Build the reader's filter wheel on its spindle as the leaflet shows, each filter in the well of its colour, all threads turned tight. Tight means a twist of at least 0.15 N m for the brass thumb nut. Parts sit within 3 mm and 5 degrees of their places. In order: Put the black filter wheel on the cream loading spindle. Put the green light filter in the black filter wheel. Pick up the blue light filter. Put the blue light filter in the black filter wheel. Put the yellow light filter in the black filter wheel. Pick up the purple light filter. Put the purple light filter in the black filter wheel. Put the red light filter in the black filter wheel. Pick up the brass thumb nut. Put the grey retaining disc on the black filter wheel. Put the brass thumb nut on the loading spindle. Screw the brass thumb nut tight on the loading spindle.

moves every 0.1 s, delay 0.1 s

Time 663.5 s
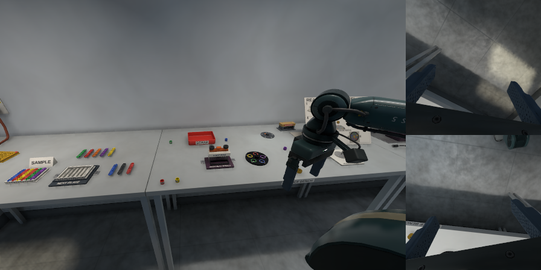C528 R568578332500600500411500455110e621525278 L387562274500600499411500455110e373518201 E473528

hold
B501499499
B504496498
B509492495
B514488492
B519484490
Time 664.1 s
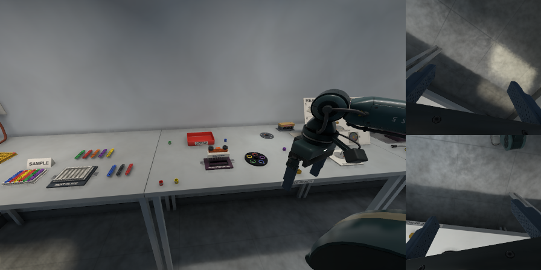C528 R568578332500600501411500455110e621526279 L387562275500600500411500455110e373518202 E473528

B523480488
B526476485
B529473483
B533470481
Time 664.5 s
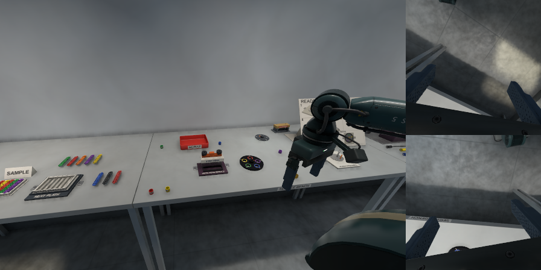C528 R568578332500600500411500455110e621525279 L387562275500600500411500455110e373518201 E473528

B537467480
B539464478
B541462477
B542461476
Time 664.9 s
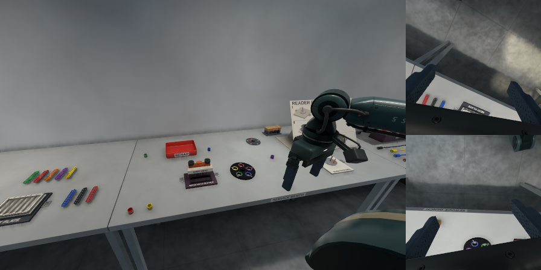C528 R568578332500600500411500455110e622525280 L387562275500600499411500455110e374518205 E473528

B544460475
B545459475
B545459475
B545459475
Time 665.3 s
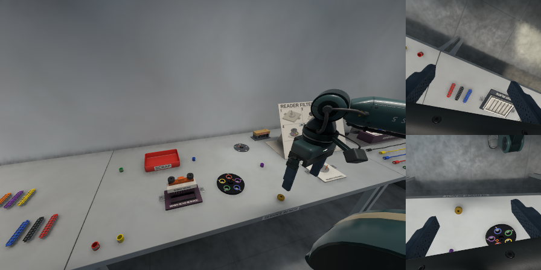C528 R568578332500600500411500455110e621525278 L387562274500600499411500455110e373518201 E473528

B544459474
B543460475
B542461476
B540464478
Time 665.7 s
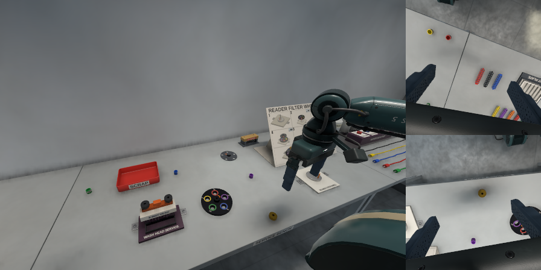C528 R568578332500600500411500455110e621525278 L387562274500600499411500455110e373518201 E473528

B537466479
B535468480
B532471482
B529475484
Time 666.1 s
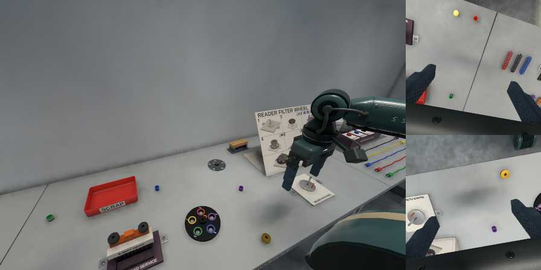C528 R568578332500600500411500455110e621525278 L387562274500600499411500455110e373518201 E473528

B525478486
B520481488
B516485491
B512489494
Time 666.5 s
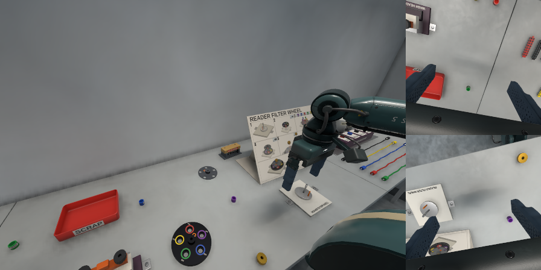C528 R568579332500600500411500455110e621525278 L387562274500600499411500455110e373518201 E473528

B508494496
hold
hold
hold
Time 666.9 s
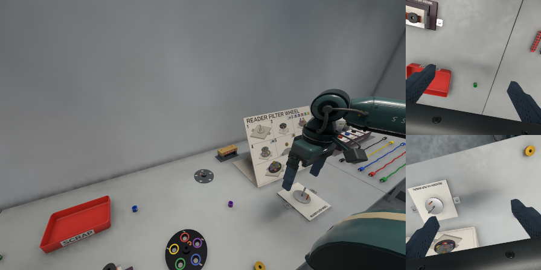C528 R568579332500600500411500455110e621525278 L387562274500600499411500455110e373518201 E473528

E510505
E536516
E567531
E591541
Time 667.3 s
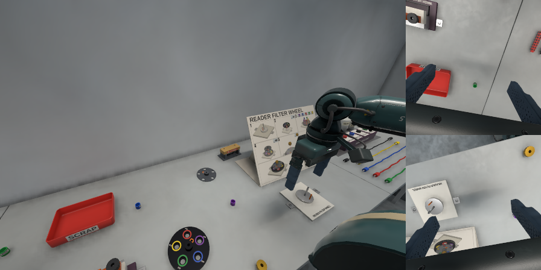C529 R572578330500600500409500458110e622525274 L389561279500600499409500458110e372517206 E475529

E594543
E574533
hold
hold
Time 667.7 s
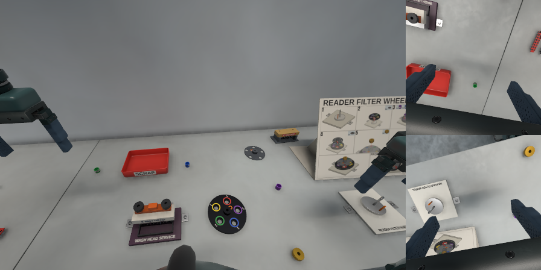C538 R603575299500600500400500493110e631521229 L414558316500600499400500493110e373514254 E496538

hold
hold
hold
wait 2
R494502501500501500460 L499506505500499500460
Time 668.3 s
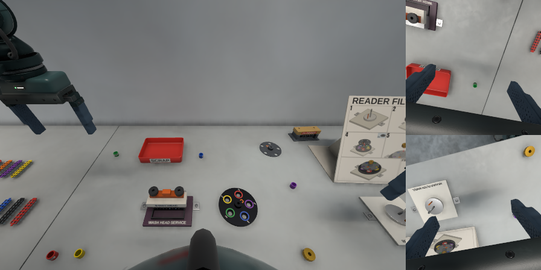C540 R608574292500600500400500500110e631521220 L420557322500600500400500500110e375513263 E500540

R485506503500502500460 L497513512500498500460
R471511507500504500460 L493526523500496500460
R458516509499507500460 L491537532500494500460
R449519511499509500460 L489545538500493500460
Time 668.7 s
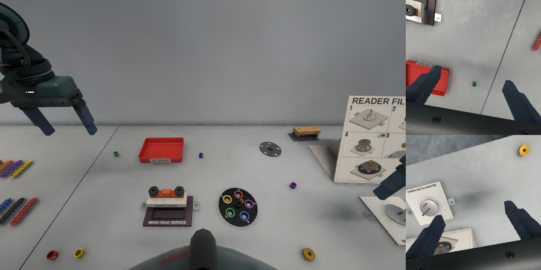C540 R602576293500600500400500503087e632524224 L419562327500600500400500497090e376514266 E500540

R444521512499510500468 L488548541501491500460e512508526
R443522512500511501500e491570565 L487549542501490500466e514509528
R441522512500512501500e481555564 L487548543501489500500e517513530
R441521512500513500500e476533561 L488549543500488499500e520518532
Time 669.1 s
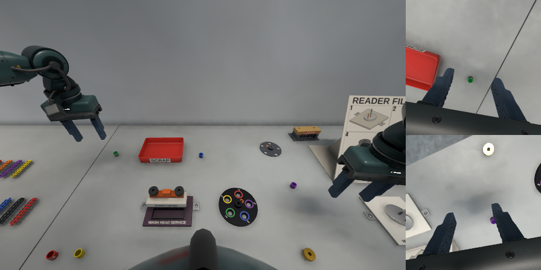C540 R580584298500600500401500517051e633548248 L414582343500600499401499485054e380518276 E500540

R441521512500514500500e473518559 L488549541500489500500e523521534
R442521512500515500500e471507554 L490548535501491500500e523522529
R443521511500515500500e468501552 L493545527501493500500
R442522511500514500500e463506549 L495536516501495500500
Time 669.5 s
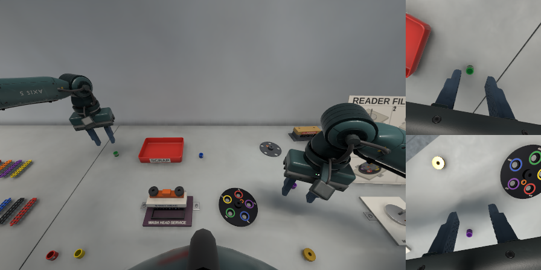C540 R556593303501600500407501536046e622558273 L409602359500600499405500470038e389526290 E500540

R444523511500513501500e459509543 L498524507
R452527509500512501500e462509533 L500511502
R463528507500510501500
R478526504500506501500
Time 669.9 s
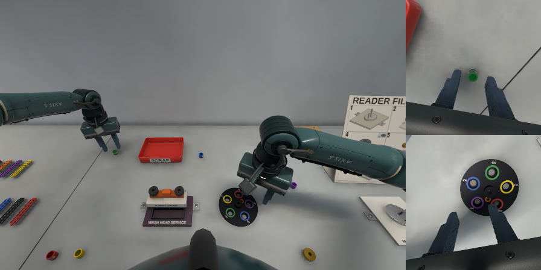C540 R534603307501600499415501552046e605561291 L408613363500600499406500466038e393532294 E500540

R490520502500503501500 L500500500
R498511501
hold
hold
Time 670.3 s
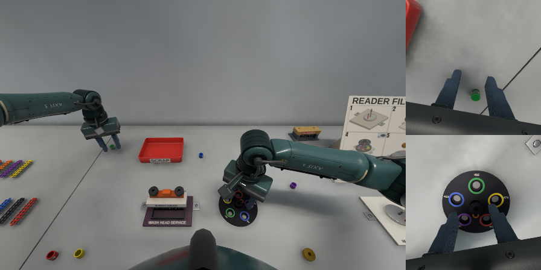C540 R527611308500600499418501557046e600565293 L408613363500600500406500466038e393532294 E500540

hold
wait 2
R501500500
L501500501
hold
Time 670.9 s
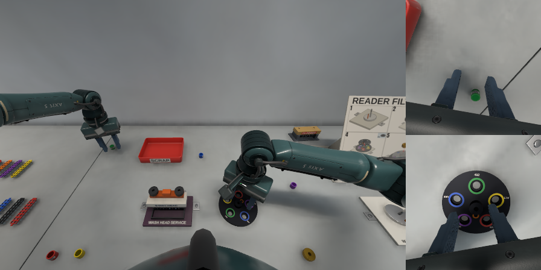C540 R528611308500600499418500557046e601565293 L408613363500600500406500466038e393532294 E500540

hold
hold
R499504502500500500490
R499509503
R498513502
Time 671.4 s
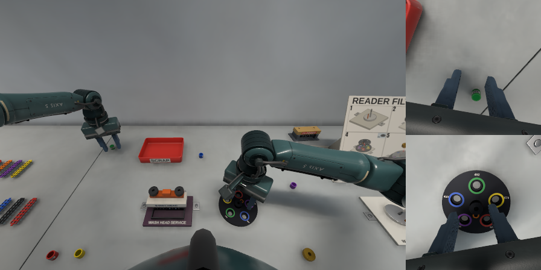C540 R528612309500600500418500557046e601565293 L408613364500600500406500466038e393532295 E500540

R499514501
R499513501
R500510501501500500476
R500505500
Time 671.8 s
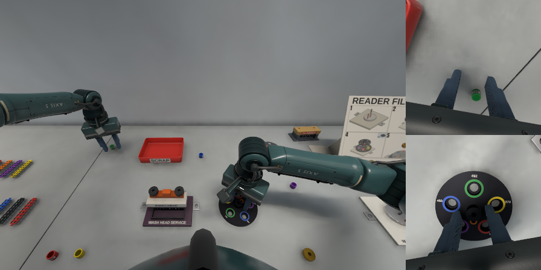C540 R527617309500600499418500557036e600568292 L408613364500600500406500466038e393532295 E500540

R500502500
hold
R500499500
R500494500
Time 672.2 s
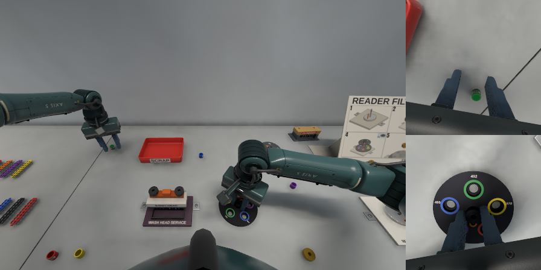C540 R527618310500600500418500557022e600568292 L408613364500600500406500466038e393532295 E500540

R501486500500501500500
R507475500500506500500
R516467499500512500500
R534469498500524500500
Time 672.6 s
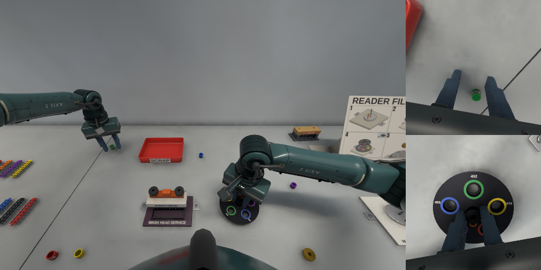C540 R528613309500600500420500560022e601566292 L408613364500600500406500466038e393532294 E500540

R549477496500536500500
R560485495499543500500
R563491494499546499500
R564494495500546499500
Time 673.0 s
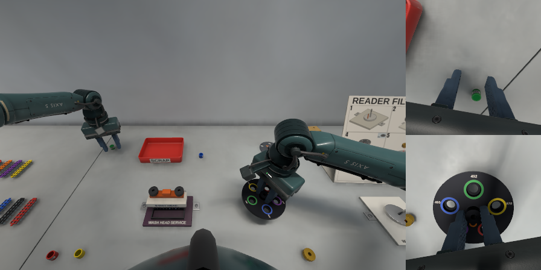C540 R546603308499600500455500589022e616559281 L408613364500600500406500466038e393532294 E500540

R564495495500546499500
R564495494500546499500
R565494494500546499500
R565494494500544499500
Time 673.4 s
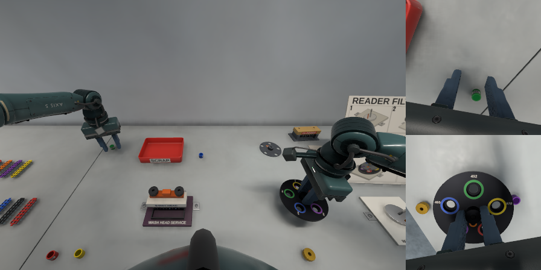C540 R572601306500600500520500598022e630550257 L408613364500600500406500466038e393532295 E500540

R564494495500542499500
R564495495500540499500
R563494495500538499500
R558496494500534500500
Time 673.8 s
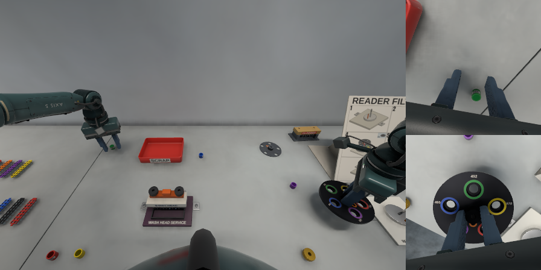C540 R599599303500600500573500568022e634539237 L408613364500600500406500466038e393532294 E500540

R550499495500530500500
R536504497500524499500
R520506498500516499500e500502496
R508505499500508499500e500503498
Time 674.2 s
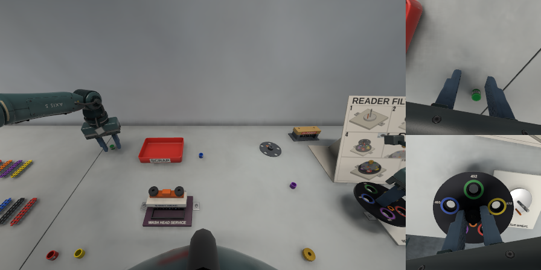C540 R620598301499600500595501531022e634533228 L408613364500600500406500466038e393532295 E500540

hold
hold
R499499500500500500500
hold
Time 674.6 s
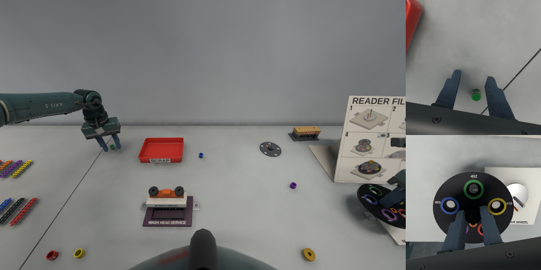C540 R622600301500600500597500524022e634534228 L408613364500600500406500466038e393532294 E500540

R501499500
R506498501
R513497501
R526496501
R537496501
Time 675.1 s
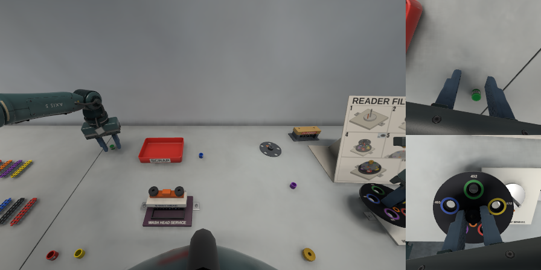C540 R624599301500600500597500524022e634534228 L408613364500600500406500466038e393532294 E500540

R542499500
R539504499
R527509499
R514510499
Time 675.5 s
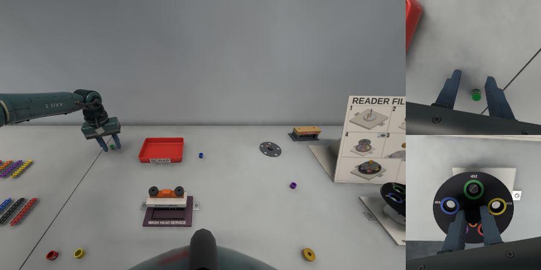C540 R640599302500600500597500523022e634533227 L408613364500600500406500466038e393532294 E500540

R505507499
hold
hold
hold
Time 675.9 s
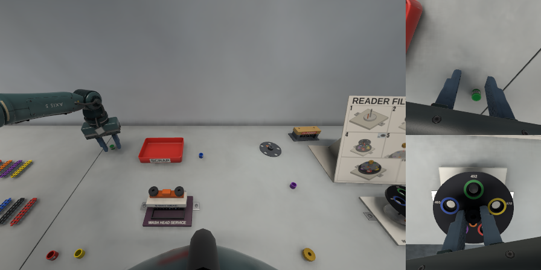C540 R644602301500600500597500524022e634534228 L408613364500600500406500466038e393532294 E500540

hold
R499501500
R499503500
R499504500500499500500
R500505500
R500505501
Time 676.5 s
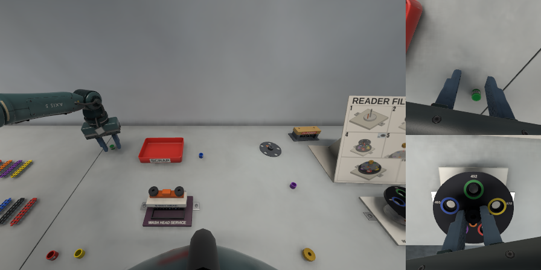C540 R643603301500600500597500524022e634534228 L408613364500600500406500466038e393532294 E500540

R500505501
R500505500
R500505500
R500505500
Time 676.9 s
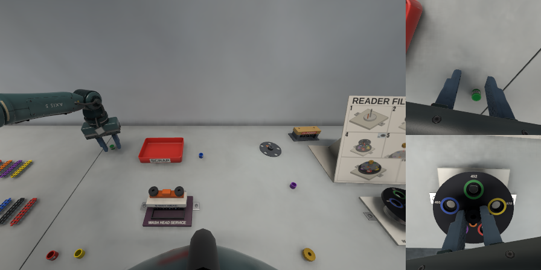C540 R643605302500600500597500524022e634534229 L408613364500600500406500466038e393532294 E500540

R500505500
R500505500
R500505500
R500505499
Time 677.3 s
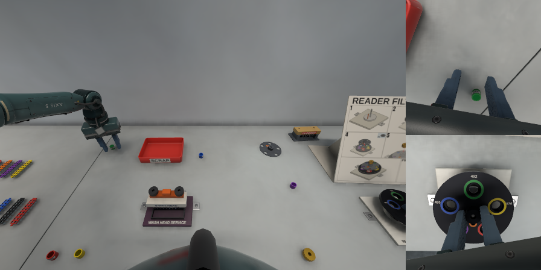C540 R643608302500600500597500524022e634534229 L408613364500600500406500466038e393532294 E500540

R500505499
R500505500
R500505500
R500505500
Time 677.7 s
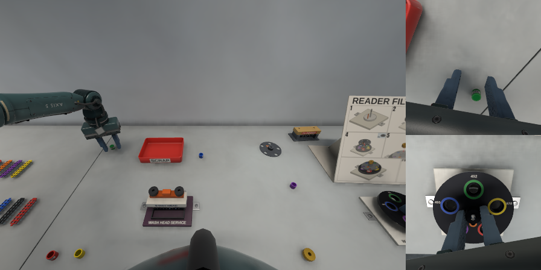C540 R643610301500600500597500524022e634535230 L408613364500600500406500466038e393532294 E500540

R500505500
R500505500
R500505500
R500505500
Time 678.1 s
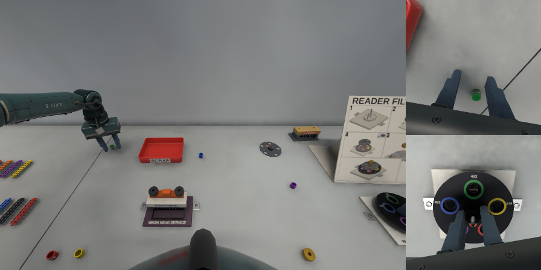C540 R643612302500600500597500524022e634535230 L408613364500600500406500466038e393532294 E500540

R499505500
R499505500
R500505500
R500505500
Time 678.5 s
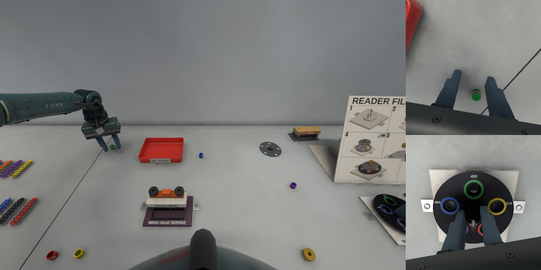C540 R643615301500600500597500524022e634535231 L408613364500600500406500466038e393532294 E500540

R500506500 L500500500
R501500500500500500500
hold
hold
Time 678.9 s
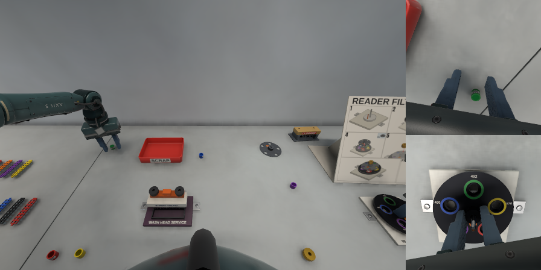C540 R644615302500600500597500524022e634535231 L408613364500600500406500466038e394532295 E500540

hold
hold
L497500504500498500500
L493500509500496500500
L487500516500491500500
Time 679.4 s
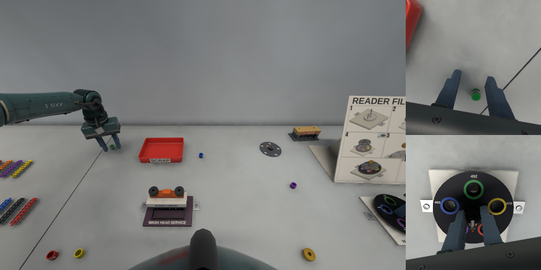C540 R644615302500600500597500524022e634535231 L408613364500600500406500465038e394532295 E500540

L483500521500487500500
L485499519500489500500
R500500500 L490500513500494500500
L495500506
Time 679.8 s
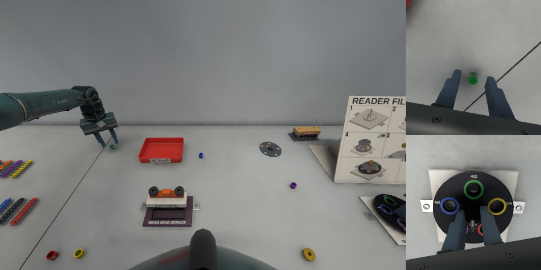C540 R644615301500600500597500524022e634535231 L402613372500600500412500452038e400536299 E500540

hold
hold
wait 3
L499500500
L499500499
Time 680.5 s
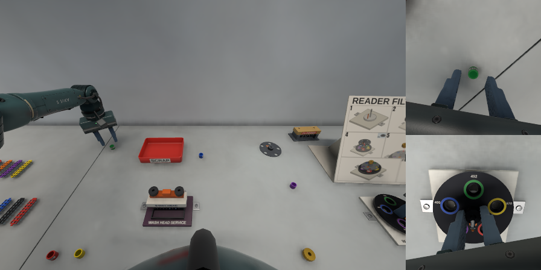C540 R644615302500600500597500524022e634535231 L401613373500600500413500451038e401538301 E500540

hold
hold
hold
R500501500500500500512 L499505501500499500493
L499510502
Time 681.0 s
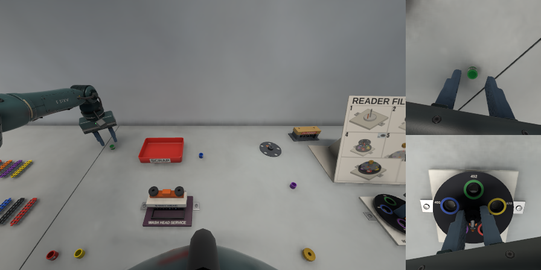C540 R644615302500600500597500524022e634535231 L400613373500600500413500451038e401537300 E500540

L500514502
R500499500 L500514503
R500492500 L500513501
R499484501500500500504 L499510501500500500481
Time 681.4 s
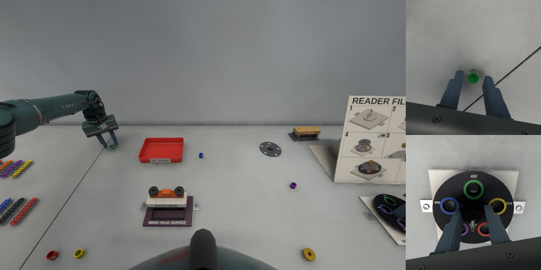C540 R644615301500600500597500524034e634535231 L400618374500600500413500450031e403541302 E500540

R494473503 L499506500
R486466506
R470470513
R453481521
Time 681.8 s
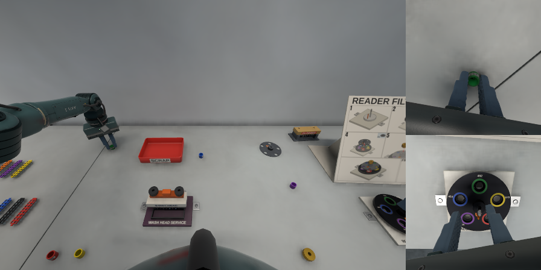C540 R640603303500600501597500524038e634534229 L400620374500600500413500450017e404543302 E500540

R442495526
R438504527 L500500500
R437509527 L500494500
R436510527 L501486500
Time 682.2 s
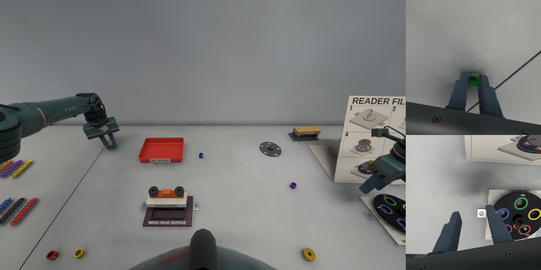C540 R616601313500600500597500524038e634540239 L400620374500600500413500450017e404543302 E500540

R436510526 L505476497
R436508526e485524548 L511470492
R437506526e480521550 L523473483500499500500
R437505526e474520552 L535480475500498500500
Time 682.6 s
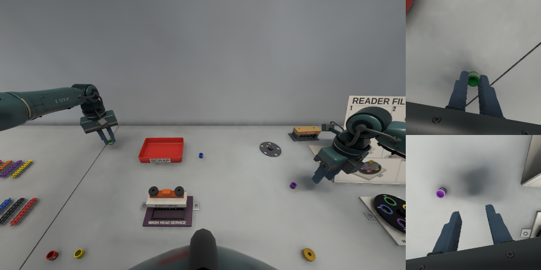C540 R590605324500600500597500524038e630551257 L403610372500600500414500450017e400536300 E500540

R436504525 L545489468500497500500
R437503525500500501500 L549493465500497500500
R437502525 L551494463499497499500
R436501525 L551494463499497499500
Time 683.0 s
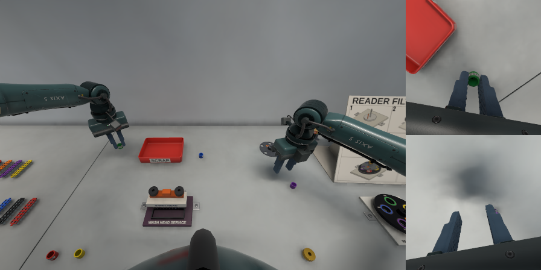C540 R563606335500600500597500524038e617559279 L422605358499600501416500446017e393527293 E500540

R436501525 L551495463
R436500525 L551495464500498500500
R437499525 L549495466
R437499526 L543495469
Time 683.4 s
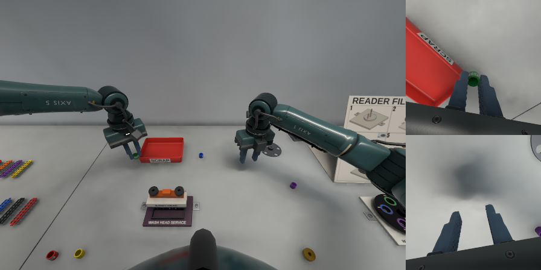C540 R537606345500600500597500524038e597562296 L443603343500600501418500443017e393522292 E500540

R437500526 L531497477499499499500
R436501526 L520498486
R441506524 L509499494
R449511521 L503500498
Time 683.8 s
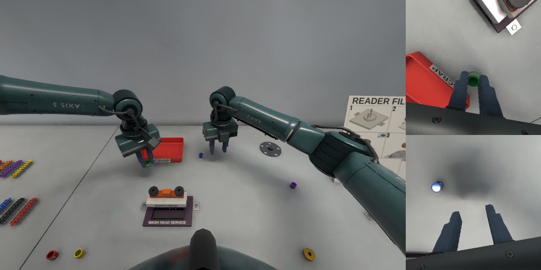C540 R511606356500600499597500524038e572561308 L454602335500600500418500443017e396519294 E500540

R467515514
R483515508 L500500500
R495511504
hold
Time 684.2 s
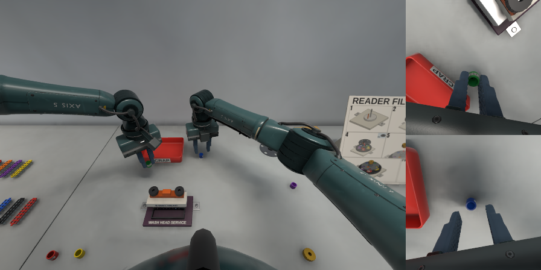C540 R498611361500600500597500524038e553559309 L455602334500600500418500443017e397519294 E500540

R500501500
R500500500500500500500
hold
hold
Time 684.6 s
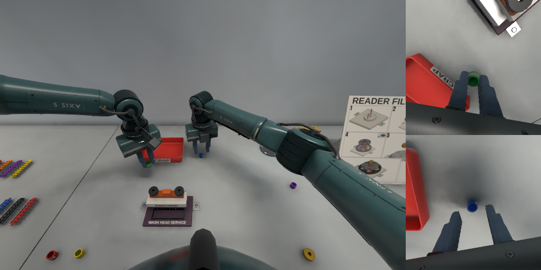C540 R498612361500600500597500524038e553560309 L454602335500600500418500443017e397519294 E500540

hold
hold
hold
R499501500
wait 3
R499507500500500500493
R499514500
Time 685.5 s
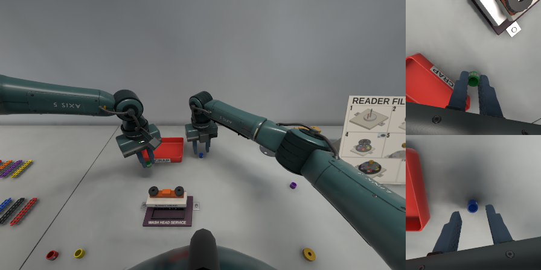C540 R498612361500600500597500524038e552560309 L454602335500600500418500443017e397519294 E500540

R499518500
R500514500500500500481
R500508500
R500503500
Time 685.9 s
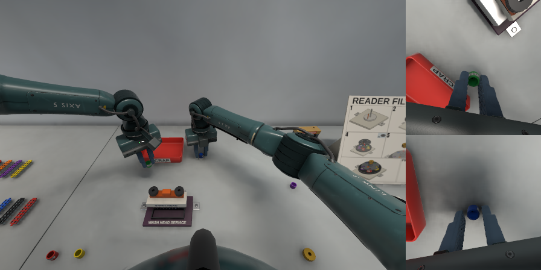C540 R497618361500600500597500524022e551562308 L454602335500600500418500443017e397519294 E500540

hold
R500500500
R500494500
R501486500
R506473498500499500500
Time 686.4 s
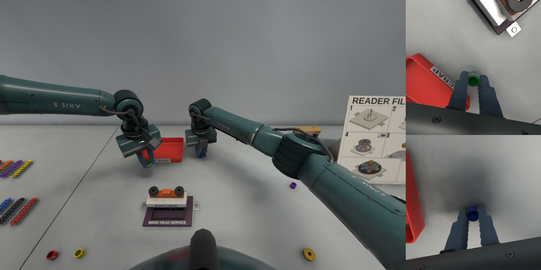C540 R497618361500600500597500524016e551562308 L454602334500600500418500443017e397519294 E500540

R513465496500497500500
R529466490500494500500
R544474485500491500500
R555483480499489500500
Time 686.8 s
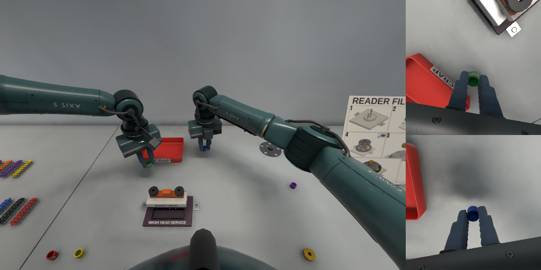C540 R503606359500600501596500529017e560558310 L455602335500600500418500443017e397519294 E500540

R559490478499487500500
R562494477499487500500
R563495478499487500500
R563495478499487500500
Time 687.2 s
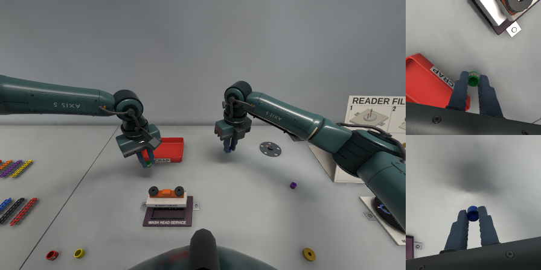C540 R527600351500600501590500544017e585558304 L454602335500600500418500443017e397519294 E500540

R562495478499487500500
R562494477499488500500
R562494478499489500500
R562494478500491499500
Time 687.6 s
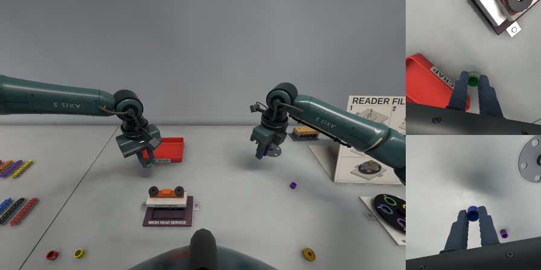C540 R553598341499600500580500560017e607556291 L454602335500600500418500443017e397519294 E500540

R562494478500492499500
R558494479500494500500
R553495481499496500500
R539496486
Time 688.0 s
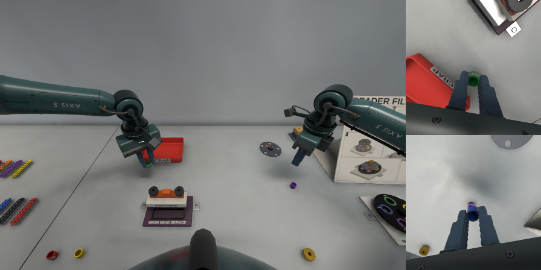C540 R578596332500600500572500569017e623552273 L454602335500600500418500443017e397519294 E500540

R524497492500499500500
R511499496
hold
hold
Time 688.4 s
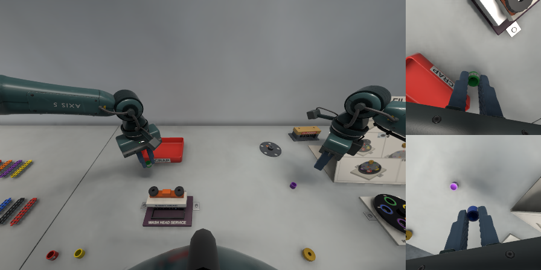C540 R590594328500600500571500571017e628549264 L454602335500600500418500443017e397519294 E500540

hold
hold
B500497500
B500494499
B500490499
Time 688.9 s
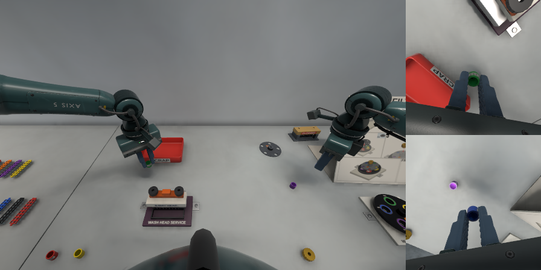C540 R590594328500600500571500571017e628549264 L455602335501600500418500443017e397519294 E500540

B500487499
B500483499
R501500500 B500480498
B500477498
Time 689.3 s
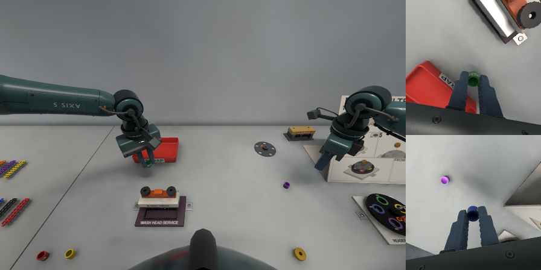C540 R590594328500600500571500571017e628549264 L455602335500600500418500443017e397519294 E500540

B500475498
B500472498
B500470497
B500467497
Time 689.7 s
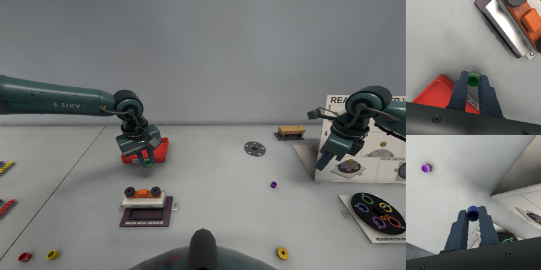C540 R590594328500600500571500570017e626549264 L455602335500600500418500443017e395519294 E500540

B500465497
B500464497
B499462497
B499461497
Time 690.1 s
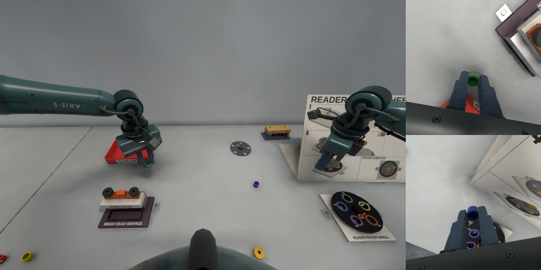C540 R590594328500600500571500571017e626549264 L454602335500600500418500443017e395519294 E500540

B500460497
B500460496
B500459496
B500458496
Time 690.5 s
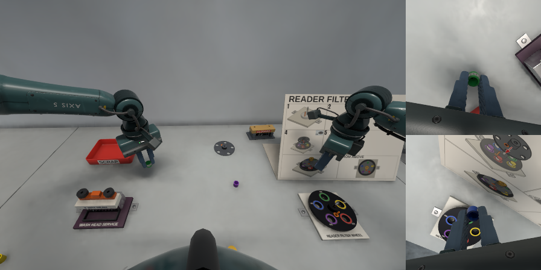C540 R590594328500600500571500570017e626549264 L455602334500600500418500443017e395519294 E500540

B500459497
B500459497
B500460497
B500461496
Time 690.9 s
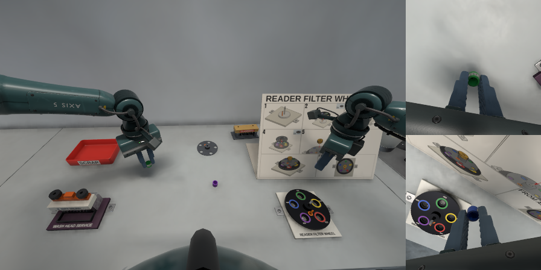C540 R590594328500600500571500571017e626549264 L454602335500600500418500443017e395519294 E500540

B499463496
B499465497
B500466497
B500468497
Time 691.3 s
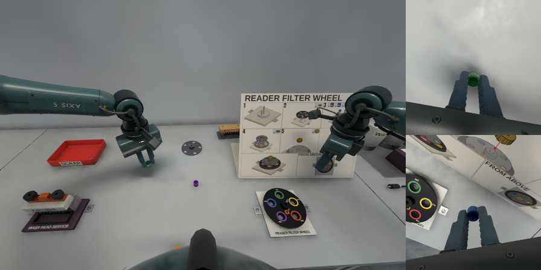C540 R590594328500600500571500571017e626549264 L454602335500600500418500443017e395519294 E500540

B500471498
B500473498
B500476498
B500479498
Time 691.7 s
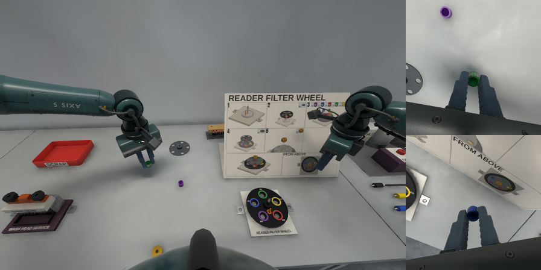C540 R590594328500600500571500571017e627549264 L454602335500600500418500443017e395519294 E500540

B500482499
B500485499
B500488499
B500491499
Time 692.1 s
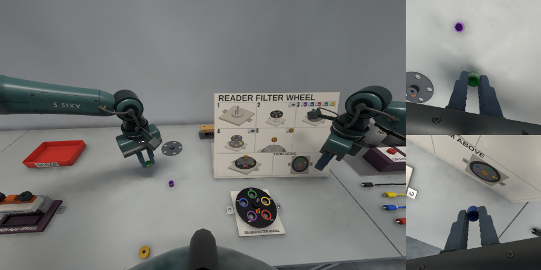C540 R590594328500600500571500571017e627549264 L454602335500600500418500443017e396519294 E500540

hold
B500498500
hold
hold
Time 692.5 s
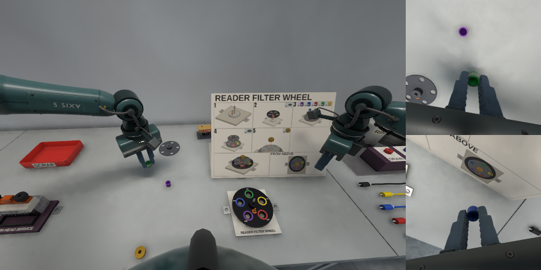C540 R590594328500600500571500571017e628549264 L454602335500600500418500443017e397519294 E500540

hold
L508500498
L519500496
L536500492
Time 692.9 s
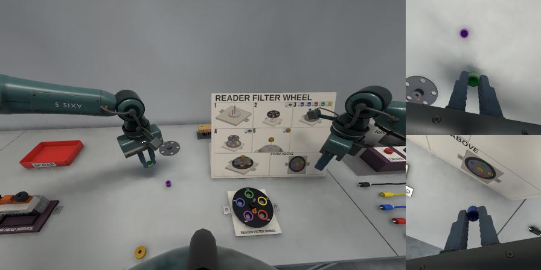C540 R590594328500600500571500571017e628549264 L457602334500600500418500443017e397519294 E500540

L551499489
L561499486e545494522
L565499485
L566499485
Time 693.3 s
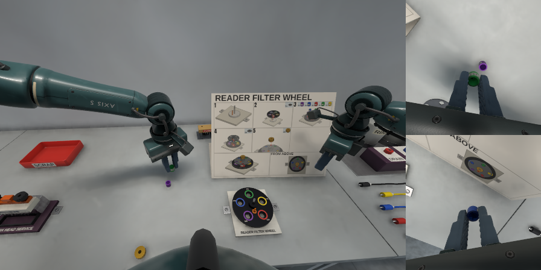C540 R590594328500600500571500571017e628549264 L474602330500600500418500443017e411518302 E500540

L566500485
L566500485
L566499485e559503507
L566499485e561503502
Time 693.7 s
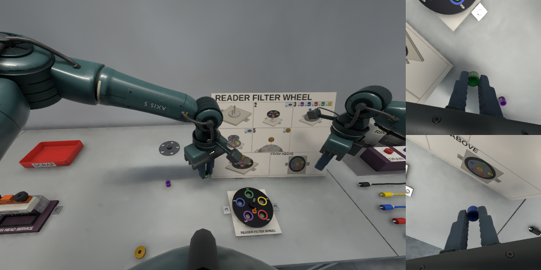C540 R590594328500600500571500571017e628549264 L505601323500600500418500443017e433518309 E500540

L565501486
L557509487
L546516490
L528520495
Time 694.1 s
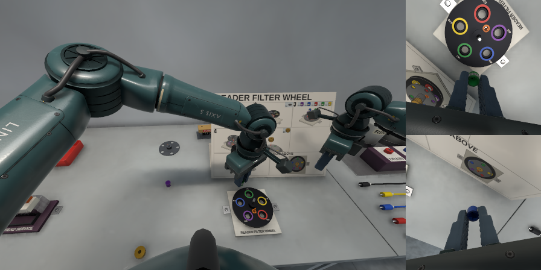C540 R590594328500600500571500571017e628549264 L530603317500600500418500443017e458521308 E500540

L512519498
L502512500
hold
hold
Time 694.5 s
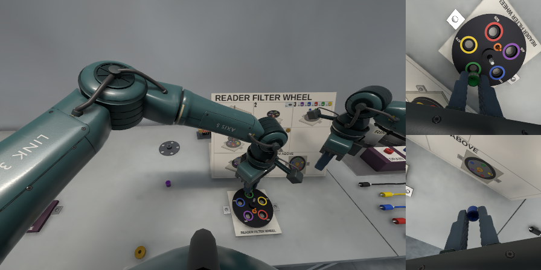C540 R590594328500600500571500571017e628549264 L536610316500600500418500443017e466527307 E500540

hold
L500502500
L501506499
L501509498
L501511498
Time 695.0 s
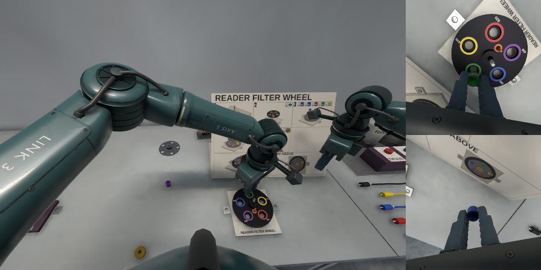C540 R590594328500600500571500570017e628549264 L536611316501600500418500443017e466528308 E500540

L501510500
L500508501
L500506501
L500505500
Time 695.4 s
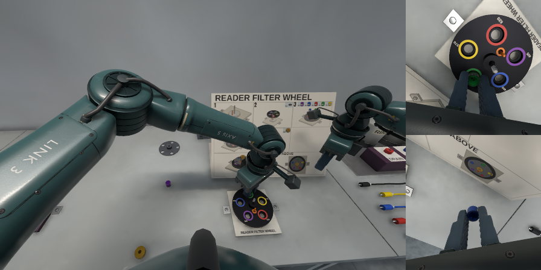C540 R590594328500600500571500570017e628549264 L536615316501600500418500443017e467530308 E500540

L500504500
hold
hold
L500500500
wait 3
L500500500500500500510
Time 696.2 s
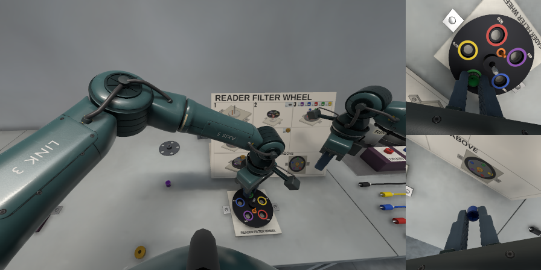C540 R590594328500600500571500571017e628549264 L536615316500600500418500443017e467531308 E500540

L500500500500500500509
hold
hold
L500498500
L500492500
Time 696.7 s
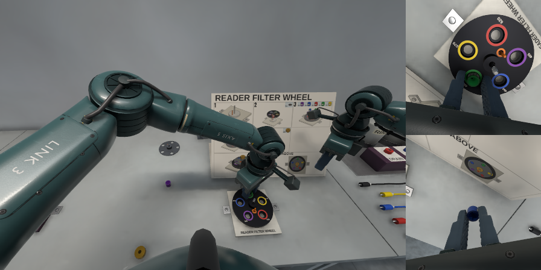C540 R590594328500600500571500571017e628549264 L536616316500600500418500443026e467531308 E500540

R497500499 L497485500500500501512
R490501497 L489480498499499501500
R478502494 L475480495499498500500
R461503490 L457484491500496500500
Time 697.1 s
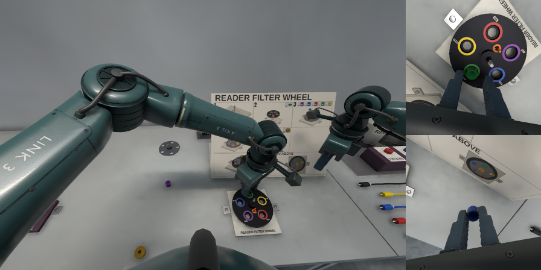C540 R588594328500600500571500571017e628549264 L534610315500600500418500442035e465527308 E500540

R447504486 L443490488500494500500
R439505484 L436496487500494500500
R436505484 L435501487500494500500e444483496
R435504485 L434504487499494501500e445485492
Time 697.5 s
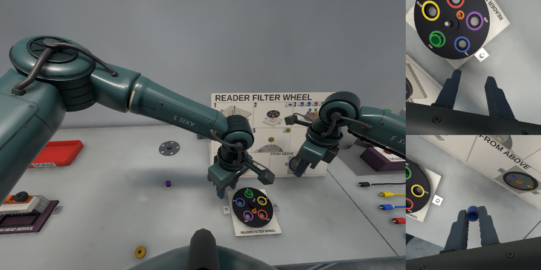C540 R569596322500600501571500570017e623553272 L513605311500600500423500437038e445519309 E500540

R435504484 L435504487499493501500
R436506481 L435504487500493501500
R442512479 L435504486500494500500
R455521482 L434504485500494501500e440497473
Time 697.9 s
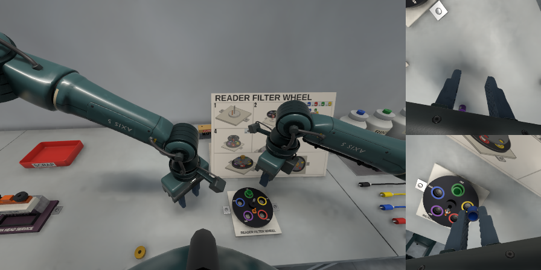C540 R542598315500600500571500571017e610559287 L486607306500600500429500430038e421514305 E500540

R470526487 L435503485500494501500e434510466
R484525493 L436503485500494501500e425529457
R494519497 L434503485499494501500e424540444
R499510499 L433502485500494501500e432541430
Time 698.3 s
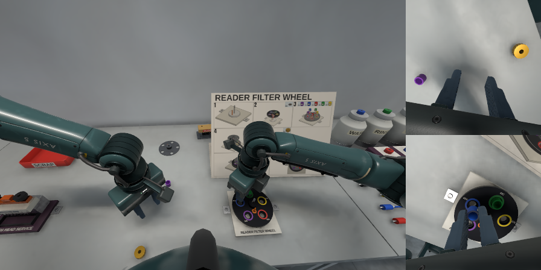C540 R528607310500600500571500570017e600566293 L460608299500600500435500424038e393518290 E500540

L434501485500494501500e445535421
L434501484500494501500e458535413
Re500497501 L434501484499494501500e471534410
L433501483499494501500
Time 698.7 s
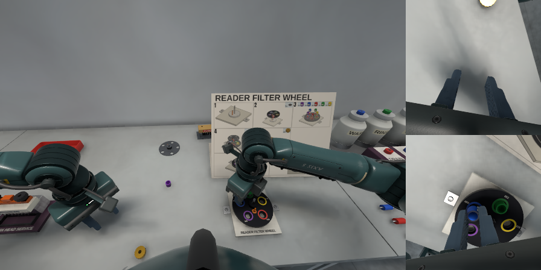C540 R528610310500600500571500570017e600567293 L433608293501600500442500419038e368534258 E500540

L433500484500494502500
L433500484500494502500e507528426
L433499485499494501500e512524438
L432499485499494501500e514518449
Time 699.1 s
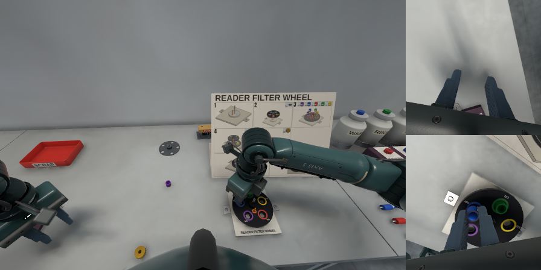C540 R528610310500600500571500570017e600566293 L406608286500600500449500414038e366547223 E500540

L432499486499495501500e513512462
L432498487499495501500e511508473
L432497487500495501500e509506482
L433497488500495501500e505502490
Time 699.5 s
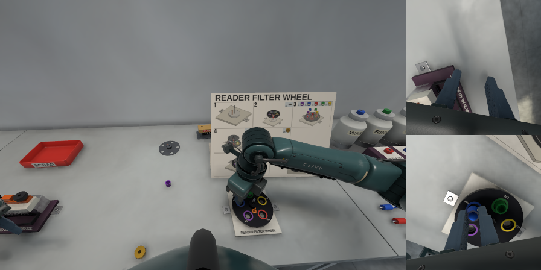C540 R528610310500600500571500570017e600566293 L379608281500600499456500410038e371553206 E500540

L433497488500495500500e501500498
L432497489499495500500e498498503
L432498490500495501500e495497510
L432500490500495501500e493495514
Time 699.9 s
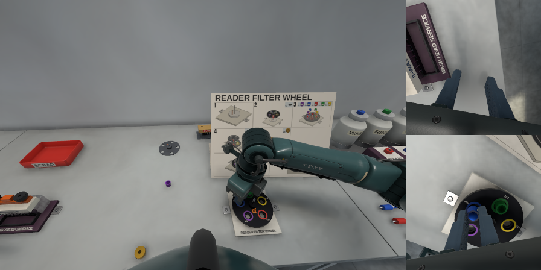C540 R528610310500600500571500570017e600566293 L352607276501600499463500407038e372554203 E500540

L435503491500495501500e491495520
L440507491500494501500
L450510493500495501500
L467513496500497501500
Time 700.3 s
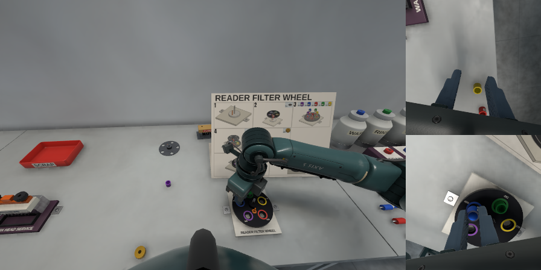C540 R528610310500600500571500570017e600566293 L326608271501600500470500405038e370552210 E500540

L483511499500498501500
L493506501
hold
hold
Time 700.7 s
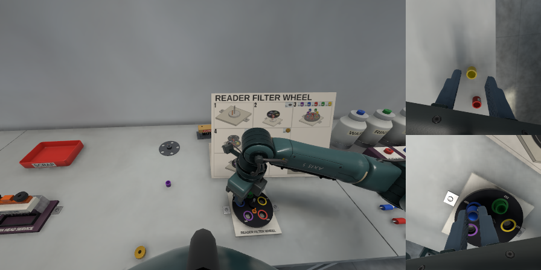C540 R528610310500600500571500570017e600566293 L317613270500600499474499403038e368550215 E500540

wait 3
R501502500
R501505499
R502507499
R502507499
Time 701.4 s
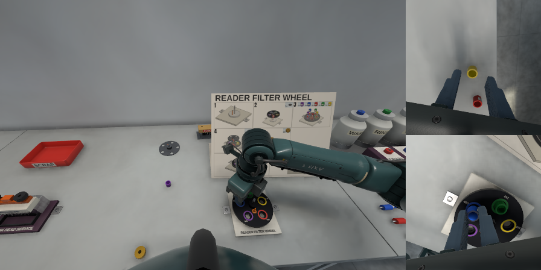C540 R528611310500600500571500570017e601567292 L317613270500600500474499404038e368550215 E500540

R501506499
R501505499
R501504500
R500504500
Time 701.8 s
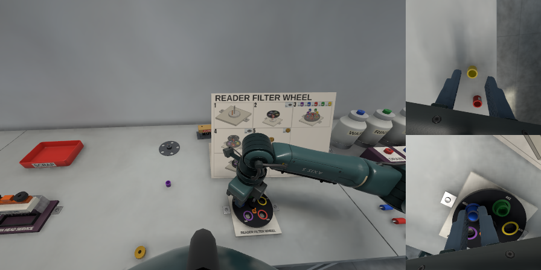C540 R528614309500600500571500570017e601568291 L317613270500600499474499404038e368550215 E500540

hold
hold
hold
R500501500500500500510 L500505500500500500493
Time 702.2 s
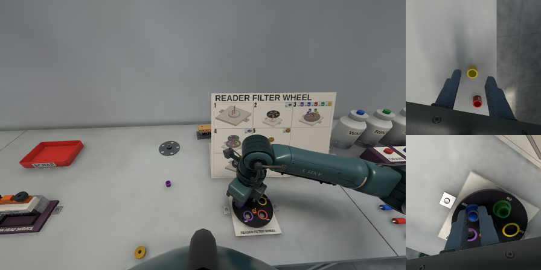C540 R528614309500600500571500570017e601568291 L317613270500600499474499404038e368550215 E500540

R500501500500500500509 L499510501
L499513501
R500498500 L499514501
R500493500 L499513500e501504501
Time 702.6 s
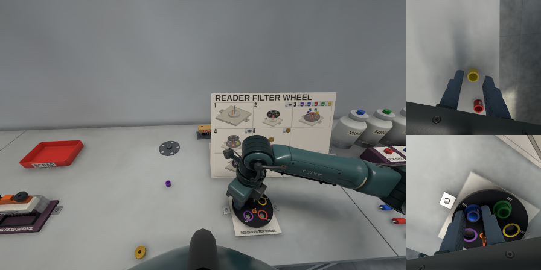C540 R528615309500600500571500570026e601568291 L317617271500600499474499404031e367550216 E500540

R499486501500500500512 L500510500500500500481
R495477502 L500506500
R489472504499500500500e490482515 L500502500
R474478508e476480523
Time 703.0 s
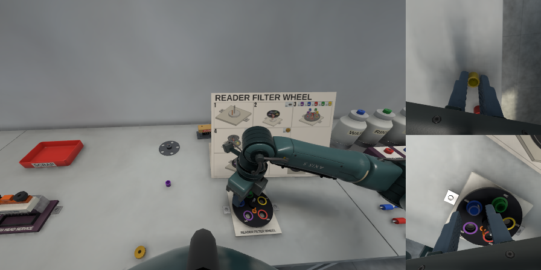C540 R527607310500600500571500570038e600566293 L316620271500600499474499404017e367551217 E500540

R458487513e461487527
R447496516
R442501518 L500499500
R440503519 L500493500
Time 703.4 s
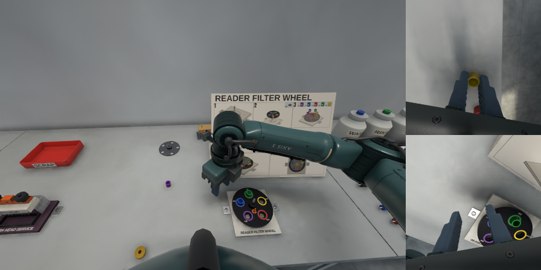C540 R510603315500600499571500570038e586561303 L317620270500600499474499404017e367551217 E500540

R439504519 L502486500
R440503519 L510477502
R441505519 L520472503500499500500e505505485
R448511517 L538477506
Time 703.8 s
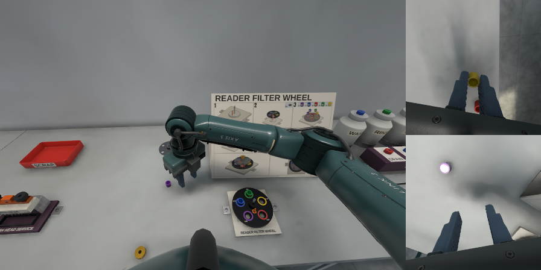C540 R485604323500600499571500570038e561560309 L319613271499600500474499404017e368550215 E500540

R459517513 L553487508500498499500
R476519508 L563493510e508506481
R490518504 L566496512500498499500e507506485
R498512502 L566495513e505505490
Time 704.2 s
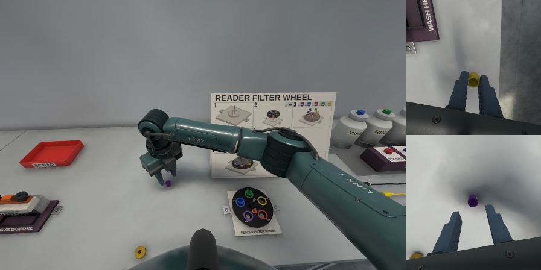C540 R470610327500600499571500570038e543560308 L341608275499600500476500403017e371552206 E500540

L565493514500499499500e501500498
L565492514500499499500e499501503
L566493514500498499500e496499509
L566493514500498499500e493496516
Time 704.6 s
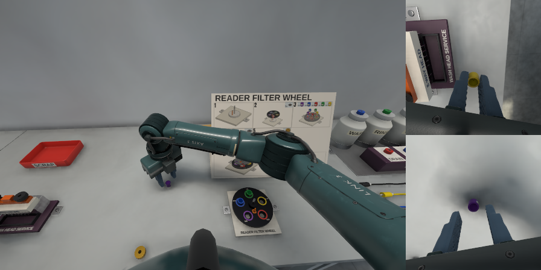C540 R470613328500600499571501570038e542561308 L368605280499600500478500402017e372554204 E500540

L566494513500498499500e491494523
L566496514500498499500e488489531
L565497515500498499500e487486542
L562498515
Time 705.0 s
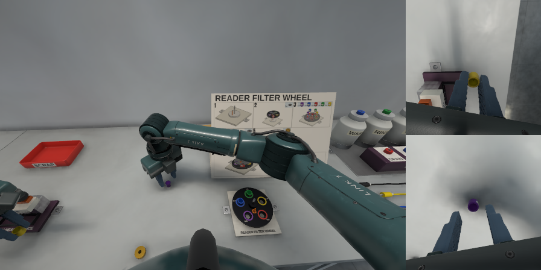C540 R470613328500600499571500570038e542561308 L395602285499600500481500402017e368551213 E500540

L556498514500499499500
L543499510
L528500507
L514500504
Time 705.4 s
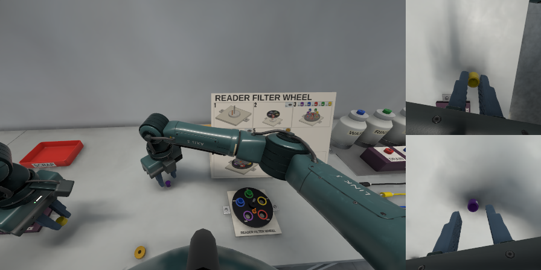C540 R470612328500600499571501570038e542561307 L415602290499600500482500402017e364543233 E500540

hold
hold
hold
R499507501500500500493
R498514501
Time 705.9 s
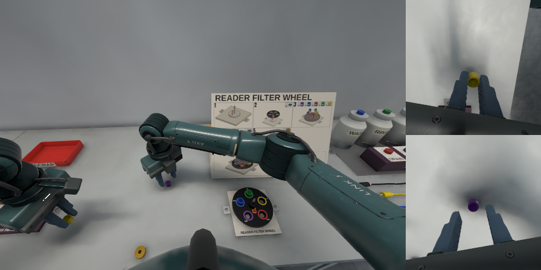C540 R470612328500600499571501570038e542561308 L417602291500600500482500402017e365541237 E500540

R498517501
R499515501501500500481
R501509500
R501503500500500500500
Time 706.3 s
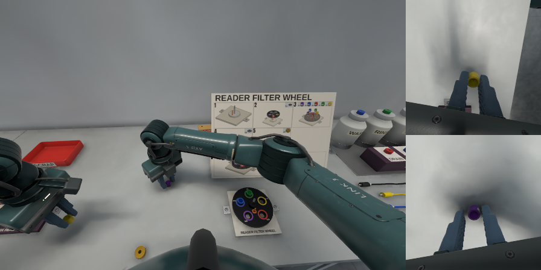C540 R469618328500600499571501570026e541564307 L417602291500600500482500402017e365541237 E500540

hold
R500499500 L501500500
R500493500 L508500502
R501484500 L518500504
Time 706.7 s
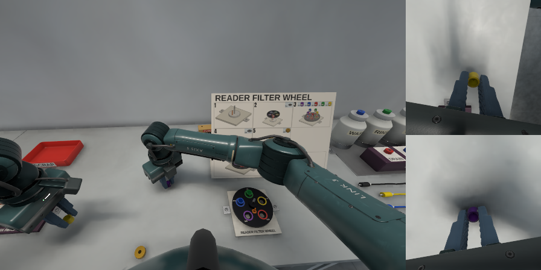C540 R469619328500600500571500571017e541564307 L417602291500600500482500402017e365541237 E500540

R508472501 L535500508
R519464502 L550500510
R538466503 L560500511e525472577
R555476504 L565500511e535473579
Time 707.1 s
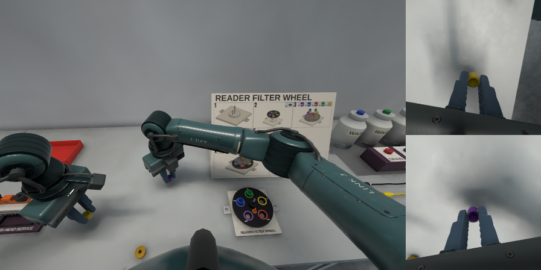C540 R473609328500600500571500571017e546559309 L430602294500600500482500402017e367535255 E500540

R565486504 L567499510e545478576
R568492504 L568498509e553483569
R569495503 L567498509e559489560
R570495503 L567499509e562493551
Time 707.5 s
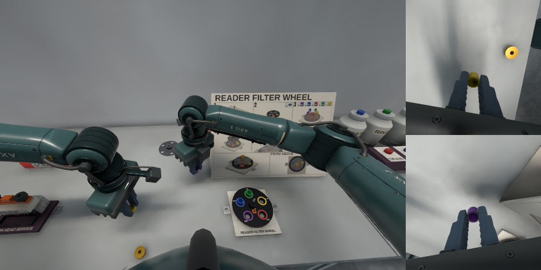C540 R494601330500600500571500571017e569557309 L454602297499600500482499402017e386526286 E500540

R569495503 L567500508500499499500e564498542
R569495504 L566501509e565500534
R569495504 L567501509500499499500
R569495504 L567501509
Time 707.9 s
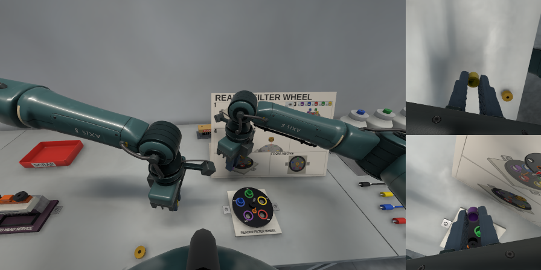C540 R526599331500600500571500571017e594556300 L485602301499600499483499401017e413524305 E500540

R569495504 L566499510500499499500
R569495504 L566496511
R569495504 L565491511
R569495504 L565489511
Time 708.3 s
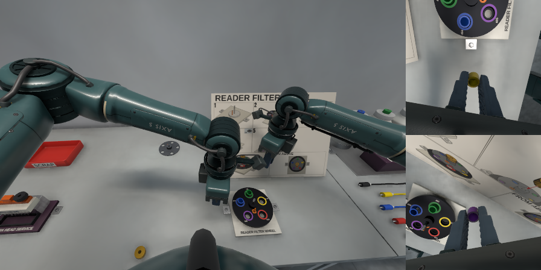C540 R555597333500600500571500571017e613553286 L512601304500600499484499401017e440527311 E500540

R566495503 L561492511501501500500
R560495503 L555500510
R545497502 L541517509501501499500
R529498502 L527531507500501499500
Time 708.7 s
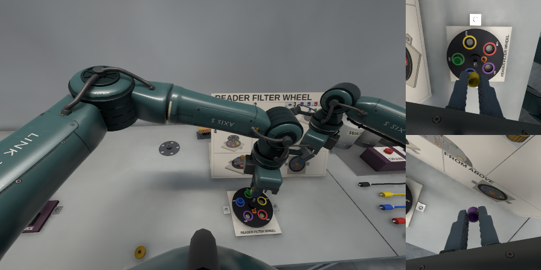C540 R582595334500600500571501571017e624549272 L538599308499600499483499401017e464529308 E500540

R513499501 L513533505
L504524503
L500512502
L499504501
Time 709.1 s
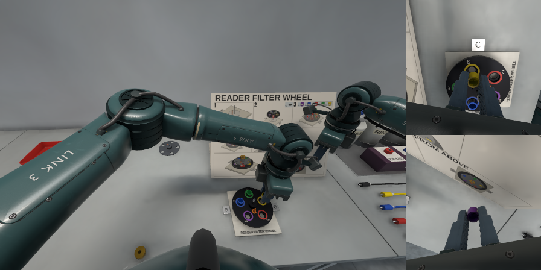C540 R590594335500600500571500571017e626548269 L546610309500600499482499402017e472537306 E500540

hold
hold
hold
L500503501
L500506501
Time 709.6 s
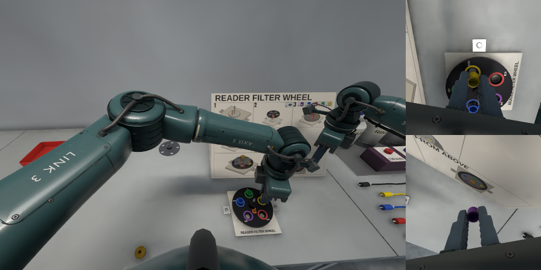C540 R590594335500600500571500571017e626548269 L545611310500600500482500402017e472538306 E500540

L500508500
L500508500
L500507501
L499506501
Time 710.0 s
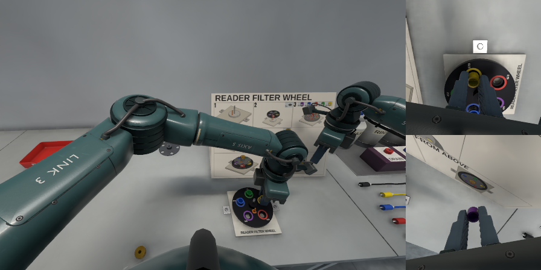C540 R590594335500600500571500571017e626548269 L545615310500600499483500402017e472539306 E500540

L499505500
L499505500
hold
L500502500
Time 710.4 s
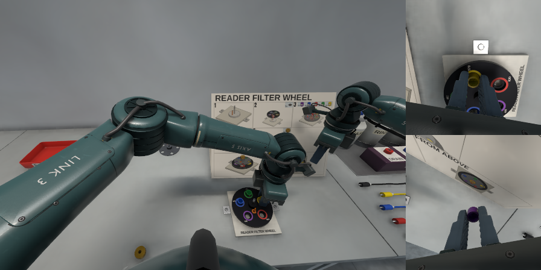C540 R590594335500600500571500571017e626548269 L545616310500600500482500402017e472540306 E500540

hold
hold
L500500500
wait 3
L500500500500500500510
L500500500500500500509
hold
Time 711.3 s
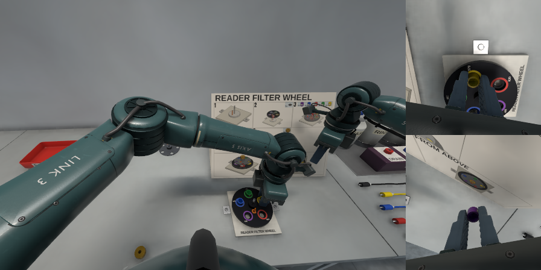C540 R590594335500600500571500571017e626548269 L545616310500600500482500402018e472540306 E500540

hold
L500498500
L500492500
L499482500501500500512
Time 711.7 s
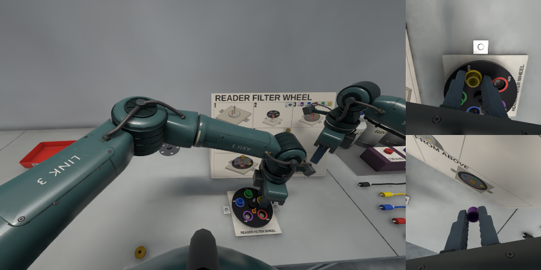C540 R590594335500600500571500571017e626548269 L545615310500600500482500402026e472540306 E500540

L495469500
R497500499500499500500 L486460499500499500500
R490501494500496500500 L469459497500498501500
R479502487500491500500 L452467496500496501500
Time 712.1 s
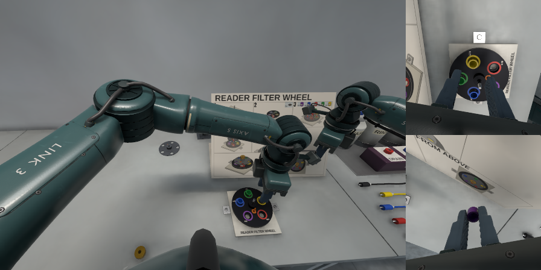C540 R589594334500600500570500571017e625548269 L541602310500600500483500401038e468533307 E500540

R465503478500484500500 L441480495500495500500
R452504471500477500500 L435494495500495500500
R444506465500471500500 L432504495500495500500
R443506463500468501500 L433509494499495500500
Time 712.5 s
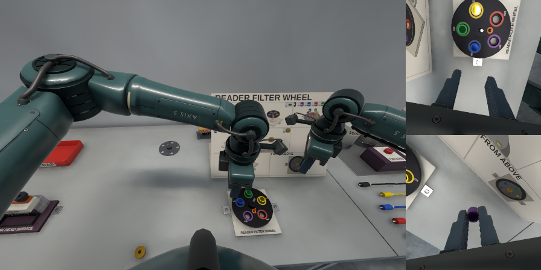C540 R573596324501600500549499587017e625550270 L517595308500600501490501401038e446525311 E500540

R443506462499464501500 L433512494499495501500
R442506462499460501500 L433513493499496501500e438500485
R441506465499460500500 L433512492500496501500
R445509469500464501500e467511535 L434510490500497501500
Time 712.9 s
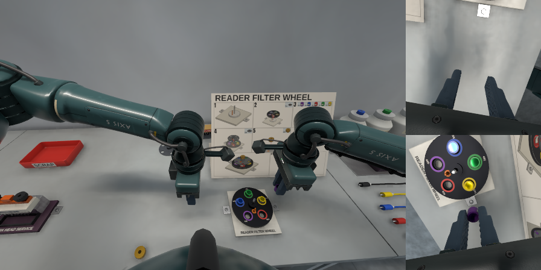C540 R549599309500600500498500600017e619553278 L489600305500600500496500400038e419525307 E500540

R455518476500470501500 L434510489500498501500
R469524484500478501500 L434509488500498500500
R484524492500488500500 L434507487
R494519497500495500500 L434506486e444509439
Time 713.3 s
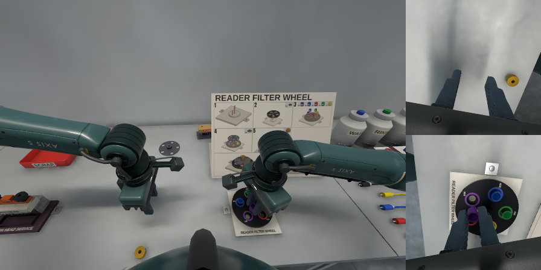C540 R533606300500600500460500592017e608559289 L462603300501600501500501400038e393527293 E500540

R499510500 L434505485
L434504484499501501500
R500500500500500500500 L433503483
L434502482500502501500
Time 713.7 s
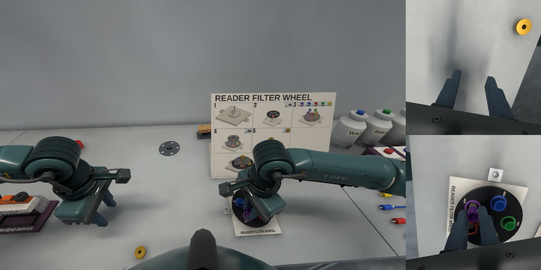C540 R532610300500600500458500591017e606562290 L435605294501600500499500400038e371533264 E500540

L434502481
L434501482500502502500e500528418
L433501483e509526430
L433501483499501501500e514522442
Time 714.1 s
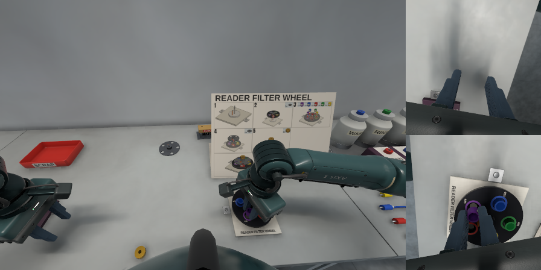C540 R532610300500600500458500591017e606562290 L408606287501600501497501400038e365545228 E500540

L432501484e515516453
L432501485e514511464
L432500485e511505474
L433500486e507502485
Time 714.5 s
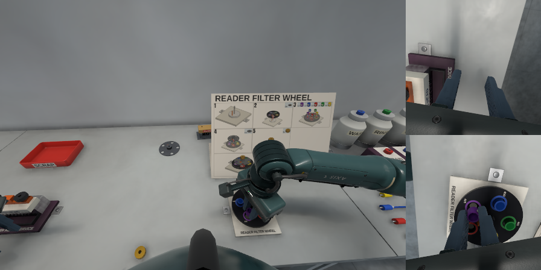C540 R532610300500600500458500591017e606562290 L381606280501600501496501400038e371553207 E500540

L432500487500499501500e504502492
L431500489500498501500e500499500
L431499490500497501500e497498506
L432499491500497501500e494496512
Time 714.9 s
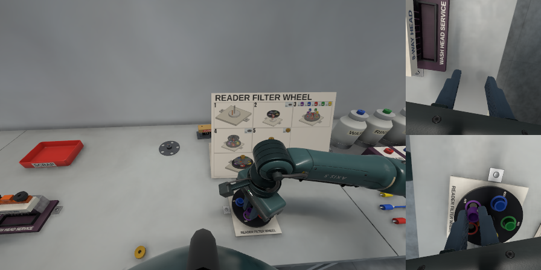C540 R532610300500600500458500591017e606562290 L353606275500600500498500400038e373553202 E500540

L432499492500496500500e491495519
L431501493500496500500e489492525
L431503493500496501500e487490532
L434505494500497501500e489489536
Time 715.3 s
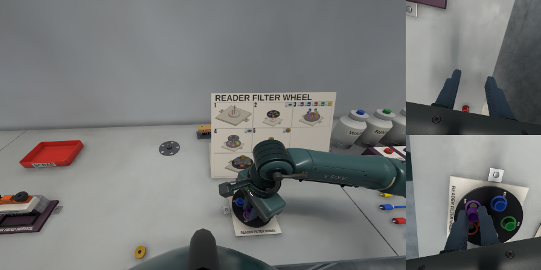C540 R532610300500600500458500591017e606562290 L325607271501600500503500400038e370551208 E500540

L443509495500497501500e488487542
L452512497500497501500e491487545
L466513498
L480511500500498502500
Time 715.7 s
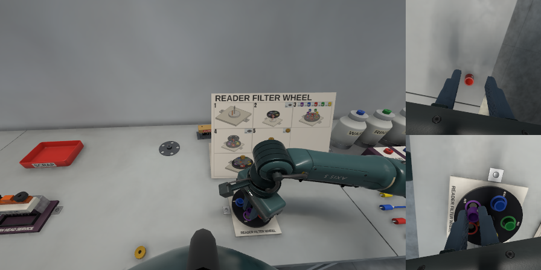C540 R532610300500600500458500591017e606562290 L304611268501600500507500400038e365547225 E500540

L491506501
L496501502
hold
hold
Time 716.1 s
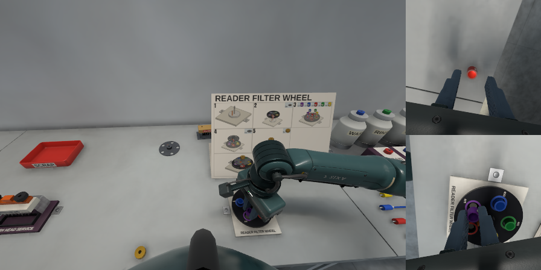C540 R532610300500600500458500591017e606562290 L300614268500600500508500400038e365545232 E500540

hold
R499503500
R499506500
R499507499
R500507500
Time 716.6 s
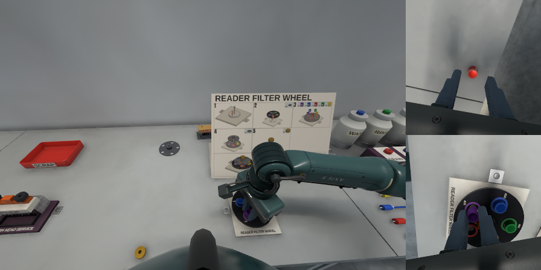C540 R532612300500600500458500591017e606563290 L300614268500600500508500400038e365544232 E500540

R501506500
R501505500
R500504500
R500503500
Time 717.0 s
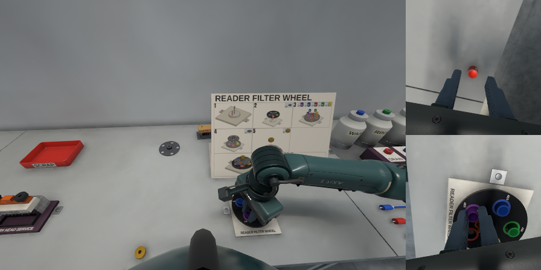C540 R532614300500600500458500591017e606564289 L300613268500600500509500400038e365544232 E500540

R500502500
hold
hold
R500500500500500500510 L500501500500500500493
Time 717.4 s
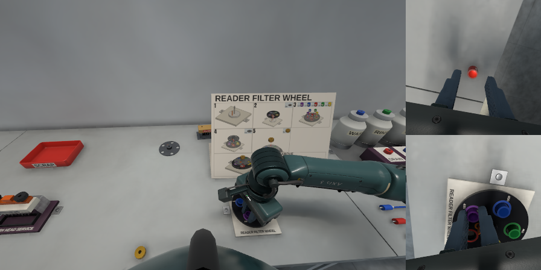C540 R532615300500600500458500591017e606564289 L300613268500600500509500400038e365544232 E500540

R500500500500500500509 L500505500
L499509500
L499512500
R500499500 L499512500
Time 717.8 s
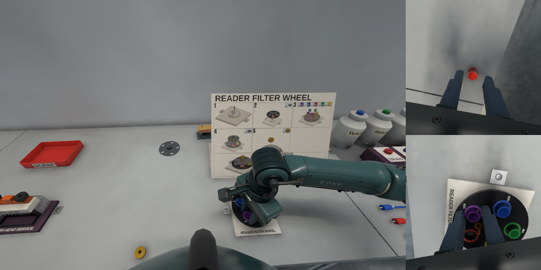C540 R532615300500600500458500591026e606564289 L300616268500600500509500400031e365544233 E500540

R500494500 L500511500
R499487500500500500518 L500509501501500500481
R495478499 L500506500
R488472497
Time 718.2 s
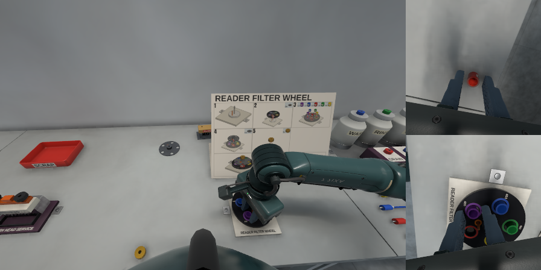C540 R532611300500600500458500591031e606563289 L300620268500600500509500400025e365543236 E500540

R473477492
R458486487
R446494484499500500500e446494534
R442499482e439492531 L500499500
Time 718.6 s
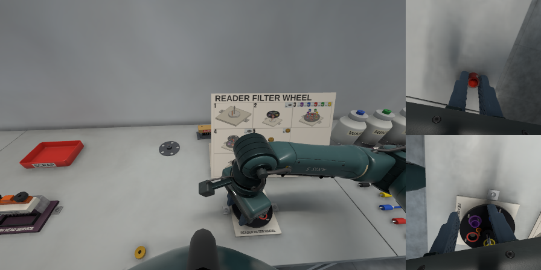C540 R519603296500600500458500591044e596562298 L300620268500600501508501400017e365543236 E500540

R441502482 L500493500
R440502481 L502485500
R440502482e434491512 L511476501500500499500e500499475
R441502482e437488507 L520471502e502500466
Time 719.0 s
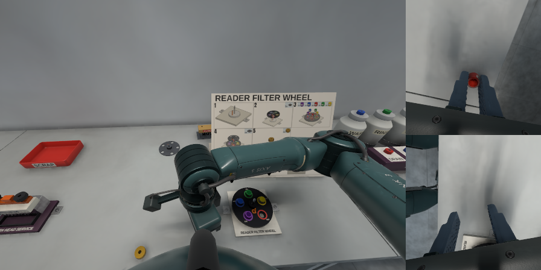C540 R494603288501600499458501591044e569560308 L301616269500600501509501400017e365544233 E500540

R444502484 L534472504499500500500e504502459
R448502484 L545479508500500501500e507506458
R453507486 L555489510e509506462
R457514487 L561494510e509505468
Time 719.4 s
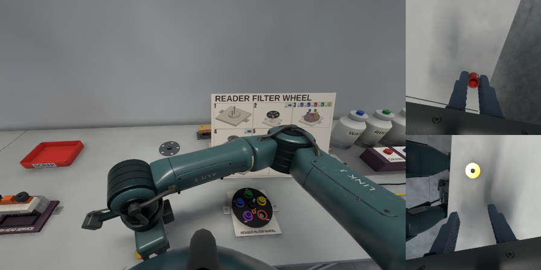C540 R472605281501600499458501591044e543557309 L316607271499600500508500400017e367545218 E500540

R469518491 L565496511e509502473
R484518495 L568496512e508502479
R495513499 L569497512e506503486
R499506501 L569497512e504503492
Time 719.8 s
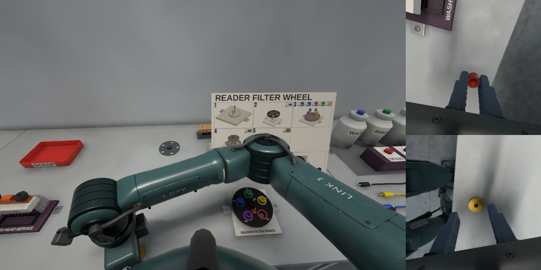C540 R461610278501600499458501591044e531560305 L339605274499600500508500400017e371546206 E500540

L568497512e502502496
L567497511e499499503
R500500500 L568497511e497500509
L569498512e494500516
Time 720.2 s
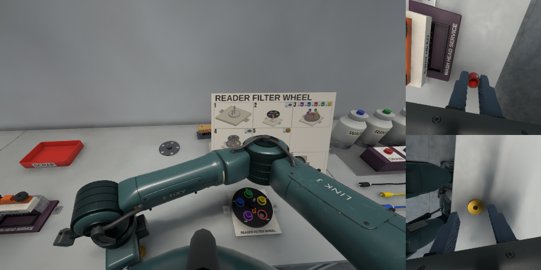C540 R461612278500600499458501591044e531560305 L369603279499600500509501400017e371546203 E500540

L566497512500500499500e491497523
L563498510e489495528
L551498508e491496528
L535498506e494498523
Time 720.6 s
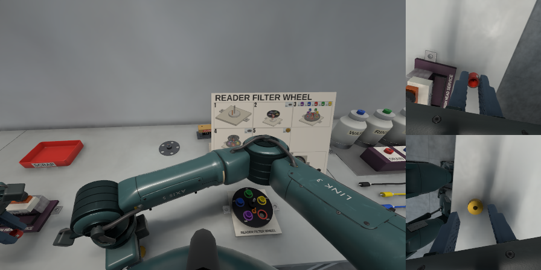C540 R461612278500600499458501591044e531560305 L395602283499600500509501400017e368545211 E500540

L519499503
L508500501
hold
hold
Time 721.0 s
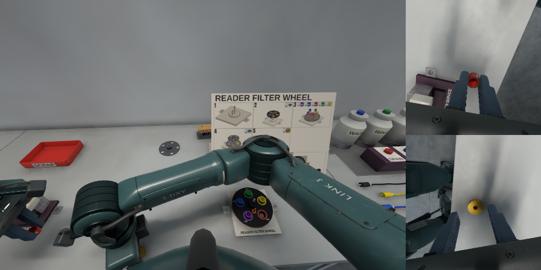C540 R461612278500600499458501591044e531560305 L402602284500600500509500400017e367545218 E500540

R500501500500500500493
R500506501
R499511502
R499514502
R499514501
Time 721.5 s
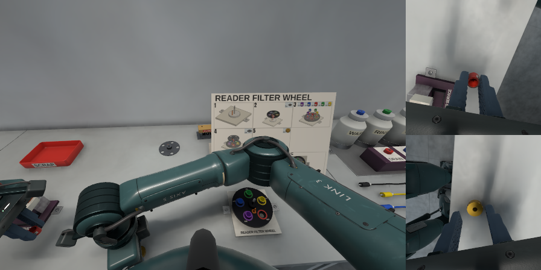C540 R460614278500600499458501591037e531561304 L402602284500600500509500400017e367545218 E500540

R500512500
R500510500501500500476
R500506500
R500503500500500500500
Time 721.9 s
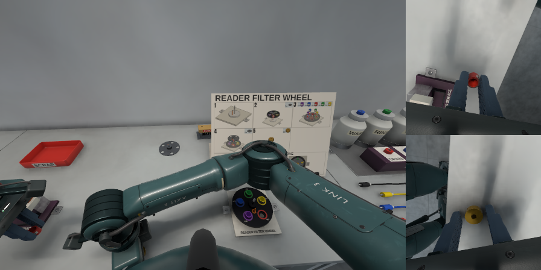C540 R460619279500600500458500591036e531563304 L402602284500600500509500400017e367545218 E500540

hold
hold
hold
R500499500 L501500501
R501493500 L508500503500501500500
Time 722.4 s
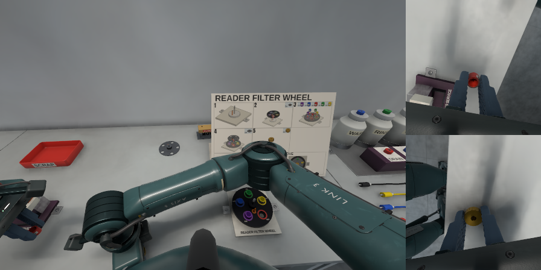C540 R460620279500600500458500591024e531564304 L402602284500600500509500400017e367545218 E500540

R503484501 L517501507
R514475503500499500500 L532501512500502500500
R527471506500497500500 L546502517500502500500
R546477510500495500500 L558501518500503500500
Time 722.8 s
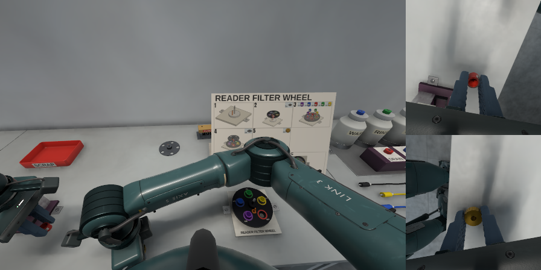C540 R463614279500600500457500590024e533561305 L409602287500600500507500400017e365543226 E500540

R559487512500493500500 L562501517500504499500
R567495512500492500500 L565500513500504499500
R569498512500492499500 L566499509500504499500e529486582
R568499512499492499500 L566499505500504499500
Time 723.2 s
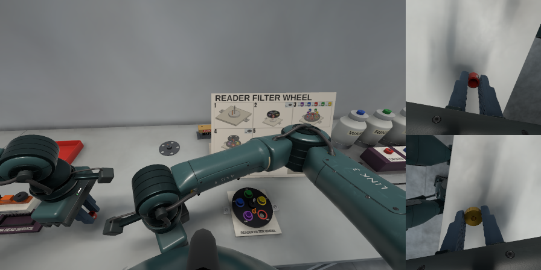C540 R485608283499600501449499586024e555557310 L434603294500600500502500400017e368538258 E500540

R568499511499492499500 L566499502500504500500
R569498511500492500500 L566499500500504499500
R569498511500493500500 L566500501501505499500e562495559
R569497510500493499500e575491457 L566501501500505499500
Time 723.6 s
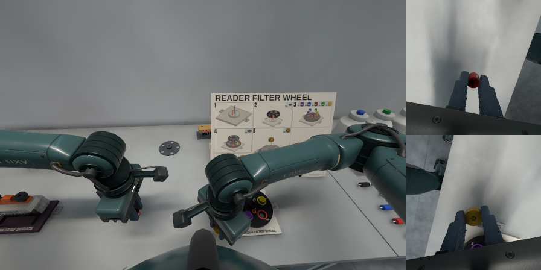C540 R513607288499600500440499580024e587554304 L461602295500600500496500400017e387534289 E500540

R569498510500492499500e570489448 L567501501500506500500
R569498509500493499500 L566500502500506500500
R569497510500494500500 L566498503500506499500
R569497509500494500500 L566496503500506499500
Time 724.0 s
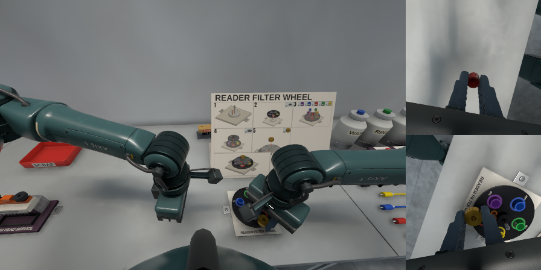C540 R541605292500600500432500573024e616548283 L488602295499600500488500401017e415534307 E500540

R569498508500494499500 L565494504501506499500
R569497506500495499500 L564491505501505499500
R569496505500496499500 L564489506500505499500
R566495504500496499500 L562494506500505500500
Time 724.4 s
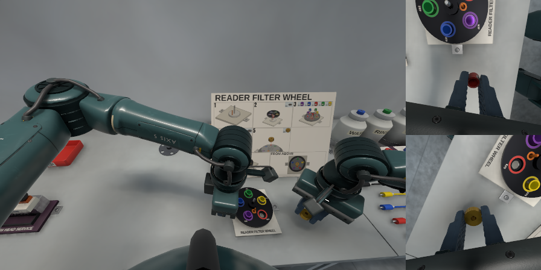C540 R570604295499600500426500568024e632543253 L515600297500600500481500402017e442534312 E500540

R561495503500497499500 L558503506500504500500
R546495502 L545518505500503499500
R529496500 L529530505501503499500
R513498500 L514531504
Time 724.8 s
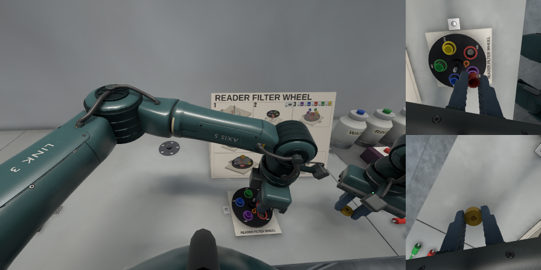C540 R594602297500600500424500565024e634539234 L539601298500600499475499403017e464537309 E500540

L505523503
L501512501500500500500
hold
L500501500
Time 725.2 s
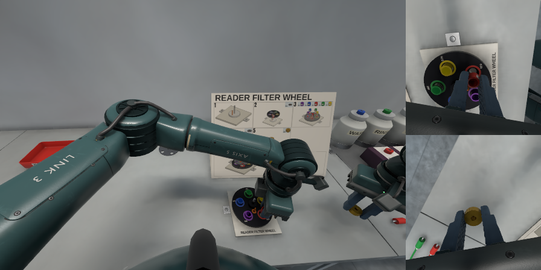C540 R597602297500600500424500565024e634539232 L543611299500600500474500403017e469542307 E500540

hold
hold
L500503501
L500506501
L500508501
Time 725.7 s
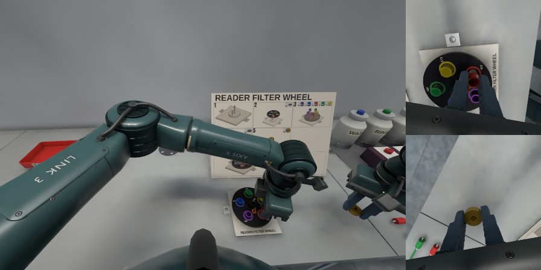C540 R597602297500600500424500565024e634539232 L543612300500600500474500404017e469543307 E500540

L500508501
L499507500
L499505500
L499504500
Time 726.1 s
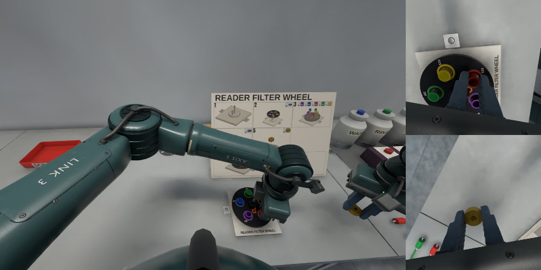C540 R597602297500600500424500565024e634539232 L543615300500600500474500404017e469544307 E500540

L500504500
hold
hold
L500502500500500500510
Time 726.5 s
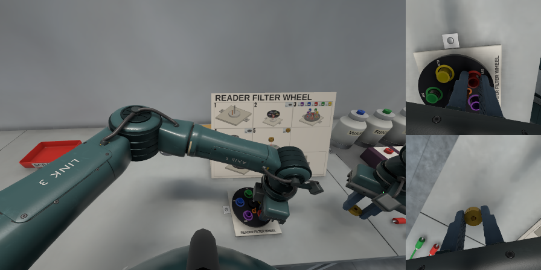C540 R597602297500600500424500565024e634539232 L543616300500600500474500404017e469545307 E500540

hold
L500501500
hold
L500500499
L500493499
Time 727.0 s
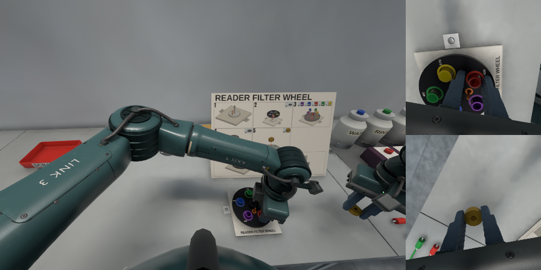C540 R597602297500600500424500565024e634539232 L543616300500600500474500403027e469545307 E500540

L499484500500500500520
L497470502500501500500
L493460505500502500500
L481462512499506500500
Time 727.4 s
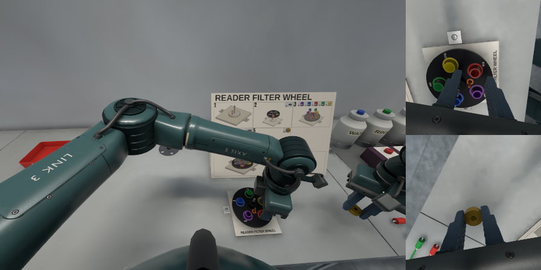C540 R597602297500600500424500565024e634539232 L542608300500600500473500404041e468542308 E500540

L468473521499509500500
L455491530500512500500
L448505535500514500500
L445511538500514500500
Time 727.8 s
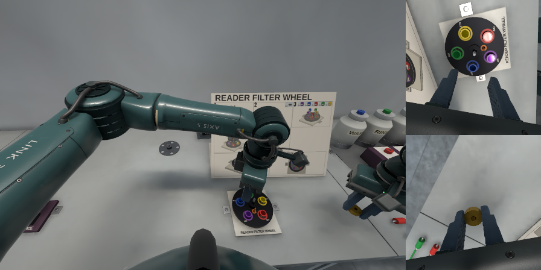C540 R597602297500600500424500565024e634539232 L527599310500600500460500408047e455535311 E500540

L444510539500513500500
L445507539500512501500
L445504541500511501500
L447502543500509500500
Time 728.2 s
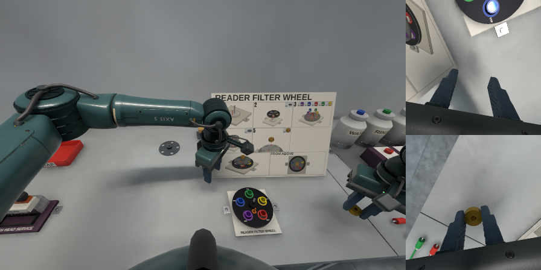C540 R597602297500600500424500565024e634539232 L505603326500600500444500417047e433537312 E500540

L449502546500508500500
L452502548500508500500
L454503551500509501500
L457504553501509501500
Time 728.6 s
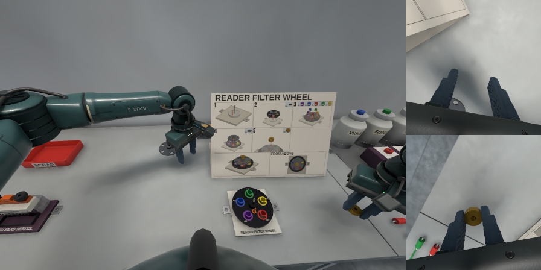C540 R597602297500600500424500565024e634539232 L484603346501600499434500425047e419539309 E500540

L460506554501508500500
L464511550501508500500
L469517543500507500500
L481519528500505500500
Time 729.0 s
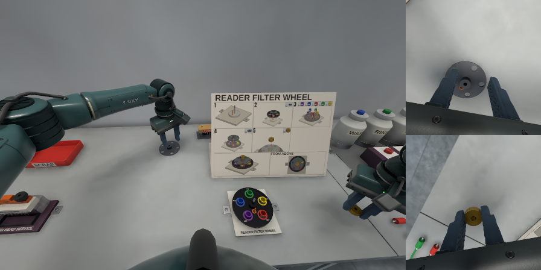C540 R597602297500600500424500565024e634539232 L467607367501600499426500433047e419541309 E500540

L491518515501504500500
L498511506
hold
hold
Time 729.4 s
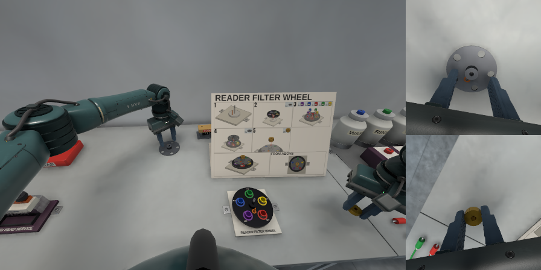C540 R597602297500600500424500565024e634539232 L463613373501600499423500436047e424546310 E500540

hold
hold
L500506501500500500489
L499512502
L499516502
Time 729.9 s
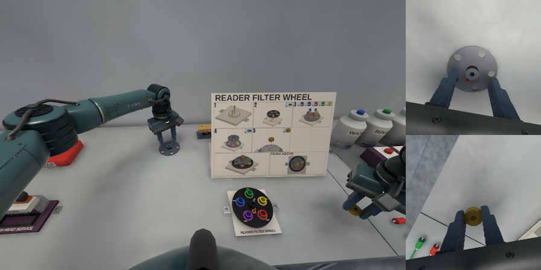C540 R597602297500600500424500565024e634539232 L463613373501600500423500436047e424546310 E500540

L500515502
L501513501
L500511500500500501478
L500507500
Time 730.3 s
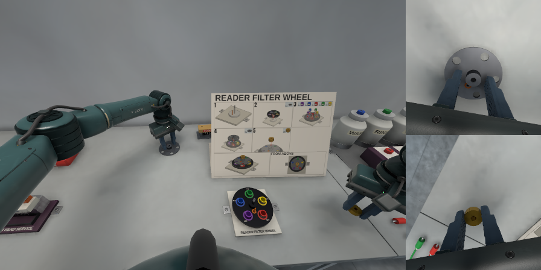C540 R597602297500600500424500565024e634539232 L463620374501600500423500436036e426549310 E500540

hold
hold
L500499500
L500493500500499500491
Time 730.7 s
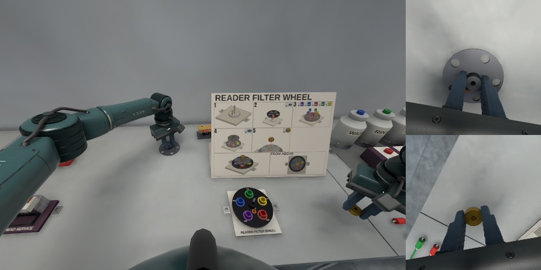C540 R597602297500600500424500565024e634539232 L463621374500600500423500436022e427550310 E500540

L500485499
L503473494500495500500
L509466485500489500500
L519466471500477500500
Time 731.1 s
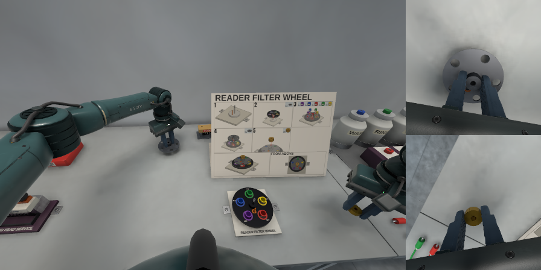C540 R597602297500600500424500565024e634539232 L464614372500600500426500432022e424547310 E500540

L527472457500466500500e480479495
L532482449500459500500e485483495
L534491446499456500500e492489497
L536497447499454499500e500495500
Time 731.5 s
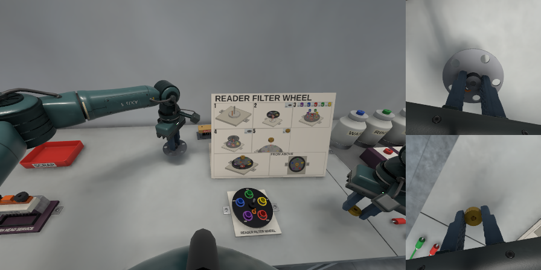C540 R597602297500600500424500565024e634539232 L474604357500600501460501409022e417539308 E500540

L537496451499452499500e507493502
L537495456499451499500e513494504
L538495460499450500500
L539495465499450500500
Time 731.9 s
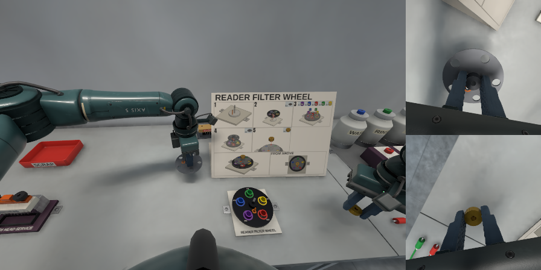C540 R597602297500600500424500565024e634539232 L490601335500600500534500406022e419536309 E500540

L542494467500449500500
L547493469500449500500
L552492469500450500500
L556493469500452500500
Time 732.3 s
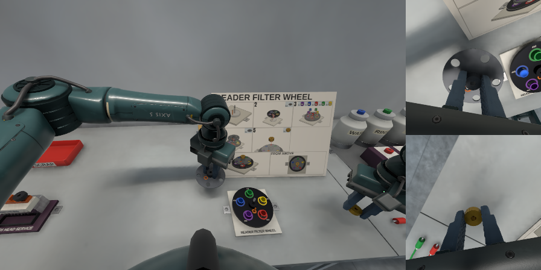C540 R597602297500600500424500565024e634539232 L508599321500600500587500451022e432534311 E500540

L557494471500455499500
L554502474500458499500
L547510478500462499500
L530516485499473500500
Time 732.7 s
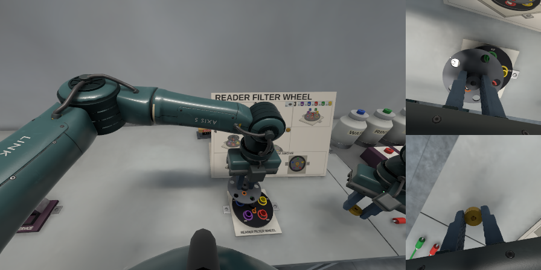C540 R597602297500600500424500565024e634539232 L531598309500600500599500511022e454533311 E500540

L515517493500484500500
L504512499500493499500
hold
L499500501500500500500
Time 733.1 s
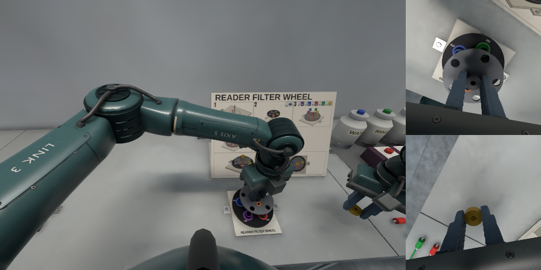C540 R597602297500600500424500565024e634539232 L537604306500600500595500532022e463536309 E500540

hold
hold
L500501500
L500502501500501500500
L499503501500502500500
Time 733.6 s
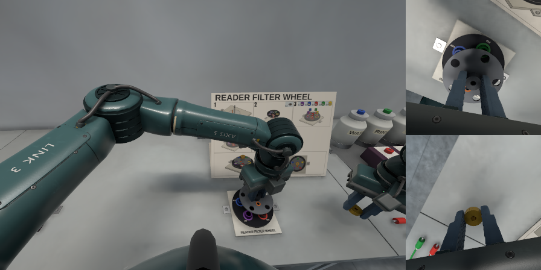C540 R597602297500600500424500565024e634539232 L537604306500600500595500531022e463536309 E500540

L499503501
L499504500500501500500
L500505500
L500505500
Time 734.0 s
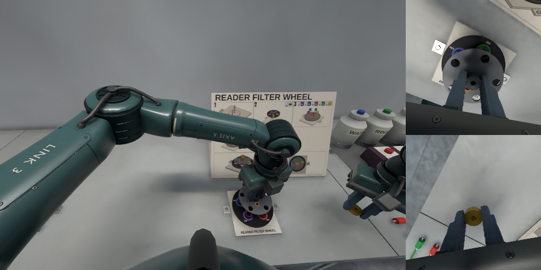C540 R597602297500600500424500565024e634539232 L537605307500600500596500530022e462537309 E500540

L500505500
L500505500
L500506500
L500506500
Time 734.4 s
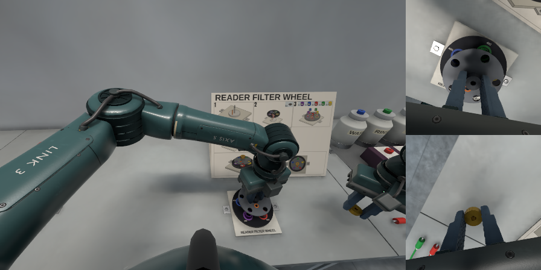C540 R597602297500600500424500565024e634539232 L537608307500600500596500529022e463538309 E500540

L500506500
L500505500
L500505500
L500505500
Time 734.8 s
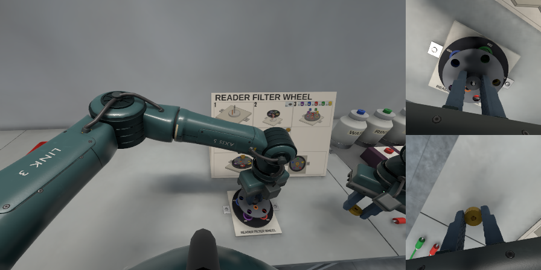C540 R597602297500600500424500565024e634539232 L537610307500600500596500529022e463539309 E500540

L500506500
L500506500
L500505500
L500505500
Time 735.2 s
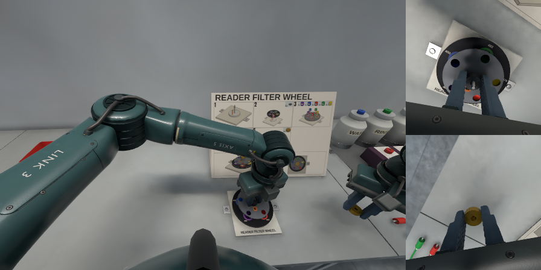C540 R597602297500600500424500565024e634539232 L537612307500600500596500529022e463540309 E500540

hold
L500500500
hold
hold
L500500500
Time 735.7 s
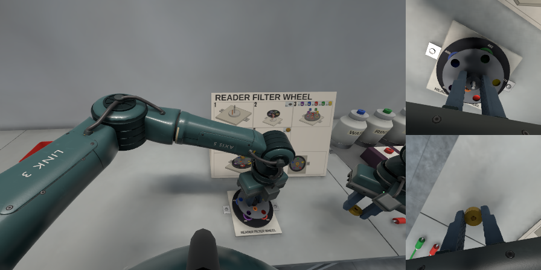C540 R597602297500600500424500565024e634539232 L537612307500600500596500529022e463540309 E500540

hold
L500500500500500500513
hold
hold
hold
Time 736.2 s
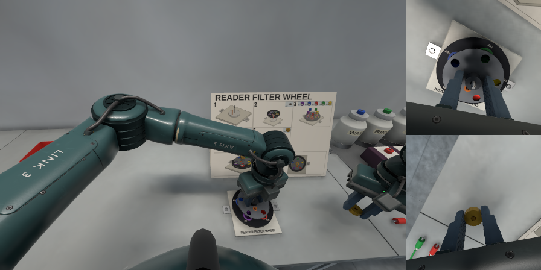C540 R597602297500600500424500565024e634539232 L537612307500600500596500529035e463540309 E500540

R496499501500498500500 L500496500
R489498502500494500500 L500490500
R475496504500487500500 L498480499
R459495507500479500500 L493472497
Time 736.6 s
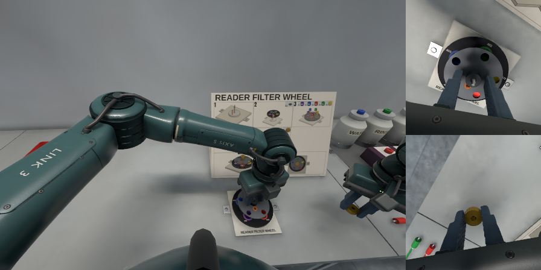C540 R594601297500600500420500560024e634539233 L537609307500600500596500529035e463539309 E500540

R446493510500470501500 L481473493
R439492511500463501500 L466483486
R437492511500458501500 L453493480
R438492511500454500500e477505566 L444499476
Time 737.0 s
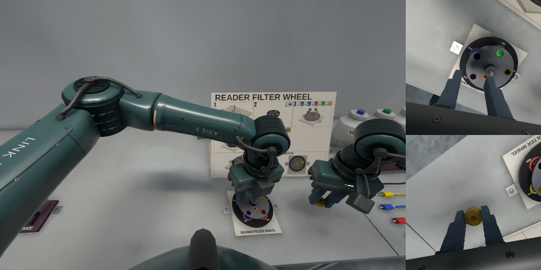C540 R572598301500600500402500519024e632542252 L527600303500600500596500529035e455533311 E500540

R440492511500453500500 L440502475500500500500
R439492511500453501500 L438503474
R445498509500458501500 L440503475
R456508507500466501500 L444503475500500501500
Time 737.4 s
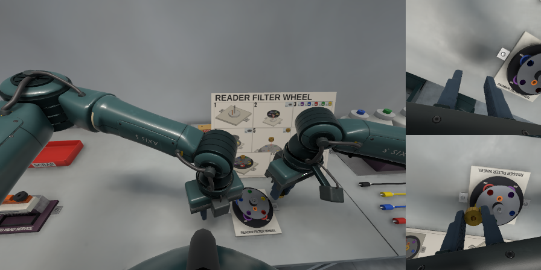C540 R547595306500600500411500454024e620545279 L502601292501600500596499529035e433531311 E500540

R471516505500477501500 L454503480
R486519503500488501500 L468502486
R496515501500495500500 L482501492
R500508500500498500500
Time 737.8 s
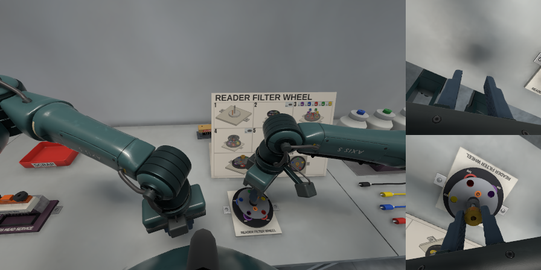C540 R537602307500600499428500430024e610548290 L485601285500600500596499530035e416531307 E500540

R500501500
hold
hold
R500500500
R501502499
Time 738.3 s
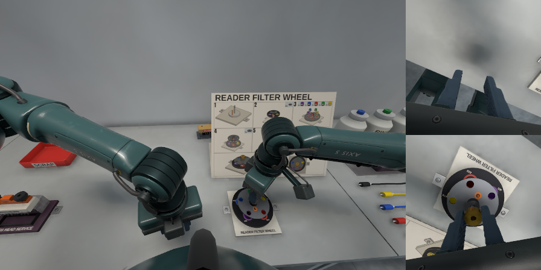C540 R536602307500600500429500430024e610549290 L485602285500600500596500529035e414531306 E500540

R501503499
R501503499
R501503499
R500504499
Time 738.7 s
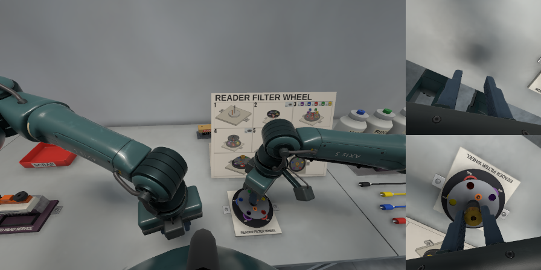C540 R537604307500600500429500430024e610550290 L485602285500600500596500529035e414531306 E500540

R500504500
R500504500
R500504500
R500504500
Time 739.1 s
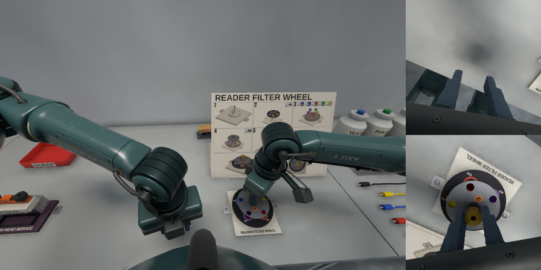C540 R537605307500600500429500430024e610551290 L485602285500600500596500529035e414531306 E500540

R500503500
hold
hold
R500502500500504500500
R500502500500511500500
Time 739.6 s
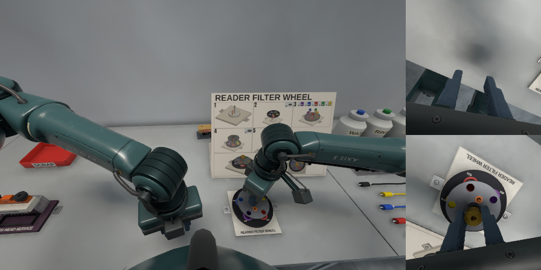C540 R537606307500600500429500430024e610551290 L485602285500600500596500529035e414531306 E500540

R500502500500527500500
R500502500500544500500
R500502500500553499500
R500502500500555499500
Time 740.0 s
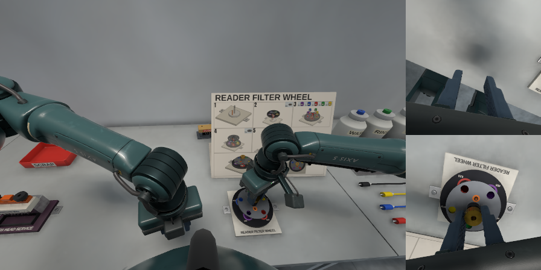C540 R537606307500600500409500459024e610552289 L485602285500600500596500529035e414531306 E500540

R500502500500555499500
R501502500500555499500
R501502500500555499500
R501502500500556499500e500502500
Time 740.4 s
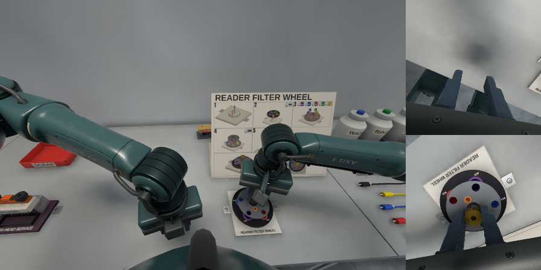C540 R537606307500600500406500534024e610554289 L485602285500600500596500529035e414531306 E500540

R501502500499555499500
R501502500499555499500
R501502500499556499500 L500500500
R501502499499556499500
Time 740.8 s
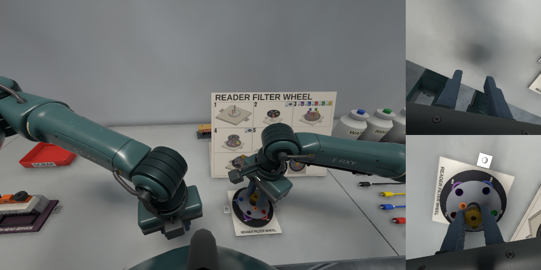C540 R537606307500600500457499590024e610555289 L485601285500600500596500529035e414531306 E500540

R501502499499555499500
R501502499499555499500
R501502499499556499500
R501502499499556499500
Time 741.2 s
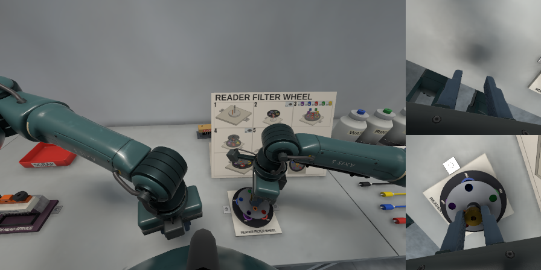C540 R537606307500600501533499594024e610558288 L485601285500600500596500529035e414531306 E500540

R501502499499555499500e499502500
R501502499499555499500
R501502498499555500500
R501502498499556500500
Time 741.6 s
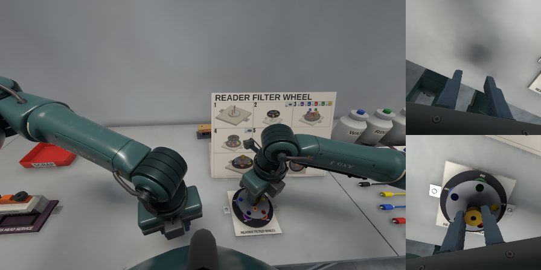C540 R537606307500600501590500544024e609559288 L485602285500600500596500529035e414531306 E500540

R501502498499555500500
R500502498499556500500
R500502498498555500500 L500500500
R500502498499555500500
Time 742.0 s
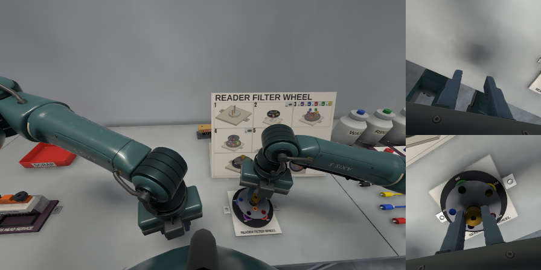C540 R537606307500600501595500467024e609562287 L485602285500600500596500529035e414531306 E500540

R500502498499555500500
R500502498499554500500
R500502499499547500500e499504499
R500502499499535500510
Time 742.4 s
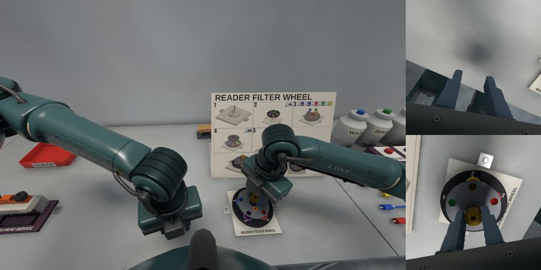C540 R537606307500600501545501411024e608565286 L485602285500600500596500529035e414531306 E500540

R500502499499517500508
R500502499499497500500
R500500500499473500500
R500500500500454500500
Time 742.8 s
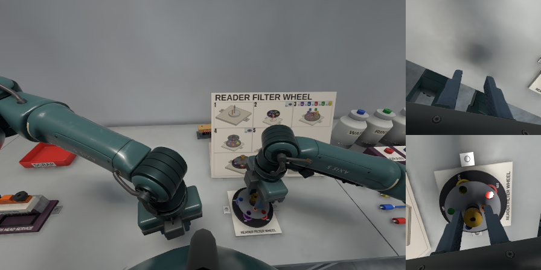C540 R537606307500600500519500402032e608566286 L485602285500600500596500529035e414531306 E500540

R500500500500444501500
R500500500500442501500
R500499500500442500500
R500500500500442500500
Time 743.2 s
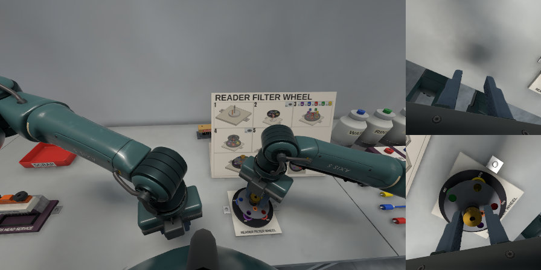C540 R537606307500600500579500439032e609564287 L485602285500600500596500529035e414531306 E500540

R500500500500442501500
R500500500500442501500
R500500500500443501500e501491502
R500500500500443501500
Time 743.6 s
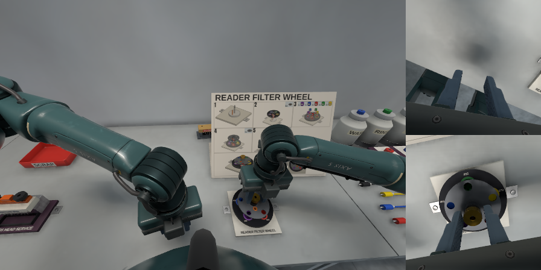C540 R537606307500600500598500518032e609561288 L485602285500600500596500529035e414531306 E500540

R500500500500442501500
R500500500500442501500
R500500500500442501500
R500500500500442500500
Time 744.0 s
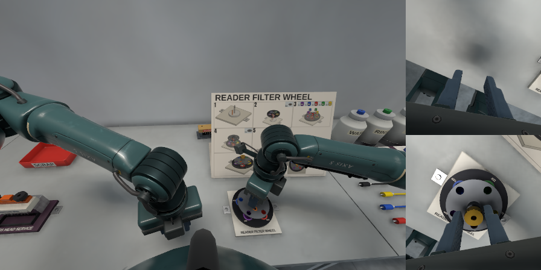C540 R537606307500600500554500584032e609558288 L485602285500600500596500529035e414531306 E500540

R500500500501443500500
R500500500500443501500
R500500500500442501500
R500500500500442501500e501492501
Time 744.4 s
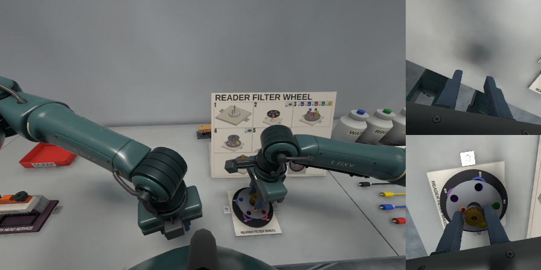C540 R537606307500600500475500597032e610557289 L485602285500600500596500529035e414531306 E500540

R500500500500442500500
R500499501500442500500
R500500500500442501500
R500500500500442501500
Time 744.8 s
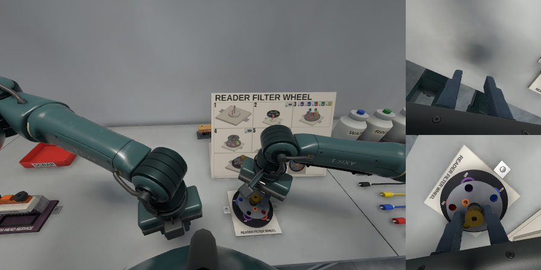C540 R537607307500600500412500547032e610554289 L485602285500600500596500529035e414531306 E500540

R500500500500442500500
R500500500500443500500
R500500500500448500500
R500500500500457500500
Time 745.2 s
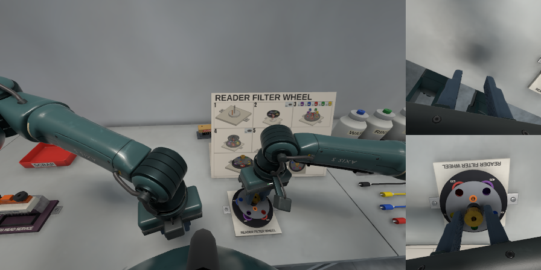C540 R537606307500600500406500467032e610553289 L485602285500600500596500529035e414531306 E500540

R500500500500474500500
hold
hold
hold
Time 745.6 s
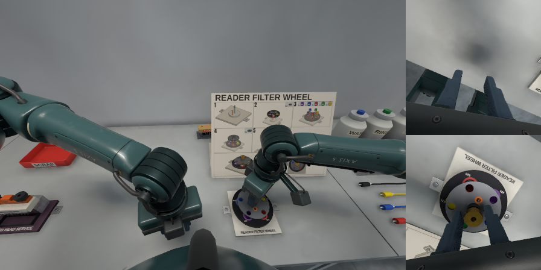C540 R537606307500600500426500432032e610552290 L485602285500600500596500529035e414531306 E500540

R500500500500504500481
R500500500500511500500
R500500500500527500500e500499500
R500500500500544500500
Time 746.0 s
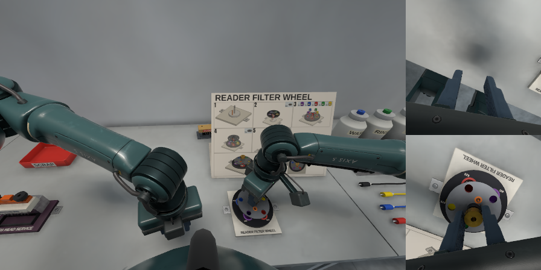C540 R537606307500600500422500437025e610552289 L485602285500600500596500529035e414531306 E500540

R500500500500553500500
R500500500500554500500
R500500500500554499500
R500500500500554499500
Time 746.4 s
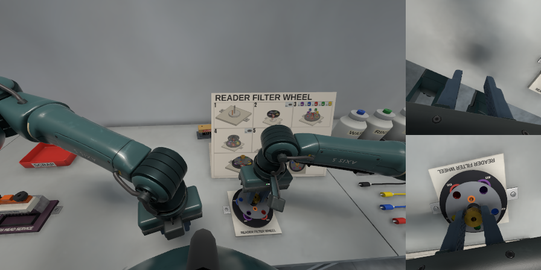C540 R537607307500600500400500501024e610553289 L485602285500600500596500529035e414531306 E500540

R501500500500554499500
R501500500500554499500e500502500
R501500500500554499500
R501500500499555499500
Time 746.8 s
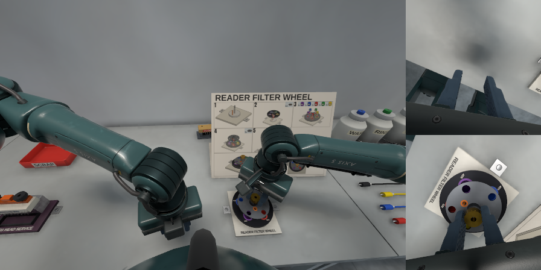C540 R537606307500600500428500570024e610555289 L485602285500600500596500529035e414531306 E500540

R501500500499555499500
R501500500499554499500
R501500499499554499500
R502500499499554499500
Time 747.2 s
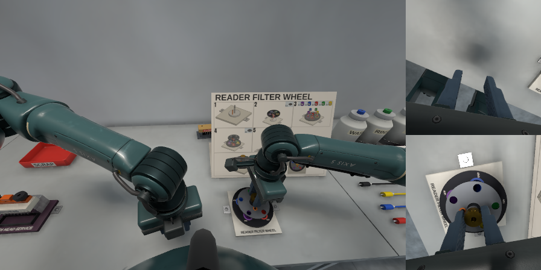C540 R537606307499600501498499600024e610557288 L485601285500600500596500529035e414531306 E500540

R501500499499555499500e499502500
R501500499499554499500
R501500499499554499500
R501500498499554499500
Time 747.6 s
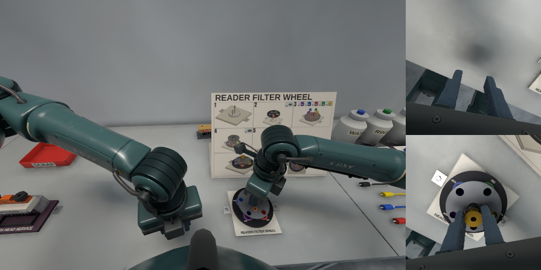C540 R537607307500600501569500573024e609559288 L485602285500600500596500529035e414531306 E500540

R501500498499554499500
R501500498499554500500
R501500498499554500500
R501500498499554500500
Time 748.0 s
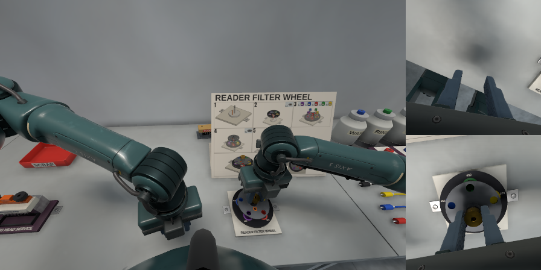C540 R537607307500600501600500504024e609562287 L485602285500600500596500529035e414531306 E500540

R500500498499554500500e498503500
R500500498499554500500
R500500498499554500500
R500500498499552500500
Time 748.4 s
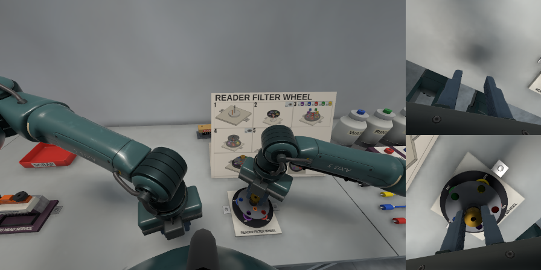C540 R537607307500600501580501440024e609563287 L485602285500600500596500529035e414531306 E500540

R500500498499546500500
R500500498499535500510
R500500499499516500508
R499500499499497500500
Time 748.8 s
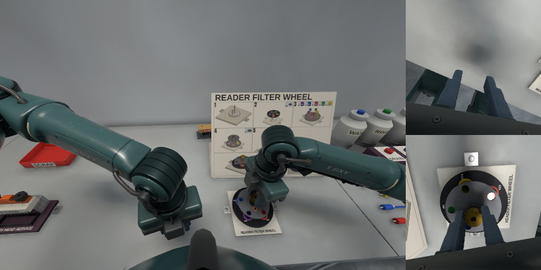C540 R537607307500600501519501402026e608566286 L485602285500600500596500529035e414531306 E500540

R499500500499473500500
R500500500500454500500
R500500500500444501500
R500500500500443501500
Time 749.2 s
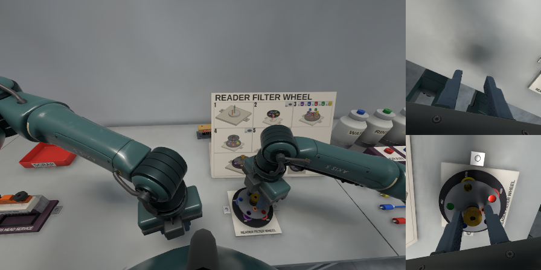C540 R537607307501600500548500412032e608565287 L485602285500600500596500529035e414531306 E500540

R500500500500442501500
R500500500500442500500e502489503
R500500500500442500500
R500500500500443500500
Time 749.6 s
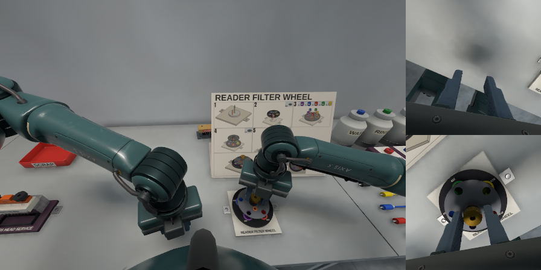C540 R537607307500600500597500475032e609562287 L485602285500600500596500529035e414531306 E500540

R500500500500443501500
R500500500500442501500
R500500500500442501500
R500500500500442500500
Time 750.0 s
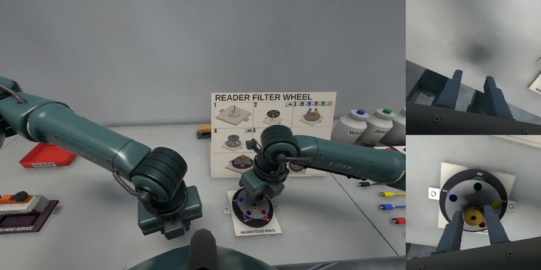C540 R537607307500600500584500554032e609559288 L485602285500600500596500529035e414531306 E500540

R500500500500443500500
R500500500500443501500
R500500500500443501500
R501500500500442501500
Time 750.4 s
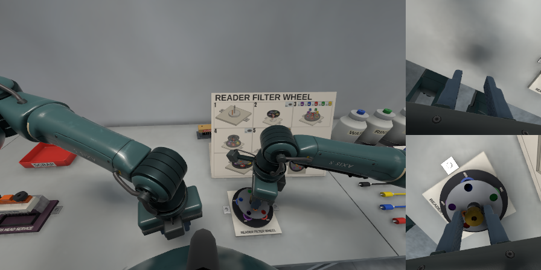C540 R537607307500600500518500598032e609558288 L485602285500600500596500529035e414531306 E500540

R500500500500442500500
R500500500500442500500
R499500500500443500500e499492503
R500500500500443501500
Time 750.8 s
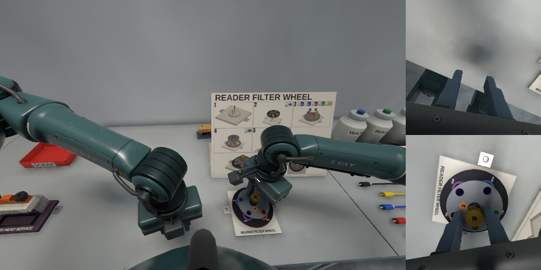C540 R537607307500600500440500580032e610556289 L485602285500600500596500529035e414531306 E500540

R500500500500442501500
R500500500500442500500
R500499500500443500500
R500500500500444500500
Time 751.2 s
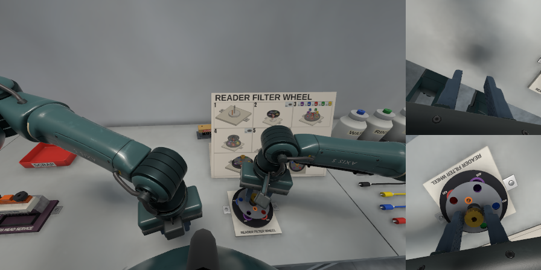C540 R537607307500600500401500511032e610553289 L485602285500600500596500529035e414531306 E500540

R500500500500449501500
R500500500500457500500
R500500500500474500500
R500500500500490500500
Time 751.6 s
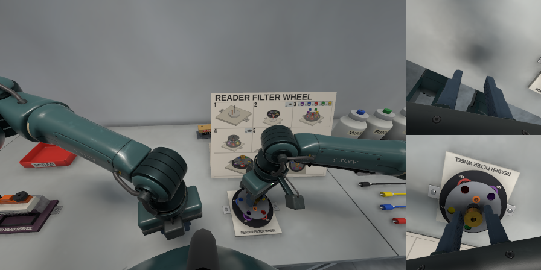C540 R537607307500600500418500442032e610552289 L485602285500600500596500529035e414531306 E500540

hold
hold
R500500500500504500481
R500500500500511500500
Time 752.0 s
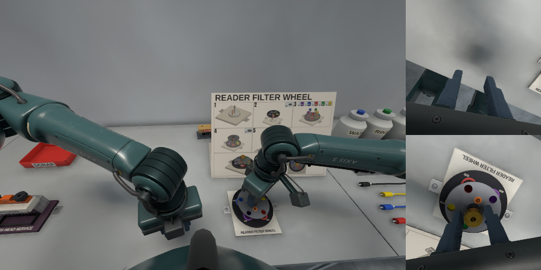C540 R537607307500600500424500435032e610552289 L485602285500600500596500529035e414531306 E500540

R500500500500529500500
R500500500500547500500e499501500
R500500500500556499500
R500500500500558499500
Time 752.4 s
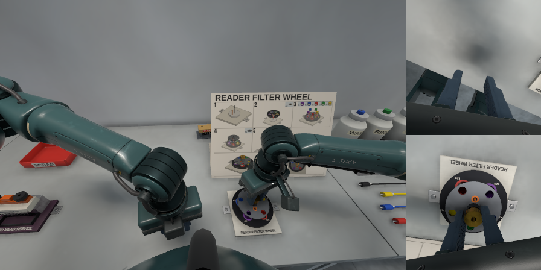C540 R537607307500600500405500469024e610552289 L485602285500600500596500529035e414531306 E500540

R500500500500559500500
R501500500500558499500
R501500500499558499500
R501500500499558499500
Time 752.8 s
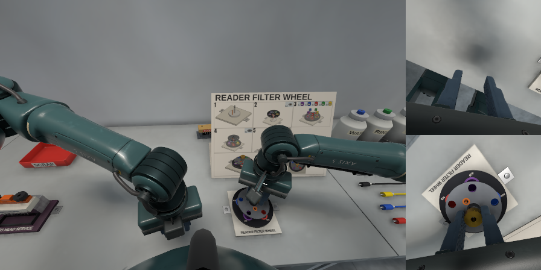C540 R537607307500600500413500549024e610555289 L485602285500600500596500529035e414531306 E500540

R501500500500559499500e500502500
R501500500500559499500
R501500500499558499500
R501500499499558499500
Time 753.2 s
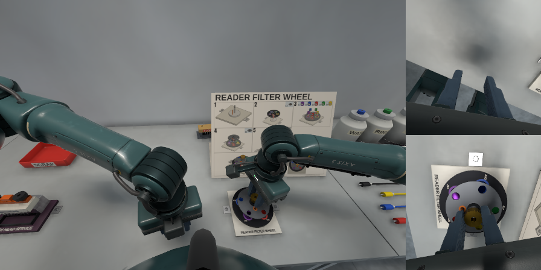C540 R537606307499600500477499597024e610556289 L485601285500600500596500529035e414531306 E500540

R501500499499558499500
R501500499499558499500
R501500499499558499500
R501500499499558499500e499502500
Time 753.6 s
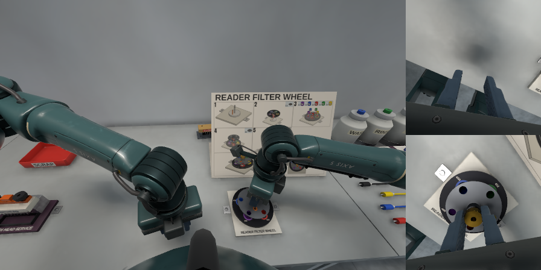C540 R537606307500600501548499588024e609559288 L485601285500600500596500529035e414531306 E500540

R501500498499559499500
R501500498499559499500
R501500498499558500500
R501500498499558500500
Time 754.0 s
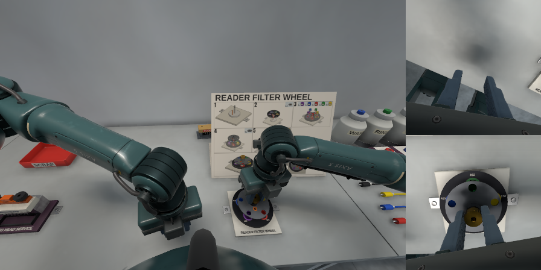C540 R537607307500600501599500513024e609561288 L485602285500600500596500529035e414531306 E500540

R500500498499559499500
R500500498499558500500
R500500498499558500500
R500500498499556500500
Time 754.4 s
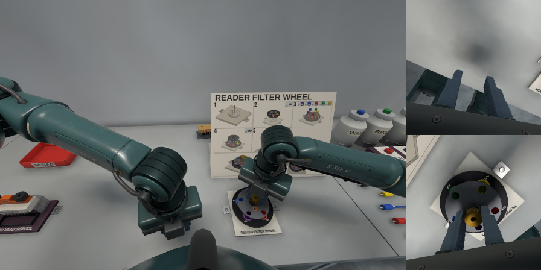C540 R537607307500600501576501436024e608564287 L485602285500600500596500529035e414531306 E500540

R500500498499548500500e499504499
R500500499499535500510
R500500499499516500508
R499500499499497500500
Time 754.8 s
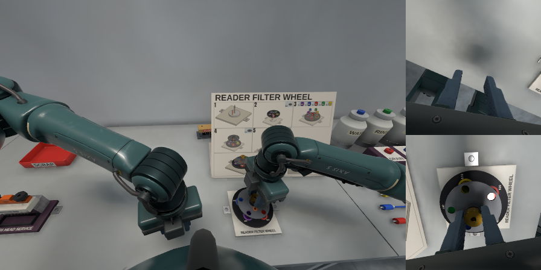C540 R537607307500600501519501402025e608566286 L485602285500600500596500529035e414531306 E500540

R499500500499473500500
R500500500500454500500
R500500500500445501500
R500500500500444501500
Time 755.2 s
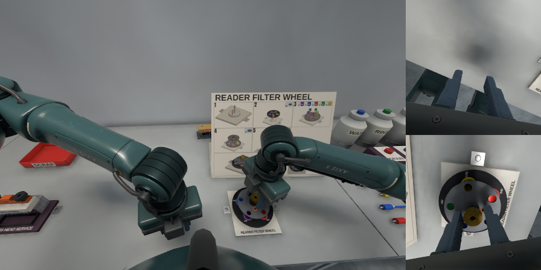C540 R537607307500600500548500412032e608565287 L485602285500600500596500529035e414531306 E500540

R500500500500443500500
R500500500500443500500
R500500500500443501500
R500500500500444501500e503491501
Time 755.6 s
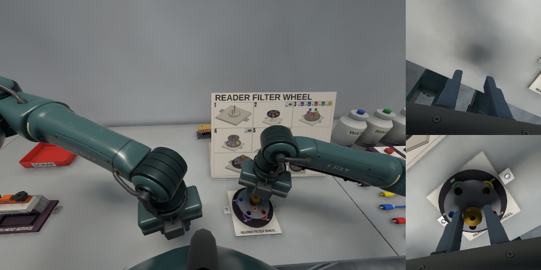C540 R537607307500600500597499475032e608563287 L485602285500600500596500529035e414531306 E500540

R500500500500443501500
R500500500500443501500
R501500500500443500500
R500500500500443500500
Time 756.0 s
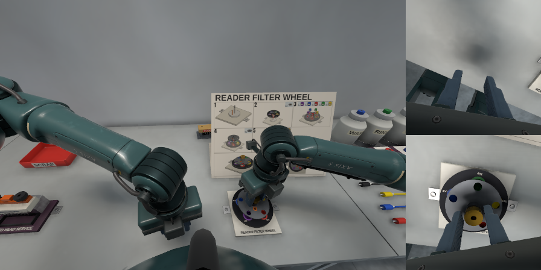C540 R537607307500600500585500552032e609560288 L485602285500600500596500529035e414531306 E500540

R500500500500443501500
R500500501500443501500
R500500500500443501500
R500500500500443501500
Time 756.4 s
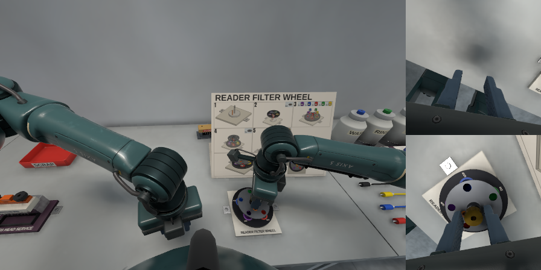C540 R537607307500600500521500598032e610558288 L485602285500600500596500529035e414531306 E500540

R500499500500444501500e501493501
R500499500500443500500
R500500500500443500500
R500500500500443501500
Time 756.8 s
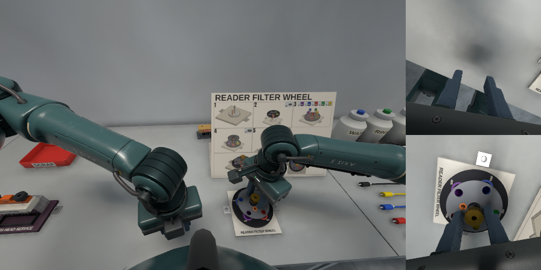C540 R537607307500600500443500582032e610555289 L485602285500600500596500529035e414531306 E500540

R500500500500444501500
R500500500500443501500
R500500500500443500500e500493502
R500500500500444500500
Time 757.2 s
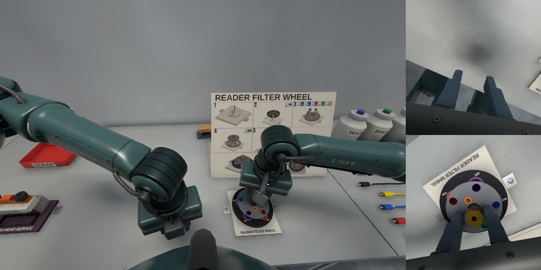C540 R537607307500600500401500515032e610554289 L485602285500600500596500529035e414531306 E500540

R500500500500449500500
R500500500500458501500
R500500500500474501500
R500500500500490500500
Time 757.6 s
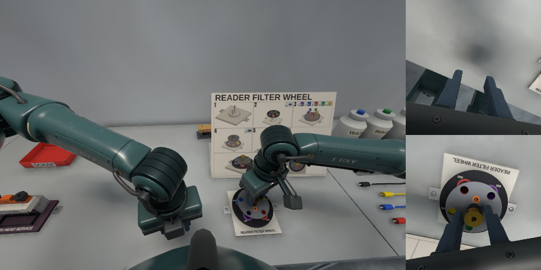C540 R537607307500600500415500447032e610552289 L485602285500600500596500529035e414531306 E500540

hold
hold
R500500500500504500481
R500500500500511500500
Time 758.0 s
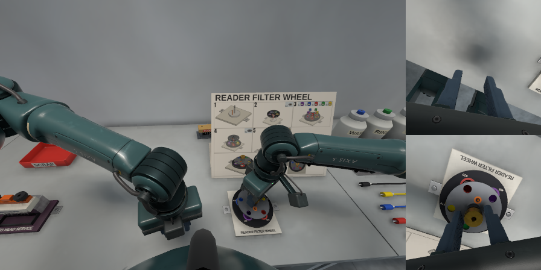C540 R537607307500600500421500439032e610552289 L485602285500600500596500529035e414531306 E500540

R500500500500529500500
R500500500500546500500
R500500500500556499500
R500500500500558499500e500502500
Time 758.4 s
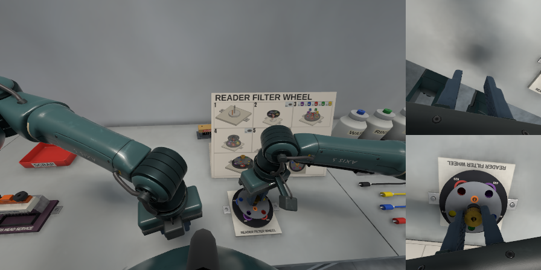C540 R537607307500600500404500473024e610553289 L485602285500600500596500529035e414531306 E500540

R500500500500558499500
R501500500500558499500
R501500500500558499500
R501500500500558499500
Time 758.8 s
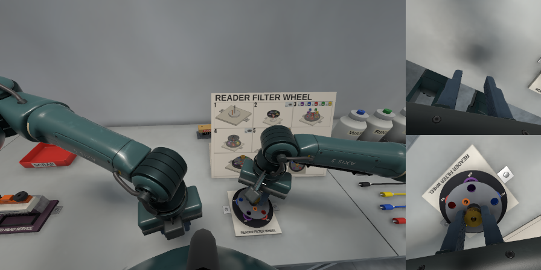C540 R537607307500600500415500552024e610554289 L485602285500600500596500529035e414531306 E500540

R501500500500558499500
R501500500499558499500e499503500
R501500499499557499500
R501500499499557499500
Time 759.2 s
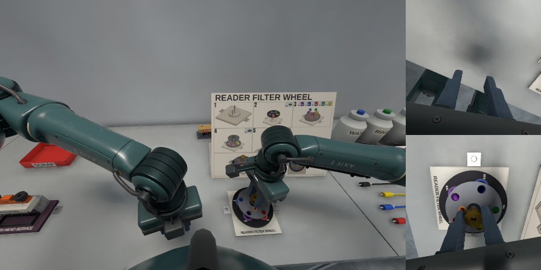C540 R537607307499600500481499598024e610557288 L485602285500600500596500529035e414531306 E500540

R501500499499557499500
R501500499499558499500
R501500499499558499500
R501500499499558499500e499504500
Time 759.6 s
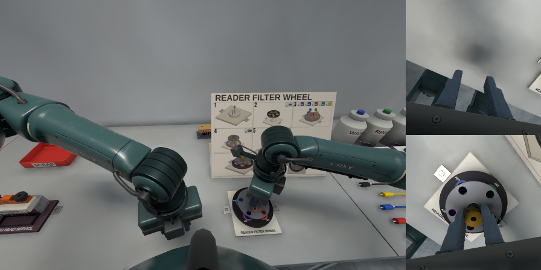C540 R537607307500600501558500581024e609559288 L485602285500600500596500529035e414531306 E500540

R501500498499558499500
R501500498499558499500
R501500498499558500500
R501500498499558500500
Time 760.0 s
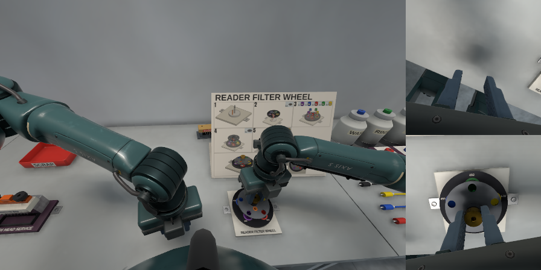C540 R537607307500600501599500512024e609561287 L485602285500600500596500529035e414531306 E500540

R500500498499558500500
R500500498499558500500e499504499
R500500498499558499500
R500500498499556499500
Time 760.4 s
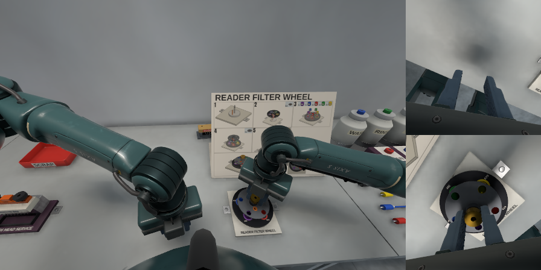C540 R537607307500600501576501435024e609564287 L485602285500600500596500529035e414531306 E500540

R500500498499547500500
R500500499499535500510
R500500499499516500509
R500500499499497500500
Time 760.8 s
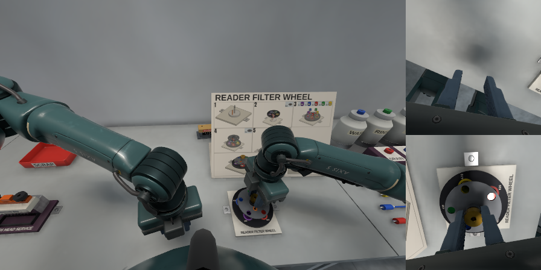C540 R537607307500600501519501402025e608566286 L485602285500600500596500529035e414531306 E500540

R499500500500474500500
R499500500500456500500
R500500500500446501500
R501500500500444501500
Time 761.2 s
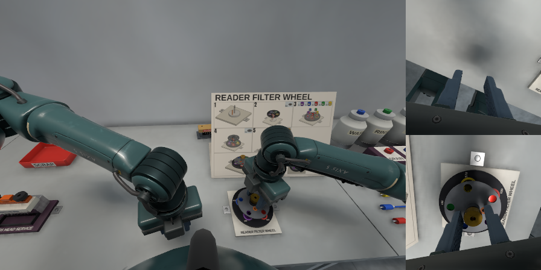C540 R537607307500600500547500411033e608565287 L485602285500600500596500529035e414531306 E500540

R500500500500444500500
R500500500500444500500
R500500500500445501500e501491502
R500500500500445501500
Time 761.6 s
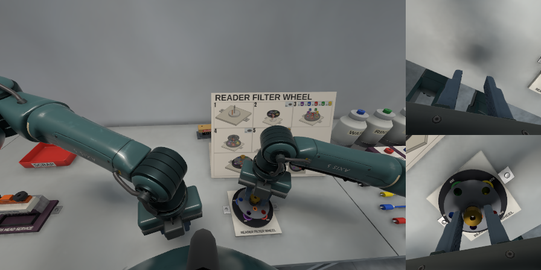C540 R537607307500600500596500472033e608563287 L485602285500600500596500529035e414531306 E500540

R500500500500444501500
R500500500500444500500
R500500500500445500500
R500500500500445501500
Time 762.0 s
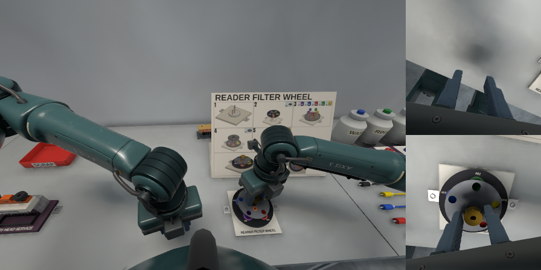C540 R537607307500600500592500540033e609560288 L485601285500600500596500529035e414531306 E500540

R500500500500444501500
R500500500500444501500
R500500500500444501500e501493501
R500500500500444500500
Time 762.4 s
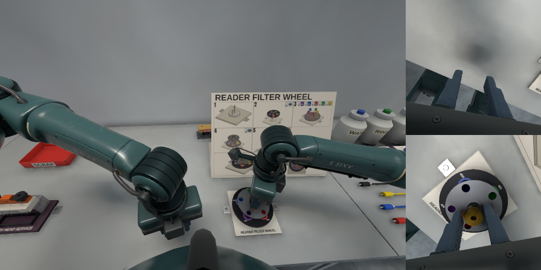C540 R537607307500600500527500596033e609558288 L485601285500600500596500529035e414531306 E500540

R500500500500445500500
R500500500500445501500
R500500500500444501500
R500500500500444501500
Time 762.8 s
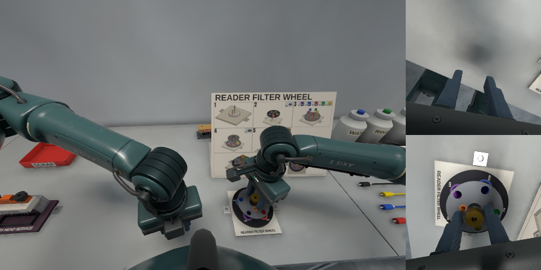C540 R537607307500600500450500587033e610556289 L485602285500600500596500529035e414531306 E500540

R500500500500444500500
R500500500500445500500e500492502
R500500500500445501500
R500500500500445501500
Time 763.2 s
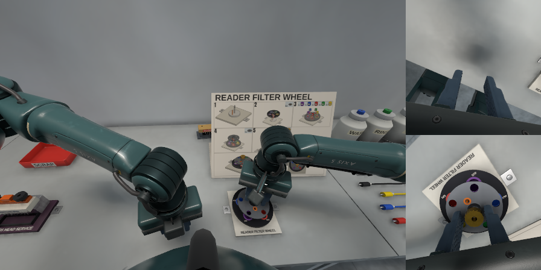C540 R537607307500600500403500526033e610554289 L485602285500600500596500529035e414531306 E500540

R500500500500450500500
R500500500500458500500
R500500500500474500500
hold
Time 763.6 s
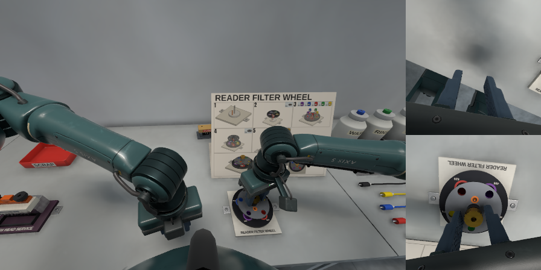C540 R537607307500600500410500456033e610552289 L485602285500600500596500529035e414531306 E500540

hold
hold
R500499500500504500480
R500500500500511500500
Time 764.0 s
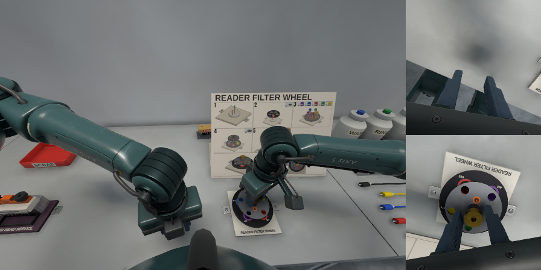C540 R537607307500600500414500449033e610552289 L485602285500600500596500529035e414531306 E500540

R500500500500528500500
R500500500500544500500
R500500500500553500500
R500500500500556499500e501502500
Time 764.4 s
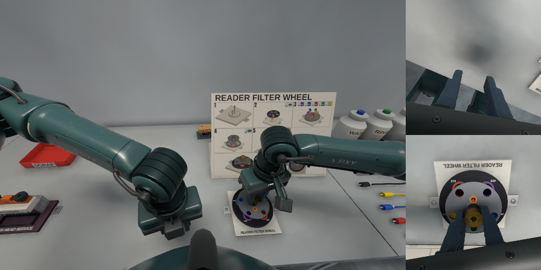C540 R537607307500600500402500483024e610553289 L485602285500600500596500529035e414531306 E500540

R501500500500556499500
R501500500500556499500
R501500500499556499500
R501500500499555499500
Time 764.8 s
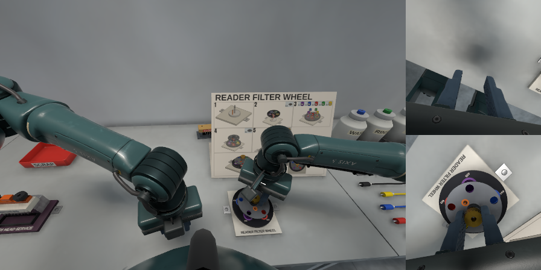C540 R537607307500600500419500558024e610554289 L485601285500600500596500529035e414531306 E500540

R501500500499555499500
R501500500500556499500
R501500499499556499500
R501500499499556499500e499502500
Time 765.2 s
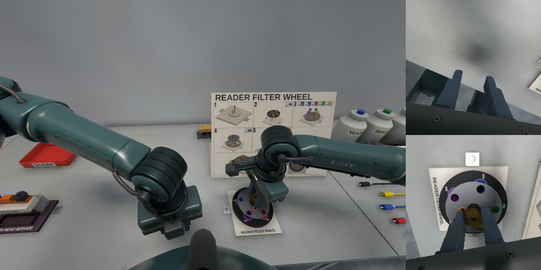C540 R537607307499600501484499599024e610557288 L485601285500600500596500529035e414531306 E500540

R501501499499555499500
R501501499499555499500
R501501499499555499500
R501500499499556499500
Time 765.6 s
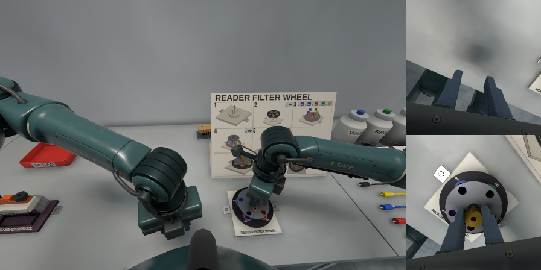C540 R537607307500600501559500581024e610559288 L485602285500600500596500529035e414531306 E500540

R501500498499556499500
R501501498499556499500
R501500498499555499500
R501500498499554500500e499503499
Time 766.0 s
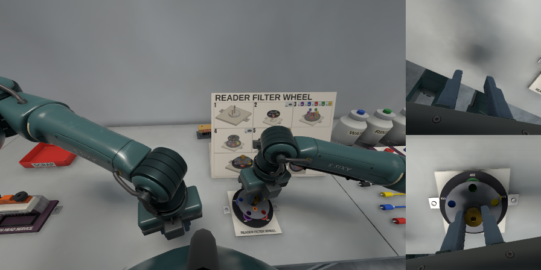C540 R537607307500600501599500514024e609561287 L485602285500600500596500529035e414531306 E500540

R500500498499548500500
R500501498499540499500
R500500498499532500500
R500500498499526500500
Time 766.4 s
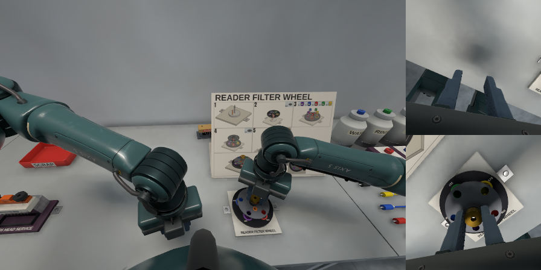C540 R537607307500600501586500449024e609563287 L485602285500600500596500529035e414531306 E500540

R500500498499516500500
hold
hold
hold
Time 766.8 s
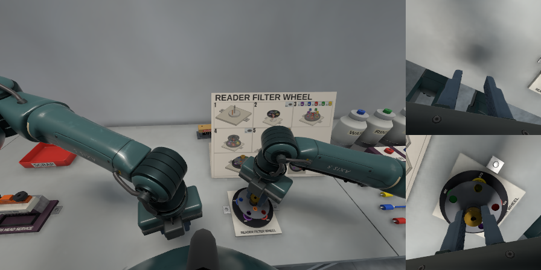C540 R537607307500600501571501430024e609564287 L485602285500600500596500529035e414531306 E500540

R500500499499501500512
hold
hold
hold
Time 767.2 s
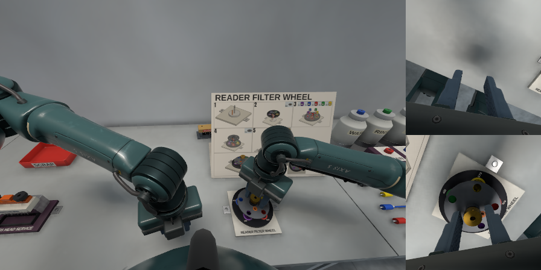C540 R537607307500600500571500429036e609564287 L485602285500600500596500529035e414531306 E500540

R500496500
R500489500
R501477501
R503464502e501473508
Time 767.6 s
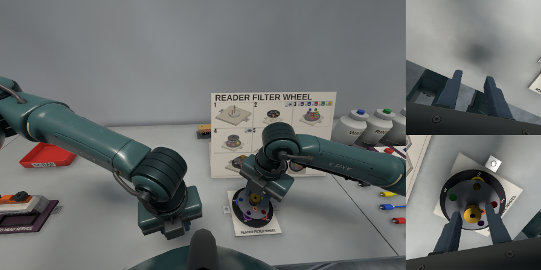C540 R537604307500600500571500429036e608563287 L485602285500600500596500529035e414531306 E500540

R510462504e508468503
R520472507
R533481512499500499500
R545484517
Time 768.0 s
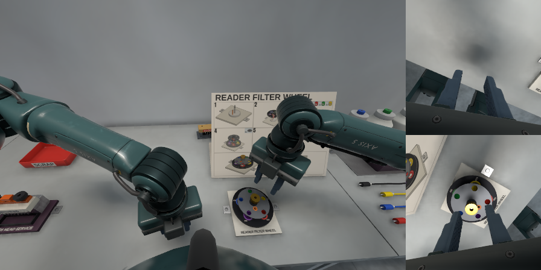C540 R543591309500600500571500429036e612553288 L485602285500600500596500529035e414531306 E500540

R545486517
R535490512
R520494507
hold
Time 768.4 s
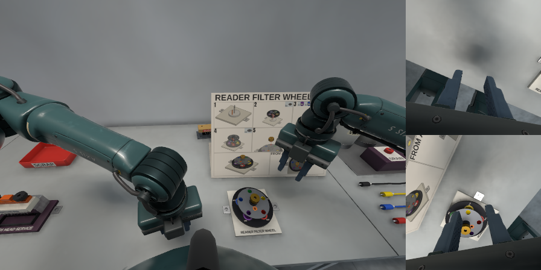C540 R559586315500600499571499429036e620549278 L485601285500600500596500529035e414531306 E500540

hold
hold
hold
hold
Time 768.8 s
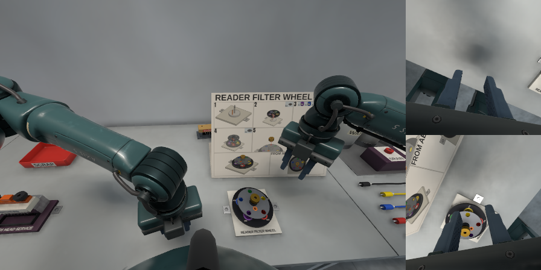C540 R560585315501600499571499429036e621549277 L485601285500600500596500529035e414531306 E500540

hold
hold
hold
hold
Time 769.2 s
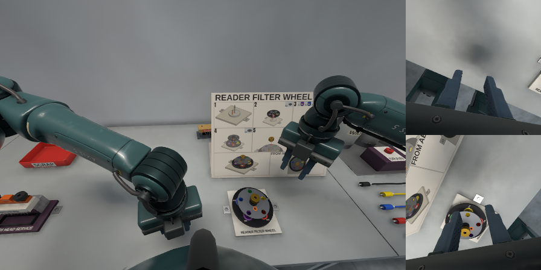C540 R560585315501600499571499429036e621549277 L485601285500600500596500529035e414531306 E500540

hold
hold
hold
hold
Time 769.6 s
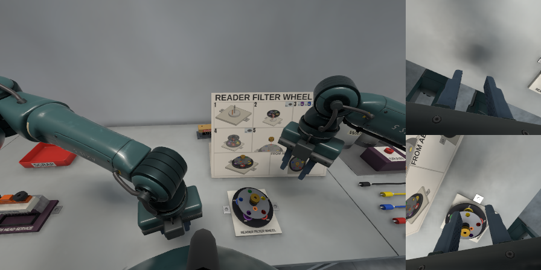C540 R560585315501600499571499429036e621549277 L485601285500600500596500529035e414531306 E500540

done
